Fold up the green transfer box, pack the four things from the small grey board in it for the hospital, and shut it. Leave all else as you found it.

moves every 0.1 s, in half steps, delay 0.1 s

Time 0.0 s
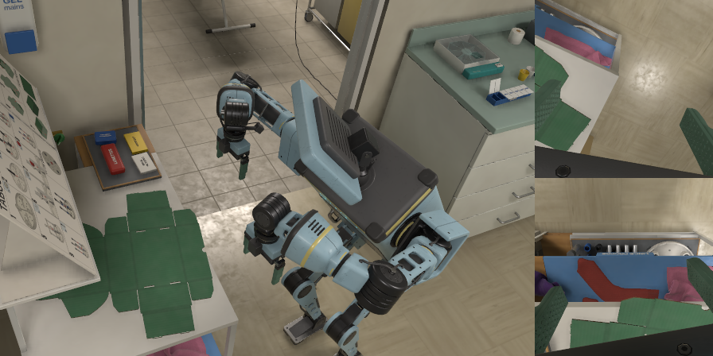C543 R511821596501600500563500422110e514794668 L534807489500600499563500422110e599766450

hold
R500494500 L500494500e496506499
R500480500e502478501 L501480502e491512498
R500464500e505462503 L501462502e487508499
R502454501e508444506 L500450500498500501500e488496503
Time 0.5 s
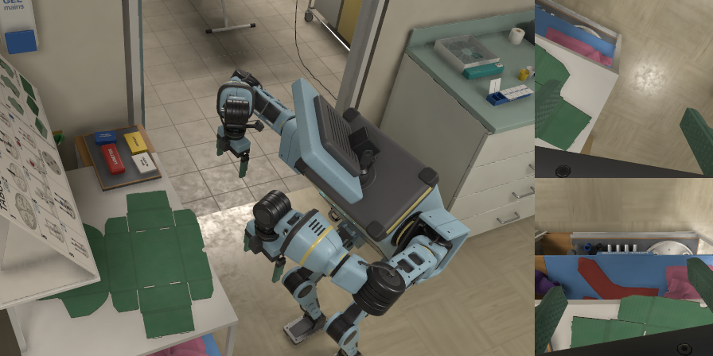C543 R511818596501600500563500422110e514792668 L534804489500600500563500422110e598768450

R500452500e510438506 L500450500e493486504
R500456500499500502500e510442506 L500458500e495480505
R500462500e510444506 L500462500500500500500e497478505
R498458501500500500500e510440506 L498460501e497476505
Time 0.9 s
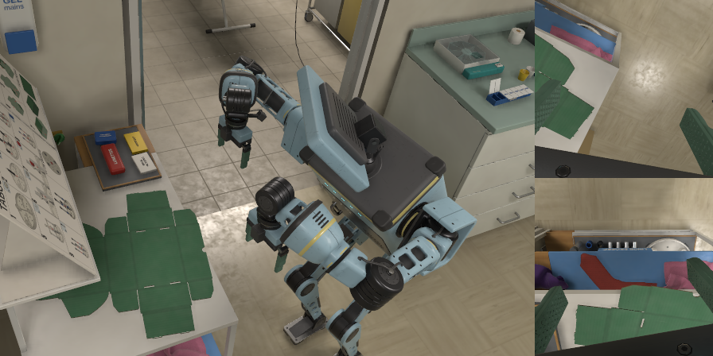C543 R511808596500600500563500422110e516779669 L534793489500600499563499422110e596765451

R499464498e509442504 L498466501e497478503
R500480500e507456504 L498482499e497492503
Re505480505 Le499504502
hold
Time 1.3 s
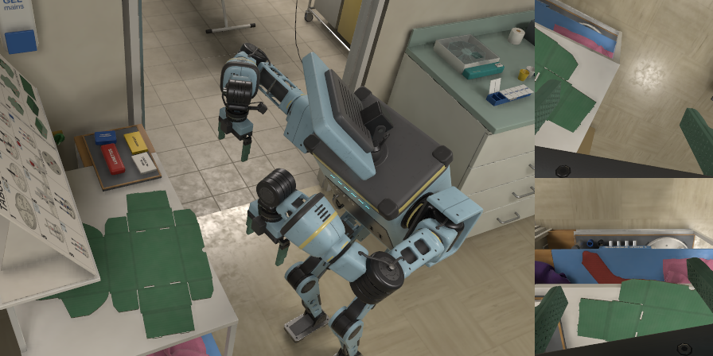C543 R511802596500600500563500422110e518767670 L534787489500600499563499422110e595761452

hold
R500496500500500500500
hold
L500500500502500499500 B502499497
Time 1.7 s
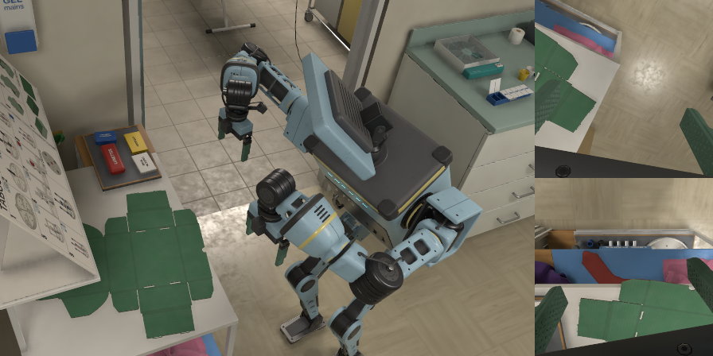C543 R511802596500600500563500422110e518767670 L534787489500600499563499422110e595761452

B511494485
B523486468
B535479452
B543474442
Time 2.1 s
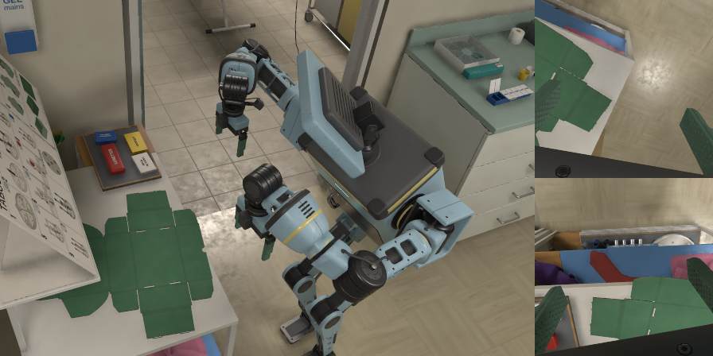C543 R506801603500600500558500418110e518766674 L521787494500600500558500418110e584762453

B546471436
B545471436
R501500502 B541474441
B535479451
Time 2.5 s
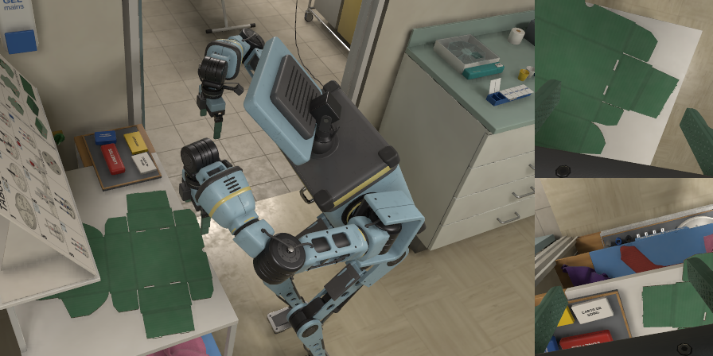C543 R489802624501600500541500409110e516767691 L484788514500600500541500409110e540762461

B524486466
B511493484
hold
hold
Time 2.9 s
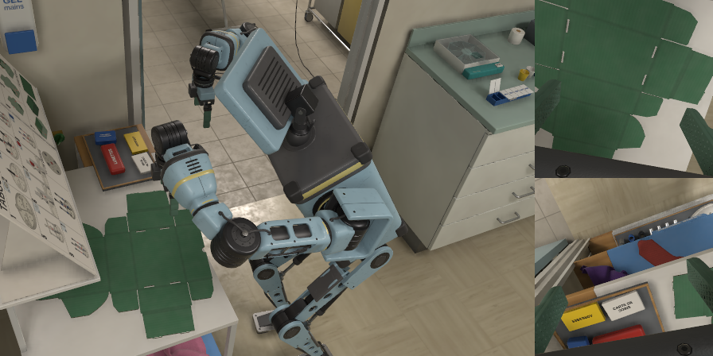C543 R484802634501600500533500406110e517766701 L469788526500600500533499406110e515762470

hold
hold
hold
hold
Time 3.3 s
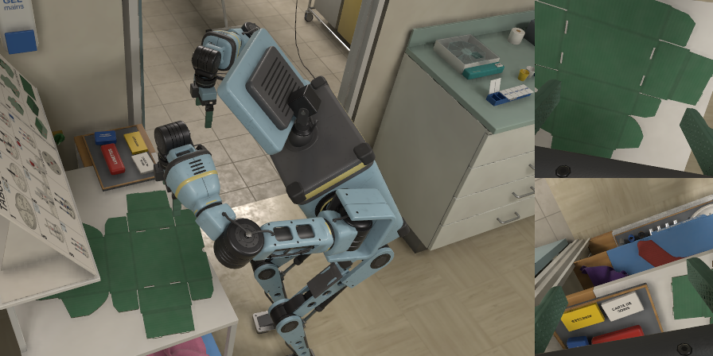C543 R485802634501600500533500406110e517766701 L470787525500600500533500406110e516762470

hold
hold
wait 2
R496502499498502501500
R491504498496504499500
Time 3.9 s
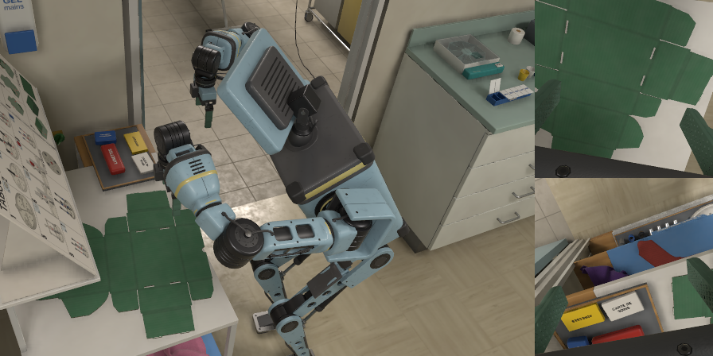C543 R484802634500600500533500406110e517766701 L470787525500600500533500406110e516762470

R485504498491504498500
R480506497489506497500e497526503
R474510497486508496500e496526501
R469514494486510496500
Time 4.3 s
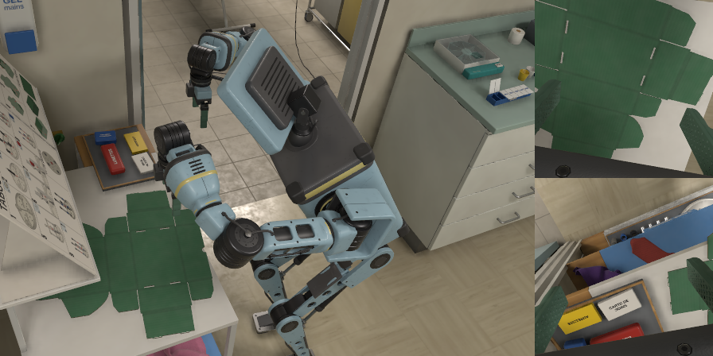C543 R481803633502600493529492405110e516771701 L470787525500600500533500406110e516762470

R464518491484510496500
R459520489482510495500e479556493 Le501500502
R454524486479510493500
R450528479481510493500
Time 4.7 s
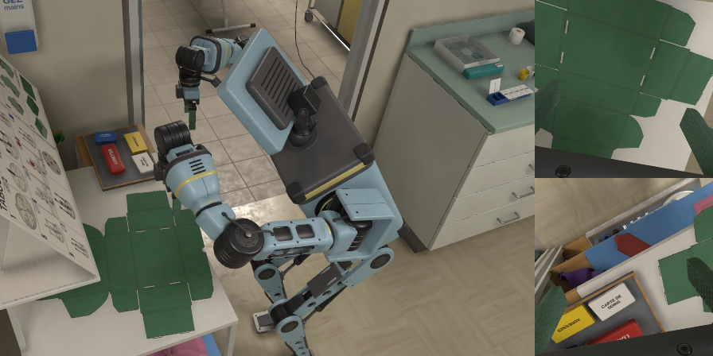C543 R473807631505598479521479405110e513779701 L470787525500600500533500406110e516762470

R451534472483510490500e464560477
R448536465483508490500e461550472
R445542460485506492500e460548468
R445544451487504491500e454542461
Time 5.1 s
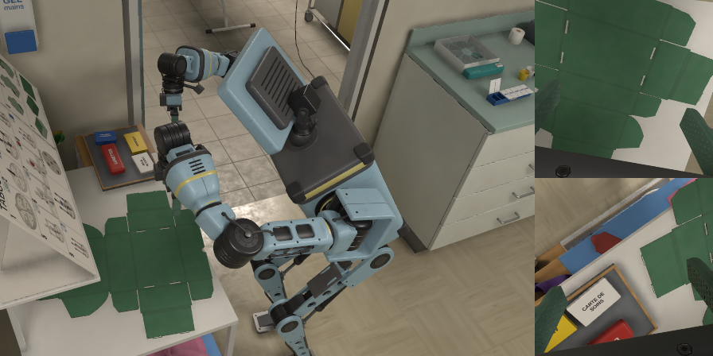C543 R461815624511593466513465407110e506791696 L470788525500600500533500406110e516762470

R446544441489502491500e447540451
R448542434493500491500e445532447
R453542428498498494500e444522441
R456540425501496496500e443514437
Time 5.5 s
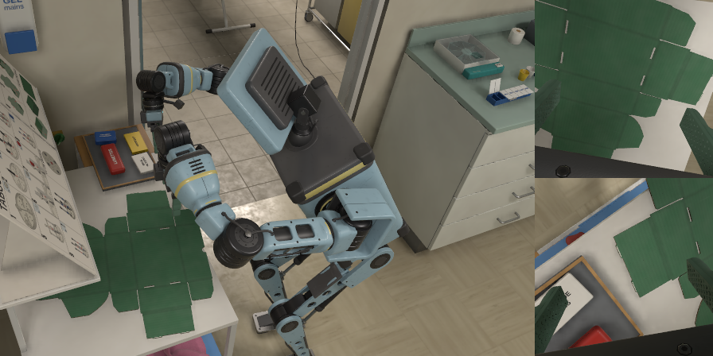C543 R450824611517590460509458410110e494800685 L470787525500600500533500406110e516762470

R457540423503494497500e444506433
R460534424508494500500e445498430
R462530425511494503500e449488429
R466526431514492504500e453482428
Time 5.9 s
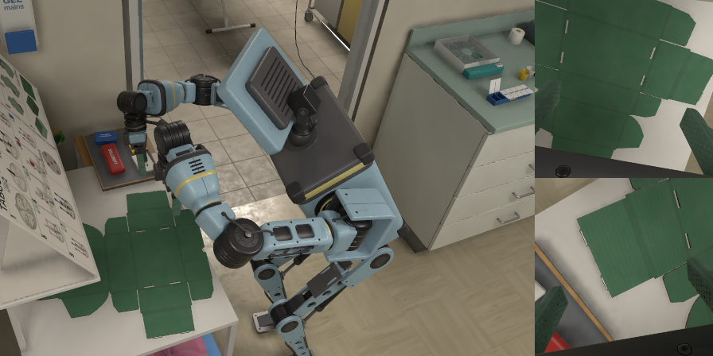C543 R441833594521591465513462408110e481802670 L470787525500600500533500406110e516762470

R465520437517492508500e458474431
R467516443517494510500e462470434
R467510451518494512500e470468438
R468506459518496513500e472466439
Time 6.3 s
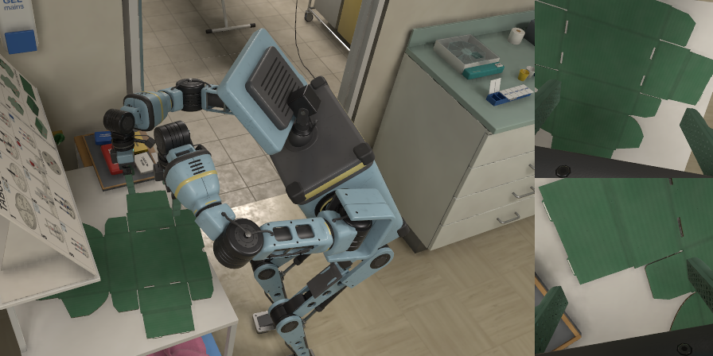C543 R433837581517596478520475405110e472796655 L470787525500600500533500406110e516762470

R469502465516496514500e479466448
R471498473516496512500e485468454
R473494479514498513500e486468456
R475494484514498513500e490470463
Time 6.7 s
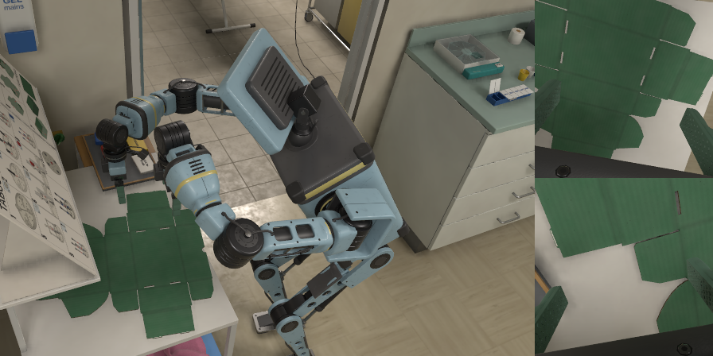C543 R426837574508599491525490404110e467789643 L470787525500600500533500406110e516762470

R480492487512498511500e494478473
R485492490509498508500e495484476
R488496495505500505500e498488486
R493498498503500503500
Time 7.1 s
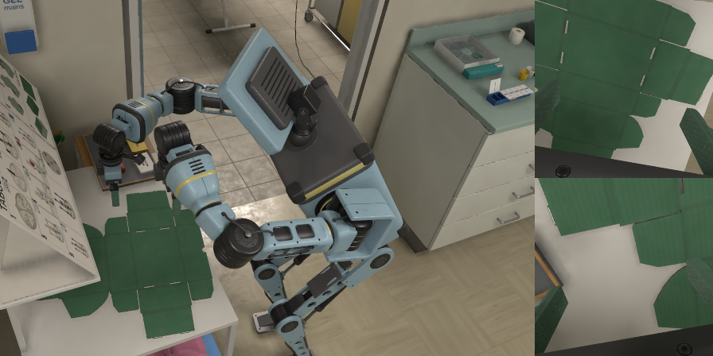C543 R422836571501600499527499404110e465784636 L470787525500600500533500406110e516762470

hold
hold
R500506500500500500489 L490524478500500500487e510496483
R500512500500500500475 L479550454500502500469e519496465
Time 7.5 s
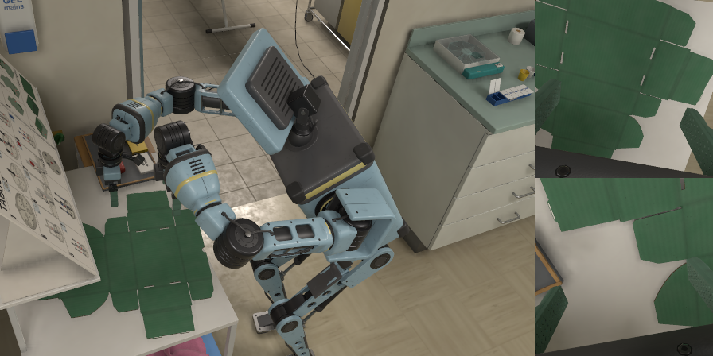C543 R421836571500600500526500404110e465783635 L470788525500600500533500406110e516762470

R500518500 L472566439e524494460
R500520500500500500473 L469572434500504500466e519512463
R500522500 L466574433e514534467
R500524500500500500477 L466576431500502500477e510542470
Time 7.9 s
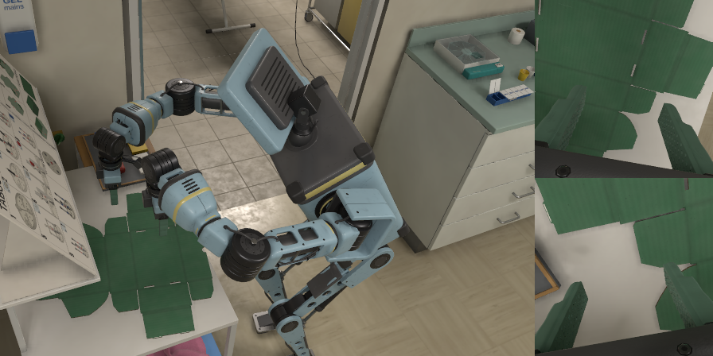C543 R422840571500600500526500404066e465785635 L463803511500600500531500405062e520762462

R500524500 L466574431500502500500
R500524500500500500479 L466574431501504502478
R502524499 L468576430
R500522500500500500484 L466576433500502500479
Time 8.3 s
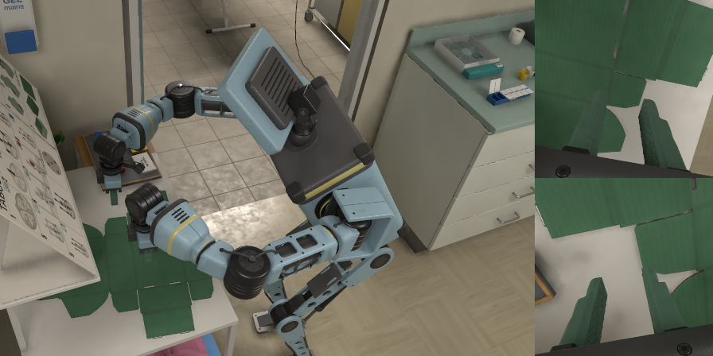C543 R422845571500600500526500404031e465787635 L456819496500600500529500404026e522771457

R500520500 L466576433500504500500
R500518500498500501491 L467576435500504500488
R500514500 L474580445
R500514500500500500492 L481586464
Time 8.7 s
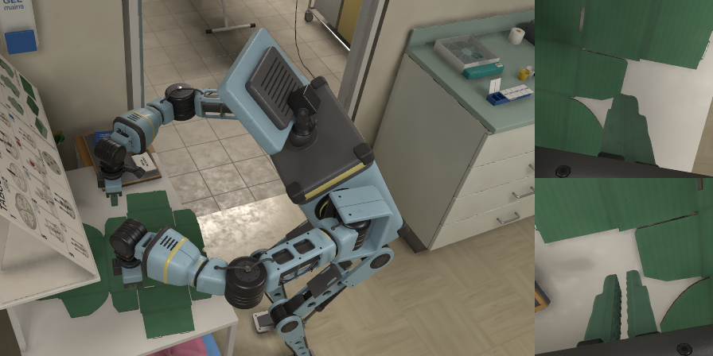C543 R422849571500600499526499404008e466790635 L449836481501600501527500404000e522780456

R500512500 L491576482499500502500
R500510500 L496558495
R500506500 L500532500
hold
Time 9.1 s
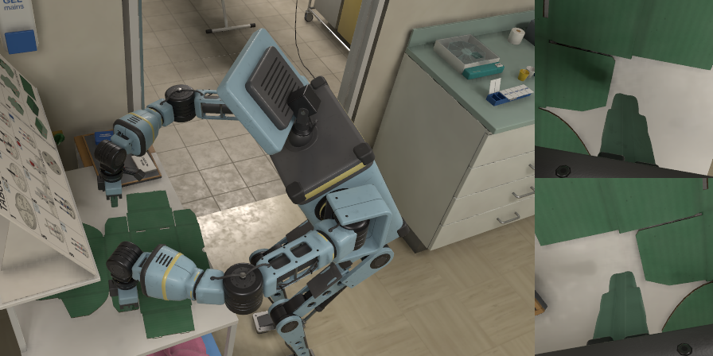C543 R422852571500600500526500404000e466791635 L447852478500600500527500404000e522788457

hold
hold
R503532497 L500524500
R505562495500498500500 L501546502
R505560495 L501548504
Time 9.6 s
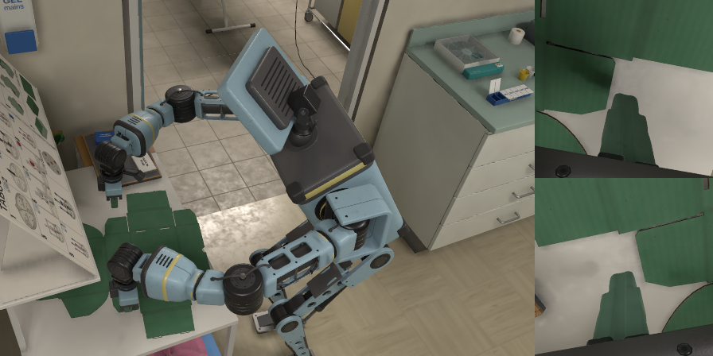C543 R422854571500600499526499404000e466792634 L447854478500600500527500404000e522790457

R501536496 L499532502
R501518498 L500518500
hold
hold
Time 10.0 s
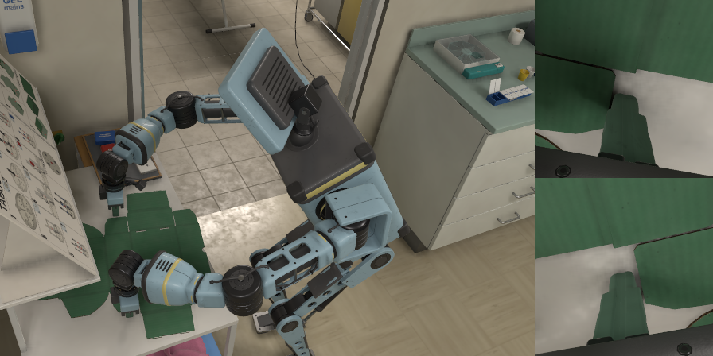C543 R422861570500600500527500404000e466796633 L447860478499600500527500404000e521793459

R506512490e498496494 L498506509
R508504483 L496498516
R507494481 L495490518
R506482486 L498478509
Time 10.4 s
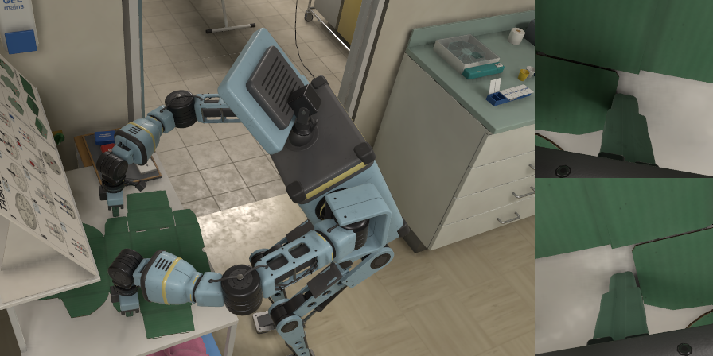C543 R423861569500600500527500404000e466795632 L447860480500600500527500404000e521793459

R506468484498500501500 L498466513
R506462484 L497462518
R505466482 L495466518
R506474484 L496474516
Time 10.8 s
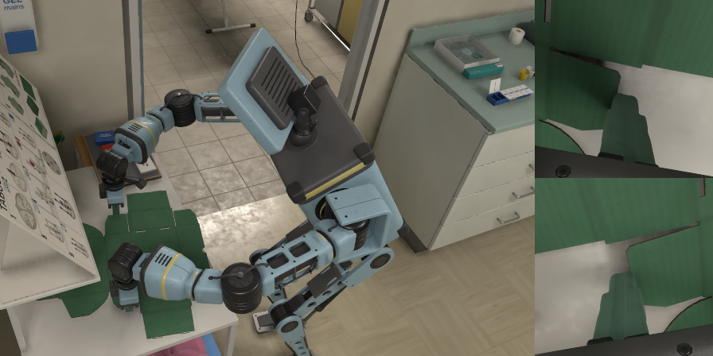C543 R423856568500600501527501404000e466793631 L447854480500600499527499404000e521790459

R502494499 L499496502
R496518514 L504518486
R495538518 L505538482
R497544511 L503546489
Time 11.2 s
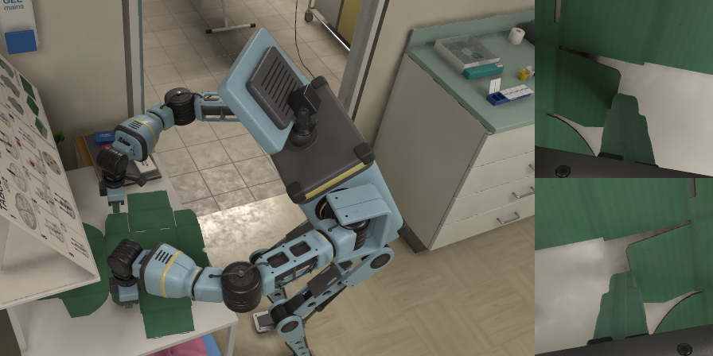C543 R423855568500600500527500404000e466792632 L447853480500600500527500404000e521789459

R499530498493500498500 L499530502506500500500
R502506487487500498500 L495504512513500502500
R506482484477500494500 L494480516523500506500
R509466479469500492500 L496466522532500510500
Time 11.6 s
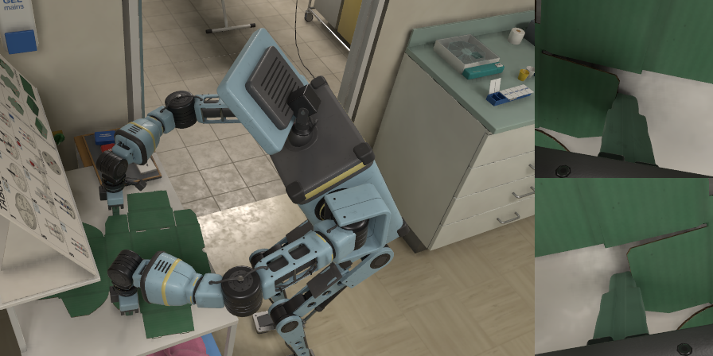C543 R423861568501600496527495404000e466796634 L447859480499600504527504404000e522793458

R510460468466500491500e503498526 L492460531534500511500
R511462459468498490500e502498514 L491462540532502510500
R514466448477498494500 L488468551523502506500
R517476443486500496500 L483476557513500502500
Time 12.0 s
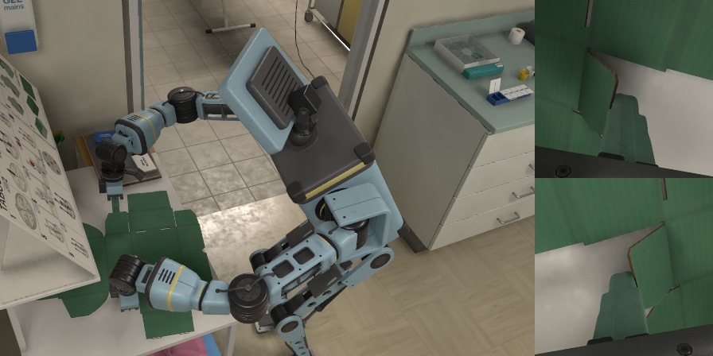C543 R425853563507596473526472408000e467796639 L446851485493596527525528408000e525794454

R517488437496500499500 L482486561504500501500
R517504437502500499500 L483502563498500501500
R517520441506500500500 L483520557494500500500
R513532451507500502500 L485532550491500498500
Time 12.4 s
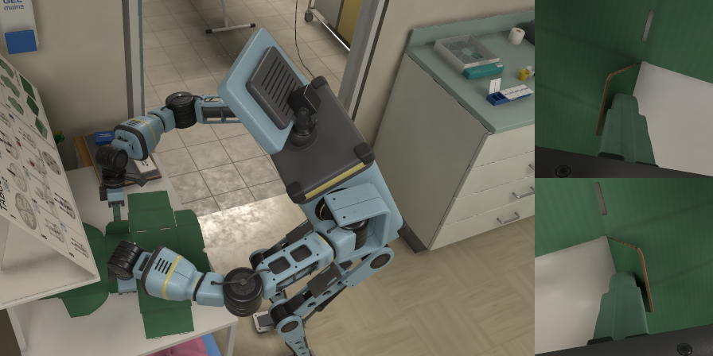C543 R428850550509594468526467409000e466796631 L442848498491594532525533409000e521794459

R511538464509500504500 L489538536491500496500
R506536477509500504500 L494536523493500498500
R503526489 L497526511496498499500
R501514496e498496494 L499516504
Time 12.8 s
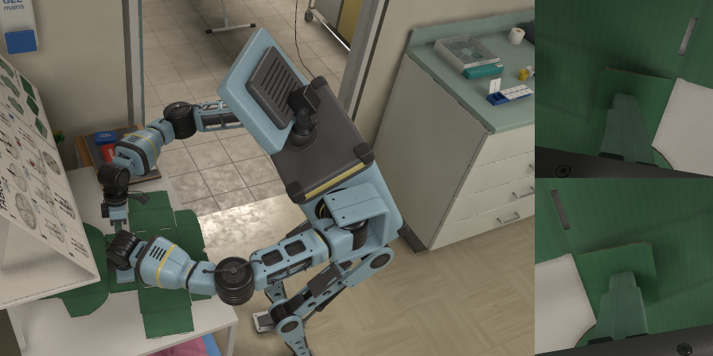C543 R431858541507597475526474407000e467799621 L439856507493596526525527407000e516796468

R499506498e499496498 Le498496501
hold
hold
hold
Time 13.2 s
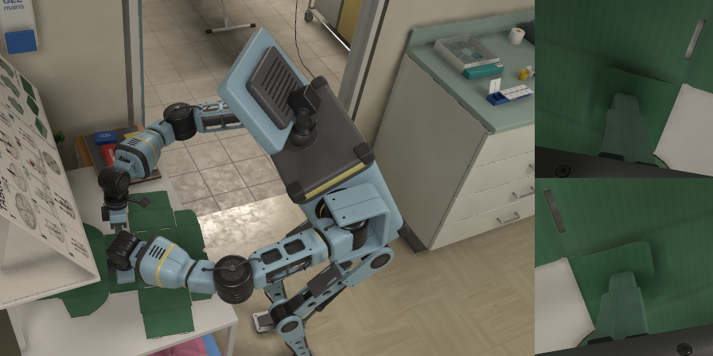C543 R431859541507597475526474407000e467799621 L439858507493597525526526407000e516796469

R500474500 L500472500
R502444499 L502442499
R509420508500500500500 L512422497498500501500
R520420519502500501500 L529422492498500499500
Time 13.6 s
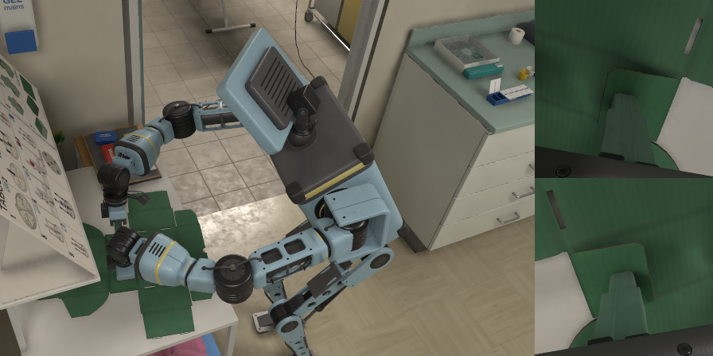C543 R431853541507597475526474407000e466796621 L439851507493597525526526407000e516792467

R541444540507500502500e496470553 L556446486493502498500
R559476560511500501500e501480568 L583476478491500496500
R566496571511500501500e504488574 L595496477490500494500
R568504570511500503500 L597504475488500495500
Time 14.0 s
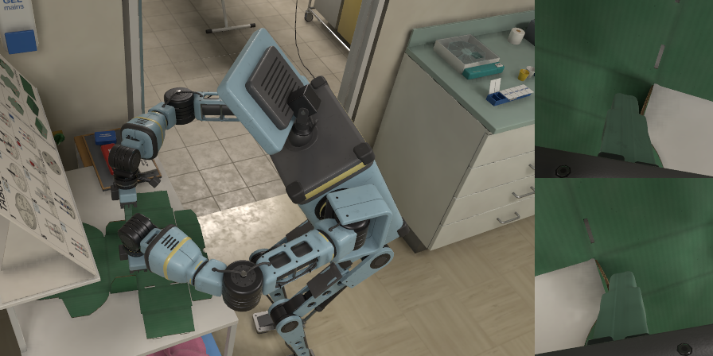C543 R439841549505598480527479406000e465790632 L451840504494598520526521406000e522786456

R570512570513500502500 L599514474488500495500
R568520570513500502500 L597518475490500494500
R566528571513500501500 L595528475490500494500
R563534569513500501500 L591532476488500495500e546500464
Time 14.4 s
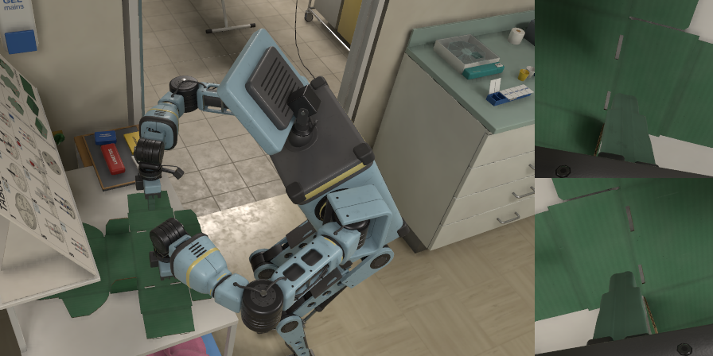C543 R454843565502599488527488404000e468790647 L472841499496599512527512404000e534786443

R562534565511500503500 L587534477488500495500
R557532561511500503500 L581532479491500496500
R547526549509500502500 L568528483493500496500
R535520536506500500500e511498524 L548518486495500495500
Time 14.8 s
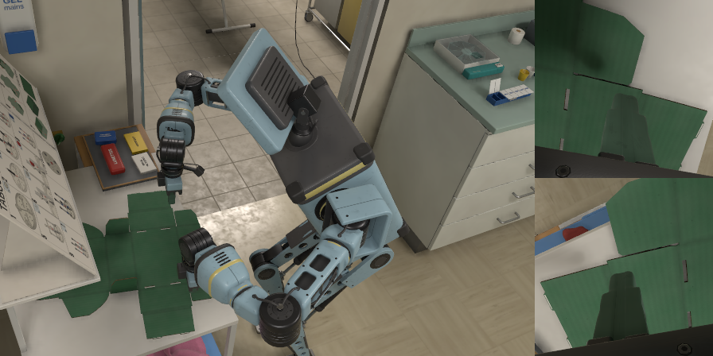C543 R468850579500600497527497404000e472792658 L491849493499600503527503404000e545787435

R518512520e505496511 L525510493497502497500
R504504505502500499500
L500500500500500500500
hold
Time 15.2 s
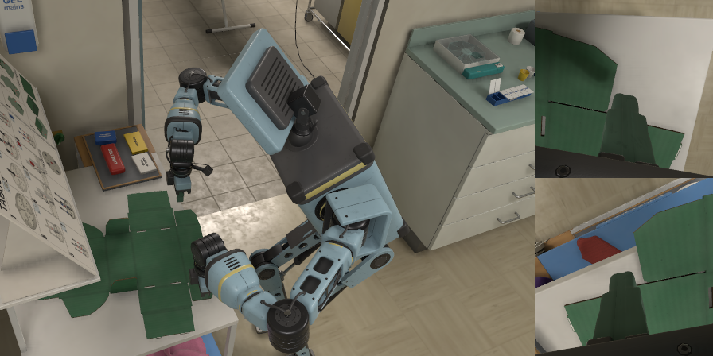C543 R473853584500600500527500404000e474792662 L497851492500600500526500403000e548787433

R500504500 L500504500
R506524500 L499526498
R512546499500502500500 L499546496
R510544497 L498544499
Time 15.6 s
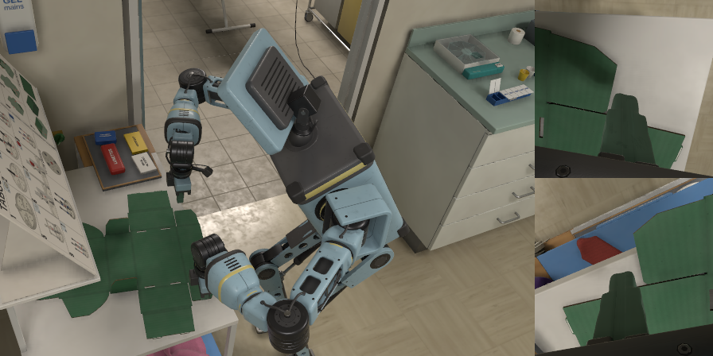C543 R473855584500600500527500404000e474793661 L497853491500600500527500404000e548789433

R503530495 L497530503
R503512489 L497512511
R506504484 L496500516
R505496482 L497490511
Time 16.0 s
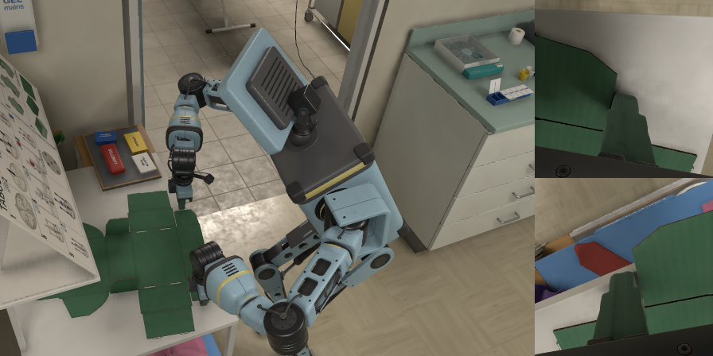C543 R474861584500600500526500403000e474796660 L497860492500600500527500404000e547792434

R504484484 L498480507
R504470484 L498468513
R506464484 L497464518e490478503
R505466482 L495468518
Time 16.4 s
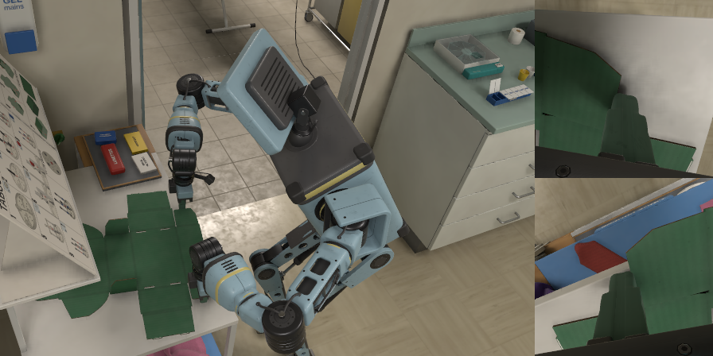C543 R475858582500600502526502403000e473795658 L497856493501600499527499404000e546791435

R504474484 L496476516
R499496498 L500496500502500501500
R496518514 L504520486
R497538518e511510518 L504538484
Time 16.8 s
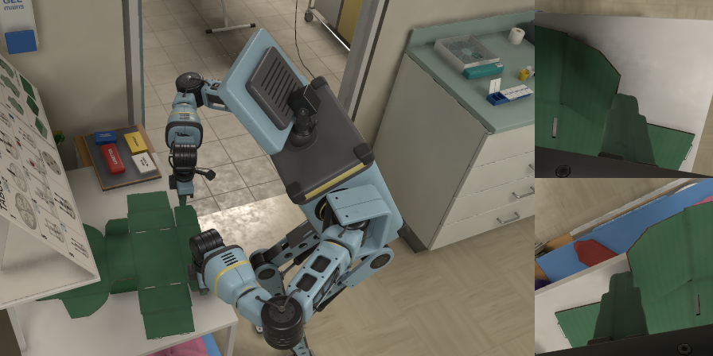C543 R475853581500600501526501403000e472794658 L496852494500600499527499404000e545788435

R499544511e507512510 L504544491
R501530498495500497500 L499530502505500503500
R501506487489500497500 L497506511514500504500
R503482482476500494500 L494480516523500506500
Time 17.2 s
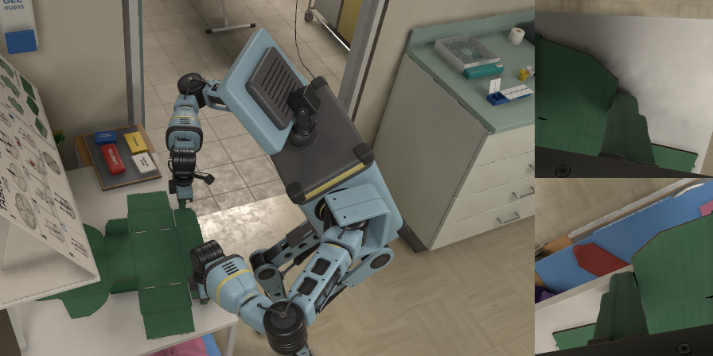C543 R475861583501600499526499404000e474796660 L497860492500600501527501404000e547791434

R506466477467500493500 L494466523531500508500
R508460471464500491500 L492460531534500509500
R511462459469500492500 L491462540532500510500
R514468448477498494500 L488468551525502507500
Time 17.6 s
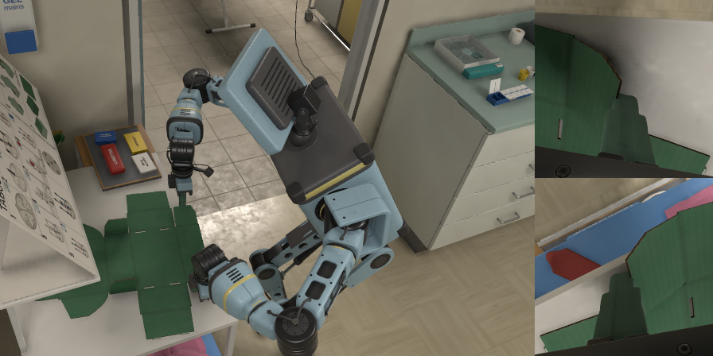C543 R475855579506598479525478406000e478795668 L496853496494598521526521406000e554791431

R515474442486500496500 L485474556514500504500
R516488439e476504451 L484488561504500501500
R517504437500500500500e471508435 L483502563498500499500
R515520442505500503500e473514429 L483520557495500497500
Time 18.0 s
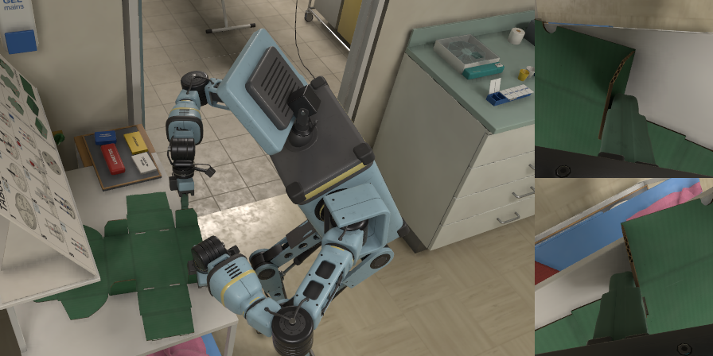C543 R479850567509594468524467409000e475796662 L493848508491594532525533409000e550792433

R513532451509500504500e477514434 L486532548493500498500
R511536464509500502500e486518444 L491536534491500498500
R506536476507500502500e493518460 L494536524491500498500
R502526487 L498526513
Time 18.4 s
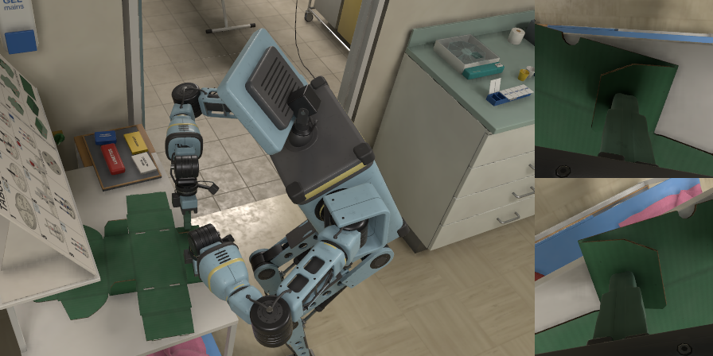C543 R482856556508596473525472407000e470800648 L490854519493596527526528407000e539795441

R501514496502500501500 L499514504
hold
L500502500
hold
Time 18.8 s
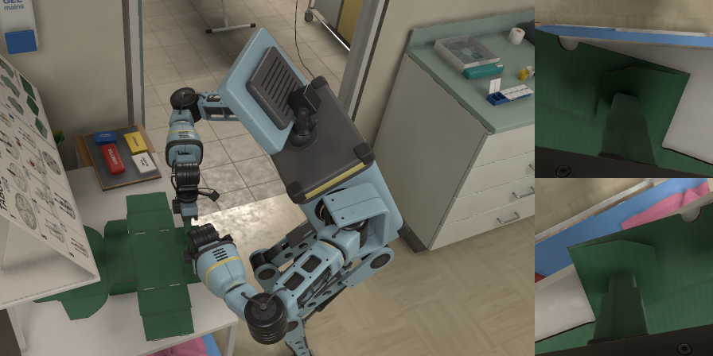C543 R482859555507597476526475407000e470801645 L489858520493597525526526407000e537797443

hold
R502470499 L500468500
R502436499498500501510 L498434501500500500510e495460495
R501420498501492502506 L489420499499492498507
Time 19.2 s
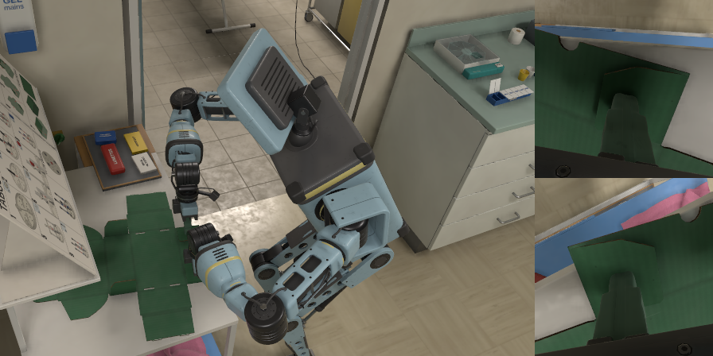C543 R482857555507597476526475407000e469800645 L489855520493597525526526407000e537796443

R505426496502484501500 L483428499497484497513
R507458494504474505500 L470460498497474497500
R509494493504466507509 L462494498496466495515
R509510493504464507500 L458512499498464492500
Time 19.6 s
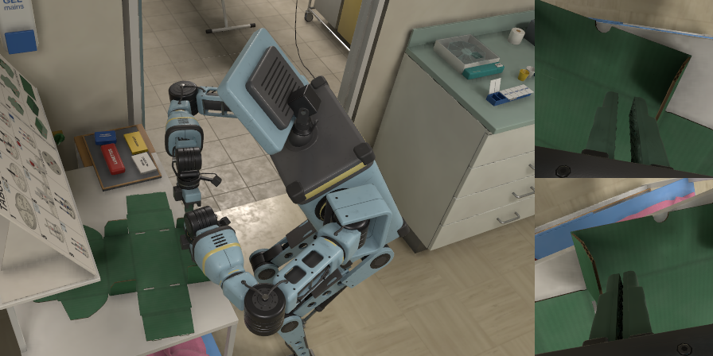C543 R483842554507597478537477410002e467793643 L485841520492597523537524410013e534787444

R509510493505464509511e495492474 L458514497498464492509
R509510493505464509500e495490474 L460512497496464495500
R508510491505462509505 L460512497495464495508
R509510493507464509500 L460512497496464495500
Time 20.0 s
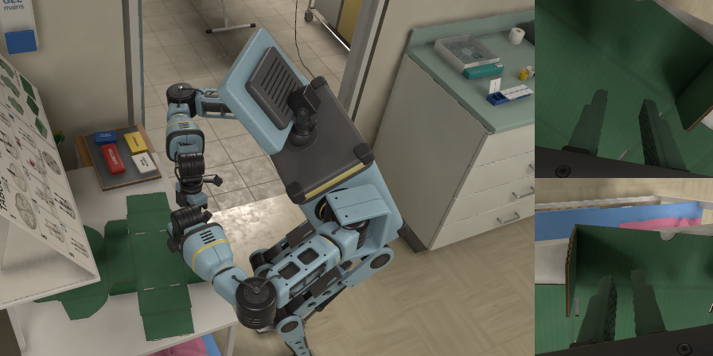C543 R485844552506598483562483423016e466792638 L477843520491598518561520424030e529788448

R509510493506464507504 L460512499496464495509
R508510491504464507500 L460512497496462495500
R508510491505464509505 L460512497496462495508
R509510493505464509500 L462512496496464495500
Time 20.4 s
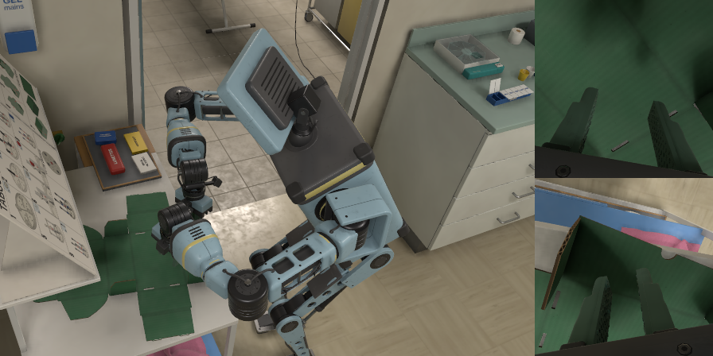C543 R487847551504599488582490443025e466792632 L468846519491599513581515444047e524789454

R509510493505464509505 L462512498496464495509
R508510491505464509500 L460512499496464495500e476494534
R508510491506464507504 L460510497496464495509e475494536
R506510492506464507500 L460510497496464495500
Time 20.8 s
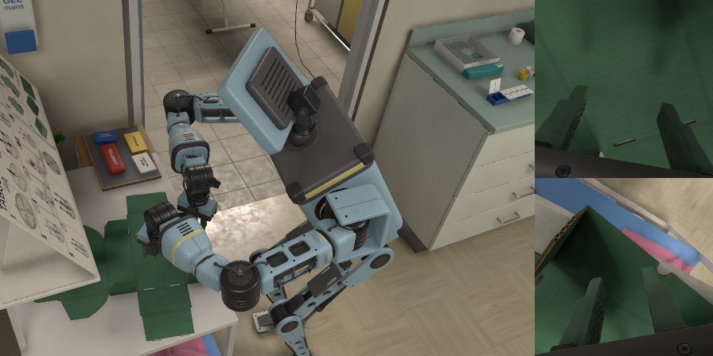C543 R489849549500600492595497468035e465791627 L459849519493599508594509468064e519789461

R508510491505464509505e499492475 L460512499496464495508
R508508491505464509500e499488475 L460512499496464495500
R508508491505464509504 L462510498496464495508
R506510492504464507500 L462510496496464495500
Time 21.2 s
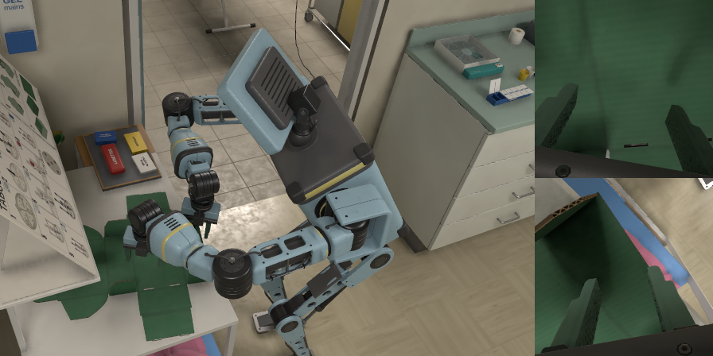C543 R490851547496600496600504495044e465790622 L450851518496600504600504496081e514789469

R507510494504466507503 L462510498496466495506
R505508495504472507500 L468510499497470497500
R505504495504478505500 L475506499497478497500
R503502495503488503500 L485504498498488499500
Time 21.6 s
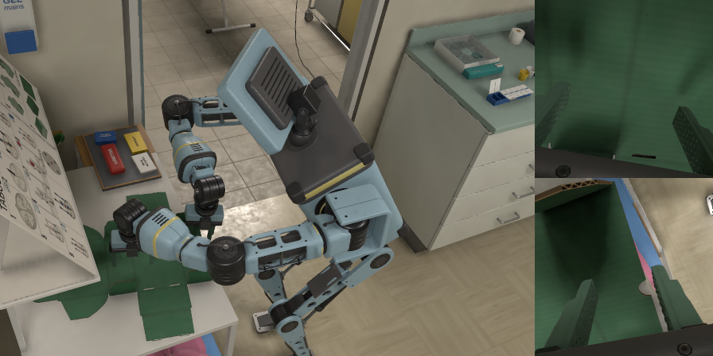C543 R492853546491600497597510520051e465789618 L443853518500600501598500521095e510790480

R500502500501496502500
R500500500 L500500500
hold
hold
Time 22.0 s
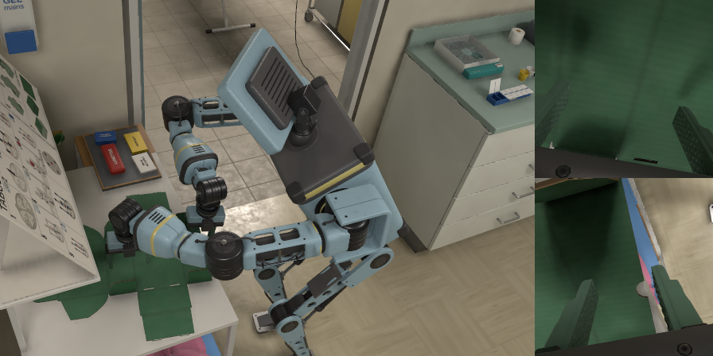C543 R492853545489599497596511526051e465789616 L441854518501600500596499526095e509790483

hold
R497518497499500498500 L498522492
R494534493 L496544487500498500500
R495536495 L497550490
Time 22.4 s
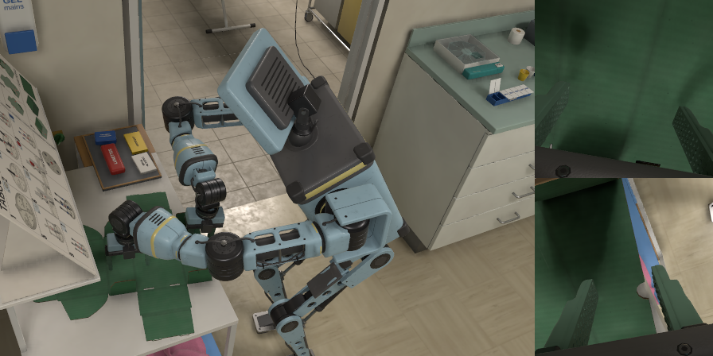C543 R492856545490599497596510526051e465790616 L441857517500600500596500527095e510791483

R495526497 L499542498
R493518498 L500538500
R486510496
R477504492
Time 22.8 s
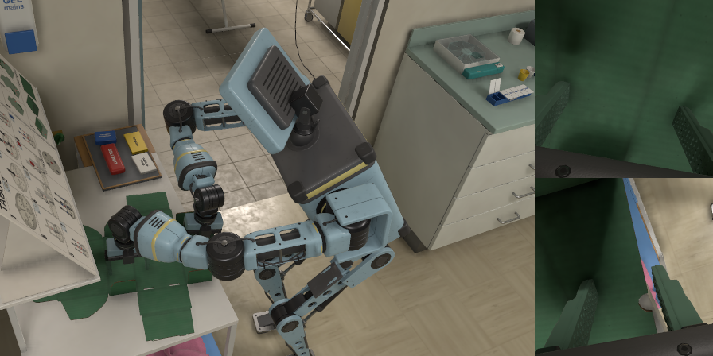C543 R491861544490599497596510526051e466793616 L441859516500600500596500527095e510794484

R471498492
R473486493e497482503
R473472493
R470460490
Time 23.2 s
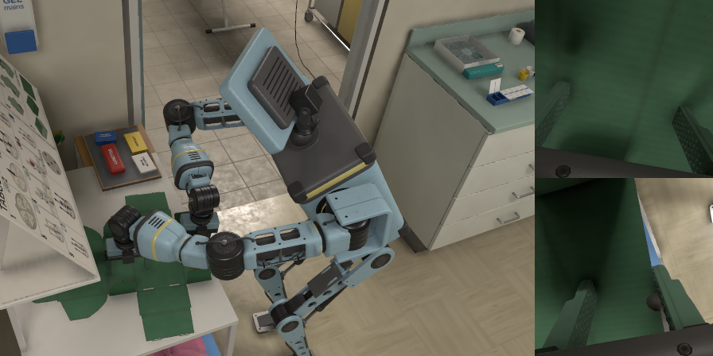C543 R488859544492600498596509527052e466792616 L440859516501600500596500527095e509794484

R474460491
R493472496
R513494502
R521528507
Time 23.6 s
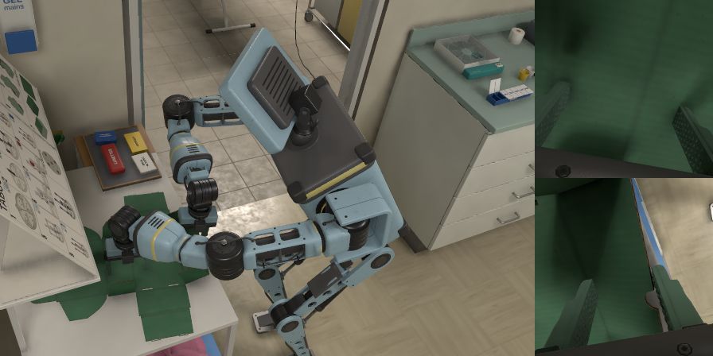C543 R487853543491600498596510527051e465788617 L440859516500600500596500527095e509794485

R513554509
R492542502
R476514496
R473486493499500502500e497482503
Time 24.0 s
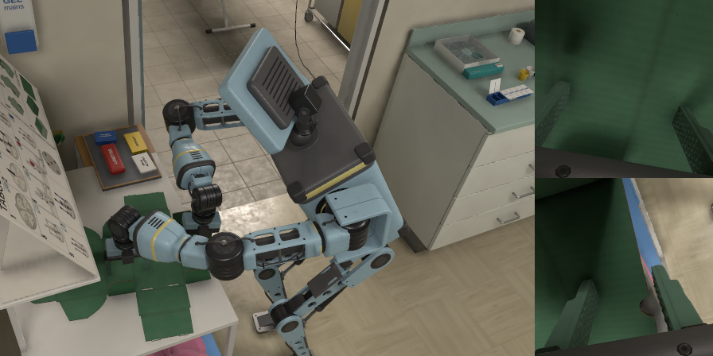C543 R489860544490599497596510526051e466793617 L440859516500600500596500527095e509794484

R473466493498500507500
R471452492497500511500
R464452489497502511482
R457458489499502504500
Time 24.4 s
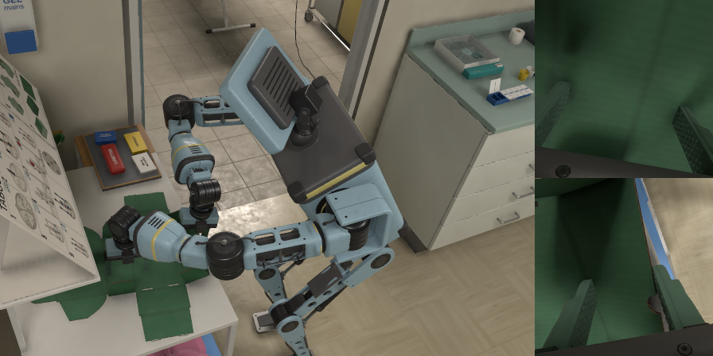C543 R486853544487599496595514527051e465788617 L440859516500600500596500527095e509794485

R448466486499502496470
R449478488502502487500
R453484488507502479480
R471492494505500482500
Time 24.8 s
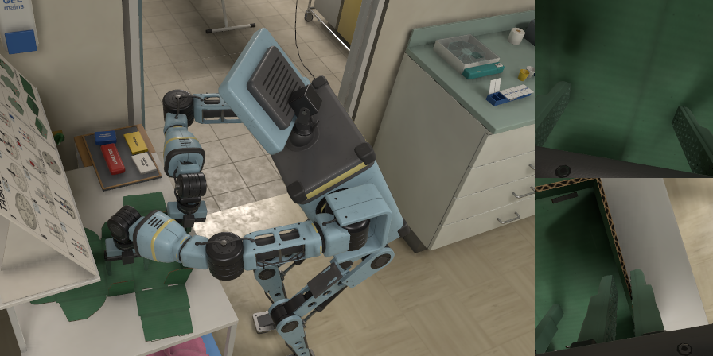C543 R478846541493600498596507527007e465784618 L440859516500600500596500527094e509794484

R491498498503500489500
R500498500
hold
hold
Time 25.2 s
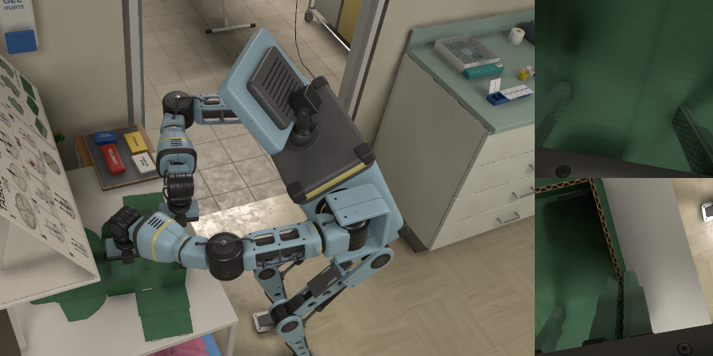C543 R476846541499600500596501528003e465785617 L440859516500600500596500527094e509794484

hold
R496508501501502496500 L492522488
R494518500501500496500 L482504472
R494520502 L472488458500498500500
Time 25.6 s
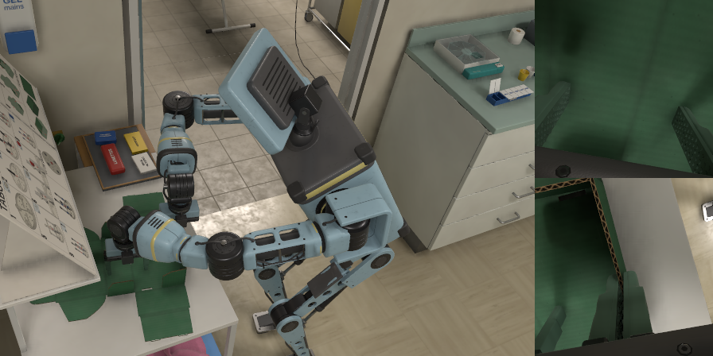C543 R475846540499600500596501528003e465785617 L440859515500600500596500527096e509794485

L473472456
L489472453
L507484444
L514490440
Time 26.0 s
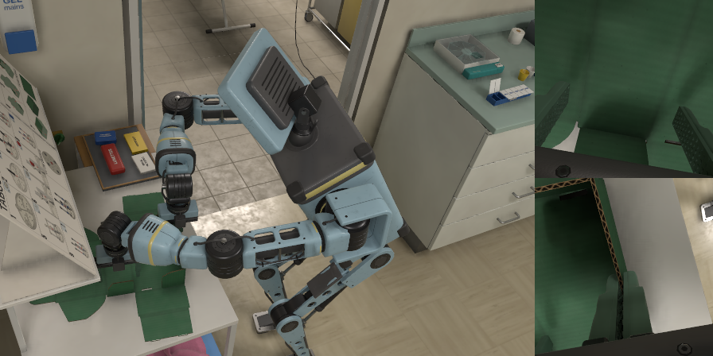C543 R475846540500600500596500529002e465785617 L436855504501600500596499528095e509791484

L515492442
L514494463
L514498484
L518500499
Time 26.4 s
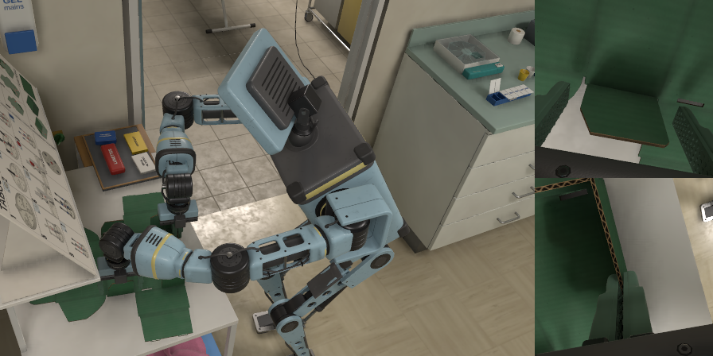C543 R475846540500600500596500529002e465785617 L440853494500600500596500528095e513790473

L526498503
L528482504
L531466506500500500495
L536464511
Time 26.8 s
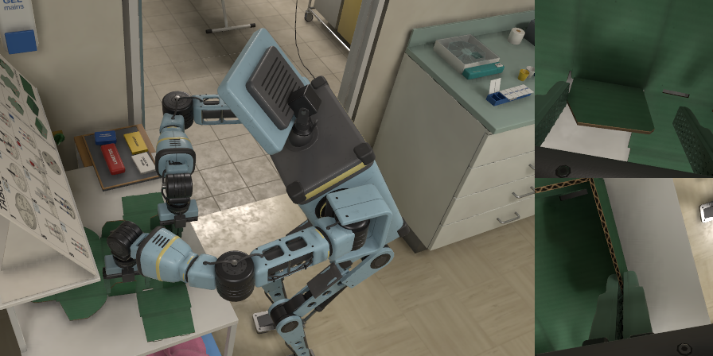C543 R475846540500600500595500530002e465785617 L445850495499600500596501528096e516789466

L542468515501500496491
L546476516
L549484519
L555496520
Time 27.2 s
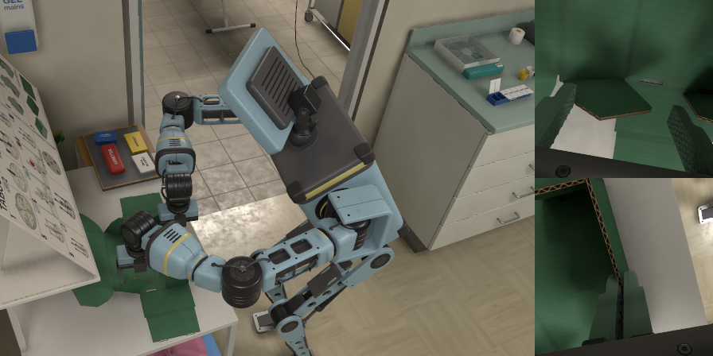C543 R475846541501600500595499531003e465785617 L454841498498600499596502528084e521784457

L557508519
L552516516
L546524514502500491486
R494512500500506500500 L531532508
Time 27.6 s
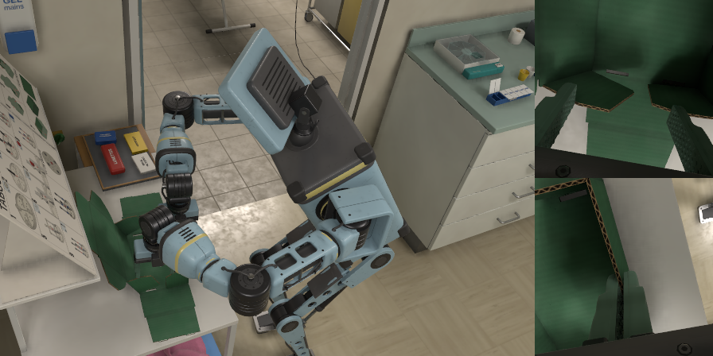C543 R475846541501600500595500531003e465785617 L463839501497600499596504528083e524783453

R494504500500504500500e499490498 L516536504
R494502500e499492498 L506534498
R494502500500504500500
hold
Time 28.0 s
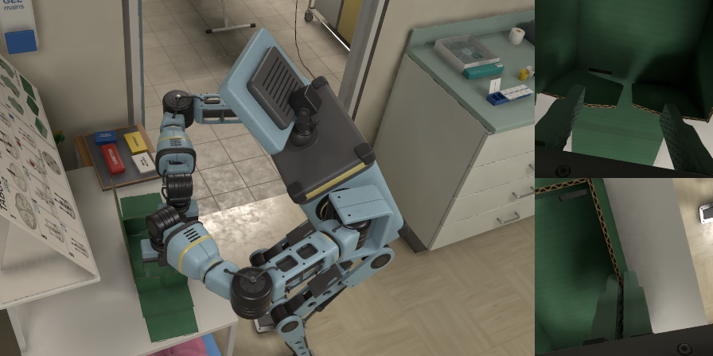C543 R475846540500600500595500531003e465784617 L466841502497600499596503528069e526784452

R494502500
R494502500500504500520 L499528496
L498528501
R496498501500504500512 L497528503
R495474504502506499500 L496528507
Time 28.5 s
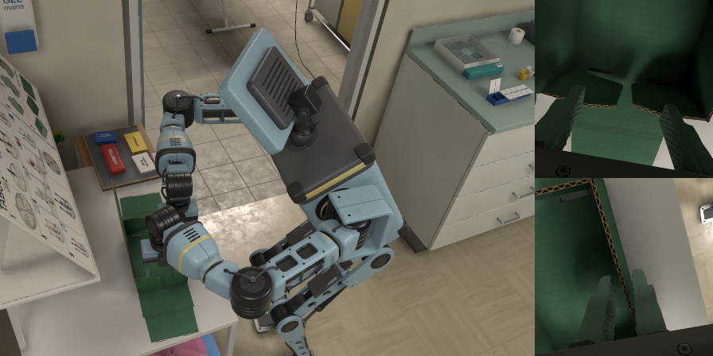C543 R475846541500600500595500531023e465784617 L466841502498600499596503528070e525784452

R490452509502510499496 L496530507
R478464525499520498500
R470488540499530498497 L498530501
R465500545500534500500
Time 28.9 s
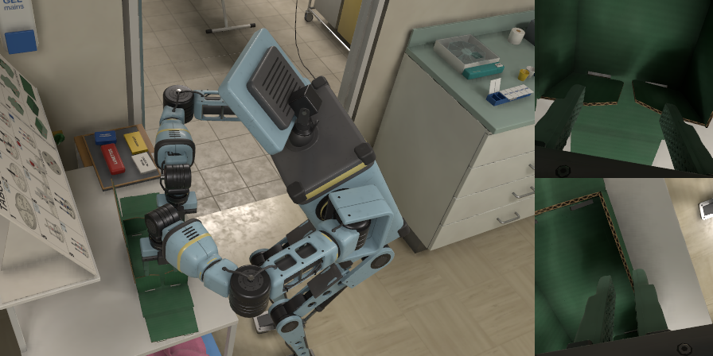C543 R473838544500600500598500522018e464781620 L466841503498600499596502529070e524784453

R465502545500534500497
R465504545500536500500e502494551
R466504547500536500497
R465504545500536500500
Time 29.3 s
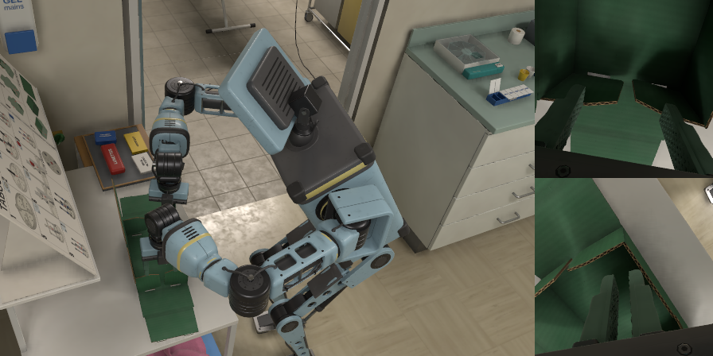C543 R466838554500600500600500496012e465781631 L465841504498600499596502528070e524784453

R465504545499536498500
R465504545499534498500
R466502547502534499492
R466502547502536499500
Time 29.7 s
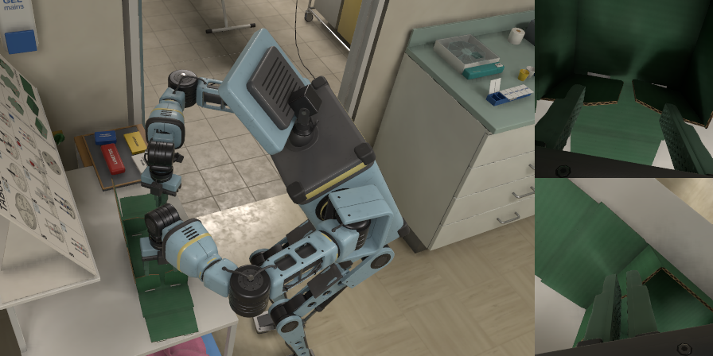C543 R459839564500600499595499469008e466781642 L465841504498600499596502528070e524785453

R465504545500536500500
R467508545500536500500e511496540
R467514545500536500500e512496536
R468520542500534500500 L499528498503500495500
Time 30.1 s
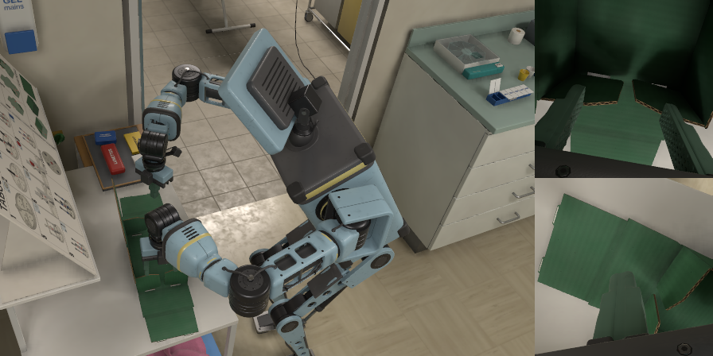C543 R452839575500600499583500444000e468781650 L465841504498600499596502528070e524785453

R470528542500534500500
R472532541502536499500
R470528542500536500500
R470528542499534498500
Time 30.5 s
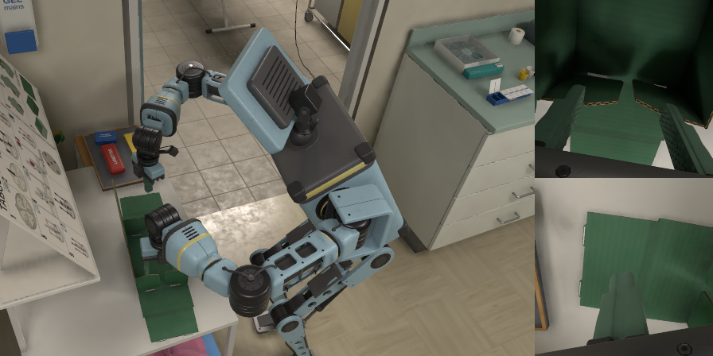C543 R446844584500600500565500424000e471783657 L465841504498600499596502529070e525784453

R472528541500534500500
R474528539500534500500
R474528539500532500500
R478522531500528500500
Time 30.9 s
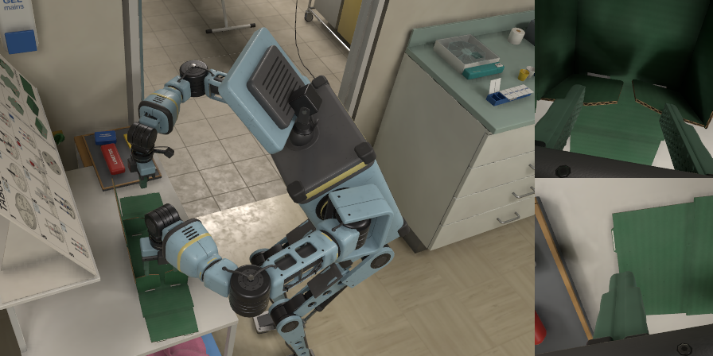C543 R440851595500600499540499408000e474786664 L465841504498600499596502529070e525784453

R482516524500520500500
R489510512500510500500
hold
hold
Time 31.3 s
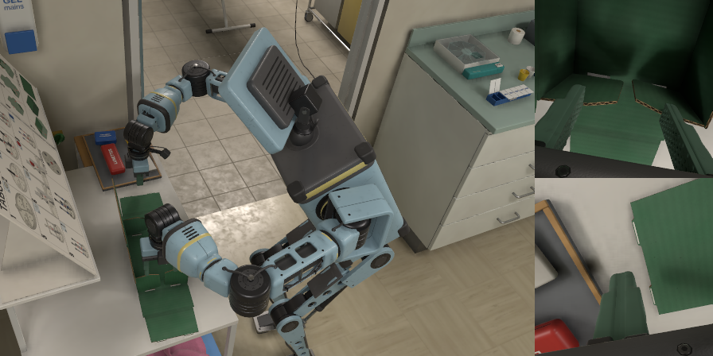C543 R437853599500600499528499404000e475787666 L465841504498600499596502529070e525784453

hold
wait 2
R495504497
hold
hold
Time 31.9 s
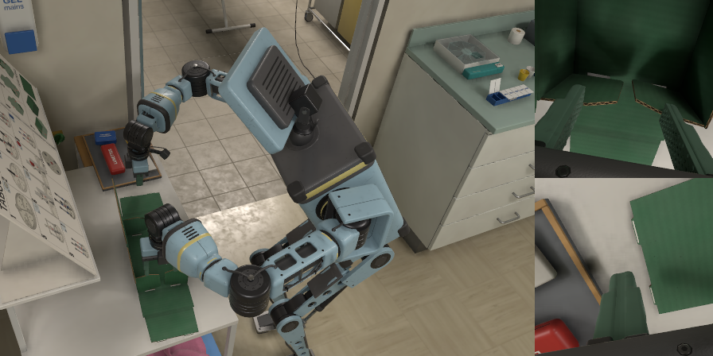C543 R437853599500600499528499404000e475787665 L465841504498600499596502529070e525784453

hold
R488526489501496498500e491504484
R480548481503492497500e485512469
R486546481502494499500
R496530487
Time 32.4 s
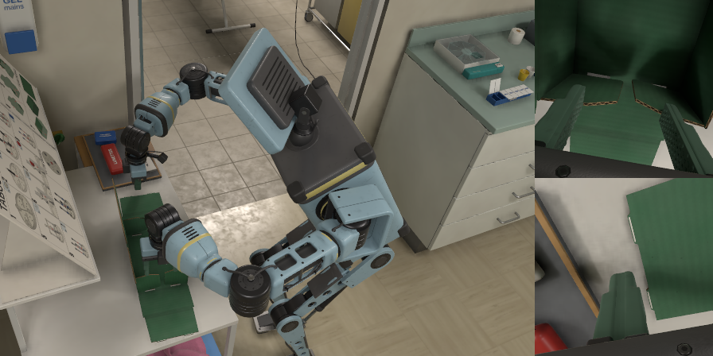C543 R435858597501600500531500405000e473788662 L466841504498600499596502529070e525784453

R502514485
R504506478
R506496477
R504484484
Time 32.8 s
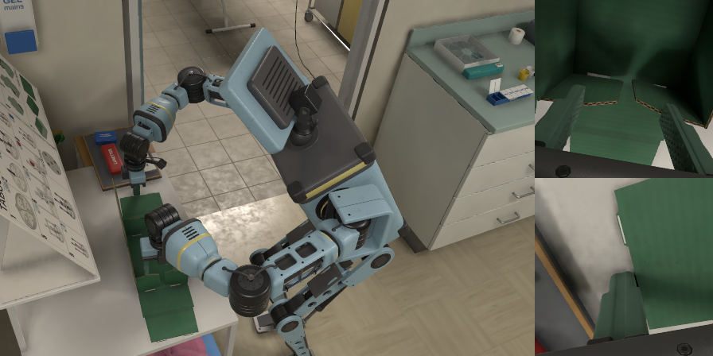C543 R435861594500600501531501405000e472790659 L465841504498600499596502529070e525784453

R501472483
R505464480
R507460473
R509456466
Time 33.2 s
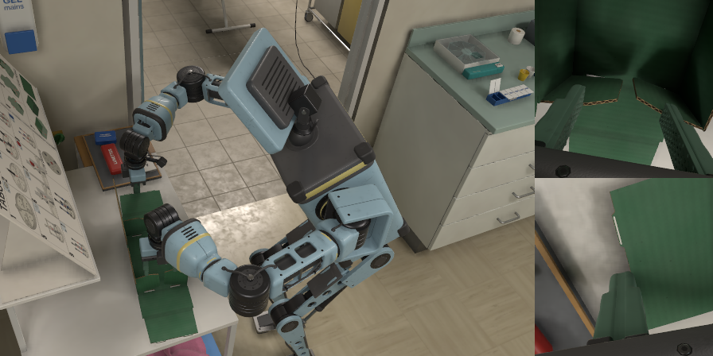C543 R436856593500600501531501405000e472788659 L465841504498600499596502529070e524784453

R511458459e491478482
R513462457495498497500
R514482454481498493500
R515506452468500488500
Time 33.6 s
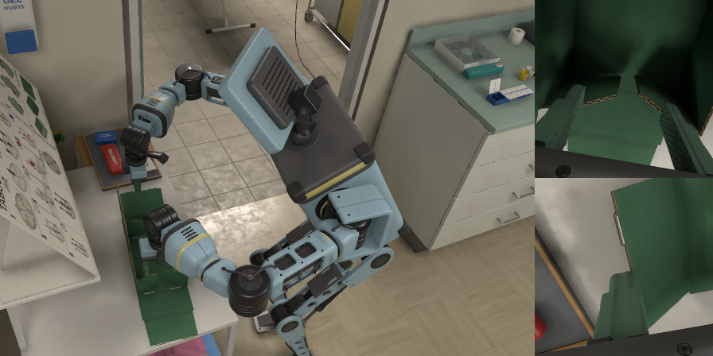C543 R438847586500600501532500405000e470784655 L465841503499600500596501529070e524784453

R513528457463500488500
R507538467463500488500
R502550485470500490500
R499560502479500493500
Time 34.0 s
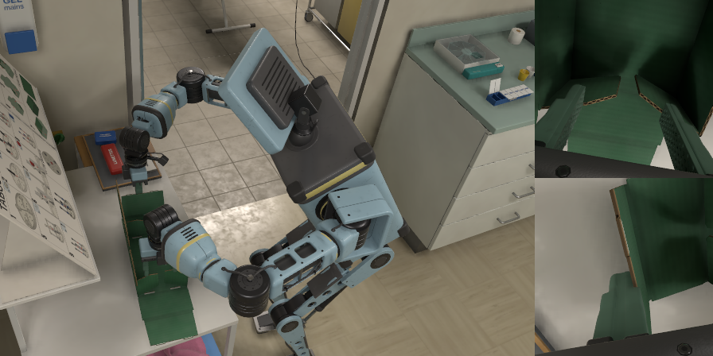C543 R441850578509597476531474408000e472790659 L465841504499600500596501528070e524784453

R499560502 L500528500
R504554493501500496500
R505514480
R503474482
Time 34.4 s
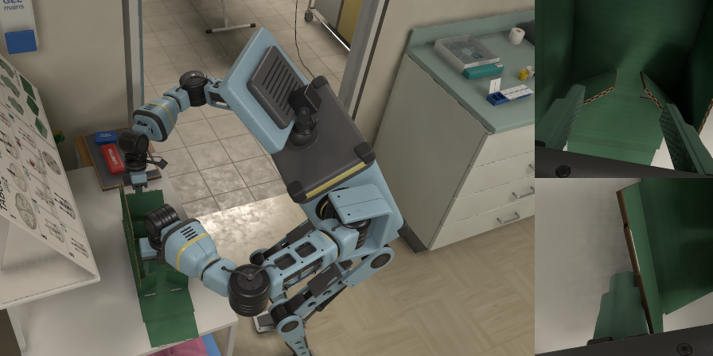C543 R441858578513593466530464412000e474795661 L465841504499600500596501528070e524785453

R506456477e491476492
R506446471500500500500e491472490
R509450464e489478482
R510460462500500500520
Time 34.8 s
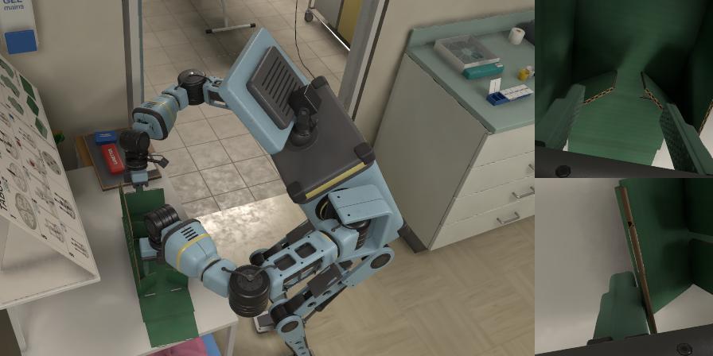C543 R442850573512593466530464411000e473791659 L465841504499600500596501528070e524785453

R509470464498500499500
R508476469493500496540
R508486469488500495529
R507496467486500496537
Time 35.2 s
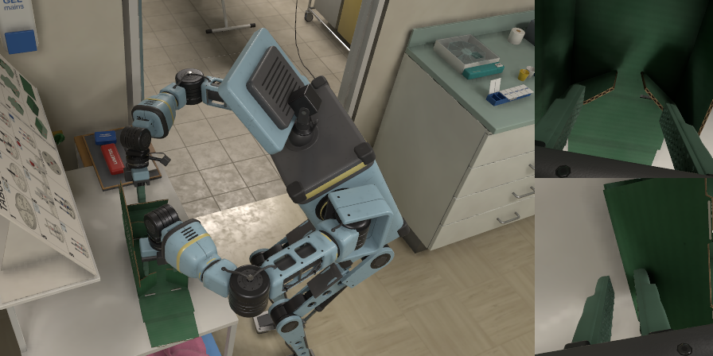C543 R445842566513593464529462412028e471789656 L465841504498600500596502528070e524785453

R507502467489500497500
R507508467491500496504
R509510466
R509508464500500500482
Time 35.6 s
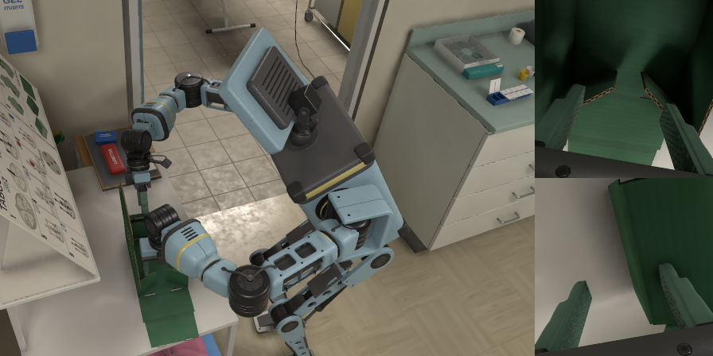C543 R447841559515589456528453416060e470791654 L465841504498600500596502528070e524785453

R509506460e489496470
R511508459504500501500
R506514471514500504500
R502522485525500507503
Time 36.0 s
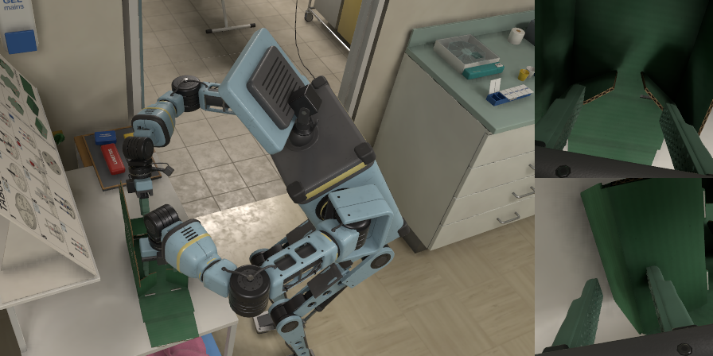C543 R450841551515589456528453416042e468791648 L465841504499600500596501528070e524785453

R502526491534500509500
R500528494536500511500
R498532499537500512500
R497536503537502512488
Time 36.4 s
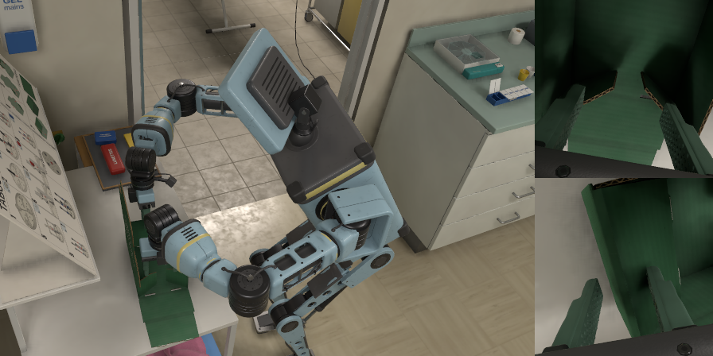C543 R451845549509597475531474409042e466788637 L465841504499600500596501528070e524785453

R494538508532502510500e495488447
R493538510526500509473
R487530514510500520500
R485520515497500532500
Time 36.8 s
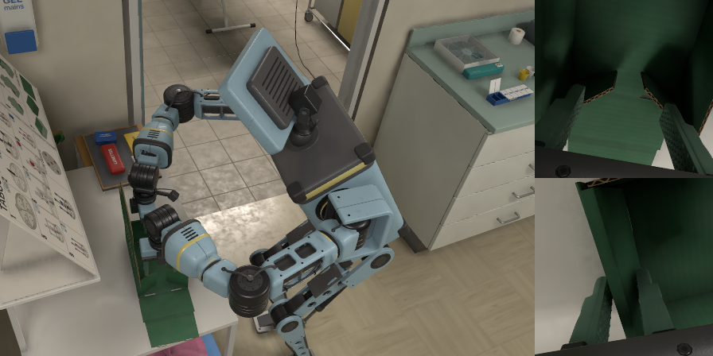C543 R450852550501600497532497405017e465786626 L465841504498600500596502528070e524785453

R485516521492502538500
R486516523492502538495
R490512515491502536500
R493512512489502536495
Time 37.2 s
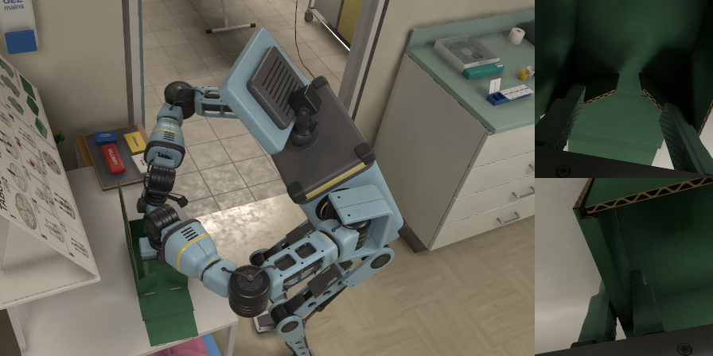C543 R449854551475596491533500405014e465786632 L465841504498600500596502528069e524785453

R497516511490500530500
R499524511493500521500e503514510
R499536511497500511500e502516508
R498546509e503522503
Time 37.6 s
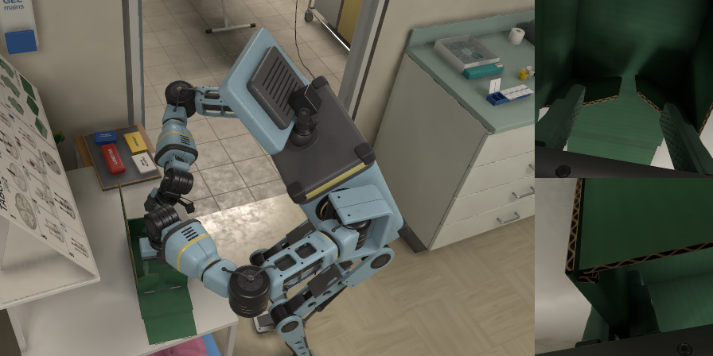C543 R448855551454588485531500405010e465787634 L465841504498600500596502528070e524785453

R496548509
R496550509
R496550509
R496550509
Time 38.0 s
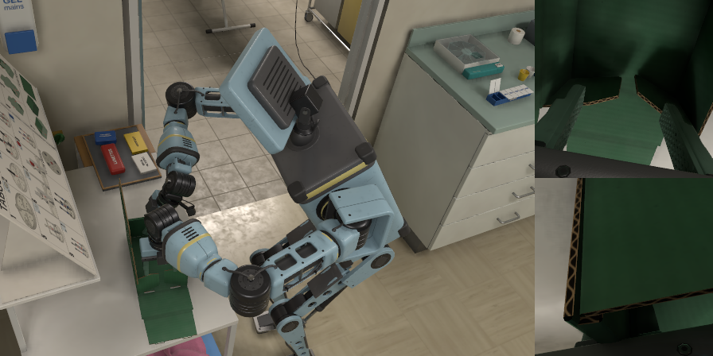C543 R449857552454587484531499405010e465789634 L465841504498600500596502528069e524785453

hold
hold
hold
hold
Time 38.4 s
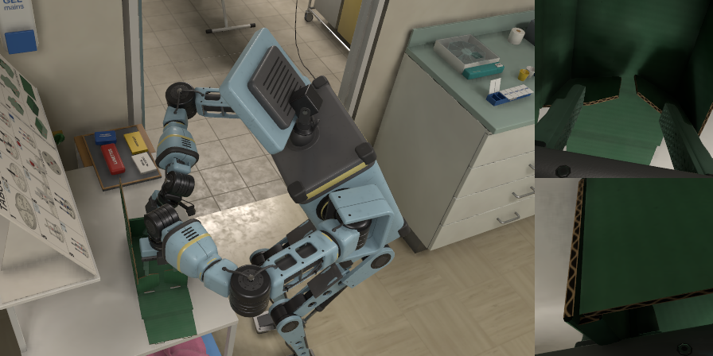C543 R449858552455588485531499405010e465789634 L465841504498600500596502528069e524785453

L502498491499504496497
R494546508 L506474486499510496482
L512472476501522498500
L518488468500532500483
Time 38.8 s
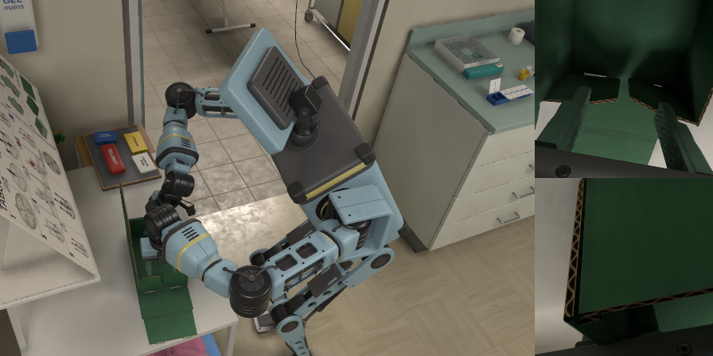C543 R449858552456588485531499405010e465789634 L467839502500600500597500525052e525783452

L521500463500536500500
L521504463499536498483
L521504463499536498500
L521504463500538500486e530494473
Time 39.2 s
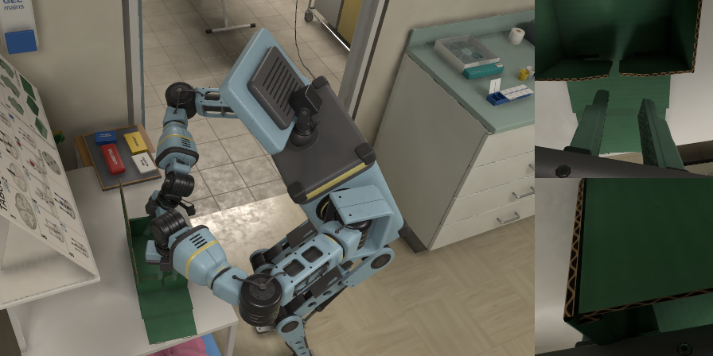C543 R449858552456588485531499405010e465789634 L472837495500600500600500499021e531783446

L521504463500538500500e532492472
L519506463500536500494
L514510463499536498500
L510514462499536498500
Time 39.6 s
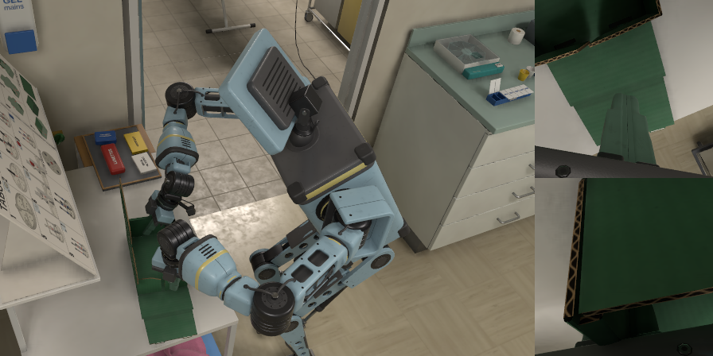C543 R449858552456588485532499405009e465789635 L478837486499600500595501468000e540782438

L504520462500536500500
L499524461500536500500
L497524459499538498500
L497524461500538500500
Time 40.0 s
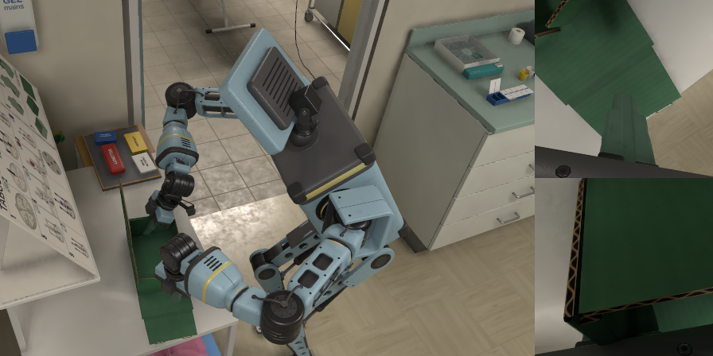C543 R449858552456588485532499405009e465789635 L479841478499600500584500446000e544783436

L497524461500536500500
L497524459500536500500
L497524461500538500500
L499524461500536500500
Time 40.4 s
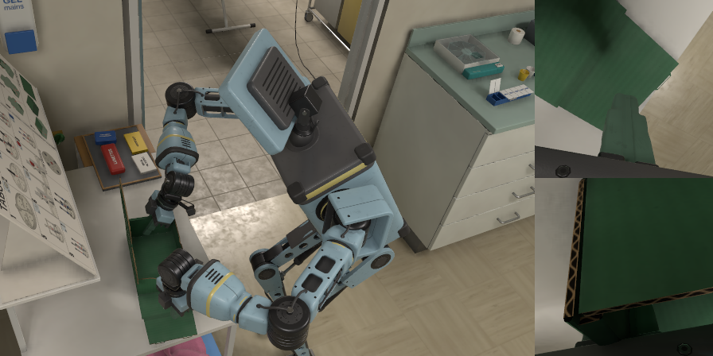C543 R449858552456588485532499405009e465789635 L479845469500600500565500424000e548785433

L498524463500536500500
L498522463500534500500
L498518470500528500500e509498495
L498516478500522500500
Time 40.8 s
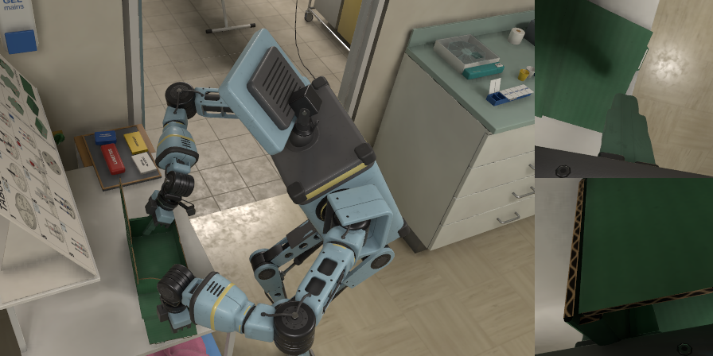C543 R449858552456588485532499405009e465789635 L480850461500600500542500409000e551787432

L496510487498512501500
hold
L496502499499500498500
hold
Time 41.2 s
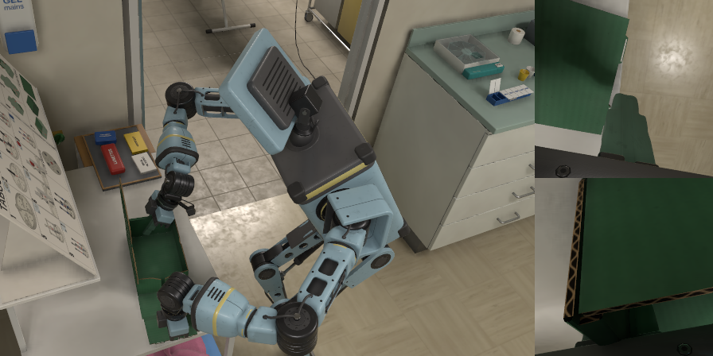C543 R449858552456588485532499405009e465789635 L480852458499600500532500405000e552787431

L496502501
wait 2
L494504500
hold
L494504500
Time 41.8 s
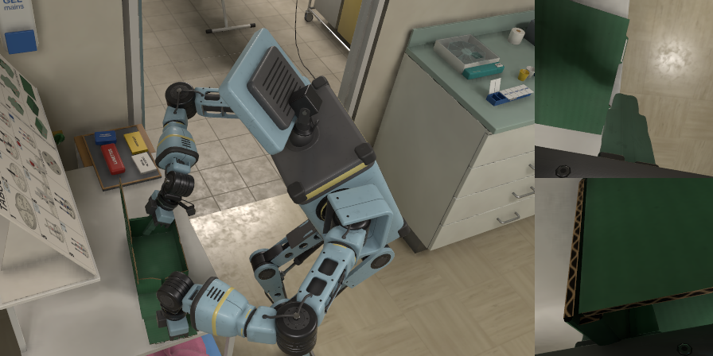C543 R449858552456588485532499405009e465789634 L480852458500600500533500405000e552787431

hold
hold
hold
L495526495500502500500
L491548492502504499500
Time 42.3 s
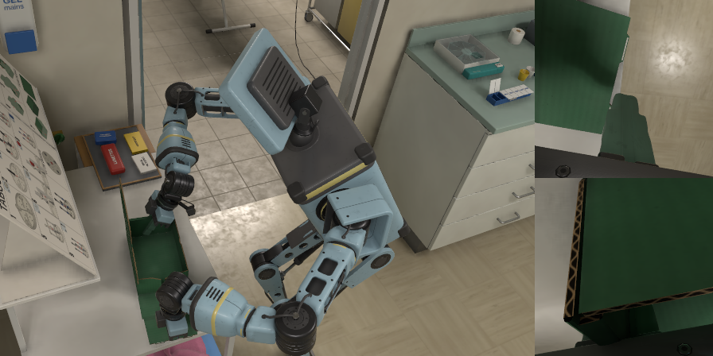C543 R449858552456588485532499405009e465789634 L480852458500600500532500405000e551787431

L493546496
L493530504
L491514513
L490504517
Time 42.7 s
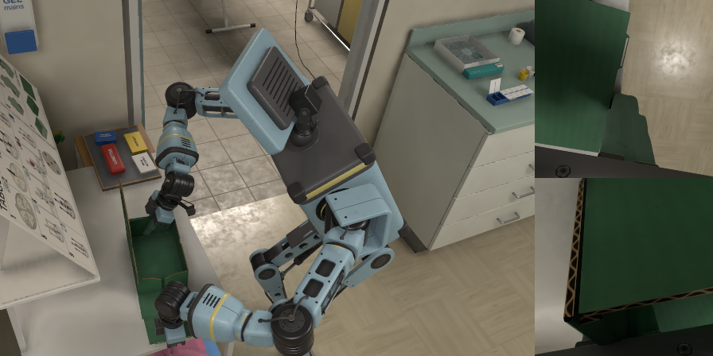C543 R449858552456588485532499405009e465789635 L479860458500600500531500405000e551791432

L492494515
L492482515
L491470519
L488464524
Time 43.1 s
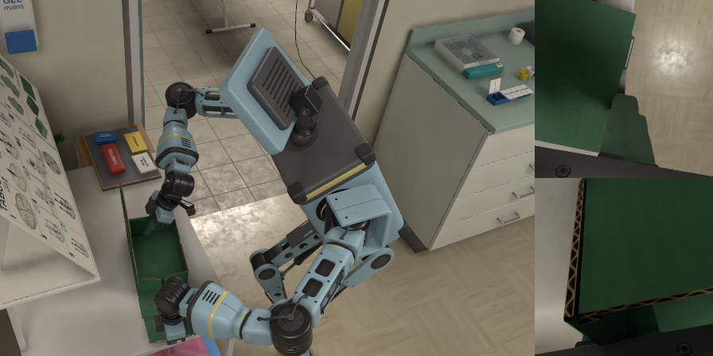C543 R449858552456588485532500405010e465789635 L479857459500600499532499405000e550790433

L487462529
L485460533
L483460542
L480466547504502501500
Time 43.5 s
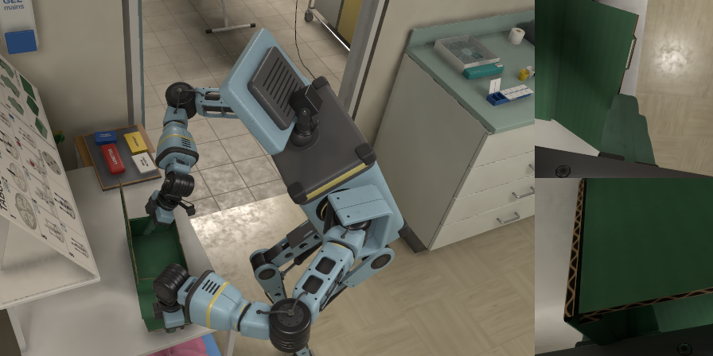C543 R449858552456588485532500405010e465789635 L477848463500600499531499405000e548787433

L481488549518500505500
L481510549532500512500
L484526538539500512500e522524490
L486536531539500512500
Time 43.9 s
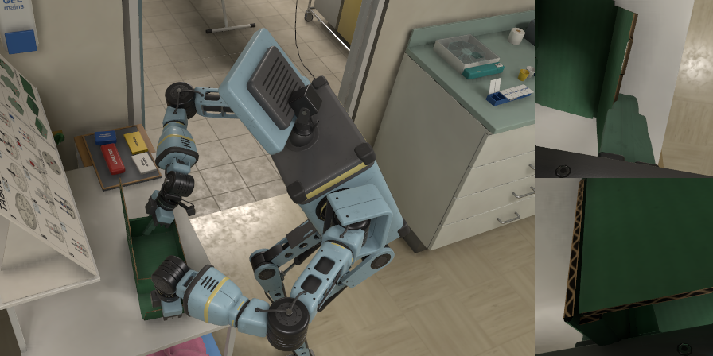C543 R449858552456588485532500405010e465789634 L474846472495599515530515406000e547787434

L491550513529500508500
L496558499521500507500
L497542497
L496516501504500501500
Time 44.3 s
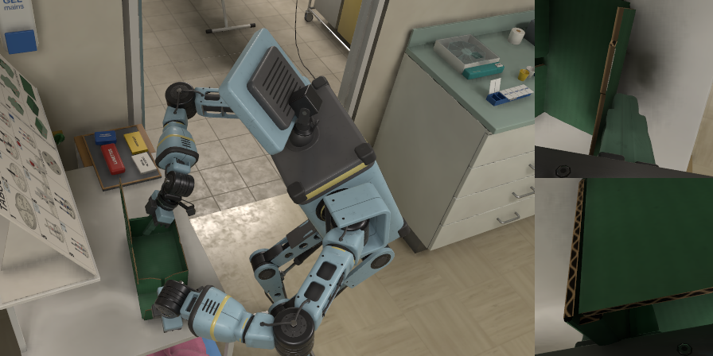C543 R449858552456588485532499405010e465789635 L473856474489594534529535411000e552794432

L492492509
L490476517
L488458524
L486448531
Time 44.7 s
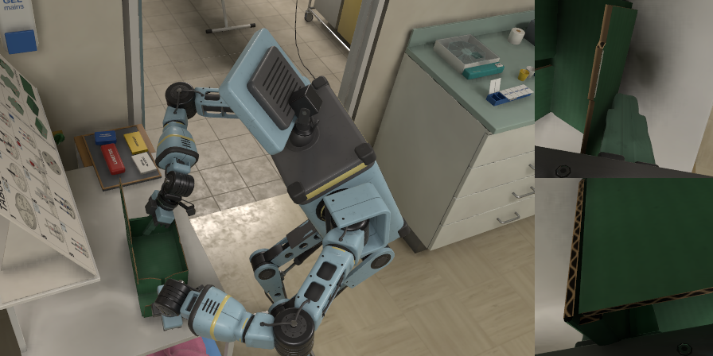C543 R449858552456588485532500405009e465789635 L473853476489593534529536411000e552794432

L484454538
L484462540500500500520
L484472538504500501500
L486480533509500502540
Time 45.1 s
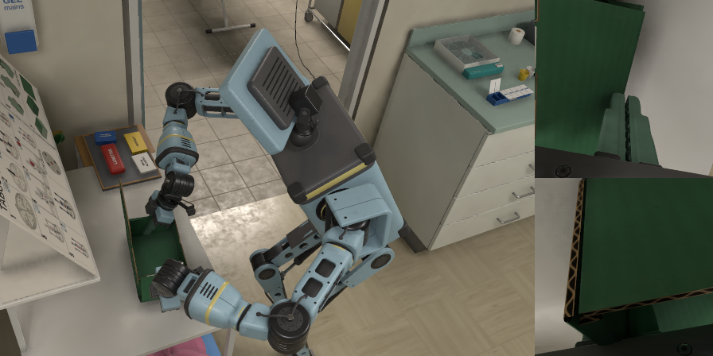C543 R449858552456588485532500405010e465789634 L470842484488593535529536411009e548790434

L486490531511500503500
L486496531511500503534
L486502531511500503500e490504507
L486506531509500502505
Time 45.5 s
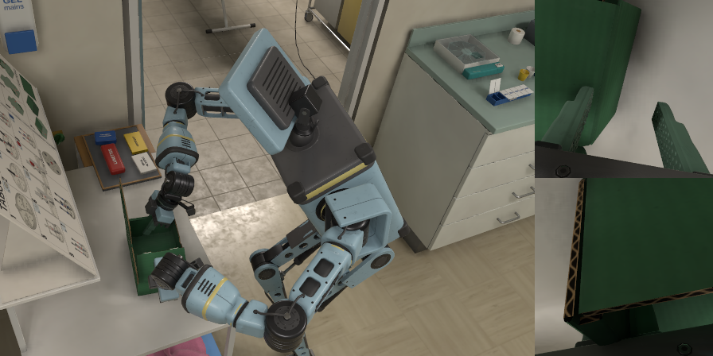C543 R449858552456588485532499405009e465789635 L468840491486590542528544415062e546791435

L486508531504500501500
L485508533502500499482
L482504540
L482506540498500499500
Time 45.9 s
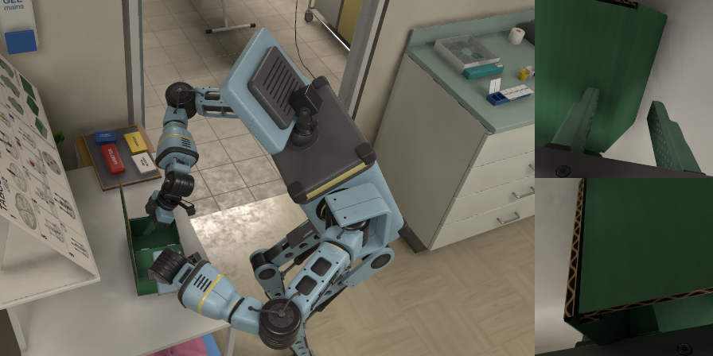C543 R449858552456588485532499405010e465789634 L466840498485588545527547416042e543792437

L486512531486500496500
L490520517474500491503
L494524508468502488500
L494528502465502487497
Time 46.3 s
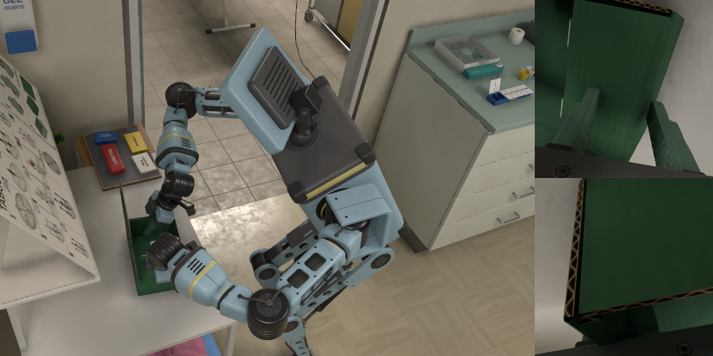C543 R449858552456588485532500405010e465789634 L464842503489594534529535411045e536790442

L496530499465500487500
L495534497466500489487
L496540493470500490500e468490534
L497544497478500496484
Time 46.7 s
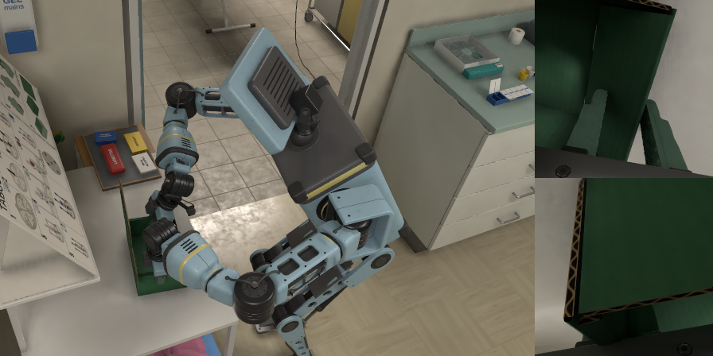C543 R449858552456588485532500405010e465789634 L464847502497600508531508405031e527787450

L497538490484500511500
L495532491489500528500
L495530491491500536500
L498524492491500536494
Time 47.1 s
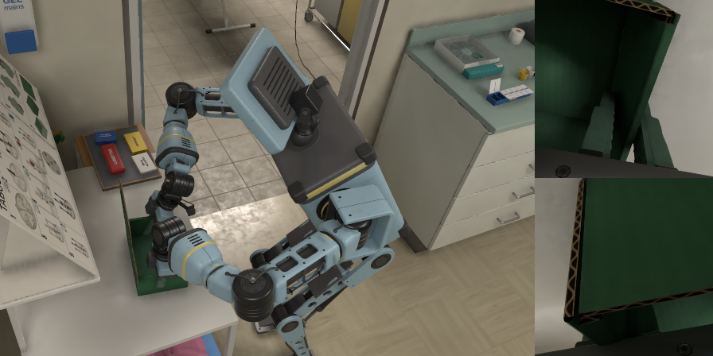C543 R449858552456588485532499405010e465789634 L464851500485599495531500405017e526785451

L500518492489500534500
L499518496489500534496
L499522498491500527500
L500530500495500518500
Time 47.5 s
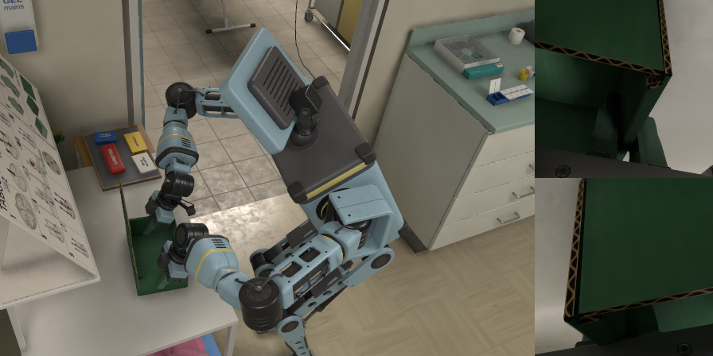C543 R449858552456588485532499405010e465789634 L464852499458590486531500405010e531787446

L500542500498500509500
L500550500
L500548500
L500554500
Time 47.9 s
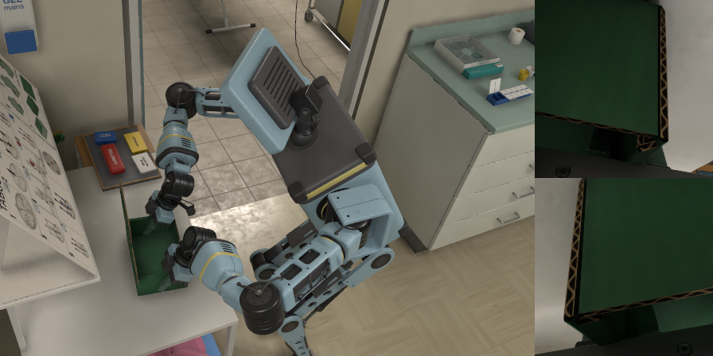C543 R449858552456588485532499405010e465789634 L464855499452586484531500405010e532790445

hold
hold
hold
L498546499501502502500
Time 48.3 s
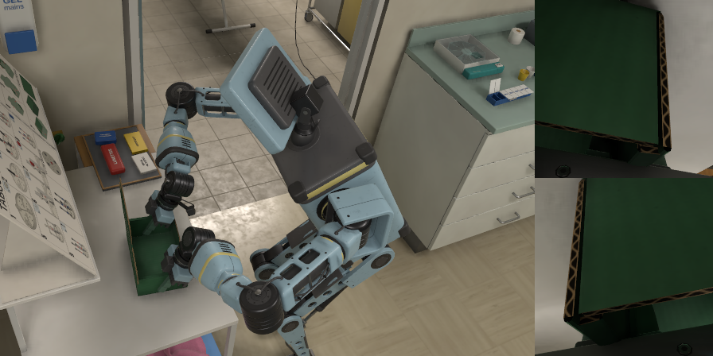C543 R449858552456588485532499405010e465789634 L465856499454587484531500405010e532790446

hold
R493540506500500506515 L496542499501502502514
R497520503 L496520499
R502490499500502506512 L497492497499502504513
R515454502499502504500e499474504 L508456500499500502500e506470490
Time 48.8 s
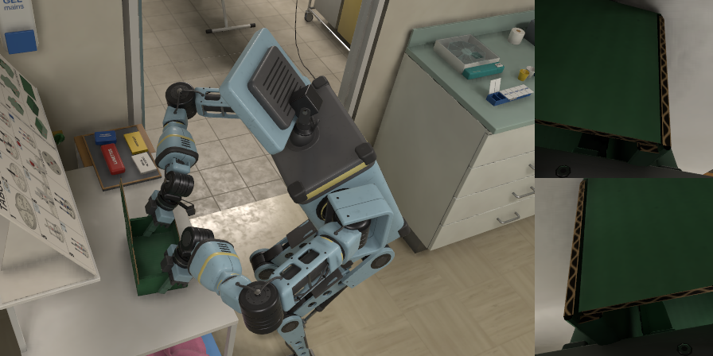C543 R449858552457589486531500405025e465789634 L465856500456588486531500405024e532790446

R529422506499502498508e498454515 L524424506501500498503
R533412520500504492500e501448518 L537412506506496490500
R525418530501510487515 L536418496506492486500
R504446545500520485500 L525440478508484485500
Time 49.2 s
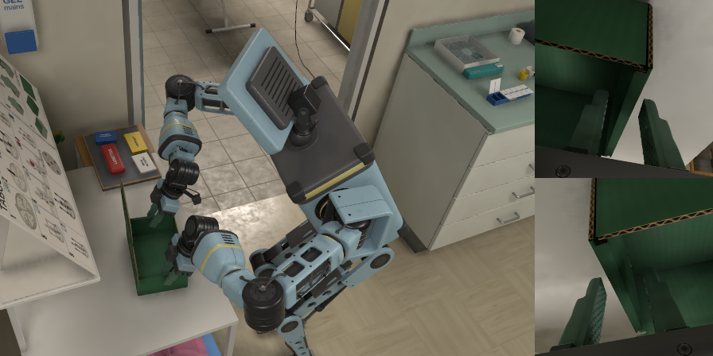C543 R454844554459590487529500404035e465781637 L470842501459590487532501405030e534781443

R485474556497530488517 L516462460510474485500
R474490563495534489500 L511478451511470487500
R472494564495534489508e515496552 L509480452511470487500
R470498563497534488500 L509480452511470487500
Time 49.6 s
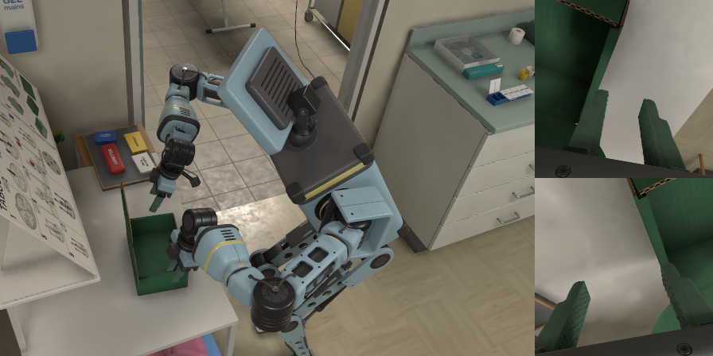C543 R452835566465594493509496401066e467778647 L474832493471595488548503412030e538776439

R465500560497534490500 L509480452511470487500
R462504557495534491500 L511480451511470487500
R460506555495534489500 L510474454511470487503
R461508555497532488500 L510474456511470487500
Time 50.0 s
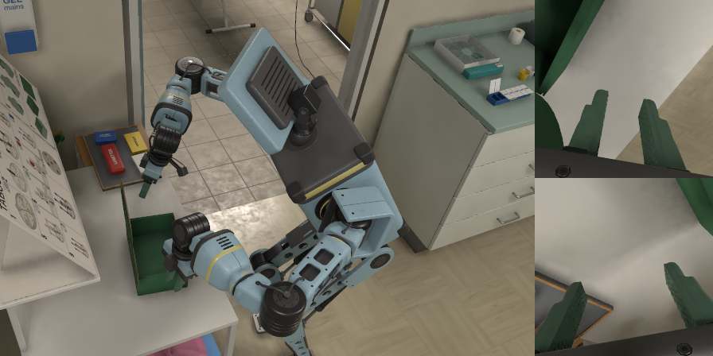C543 R445835579472596498483493402072e471778656 L476827483483598491567505426030e544775436

R461508553497534490500e511500526 L509474458509470487500
R459506553495534491500e510498522 L509474458509470487500
R459506553495534491500e510502520 L507474460509472489500
R461506553495534489500e509504518 L507478467508478491500
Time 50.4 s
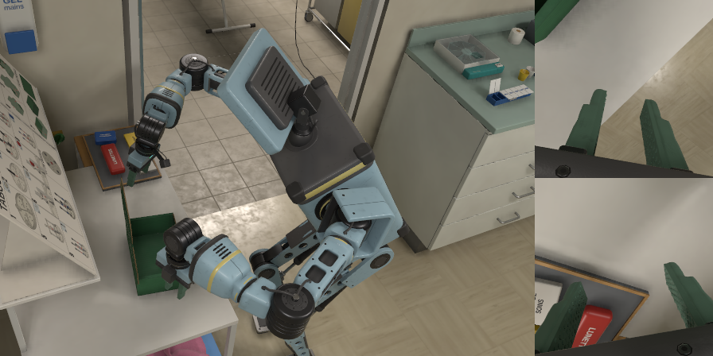C543 R436837590480598501458492410072e473778663 L479821473494600496582502443033e547773434

R461506553495534489500 L506484476506484492500
R461508553495534491500 L502494487503490495500
R459506553497532490500
R461506553497532490500
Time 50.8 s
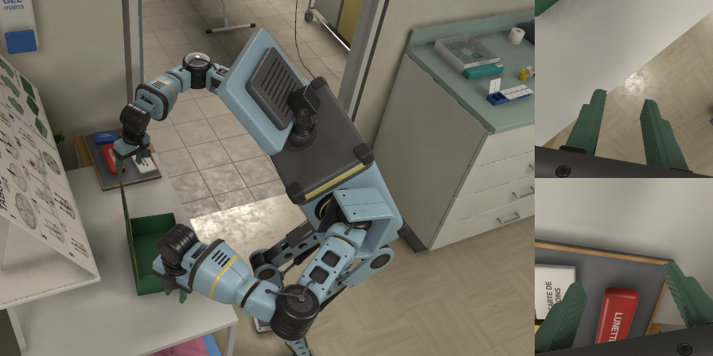C543 R427838602488599502435494424072e475780666 L480818468500600501589500454033e549772433

R461506553495534491500
R462506550495534491500
R464506548495530491500e499498498
R470504540498526492500
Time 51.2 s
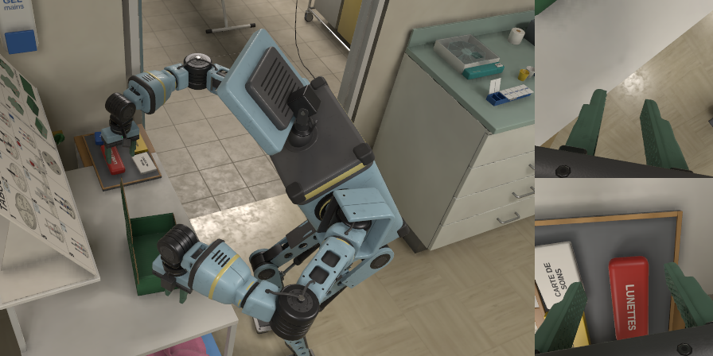C543 R417839615497600501416498446072e476781667 L480818468500600500589500455033e549772433

R477502529498520494500
R488504516499510496500
hold
hold
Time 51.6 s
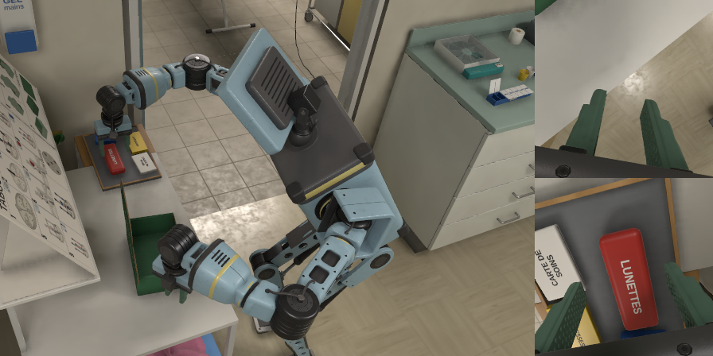C543 R413840620501600499410501456072e475781666 L480818468500600500589500455033e549772433

R500500500501500502500
hold
hold
hold
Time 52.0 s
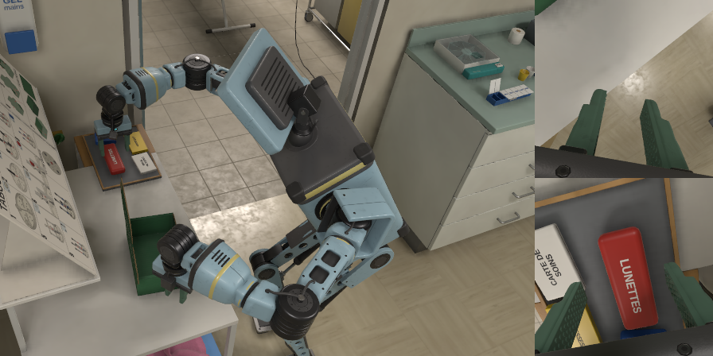C543 R413840620500600500410500456072e475781666 L480818468500600500589500455033e549772433

hold
R502500499 L502498499
R502498501
L502500499
R500500500
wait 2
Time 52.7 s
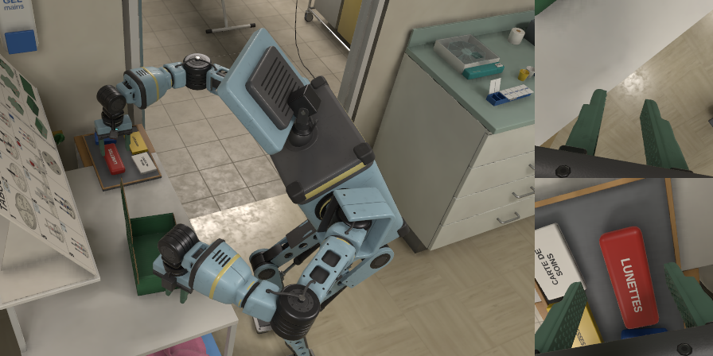C543 R413840620500600500410500456072e476781667 L480818468500600500589500455033e549772433

R490520517
R481540537500498500500
R477558542
R479564537
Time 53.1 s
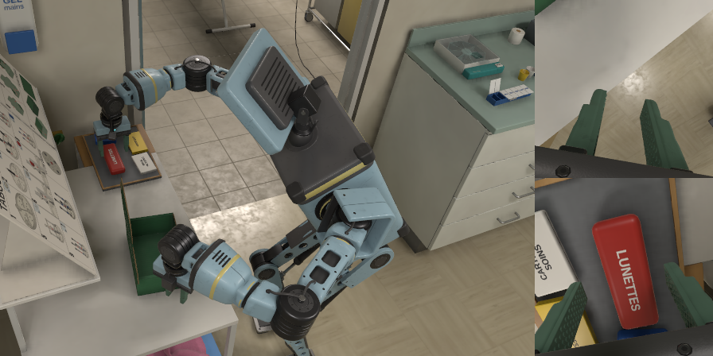C543 R411845625500600499410500456072e476783667 L480818468500600500589500455033e549772433

R488560522
R496548507
R500528500
hold
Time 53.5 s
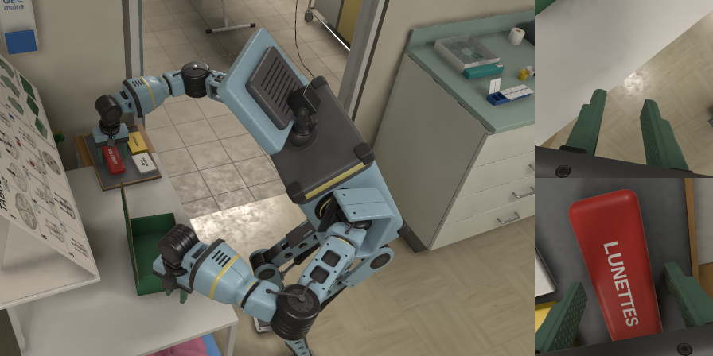C543 R409857629501600499410500455072e475788666 L480818468500600500589500455033e549772433

hold
R500500500500500500475
hold
hold
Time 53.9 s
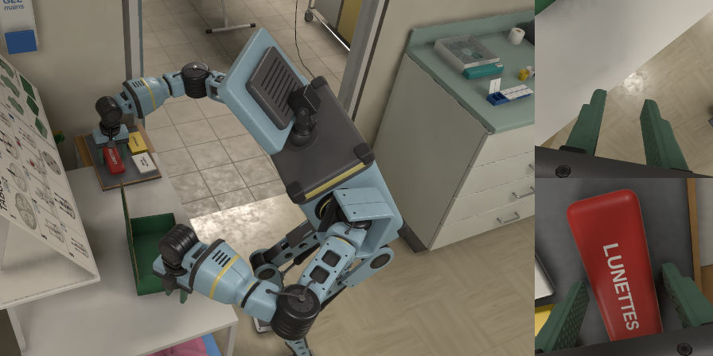C543 R409858629500600499410500455061e475789665 L480818468500600500589500455033e549772433

hold
hold
hold
R500466500500498500495e502478506
R501432498
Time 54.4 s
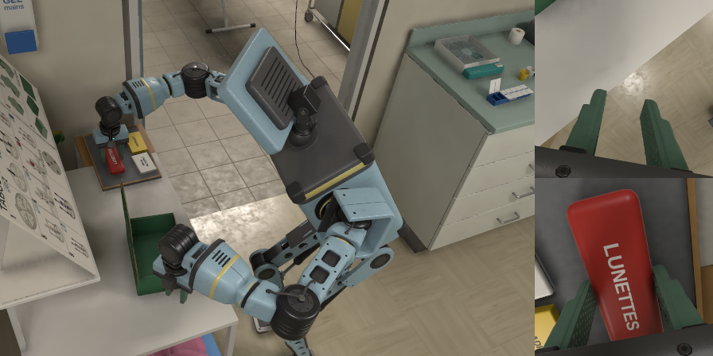C543 R409857629501600500411500455051e475789665 L480818468500600500589500455033e549772433

R512414484500502500500
R526418468
R543442446500502500500
R556474426500504500500
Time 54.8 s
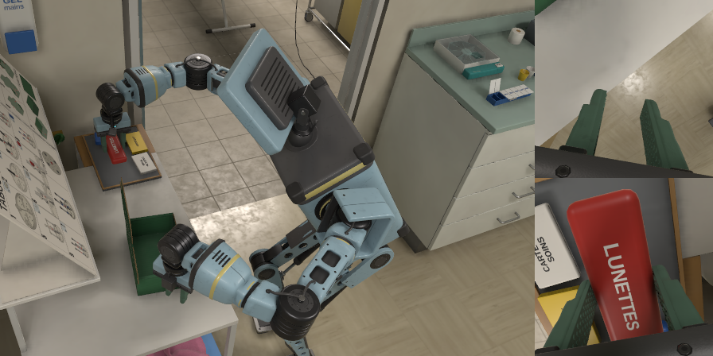C543 R412840624500600500410500456051e476782668 L480818468500600500589500455033e549772433

R563490416e493492490
R565494413499504498500e492490486
R565494413499504498500e488494479
R565496415499504498500e487498477
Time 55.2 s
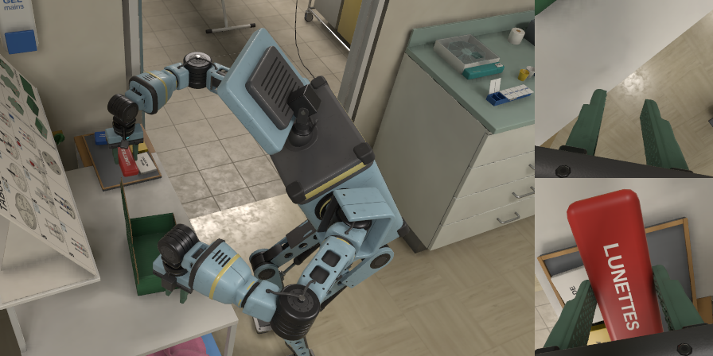C543 R426837606500600500409500459051e476779667 L480818468500600500589500455033e549772433

R565494415500504500500e485498471
R565494415500504500500e481498462
R565494415500504500500e479496454 Le501498502
R565494415499504498500e479498448
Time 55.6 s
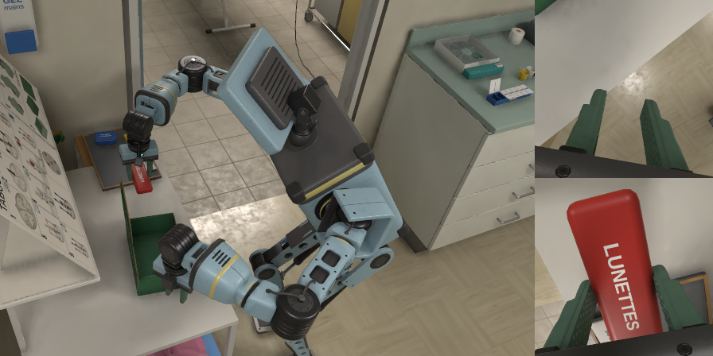C543 R441836587500600500408500461051e472779660 L480818468500600500589500455033e549772433

R555492409498504501500e478496438
R549498407500504500500e477498427
R539498402500504500500e478500417
R529498396e483500409
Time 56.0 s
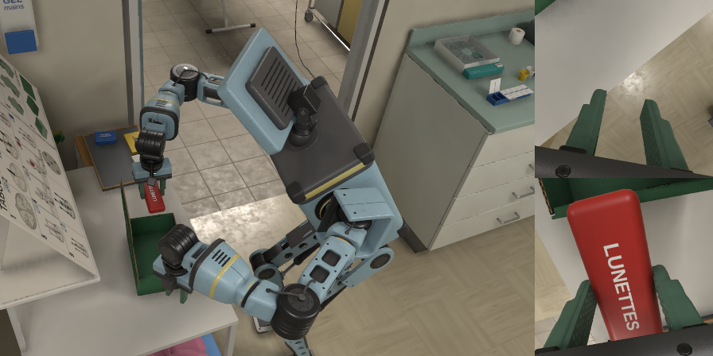C543 R453835568500600500407500464051e467778646 L480818468500600500589500455033e549772433

R524498395500504500500e489500401 L500498500
R522498396e496498397
R524500395498504501500e501500402
R523506398498504501500e508504402
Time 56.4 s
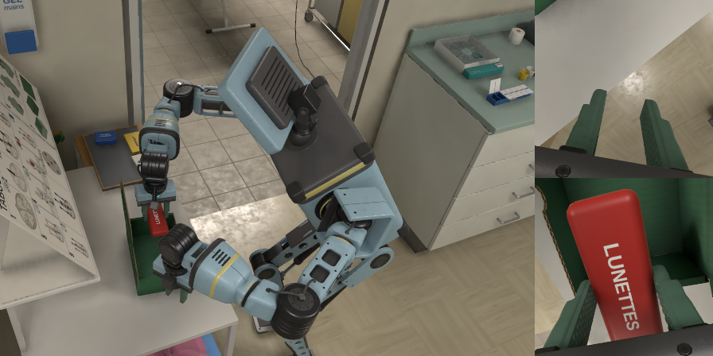C543 R458835544500600500406500467051e464778624 L480817468500600500589500455033e549771433

R519530413e511518416
R512558432498502501500e513530436
R504584463e510544462
R497590488e507548488
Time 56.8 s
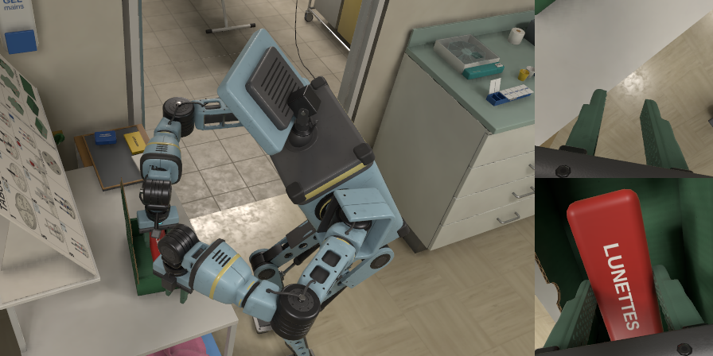C543 R462844527500600500405500469051e467782605 L480818467500600500589500455033e549772433

R496580501500500500500e505542496
R497560503500500500513e504530499
R498530501
hold
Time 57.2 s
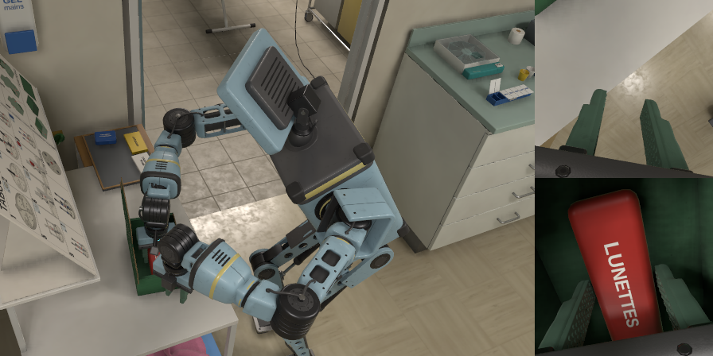C543 R462859527500600500405500469063e468790603 L480818468500600500589500455033e549771433

hold
hold
hold
R500460500
R502422501
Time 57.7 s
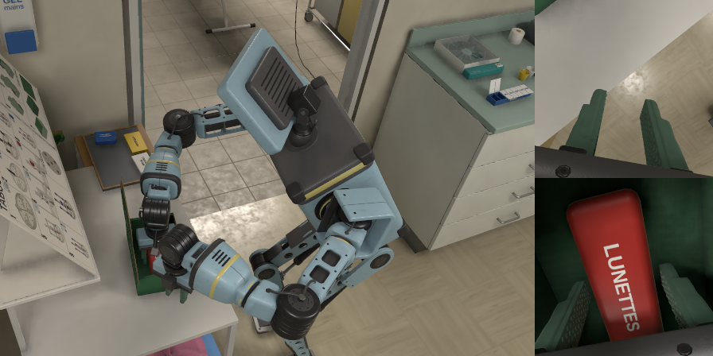C543 R462859527500600500405500469064e468791603 L480818468500600500589500455033e549771433

R502402506
R499406519500500500503e492448523
R489432551e488458553
R482466584502498499500e486478583
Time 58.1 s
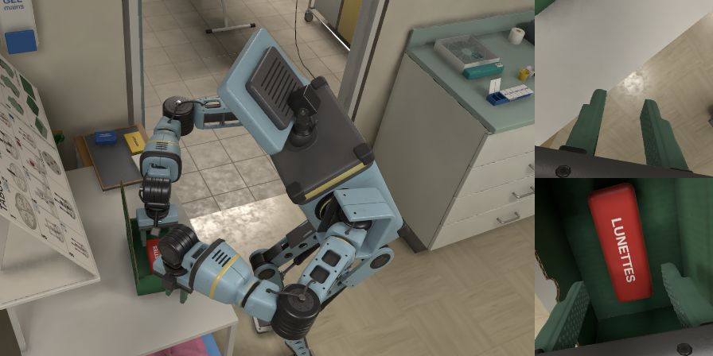C543 R461838530500600499405499469067e466781606 L480818467500600500589500455033e549771433

R478486600501496498500e489492594
R478494604499496498503e495498601
R478496604500496500500e502498603
R478500604e508500595
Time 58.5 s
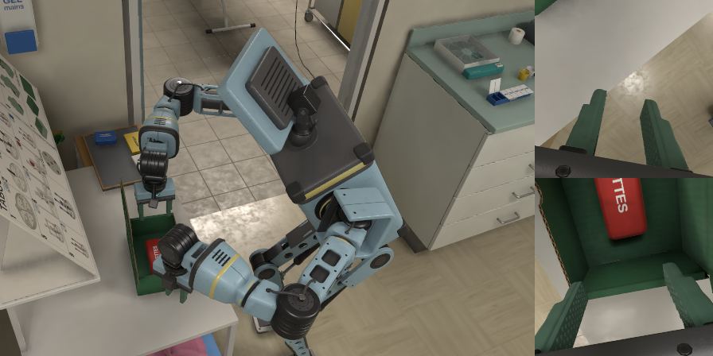C543 R457835552500600499406500467070e464778626 L480818468500600500589500455033e549771433

R477498602500498500500e515498598
R475500603500496500500
R473504603502496499500
R471504602
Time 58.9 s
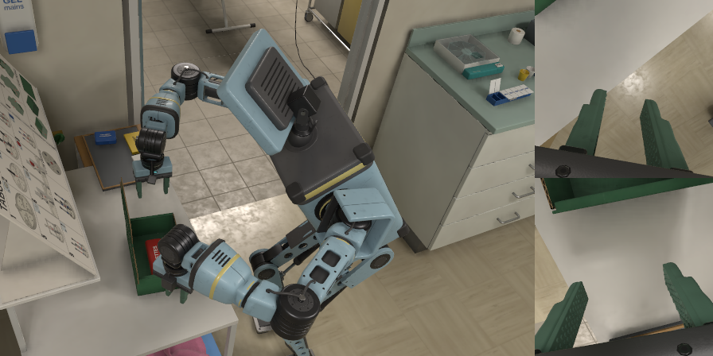C543 R451835574500600499407500464070e468778648 L480818468500600500589500455033e549772433

R468506600502498499500
R468508600500496500500e538500575
R469508602500496500500e541496572
R468508600e538498560
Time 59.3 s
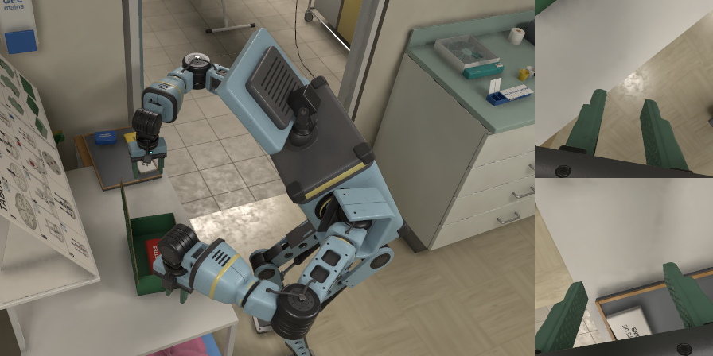C543 R444836597500600499408500462070e475780666 L480817468500600500589500455033e549771433

R468508600502498499500
R468506600502496499500
R468508600500496500500
R468508600
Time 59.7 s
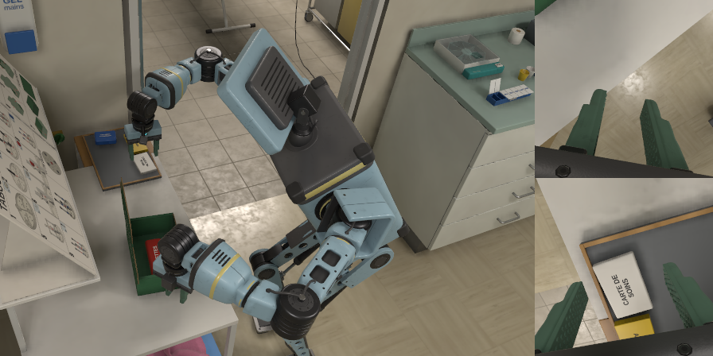C543 R437838619501600500409501460070e484780678 L480818468500600500589500455033e549771433

R468506599500498500500
R470506594500496500500
R476506577e520496519
R481504557502498501500e514492513
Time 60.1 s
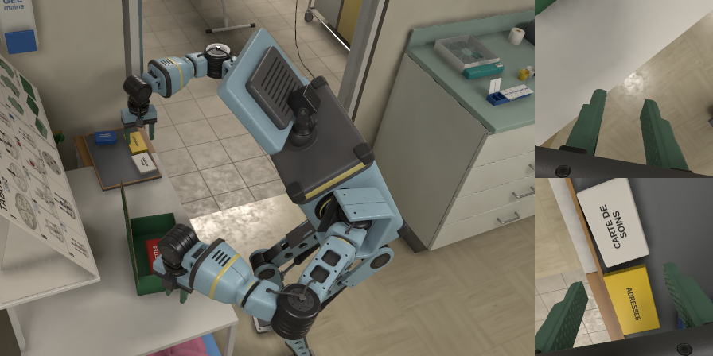C543 R431840640501600499409500458070e491781686 L480818468500600500589500455033e549771433

R490502530
R496500509
hold
R500500500
R499504502
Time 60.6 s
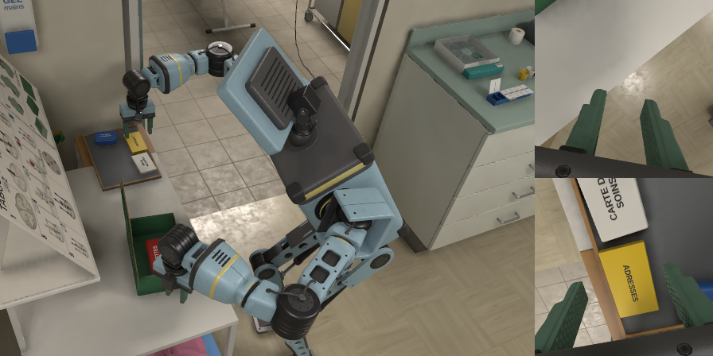C543 R429840646500600500410500457070e493780688 L480818468500600500589500455033e549772433

R491520519500498500500
R481538537
R479556543500498500500
R482566538500496500500
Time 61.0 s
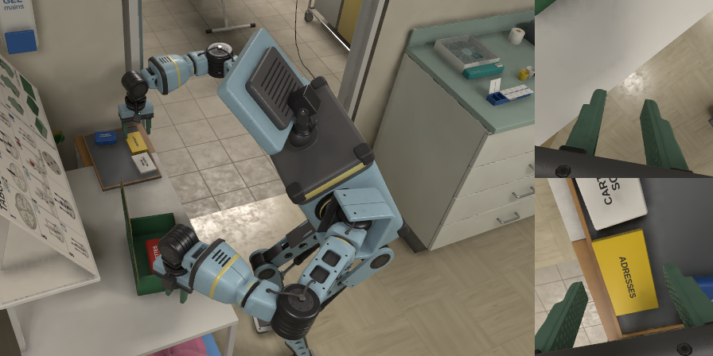C543 R426846651500600500410500456070e493781688 L480818468500600500589500455033e549772433

R488560522
R496548507
R498526501
R500508500
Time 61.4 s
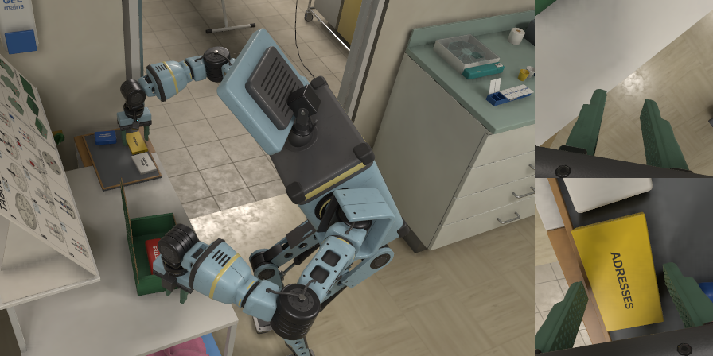C543 R424858655501600500411501455070e492785687 L480818468500600500589500455033e549772433

hold
R500500500500500500483
hold
hold
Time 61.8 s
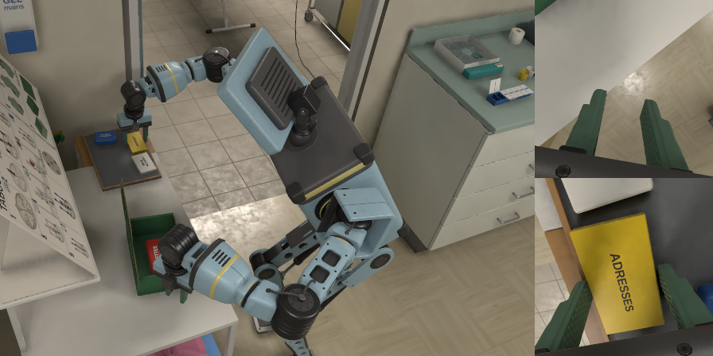C543 R424858655501600500411500455058e492785687 L480818468500600500589500455033e549772433

hold
hold
R500500500500500500495
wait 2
R500466500
R501432496
R507416481498494501500
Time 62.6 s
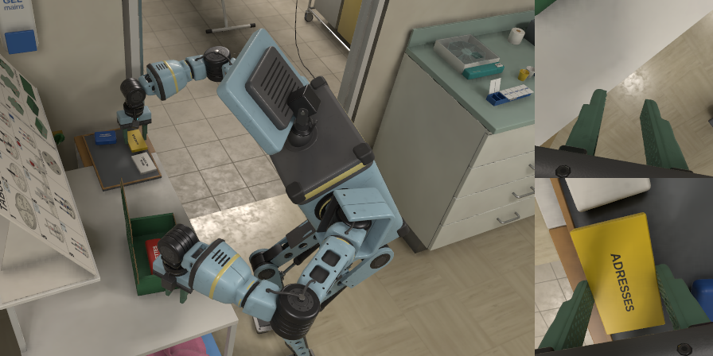C543 R424853655500600500411500455057e492785687 L480818468500600500589500455033e549772433

R514418463500486500500
R523444435500478500500e492480494
R531474410500470500500
R534490399500466500500
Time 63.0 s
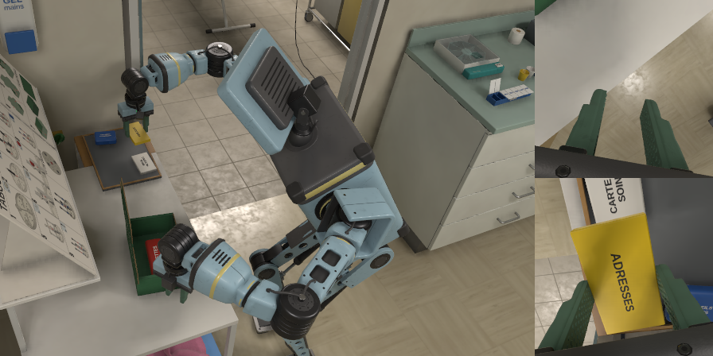C543 R428839644500600500418500443057e493780688 L480818468500600500589500455033e549771433

R533496397499464498500
R534496399499464498500
R534494399500464500500e467494464
R534494399500466500500e462492455
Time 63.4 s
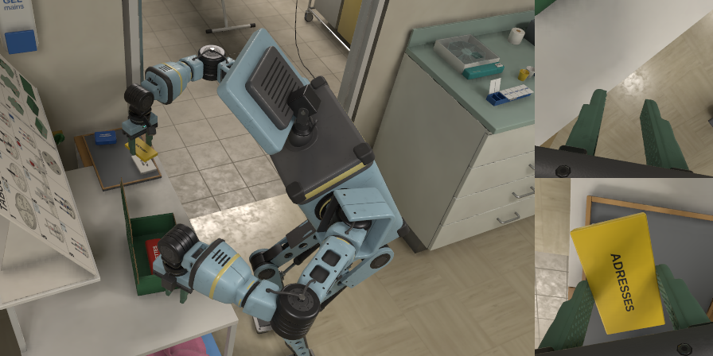C543 R435838622500600500436500423057e487780682 L480818468500600500589500455033e549771433

R533494397500466500500e461496451
R534496399500466500500e462498446
R534494399500464500500e459498437
R534494399500464500500e462496434
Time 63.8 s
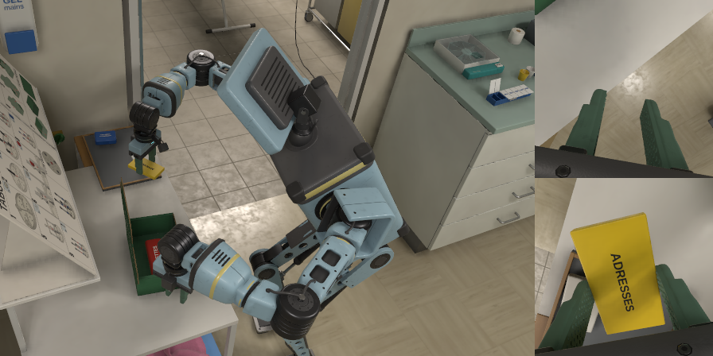C543 R443836599500600500458500409057e478779671 L480817468500600500589500455033e549771433

R536496398499466498500e462500425
R531492396498466501500e466498422
R530498400500466500500e470498417
R522492396498466501500e474494410
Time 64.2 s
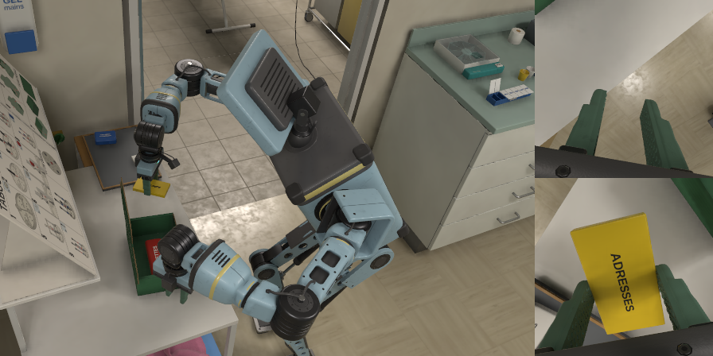C543 R450835577500600500484500401057e470779654 L480818468500600500589500455033e549772433

R520500395500464500500e478500402
R516502396500464500500e484502399
R512500395498466501500e491500401
R512510397500466500500e497506403
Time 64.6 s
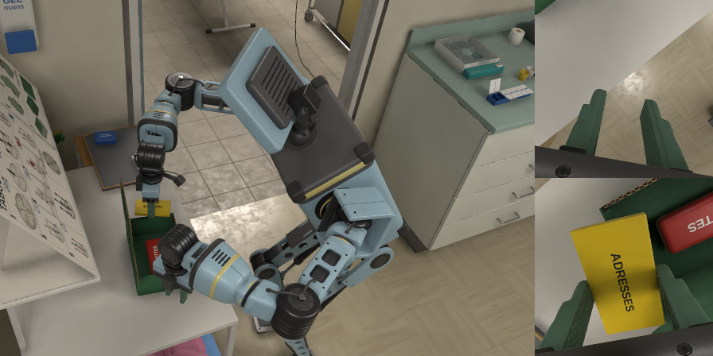C543 R454835554500600500511500401057e465778633 L480818467500600500589500455033e549771433

R511524406500468500500e503512410
R505554436500480500500
R500578469498490501500
R495576491
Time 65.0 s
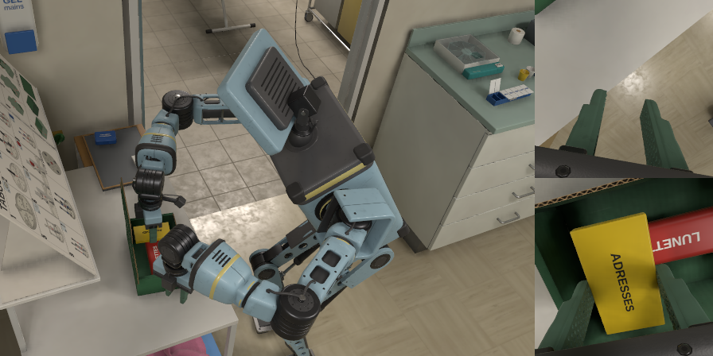C543 R456844537501600501530501405057e465781614 L480818467500600500589500455033e549771433

R496556499498500501513
R498530501
hold
hold
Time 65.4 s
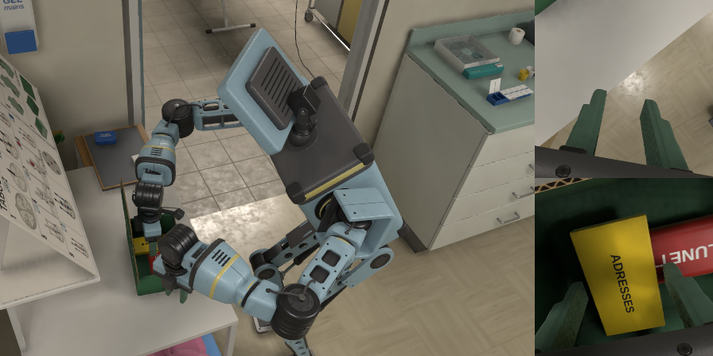C543 R456854536501600500531500405070e466789612 L480818468500600500589500455033e549772433

hold
hold
R501462502
R501426504e496456507
R501416518500508500500
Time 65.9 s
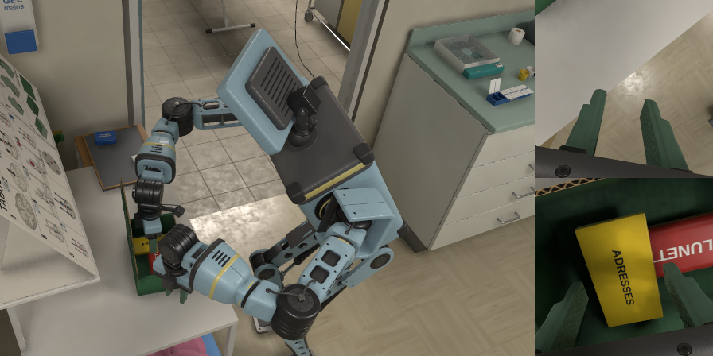C543 R455848536500600500531499405070e466787613 L480818467500600500589500455033e549772433

R501428539502518499500
R494458560500528500500
R491484571500532500500
R491498577499534498500e500494575
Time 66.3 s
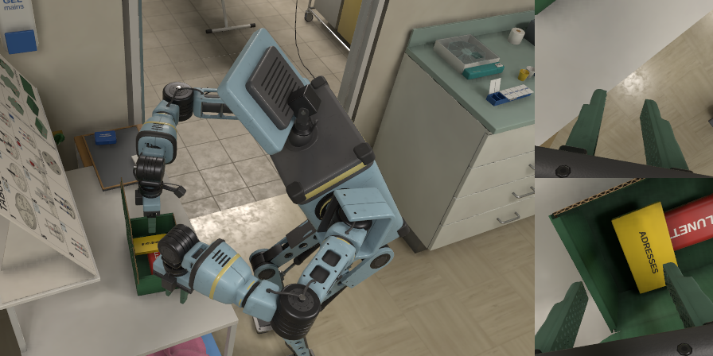C543 R455836546500600500515500401070e464779621 L480818467500600500589500455033e549771433

R493500577499536498503
R491498577500536500500
R491498577502534499500
R491500577502534499500
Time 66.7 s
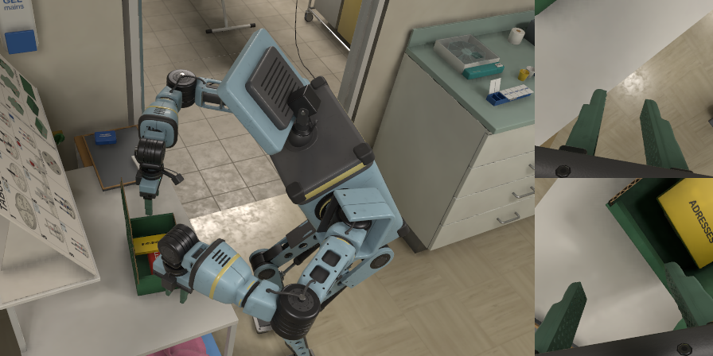C543 R453835563500600499488499401073e465779638 L480818468500600500589500455033e549772433

R488500576500536500500
R486504575500536500500e521496567
R484508575500534500500
R482508576500534500500
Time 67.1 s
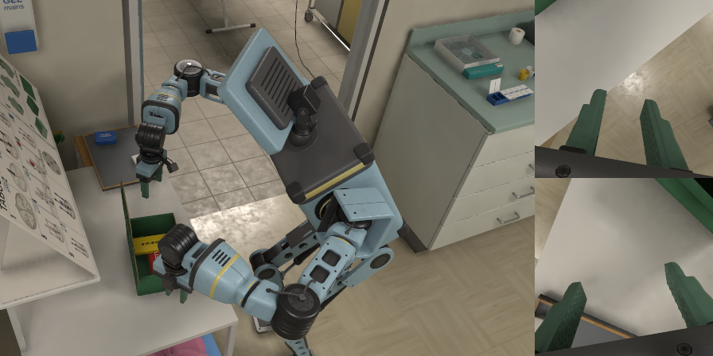C543 R450836580500600500462500407073e469779653 L480818468500600500589500455033e549771433

R482508576500536500500
R481508574500536500500
R481508574500534500500
R482508576502534499500
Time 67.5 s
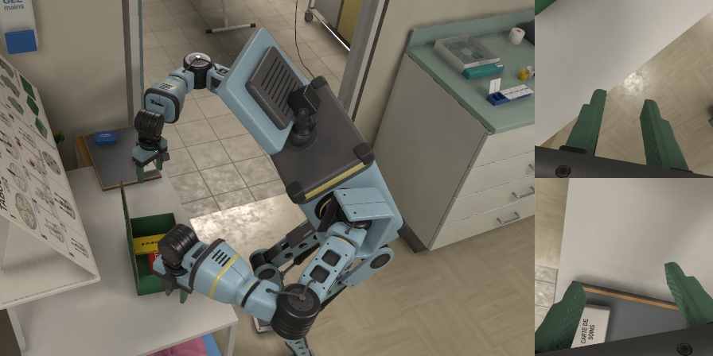C543 R446838596500600499439499421073e476780667 L480818468500600500589500455033e549771433

R482508576502534499500e532496547
R481508574500534500500
R482508569500532500500
R487508558500528500500
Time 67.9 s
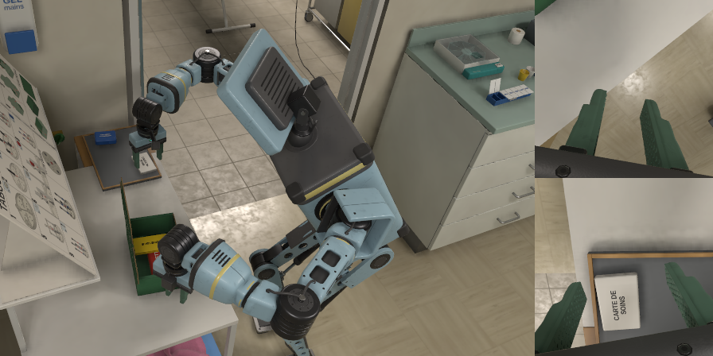C543 R442839613500600500420500440073e483780677 L480818468500600500589500455033e549772433

R489506543500520500500
R494502523500510500500
hold
hold
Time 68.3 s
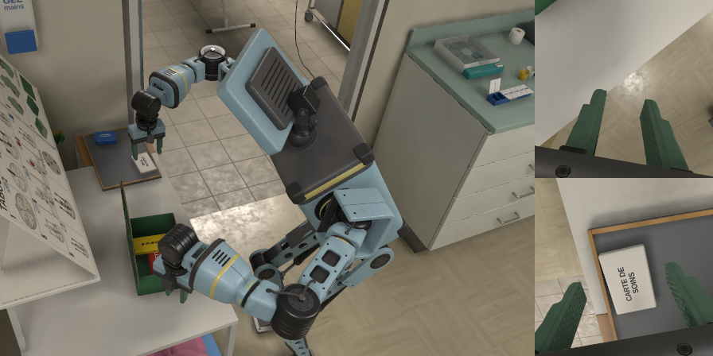C543 R440840620500600499413500450073e487781682 L480818468500600500589500455033e549772433

hold
R491518519
R479538537
R477556544502498499500
R479564537
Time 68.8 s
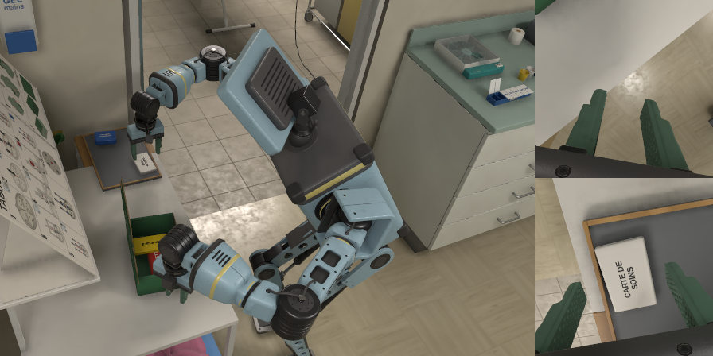C543 R438844624500600500413500450073e488782683 L480818468500600500589500455033e549772433

R488560522e502510501
R496548507
R500526500
R502510499
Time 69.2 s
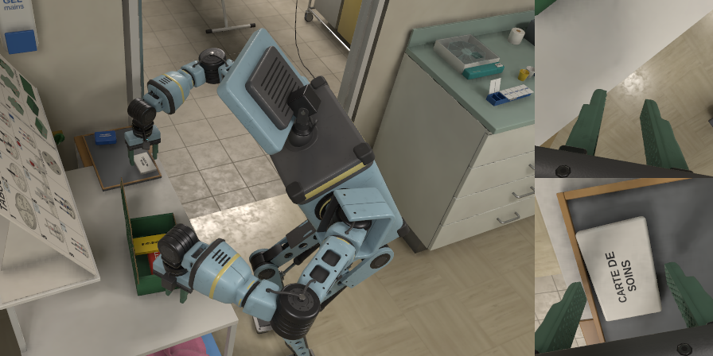C543 R435857630500600500414500449073e488785683 L480818468500600500589500455033e549771433

hold
R500500500500500500481
hold
hold
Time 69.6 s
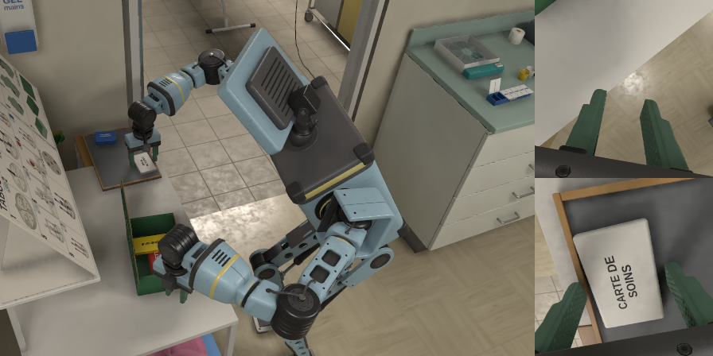C543 R435858630500600500414500449066e488785683 L480818468500600500589500455033e549771433

hold
hold
R499498498500500500496
hold
R500500500
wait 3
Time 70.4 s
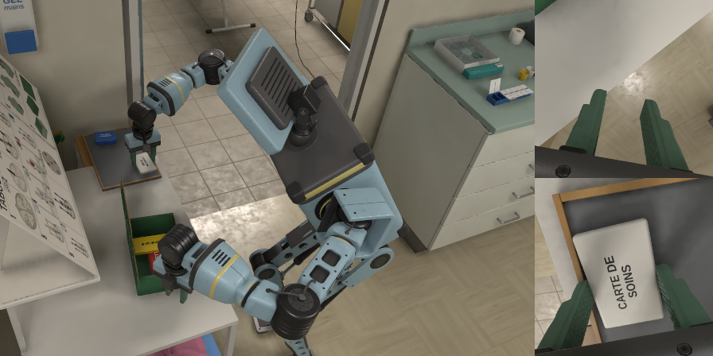C543 R435858629500600500414500449058e488785683 L480818468500600500589500455033e549771433

R500468500
R501434498
R506414484500494500500
R510416468500486500500
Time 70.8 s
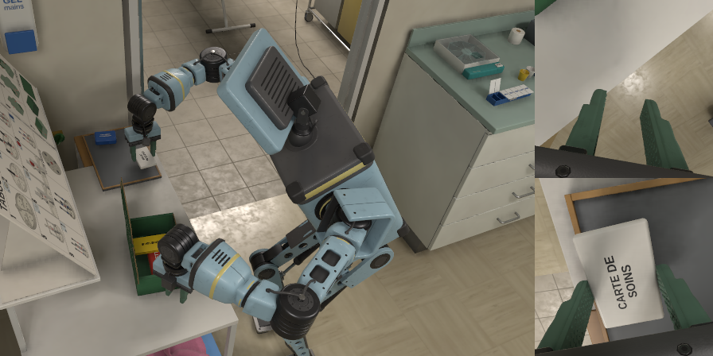C543 R436849629500600500414500449058e489784684 L480818468500600500589500455033e549771433

R515442444500476500500e479480479
R522474423499468498500e470486467
R525490414500464500500
R525494414500464500500
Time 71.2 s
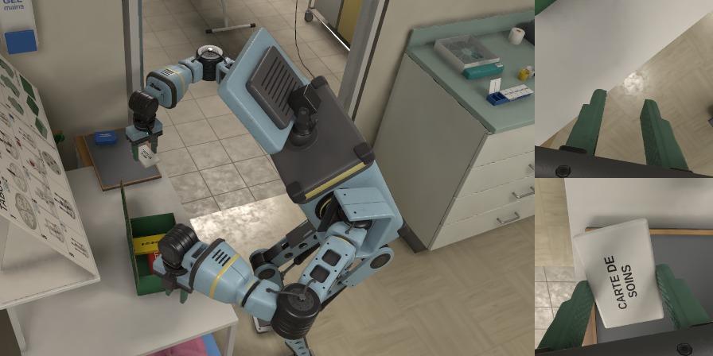C543 R440838615500600500426500433058e485780680 L480818468500600500589500455033e549771433

R524494414500464500500
R524492414500464500500
R525492414500464500500e465492443
R525494414500464500500e466490439
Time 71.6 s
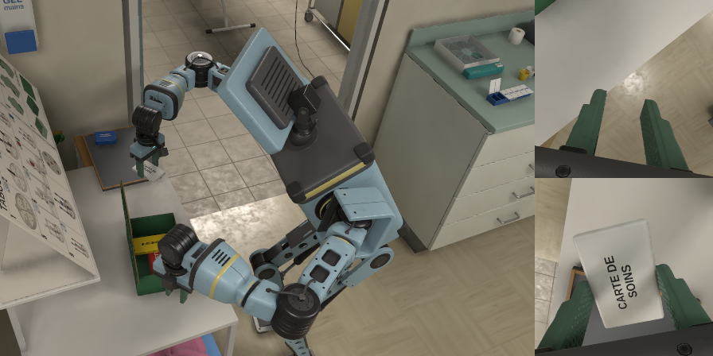C543 R445837597500600500448500415058e477780669 L480818468500600500589500455033e549771433

R524492414500464500500
R524494414499466498500
R521494413498466499500
R519496413498464501500
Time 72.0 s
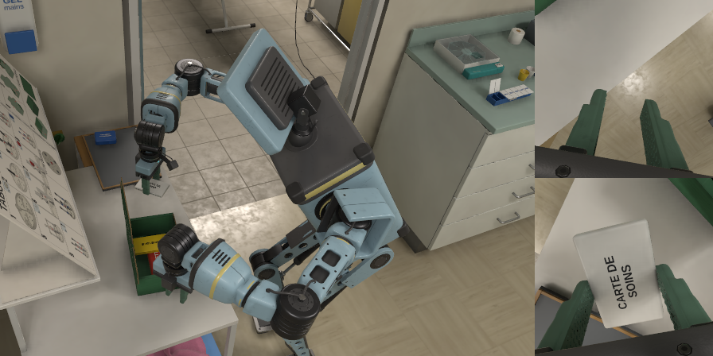C543 R450835578501600500472501404058e470779654 L480818468500600500589500455033e549772433

R515498413500464500500e480494422
R513500413500464500500e484492415
R512498411501464502500
R510500412499464502500
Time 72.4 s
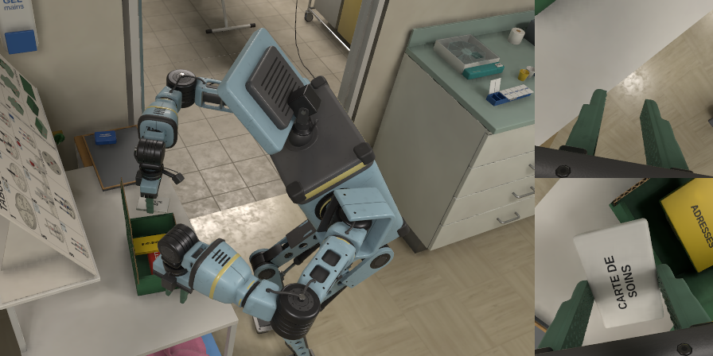C543 R454835558500600500500500400058e465778637 L480817467500600500589500455033e549771433

R510506412500464500500
R509510416500466500500
R507540436500474500500
R501568460498484501500e504530462
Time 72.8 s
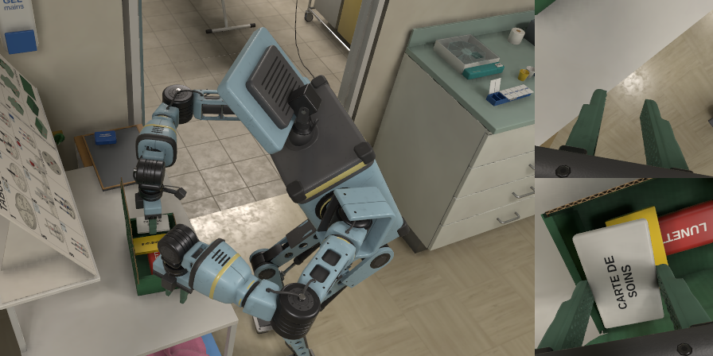C543 R456837540500600501526501403058e465779618 L480818467500600500589500455033e549771433

R497570482
R496552495500498500513
R498526499
R498510501
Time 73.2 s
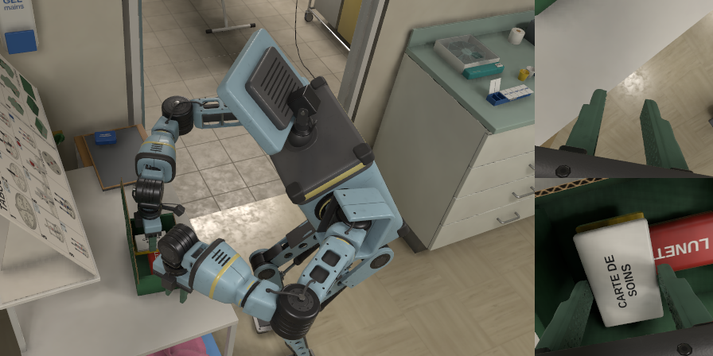C543 R456850536500600501531500405068e465786612 L480817468500600500589500455033e549772433

hold
R501500502
hold
hold
hold
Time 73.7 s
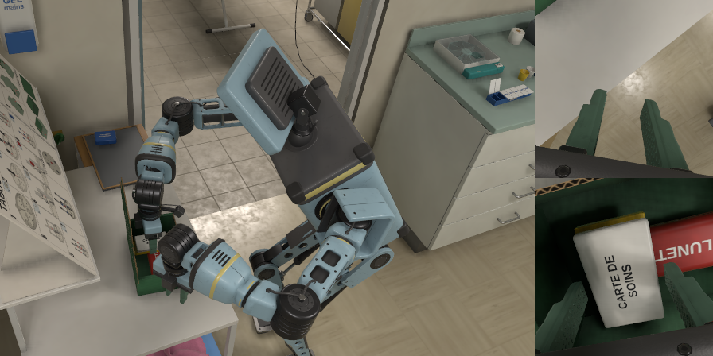C543 R456850536500600500531500405071e466787612 L480818468500600500589500455033e549772433

R501460502
R501426510
R499426540
R495450572500502500503e494468573
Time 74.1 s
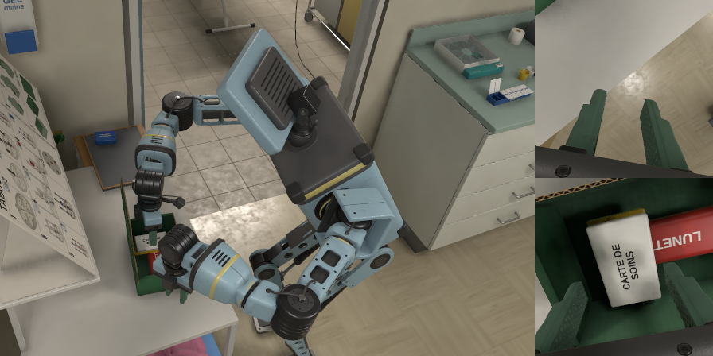C543 R456840538500600500531500405071e465783613 L480818467500600500589500455033e549772433

R489474594e497478592
R488490603
R486498606500502500500
R484498606
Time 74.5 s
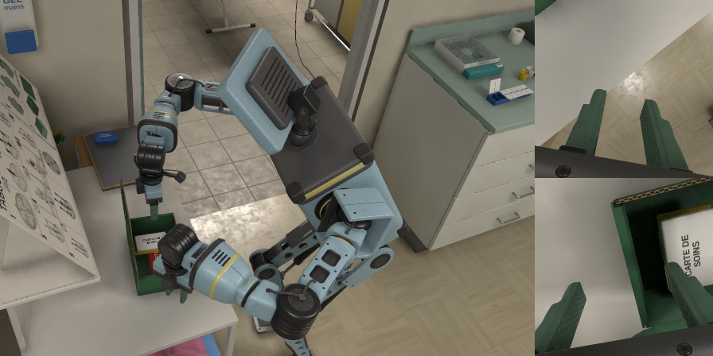C543 R453835559500600500530500405074e465778632 L480818468500600500589500455033e549772433

R478500604e522498592
R468502600502502499500e526496586
R459504599e528500577
R453506597e527502565
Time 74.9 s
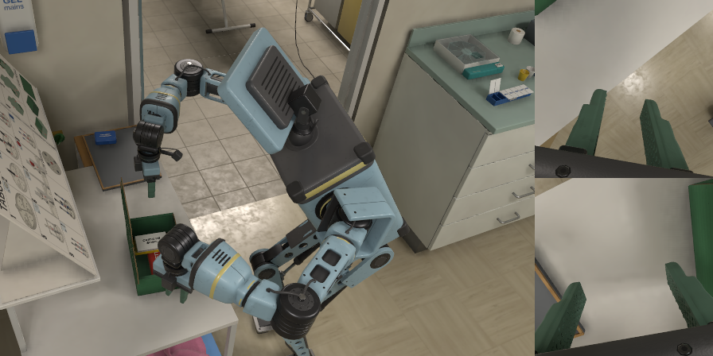C543 R448835581499600500528500404074e469778653 L480818468500600500589500455033e549771433

R450506593500502500500e527502557
R450504593e530502556
R450504595500502500500e528502546
R450506595
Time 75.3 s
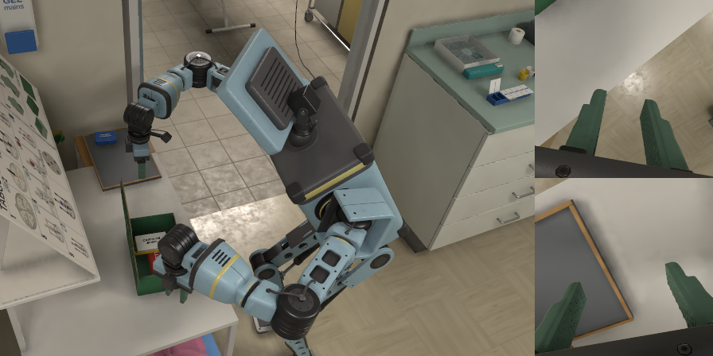C543 R436836602500600500527500404074e476779667 L480817468500600500589500455033e549772433

R452508595502502499500
R450504593
R450504593500502500500
R452504595
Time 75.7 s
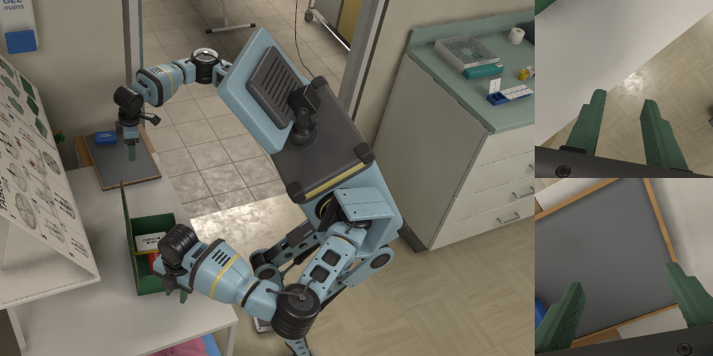C543 R425837623500600500526500404074e481780675 L480818468500600500589500455033e549771433

R452506595500502500500e513496515
R450506593e506494507
R451504591501502502500
R454504588
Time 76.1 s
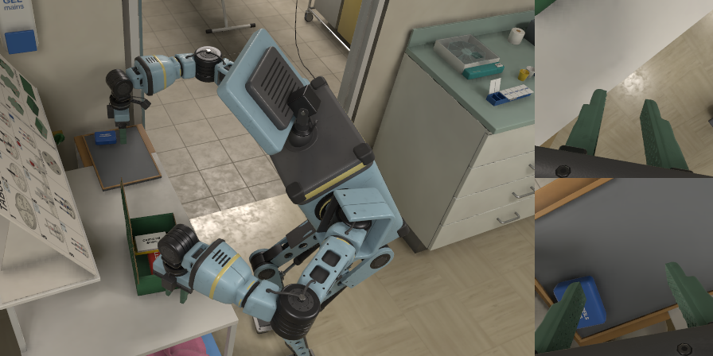C543 R414839644500600499525499403074e484780678 L480818468500600500589500455033e549772433

R463504575502502499500
R472504556
R483502528
R494500508
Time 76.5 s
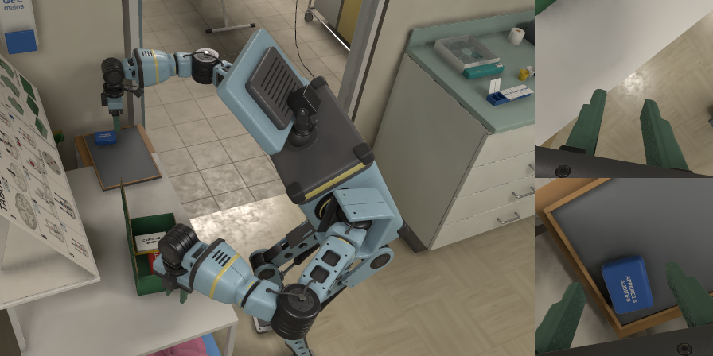C543 R407840658501600500524500403074e482781676 L480818468500600500589500455033e549772433

hold
hold
R479520493501500502500
R459540489501498502500
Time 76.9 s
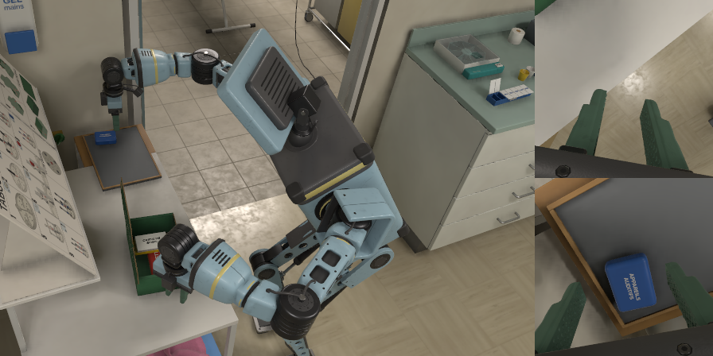C543 R406840659500600500524500403074e482781676 L480818468500600500589500455033e549772433

R454558484500496500500
R459564487
R477560492
R493550498
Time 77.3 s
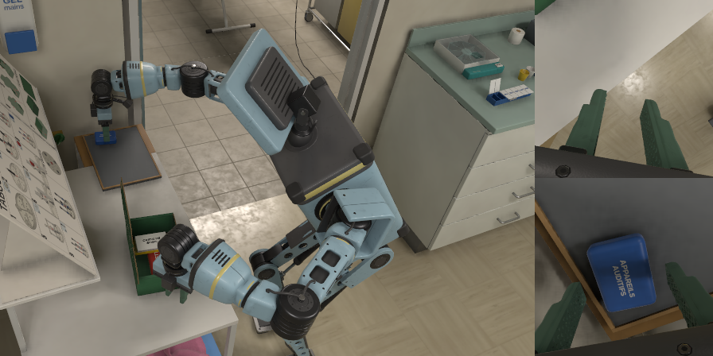C543 R397852656500600500526500403074e474786663 L480818467500600500589500455033e549772433

R498528501
R500508500
hold
R501500502500498500476
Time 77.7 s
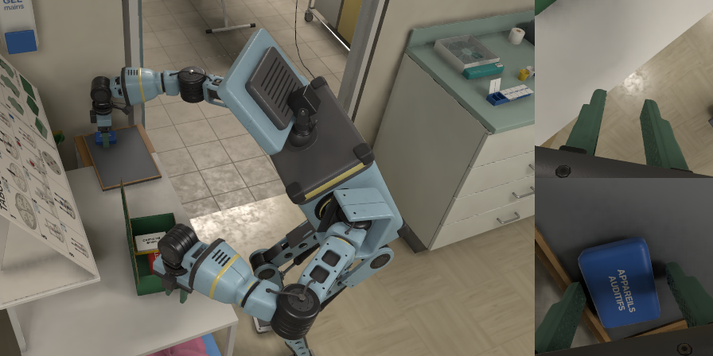C543 R397858656500600500526500403074e473790660 L480818468500600500589500455033e549772433

hold
R500500500
hold
hold
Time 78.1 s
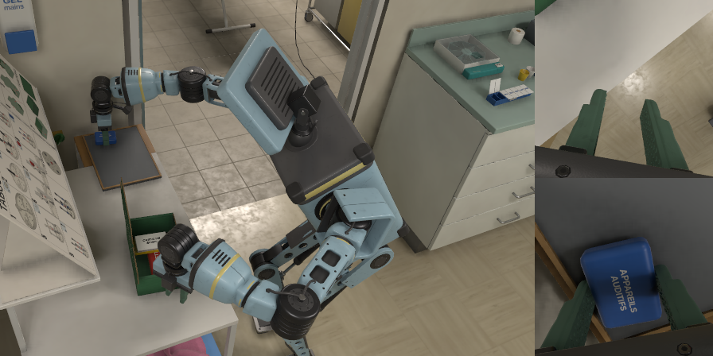C543 R397858656500600500527500404054e473790661 L480818468500600500589500455033e549772433

hold
R500500500500500500496
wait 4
R500466500e502478508
R501434498e504462515
R510416485
R522420469500500500500
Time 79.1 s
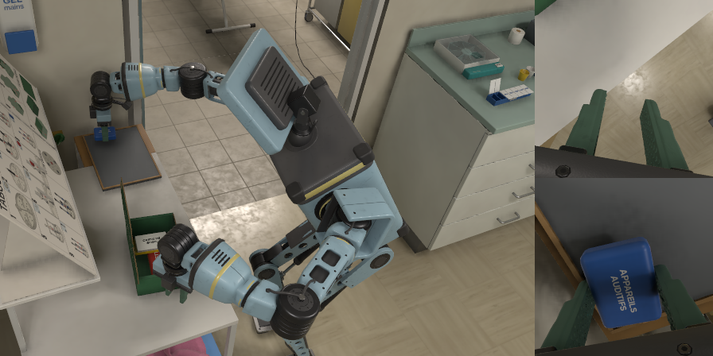C543 R397850656500600500527500404054e473786662 L480818468500600500589500455033e549771433

R538444443
R551474423
R556490413e518492526
R558496411e508492512
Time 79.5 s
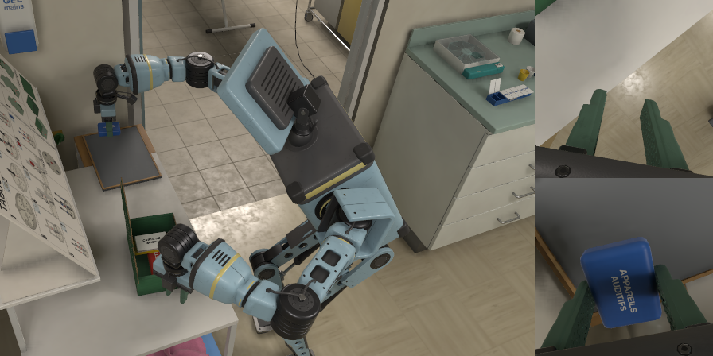C543 R405838644499600501527501404054e478781670 L480818468500600500589500455033e549771433

R560496410499498498500e504496505
R558496411e502498501
R558500413e493500491
R558496411e492496488
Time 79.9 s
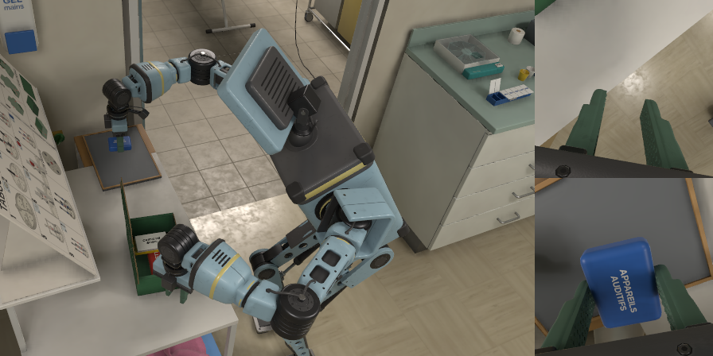C543 R418837625499600501527501404054e479779672 L480818468500600500589500455033e549772433

R558496411
R558494411498498501500
R558496411
R558496411e479496462
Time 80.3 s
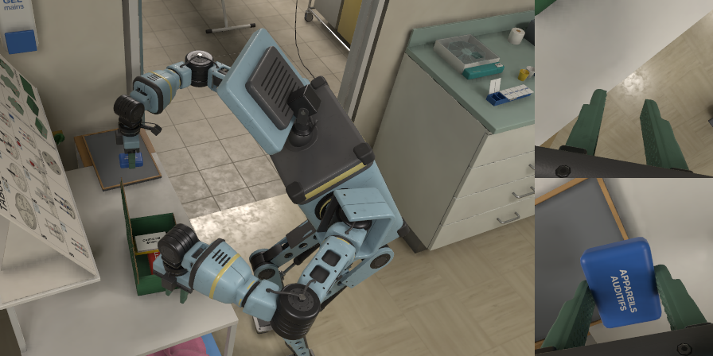C543 R431836605499600500528501404054e476779668 L480818468500600500589500455033e549771433

R558496413e477492455
R558496413499498498500e475496447
R555496409e475498441
R553496408e475500434
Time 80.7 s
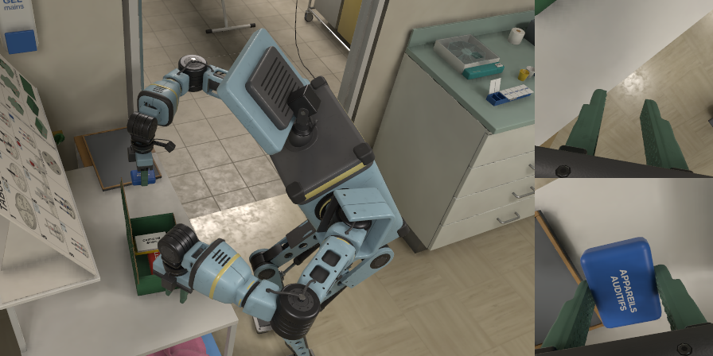C543 R444835586499600500528500404054e471778658 L480818468500600500589500455033e549772433

R544496404e476496424
R537500402e478500415
R527498399500498500500e483500409
R525502397e488502406
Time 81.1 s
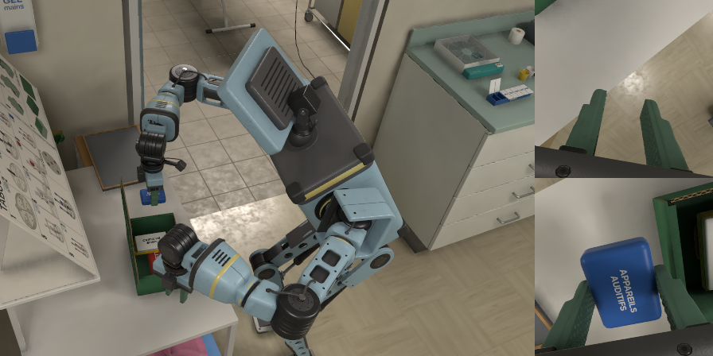C543 R454835565500600500529500404054e466778641 L480817468500600500589500455033e549772433

R522500396e494500400
R522500396e501500402
R523498398e508500402
R523500398498498501500e514500402
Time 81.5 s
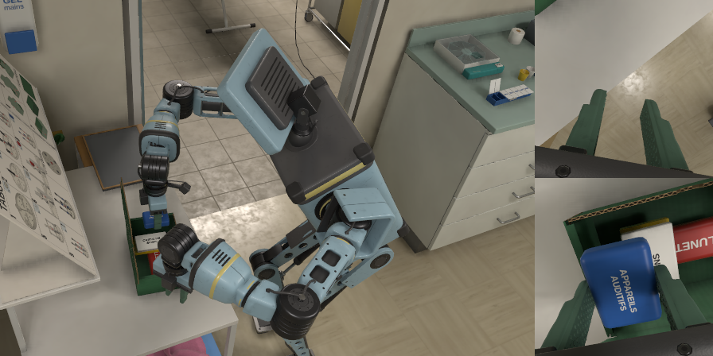C543 R459835542500600501529501404054e465778619 L480818468500600500589500455033e549771433

R522508400e520504403
R519522407
R511554437
R501578468
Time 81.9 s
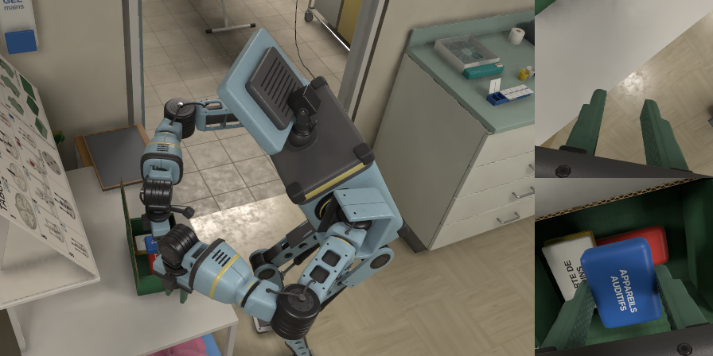C543 R464837521500600500530500405054e469779598 L480818468500600500589500455033e549772433

R495576491
R496556499500500500513
R498530501
hold
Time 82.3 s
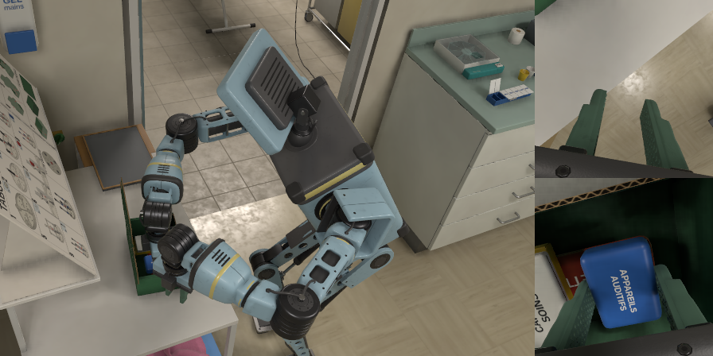C543 R464852516500600500530500405060e471788593 L480818468500600500589500455033e549772433

R500500500
hold
hold
R501458502e496470501 L495496504500490500500
R501418504500498500496e493450506 L488492508500480500500
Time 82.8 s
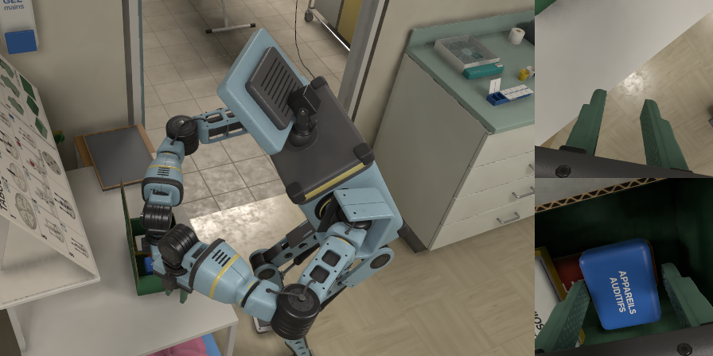C543 R464853516500600500530500405067e471789593 L480818468500600500589500455033e549772433

R499406519500488500500e489448526 L484488511500474500500
R494416539500478500492e484456540 L484488511500472500500
R488432553500470500500e483462557 L484488511500472500500
R486452560500464500494 L482488511500472500500
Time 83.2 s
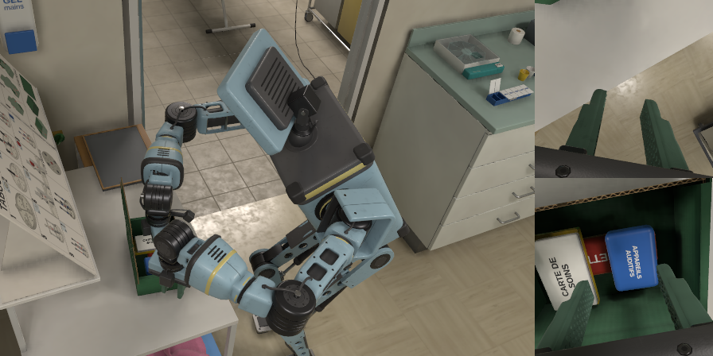C543 R463835521499600500539500408059e469778598 L477815469500600500596500472033e546770435

R485462565500462500500 L482488509500470500500
R483462565500464500496 L482488509500470500500
R483462565502464499500 L484488511500472500500
R485462563502462499494 L484488511500472500500
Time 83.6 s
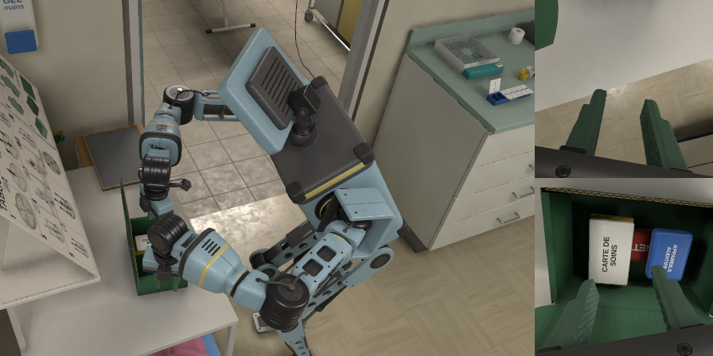C543 R460825534499600499562500422049e466773612 L473813472500600500600500494033e542769437

R485462565502462499500 L484488509500472500500
R485462565500462500495e500478558 L484488511500472500500
R485462565500462500500 L482488511500472500500
R483462563500462500497 L482488509500470500500
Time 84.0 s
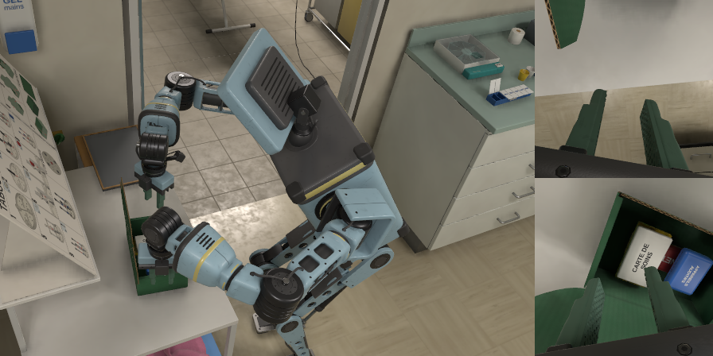C543 R456815550499600499584500446038e465769629 L470810474500600501598500518033e538767441

R478466556502464499500 L484488509500470500500
R471472546502464499500 L484488511500472500500
R455480523500462500500 L480488512500472500500
R441490504500462500500 L477490513500472500500
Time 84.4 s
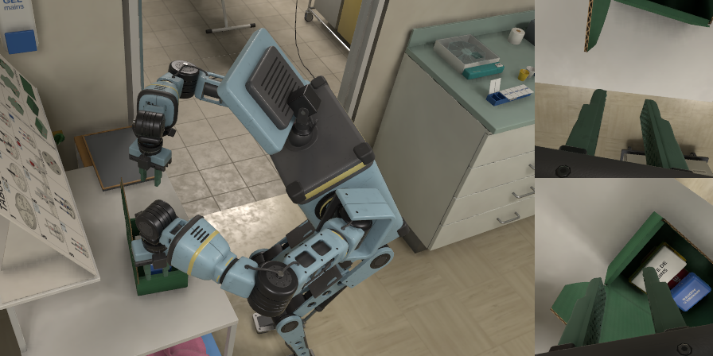C543 R451809561500600500595500469035e466768636 L466807476500600500593500537033e536765443

R433498492502462499500 L464494519500478500500
R432502486502464499500 L453500524500486500500
R442502485501472502500 L455504523498492501500
R457502489499478502500e499494475 L464504519
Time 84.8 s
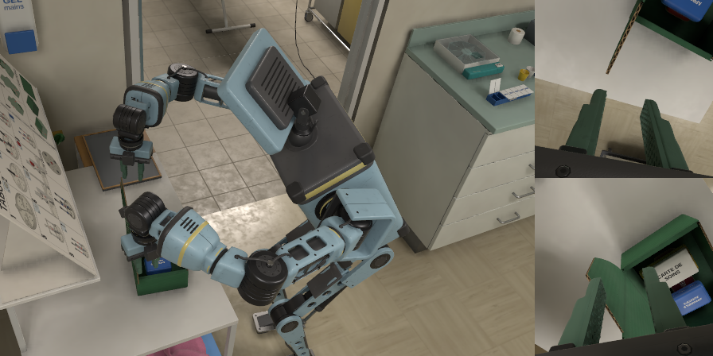C543 R437808560501600500600499497035e465768630 L459806481500600501585500552033e529764450

R477500494 L480502510
hold
R500502500500500500500
L500498500
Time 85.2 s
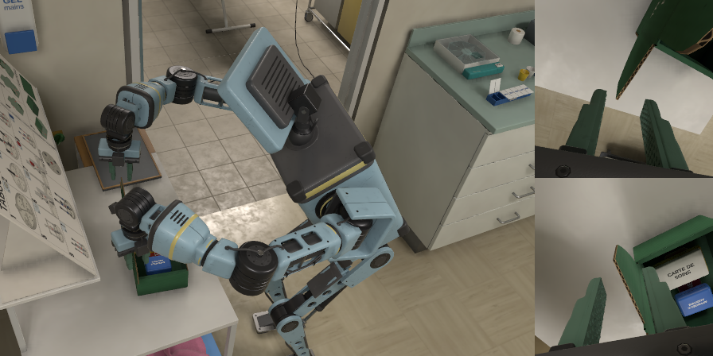C543 R431808559500600499600500506035e465767627 L454807483500600500585500553033e525764454

hold
hold
L500500500
R499516498500500500495 L498516499500502500497
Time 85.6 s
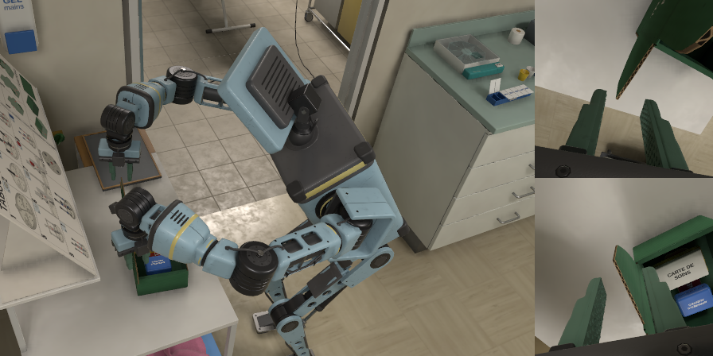C543 R431808559500600499600500506035e465767627 L454807483500600500585500553033e525764454

R498544499500502500500 L493544498
R500556500502502499484 L496556499502502499482
R504540501 L502542501
R507520502 L509520502
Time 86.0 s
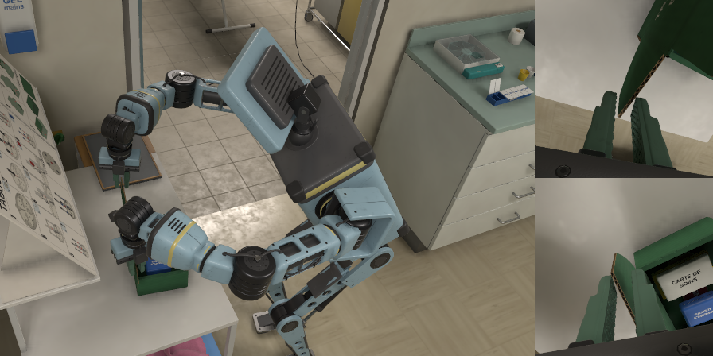C543 R432817558500600500600500506014e465771627 L453815483500600501586500552014e525768454

L507508502
hold
hold
R500500500500500500486 L500500500500500500486
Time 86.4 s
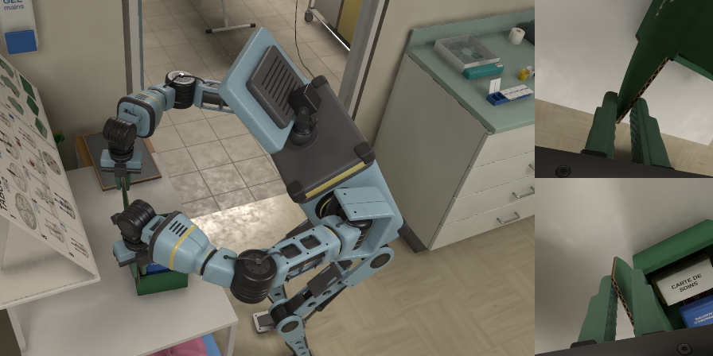C543 R432818559500600500600500506014e465773628 L454817483500600500586500552014e525769453

L500498500
hold
hold
R509500502500508500500 L507500502500490500500
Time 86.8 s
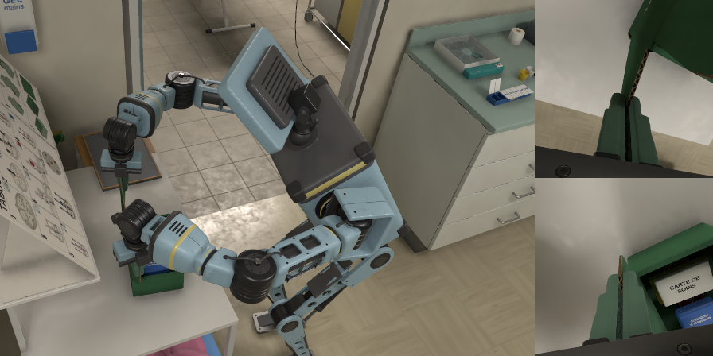C543 R432818558500600500600500506002e465773628 L454817483500600501586500551002e525769453

R524500504500524500500 L522500510500476500500
R530500502500534500500 L529498515499466498500
R527500499500536500500e501494510 L523498514499464498500e509490493
R520500496500536500500e502490508 L515500515499464498500
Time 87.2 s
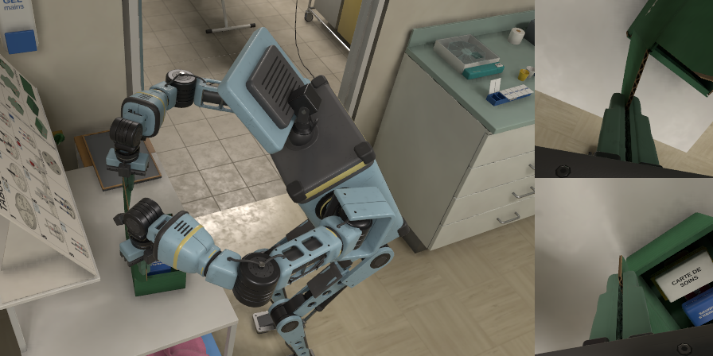C543 R437818559500600499599500488002e465773631 L458817486499600500575500567002e527769451

R517500495500536500500 L512500513499464498500
R515500494500536500500 L510500514499464498500
R517502493500534500500 L511502516499464498500
R517500493500534500500 L509500516499464498500
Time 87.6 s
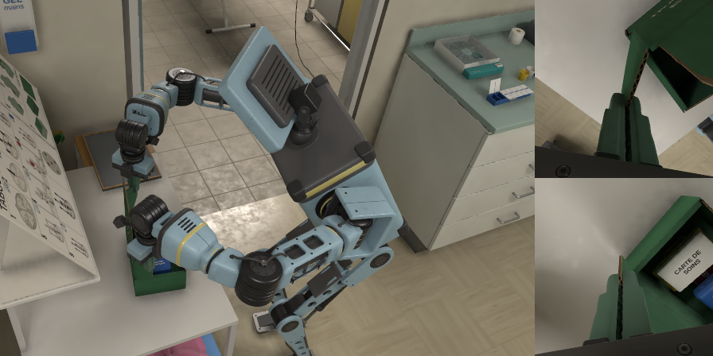C543 R441818558500600500592500461002e465772631 L461817488499600500554501584002e528767450

R514500492500536500500 L509500516499466498500
R514500490500536500500 L507500517501466498500
R513500488500536500500 L505500517501464498500
R513500488500536500500 L505500517499464498500
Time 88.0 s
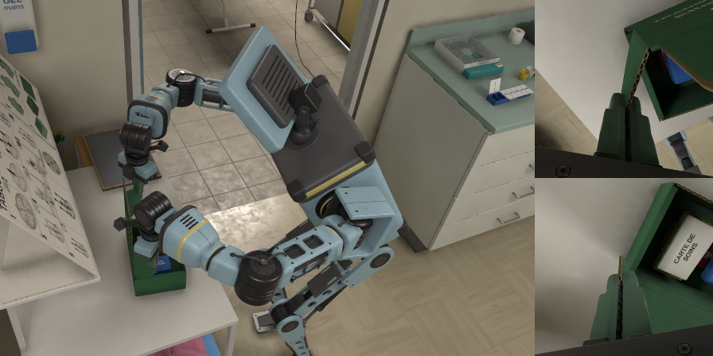C543 R444818556500600500578500438002e465772630 L462817492499600500530500596002e528767450

R513500488500534500500e500490492 L505500517499464498500
R511500487500534500500 L502500516501464498500
R511500487500536500500 L501500516501464498500
R508500485500536500500 L499500517501464498500
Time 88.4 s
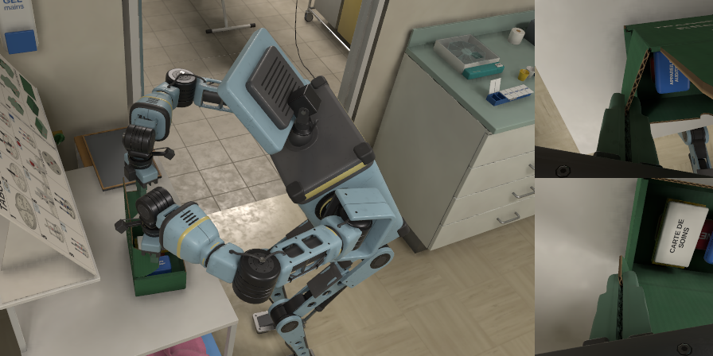C543 R447818553500600500559500419002e465771629 L463817496499600500503500600002e527767451

R508500485499536502500 L499500517499464498500
R508500483499536502500 L499500517499464498500
R506500484499536502500 L498500515501464498500e494492510
R509504489496528509500 L504504513500472506500
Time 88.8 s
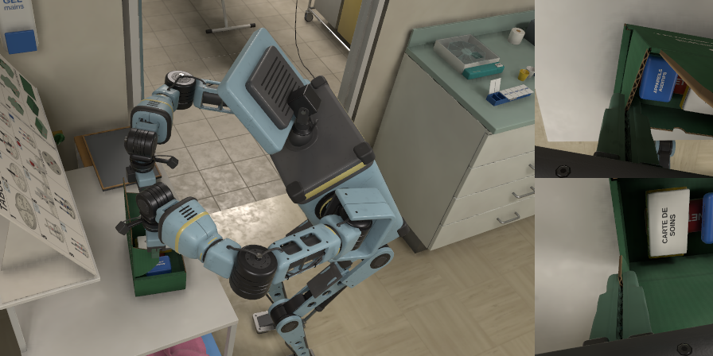C543 R449818550500600500535500406002e465771626 L462817500499600499475501597002e525766453

R516512499492512523500 L518512512495486520500
R523520506490502532500 L527518509491496527500
R526522509489502534500e502498537 L529520508492500529500
R523524508489502534500e502498530 L525524507492500529500
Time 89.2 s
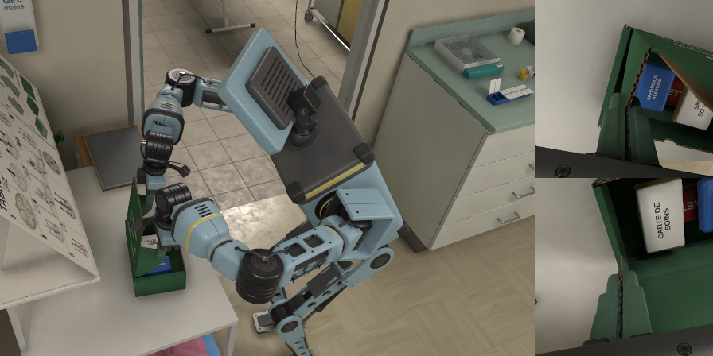C543 R454822550480598494526499404002e465771631 L467820502478597493467500594002e530765448

R519526507489500534500e502504522 L525526507491500527500
R519528507489500534500 L523526506491500527500
R517530508489502534500 L521528507493500527500
R516532506489502536500 L520530505493500527500
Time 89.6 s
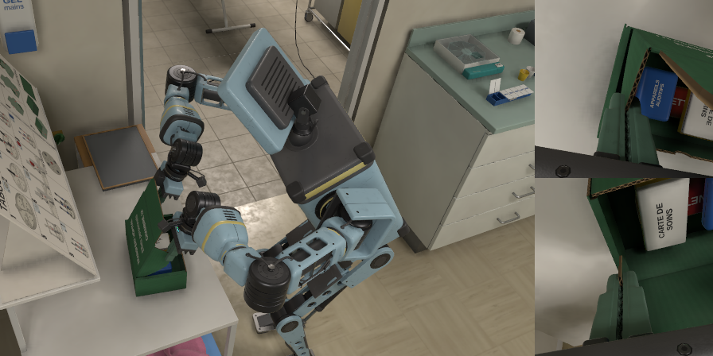C543 R458826551459590487527498404002e465772634 L470825503457589486467499595002e533766445

R512534505491500536500 L518532505493500527500e499518496
R510534506491500536500e497522488 L516532504493500527500e497522503
R510536506491502534500 L514532504493500525500
R505528503491502526500 L509526504495500518500
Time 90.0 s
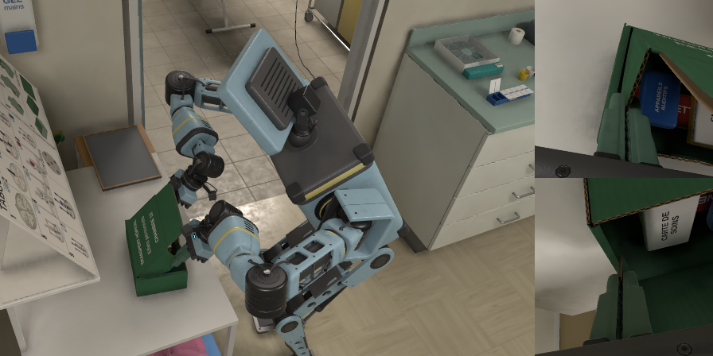C543 R461833553438576480528498404002e465777634 L474832504437575480468498595002e533770444

R501516502496502514500 L505514503500500506500
hold
hold
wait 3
L502502501505502495500
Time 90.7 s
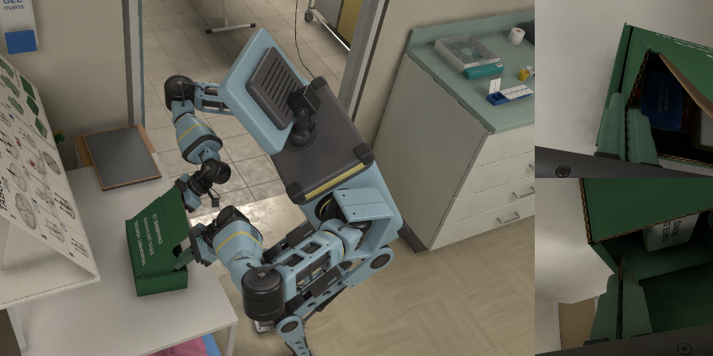C543 R462835553432569478528497404002e465780632 L474834505431569478467498595002e532774445

hold
hold
L502504501502500499522
hold
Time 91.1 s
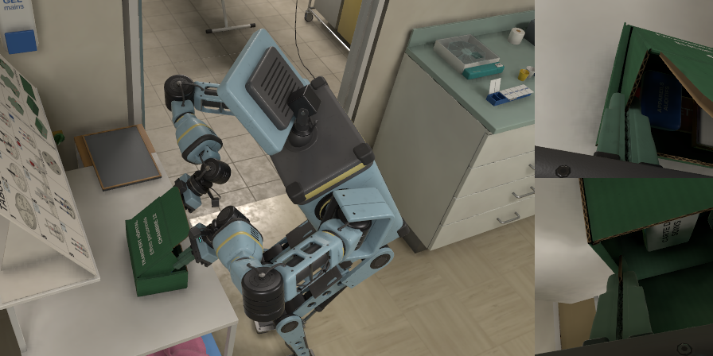C543 R462835553431569478528497404002e465780632 L474834505431569478468498595002e532774445

hold
L498498501501500498500
L504498501501500498504
L535498507507504490500e517488485
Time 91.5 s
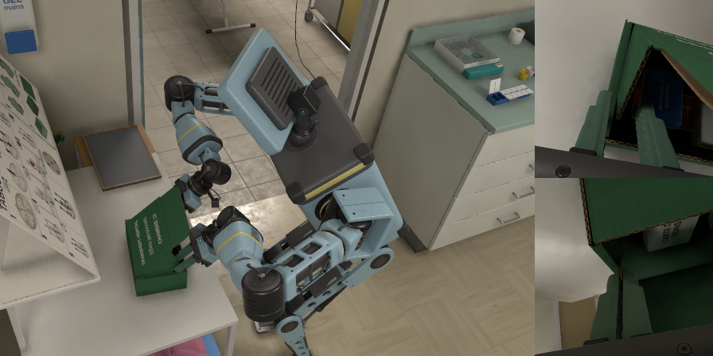C543 R462835553431569478527497404002e465780632 L475834505431569478468498595028e532775445

L563498503515508481500e539484470
L558492469519510480500
L535490434522510481500
L514486425524512483500
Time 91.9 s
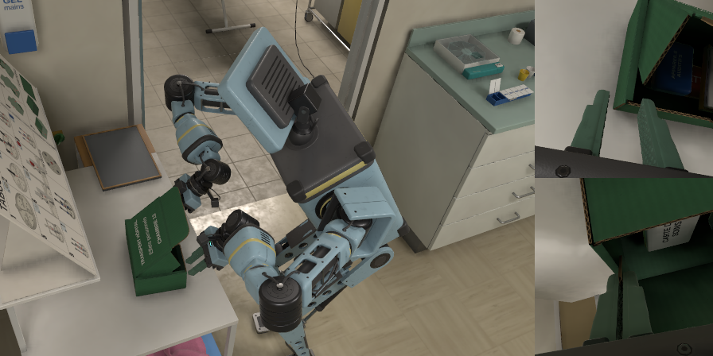C543 R462835553431569478527497404002e465780632 L486833501440579490473491596028e542772437

L500480435525512485493
L484476465527510484500
L471474494531508483495
L466472505531508483500
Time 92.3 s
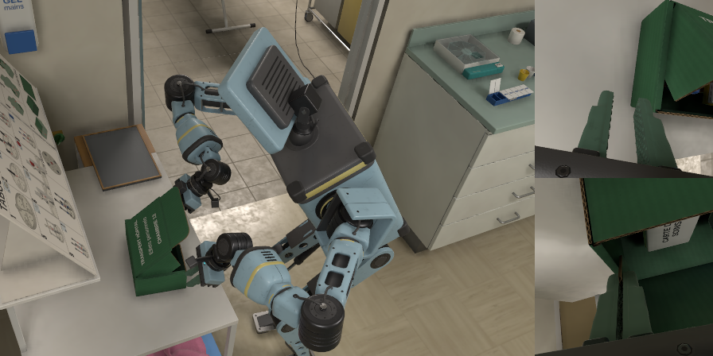C543 R462835553431569478527497404002e465780632 L485829490451586512478475594016e563771427

L467472507529508484495
L469472509531508483500
L469472507531508483497
L469472507531508483500
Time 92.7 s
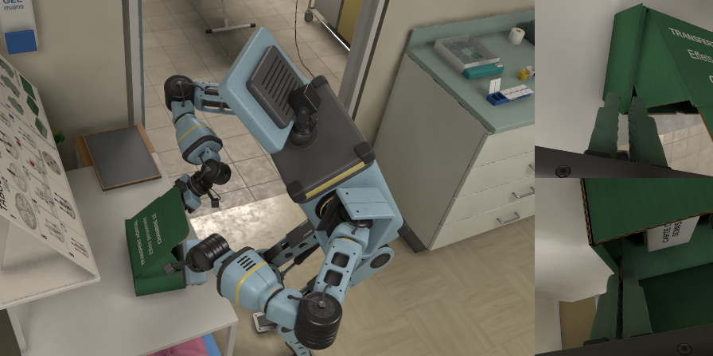C543 R462835553431569478527497404002e465780632 L478823491463586535479456587005e562770427

L467472509531508483495
L466472514529508484500
Re499500498 L466474526527508484500e455504519
L468488555518504491500e449502525
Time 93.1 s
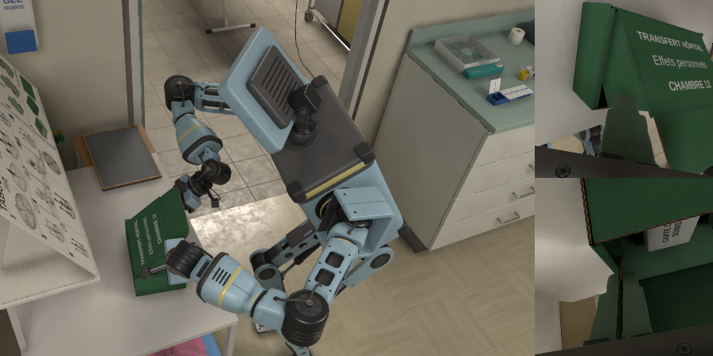C543 R462835553431569478527497404002e465780632 L471816494477580556478440577000e555773430

R500502500502500499526 L469504580509502495500e446502530
L475510582e449500531
L481510566e461498525
R500502500499500498500 L492510538e479502514
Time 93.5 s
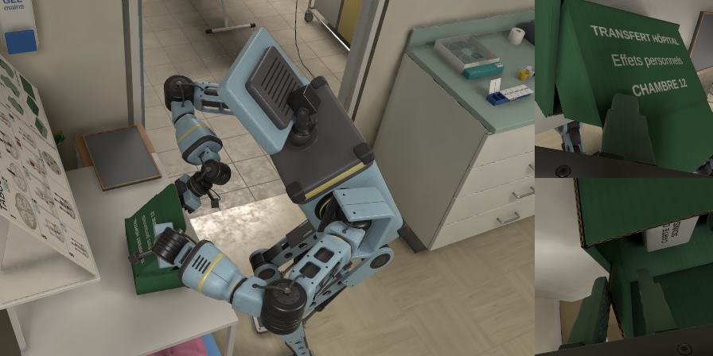C543 R462836553431569479527498404028e465779631 L464817510481577561477436573000e543773436

R507498502499498496500 Le495500504
R541498511500496485500
R566498527499492475500 L500502500
R535494550497492474500
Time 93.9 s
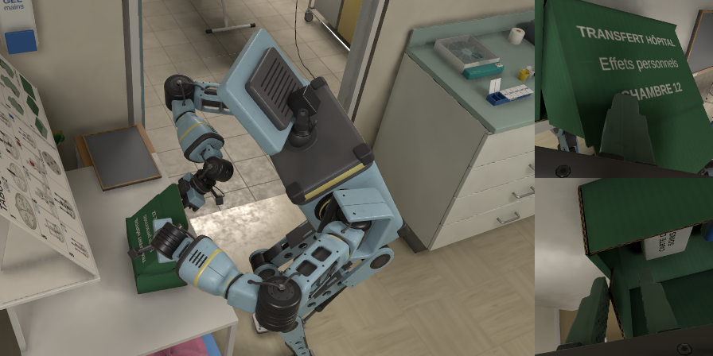C543 R468835555437574477529495404028e465780633 L464817513481577561477436573000e540773438

R486492568494490479503e529488625 L500506500
R462488577495486481500e547480643 L500532500
R463486575499482484509e555478634 L500560500
R475486544506478492500 L500576500
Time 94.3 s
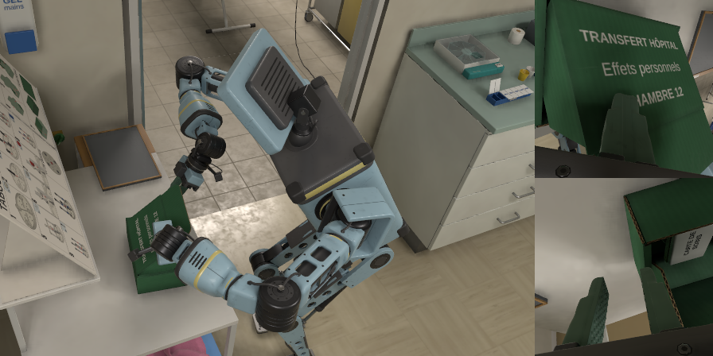C543 R465833570452582470536487408038e471778656 L464821513481577561477436573000e540774438

R491486513515472500508 L495570497
R499486498518470505500 L468546490
R501486496519470507509 L438520486
R501488496518470505500 L415504485
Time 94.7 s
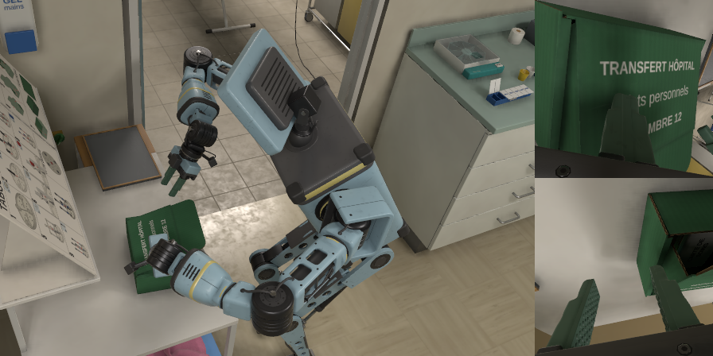C543 R464830573458585469555497417055e476774666 L459833512481577562477436573000e538780440

R501486496518470505509 L406504483
R501486496518470505500 L419522486
R503486497518470505509 L441544492
R503486497519470507500e497476490 L472552497499498502500
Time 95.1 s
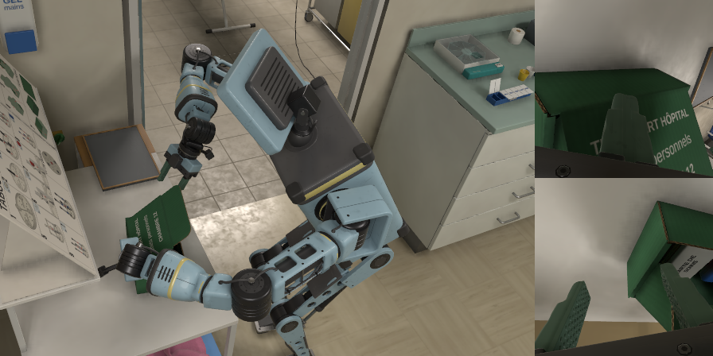C543 R464827572461588471573510432073e475770664 L441836509482577562477436573000e526785451

R501486496519470507509e497474488 L495548504
R503486495518470505500e497480488 L505530503
R503486497518470505508e498480486 L502512501
R501486498518470505500
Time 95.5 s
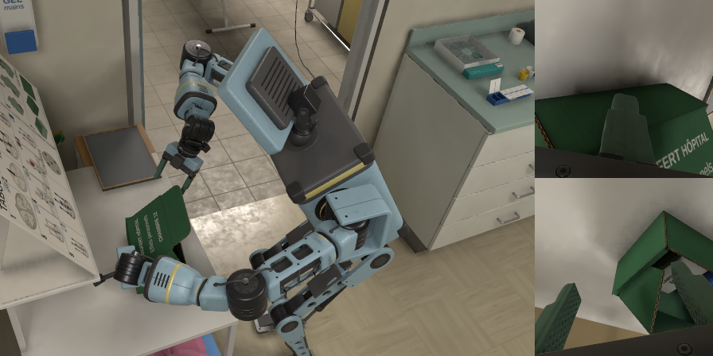C543 R464824571463590475586522453091e474765662 L440845509481577561477436573000e524790454

R501486498518470505509
R501486496517470508500
R503486495519470507508
R504488491518470505500
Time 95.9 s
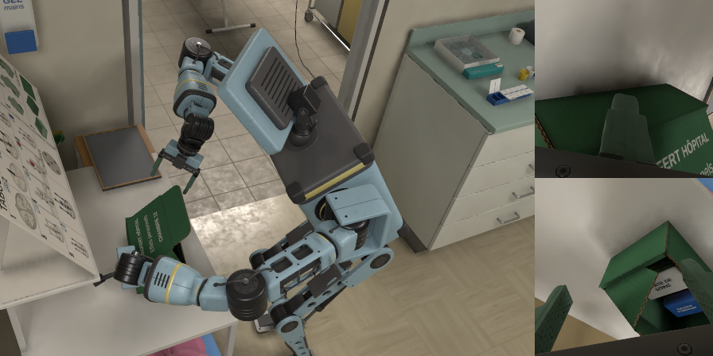C543 R465821571464591479592531478108e474762659 L440845509480577561477436573000e524790454

R506488477518470503500
R517494449517474501500e482474430
R527498418515476502500e477470398
R532502401515478500500
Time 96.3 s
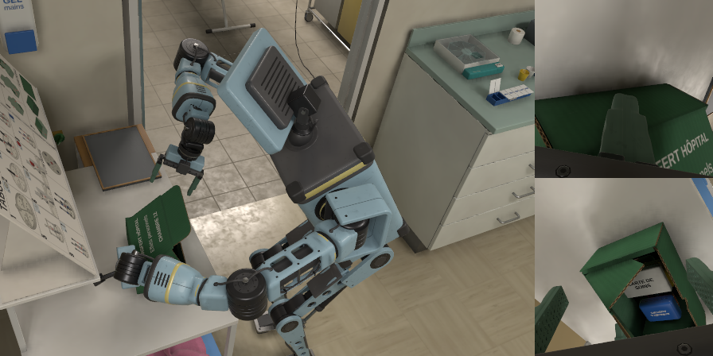C543 R467819563466593483594534502109e471757650 L440844509480577561477436573000e524790454

R534504401514480498500
R531502406512482499500
R531502410512482499500e505494393
R527502426510484497500e509496414
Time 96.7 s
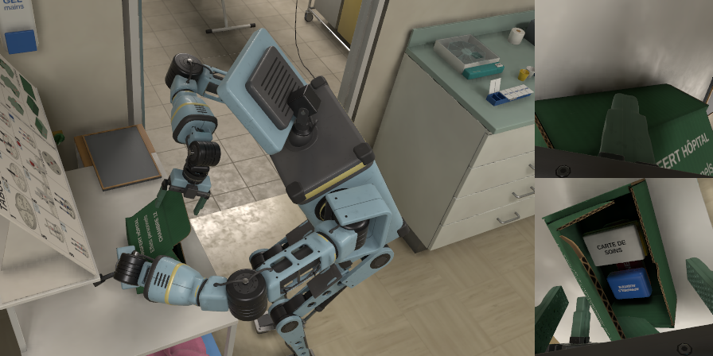C543 R474820541469594489592533520109e468754623 L440845509480577561477436573000e524790454

R518502445506488498500e510498439
R509500473
R502500491
R500500500
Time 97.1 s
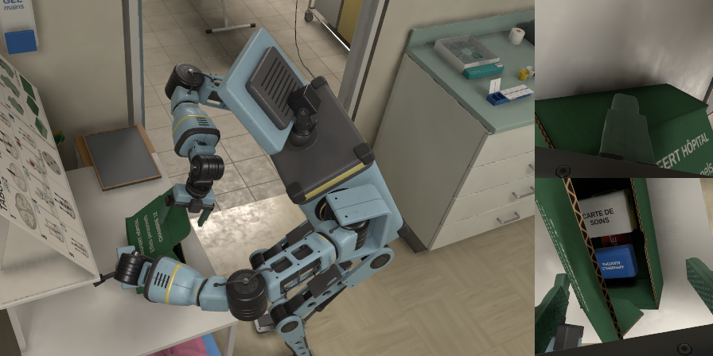C543 R478820531471595491591531528109e470753609 L440845509480577561477436573000e524790454

hold
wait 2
L499498498
hold
hold
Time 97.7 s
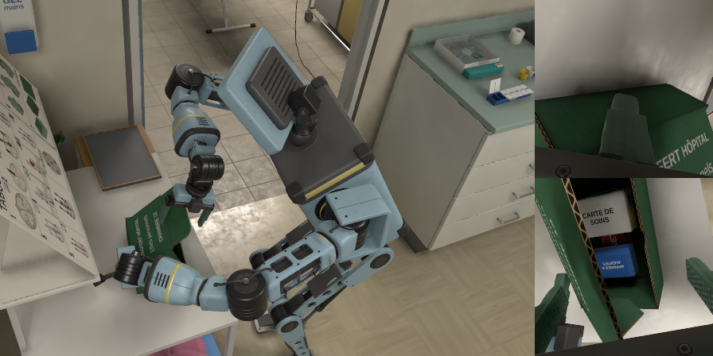C543 R478820531471595490591531528109e470754609 L440844509480577561477436573000e524790454

hold
R472530497 L504498515
R447556496 L510498526500502500500
R445546495 L508500521
R456518492501500502500 L507500509
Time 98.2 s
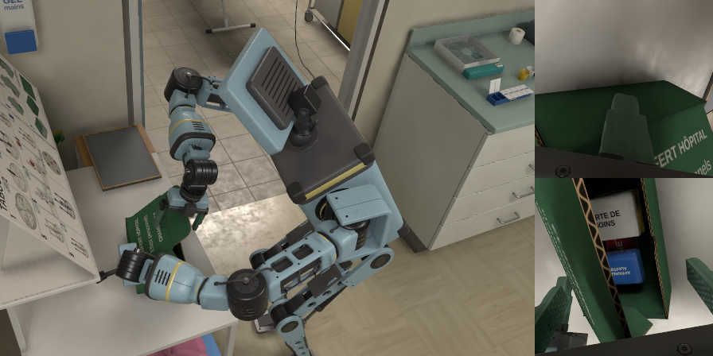C543 R471827531471595490591530528109e468759610 L441844512480577561478436574000e524789454

R462510490498502513500
R467508493494502523500
R471508494494502529500 L505504505501502498500
R476510494492502531500e505490488
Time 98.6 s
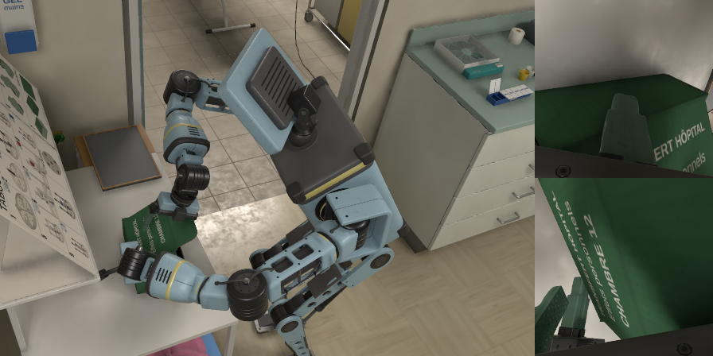C543 R465828529463592488588539527110e468759610 L441844512480577561478436573000e524789454

R471512494489502534500
R466510491488502537500
R466510491488504539500
R471508494488502537500
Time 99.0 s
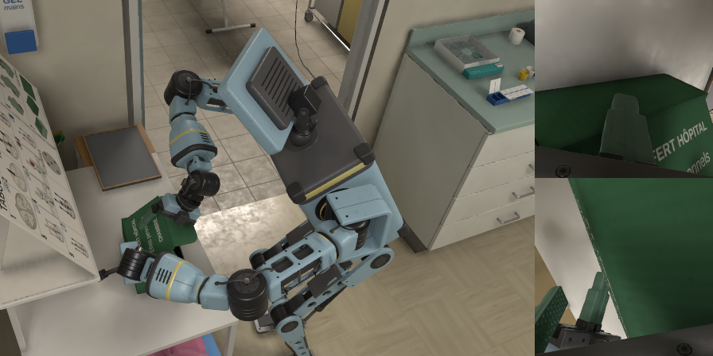C543 R461829528443580482576560524110e469758607 L441844512480576561478436573000e524789454

R473500493487502535500
R475494493489502534500e506504476
R477494492492500529500e507500475
R481496493494500523500
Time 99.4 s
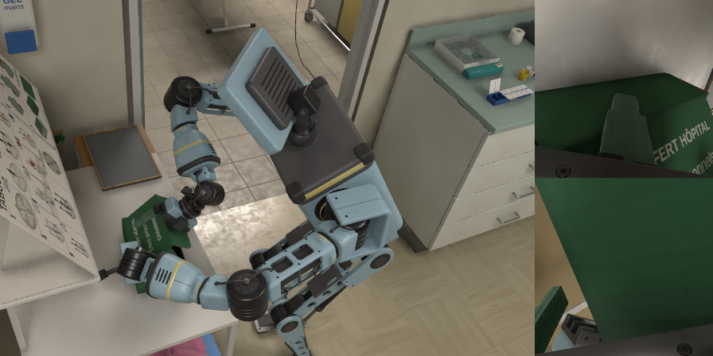C543 R456830526425561476559579518110e470760603 L441844513480577561478436573000e524789454

R498498501500502500500
R516500506508502477500
R523496508511500466500
R525494507511500464500 L502502501
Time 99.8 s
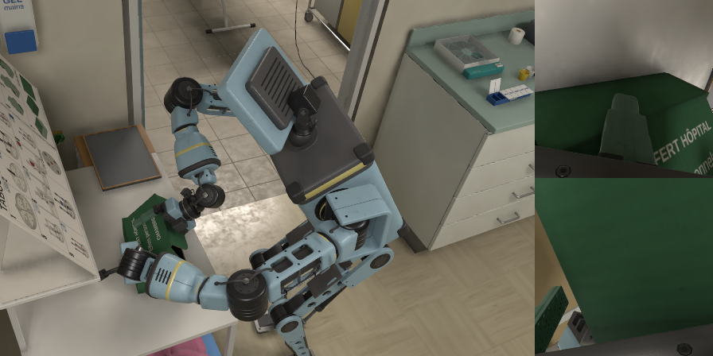C543 R456829527427564477561577519109e470759604 L441844513481577561478436573000e524789454

R523494508511500464500
R525496507512500461500
R536498511512500461500e499492513
R549494513510500462500e501490510
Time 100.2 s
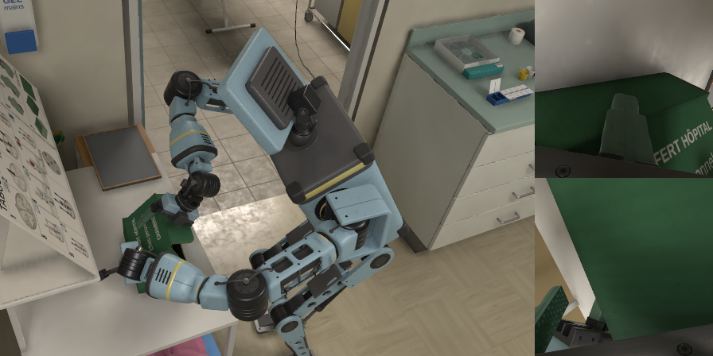C543 R461828528445581483578558524109e469758607 L442844513481577561478436573000e524789454

R552468514511500464500
R548442515511500466500
R537422512510500468500
R523416506509500473500
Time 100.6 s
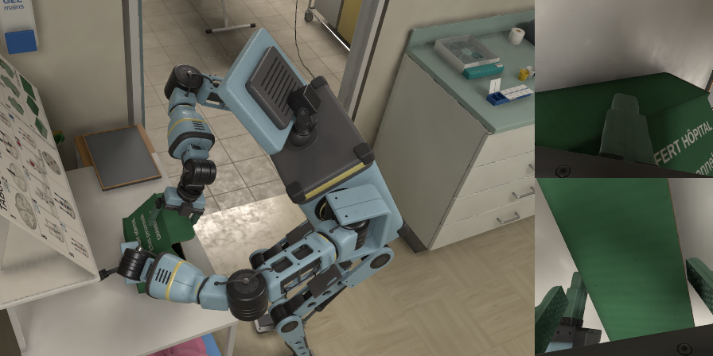C543 R471822531469594490590533528109e470754610 L442844513481577561478436573000e524789454

R504446501505500482500
R491486496
R489504497
hold
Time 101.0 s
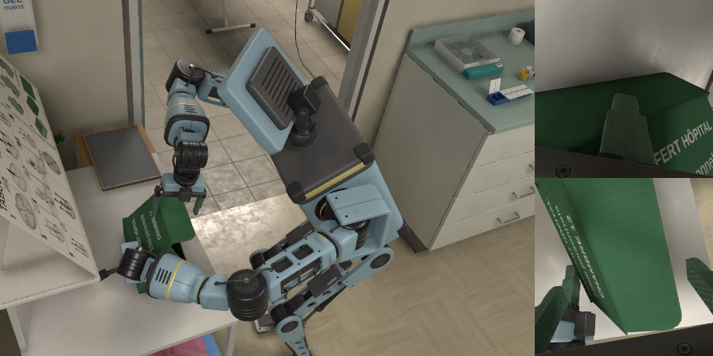C543 R473810532482598494594519529109e470752611 L442844513481577562478436573000e524789454

hold
R500500500501500502461
hold
R500500500500500500500
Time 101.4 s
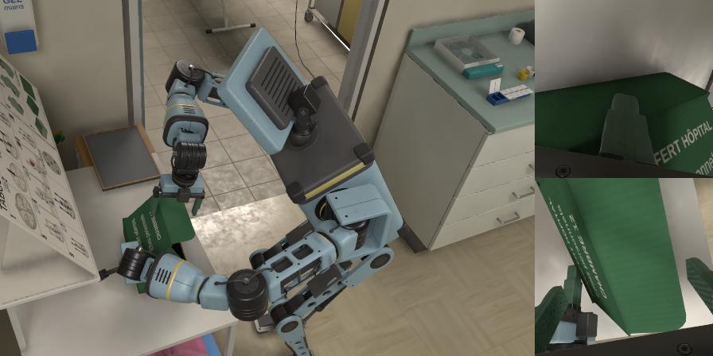C543 R472811531482598494594519529103e470752611 L442844513481577562478436573000e524789454

hold
hold
hold
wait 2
R496522507501494498500
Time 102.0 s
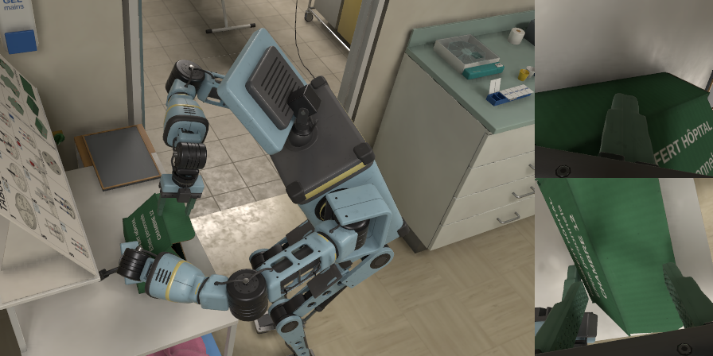C543 R472811531482598494594519529070e470752611 L442844513481577562478436573000e524789454

R494542514501488498500e492518515
R499542513498490507500
R506534507495496518500
R505534503493500525500
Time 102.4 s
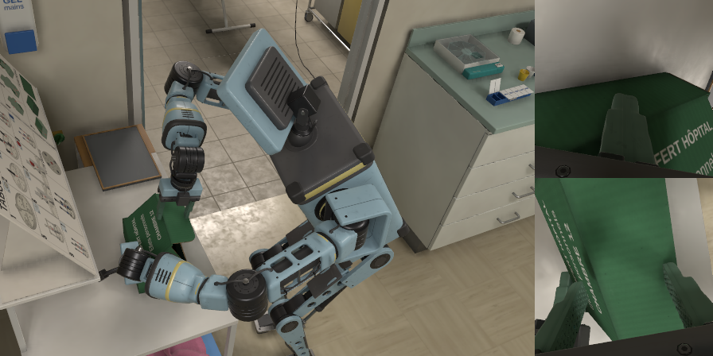C543 R472817533481598493592520534070e469754613 L442844513481577561478436573000e524790454

R501534502489500528500
R496530499489500528500
R489528497491500526500
R483526492493500521500
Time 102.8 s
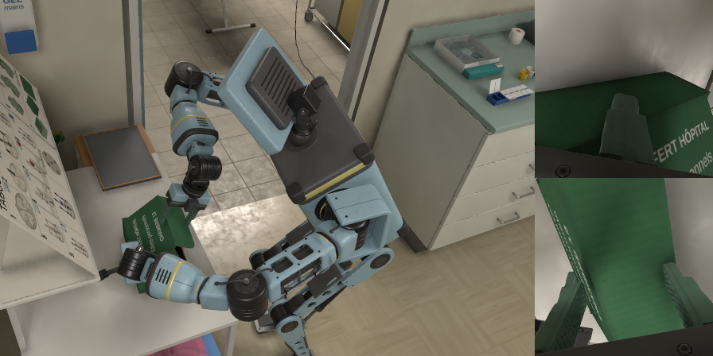C543 R472824534462591486586540532070e469755613 L442844513481577561478436573000e524790454

R479524491496500514500
R472526489501500496500
R468528490507500481500e496516499
R477522492508500477500
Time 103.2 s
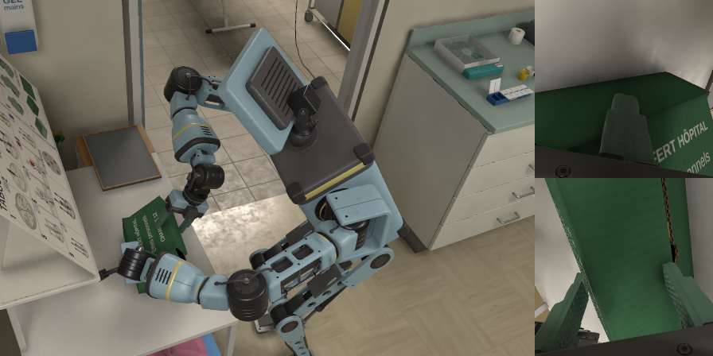C543 R468830532456588483582547531070e468758611 L442844513481577561478436573000e524790454

R488514495509500479500
R493510498507500481500
R496510499507500481500
R501516502508500477500
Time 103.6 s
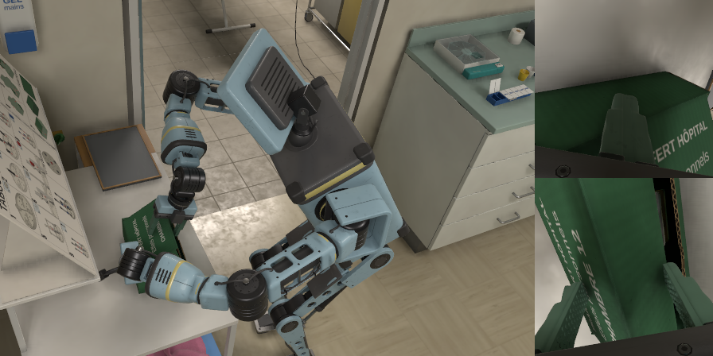C543 R465833531471595489589531534070e468761611 L442844513481577561478436573000e524790454

R507522502509500474519
R514530504508500477500
R516534506506500484524
R516536506504500486500
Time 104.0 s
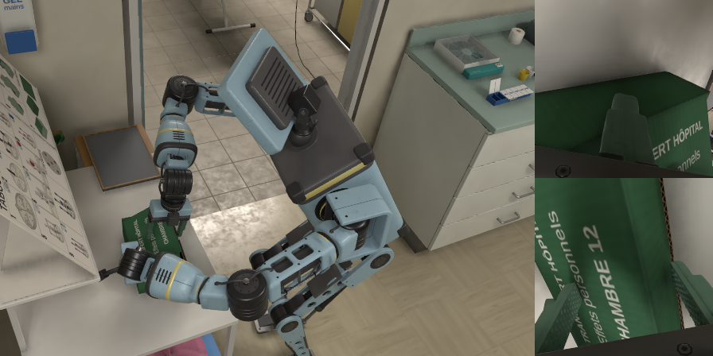C543 R466836531486599495592515535090e467765610 L442844513481577561478436573000e524790454

R512532505505500488500
R507528502504500491500
R502524501502500493500
Re501502496
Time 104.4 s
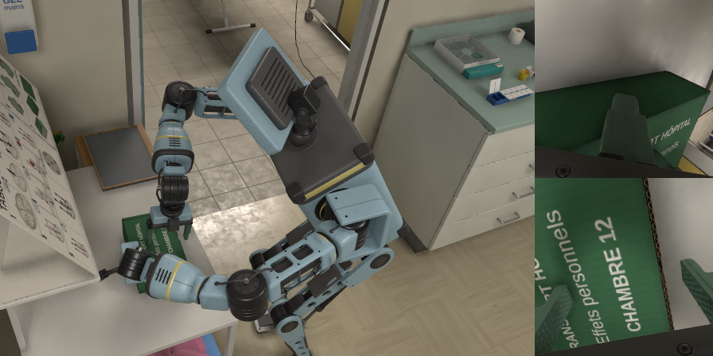C543 R468842532493600497593508535100e466770609 L442844513481577561478436573000e524790454

R502512501
R502512501503500495500
hold
hold
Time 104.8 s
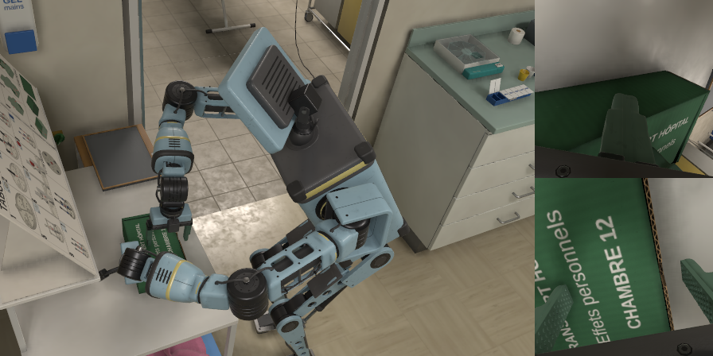C543 R468843532493600497593507535100e467769609 L442844513481577561478436573000e524789454

R502484501 L499480484
R501454504 L501460466500500500510
R494428516 L514448454
R488424537 L534450453500500500530
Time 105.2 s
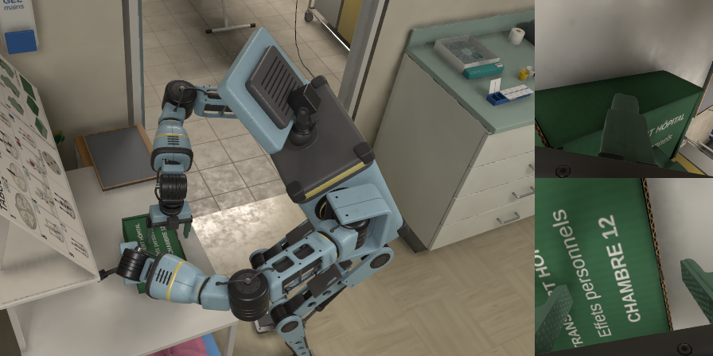C543 R468838533494600498593506535100e467767609 L442840509481577561478436573000e526787452

R476444561e499466563 L554460456
R468464578 L568472460499500498527e561476443
R464474585 L575478462e566478446
R464476585 L578476466502502499528e573484448
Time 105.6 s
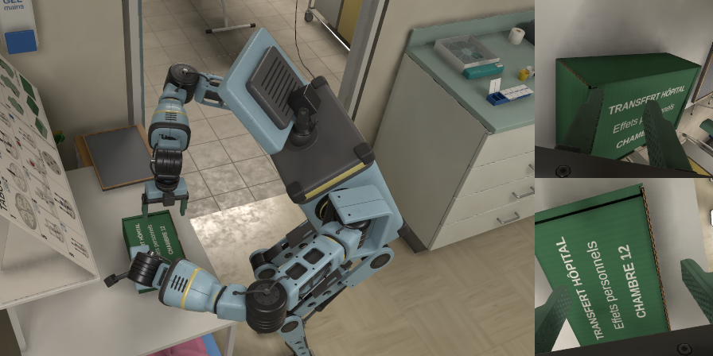C543 R463826545495600498593505535100e467761623 L453831499481577561477436573044e536782441

R464478585 L579478465e572488455
R464476585 L577480464499500498525
R463476583 L571478465500500500500
R468482578 L566484469500502500514
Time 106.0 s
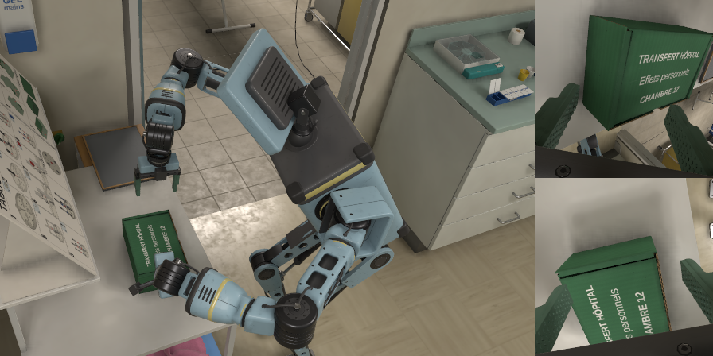C543 R455820563495600498593505535100e468760641 L469826491481577561477436573086e553778431

R472484564e517496553 L553486475
R480488545 L541490482501500498500
R488494524 L522494490
R496498507
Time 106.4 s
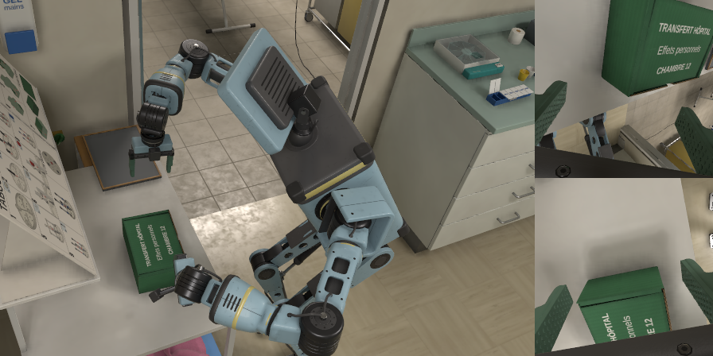C543 R449817578495600498593505535100e472760653 L482823486481577561478436573100e565778426

hold
hold
hold
hold
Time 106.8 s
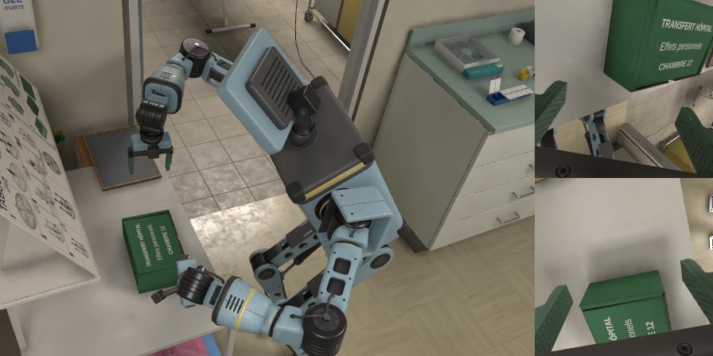C543 R449817578495600498593505535100e472760654 L482822485481577562477436573100e566778425

hold
hold
hold
hold
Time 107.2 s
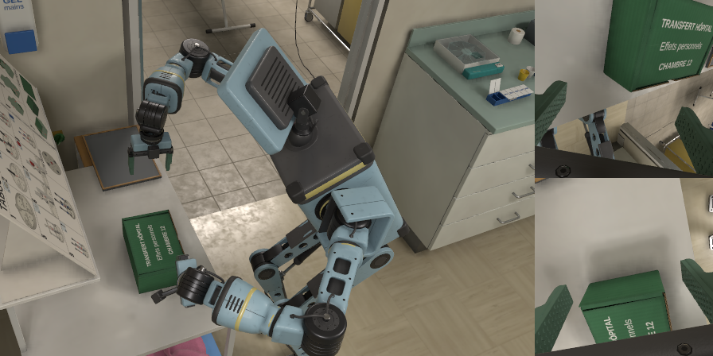C543 R449817578495600498593505535100e472760654 L482822485481577562477436573100e566778426

hold
hold
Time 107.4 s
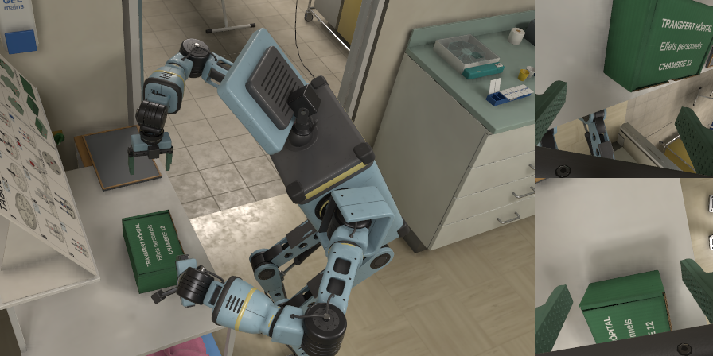C543 R449817578495600498593505535100e472760654 L482822485481577562477436573100e566778426

hold
hold
hold
hold
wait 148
done
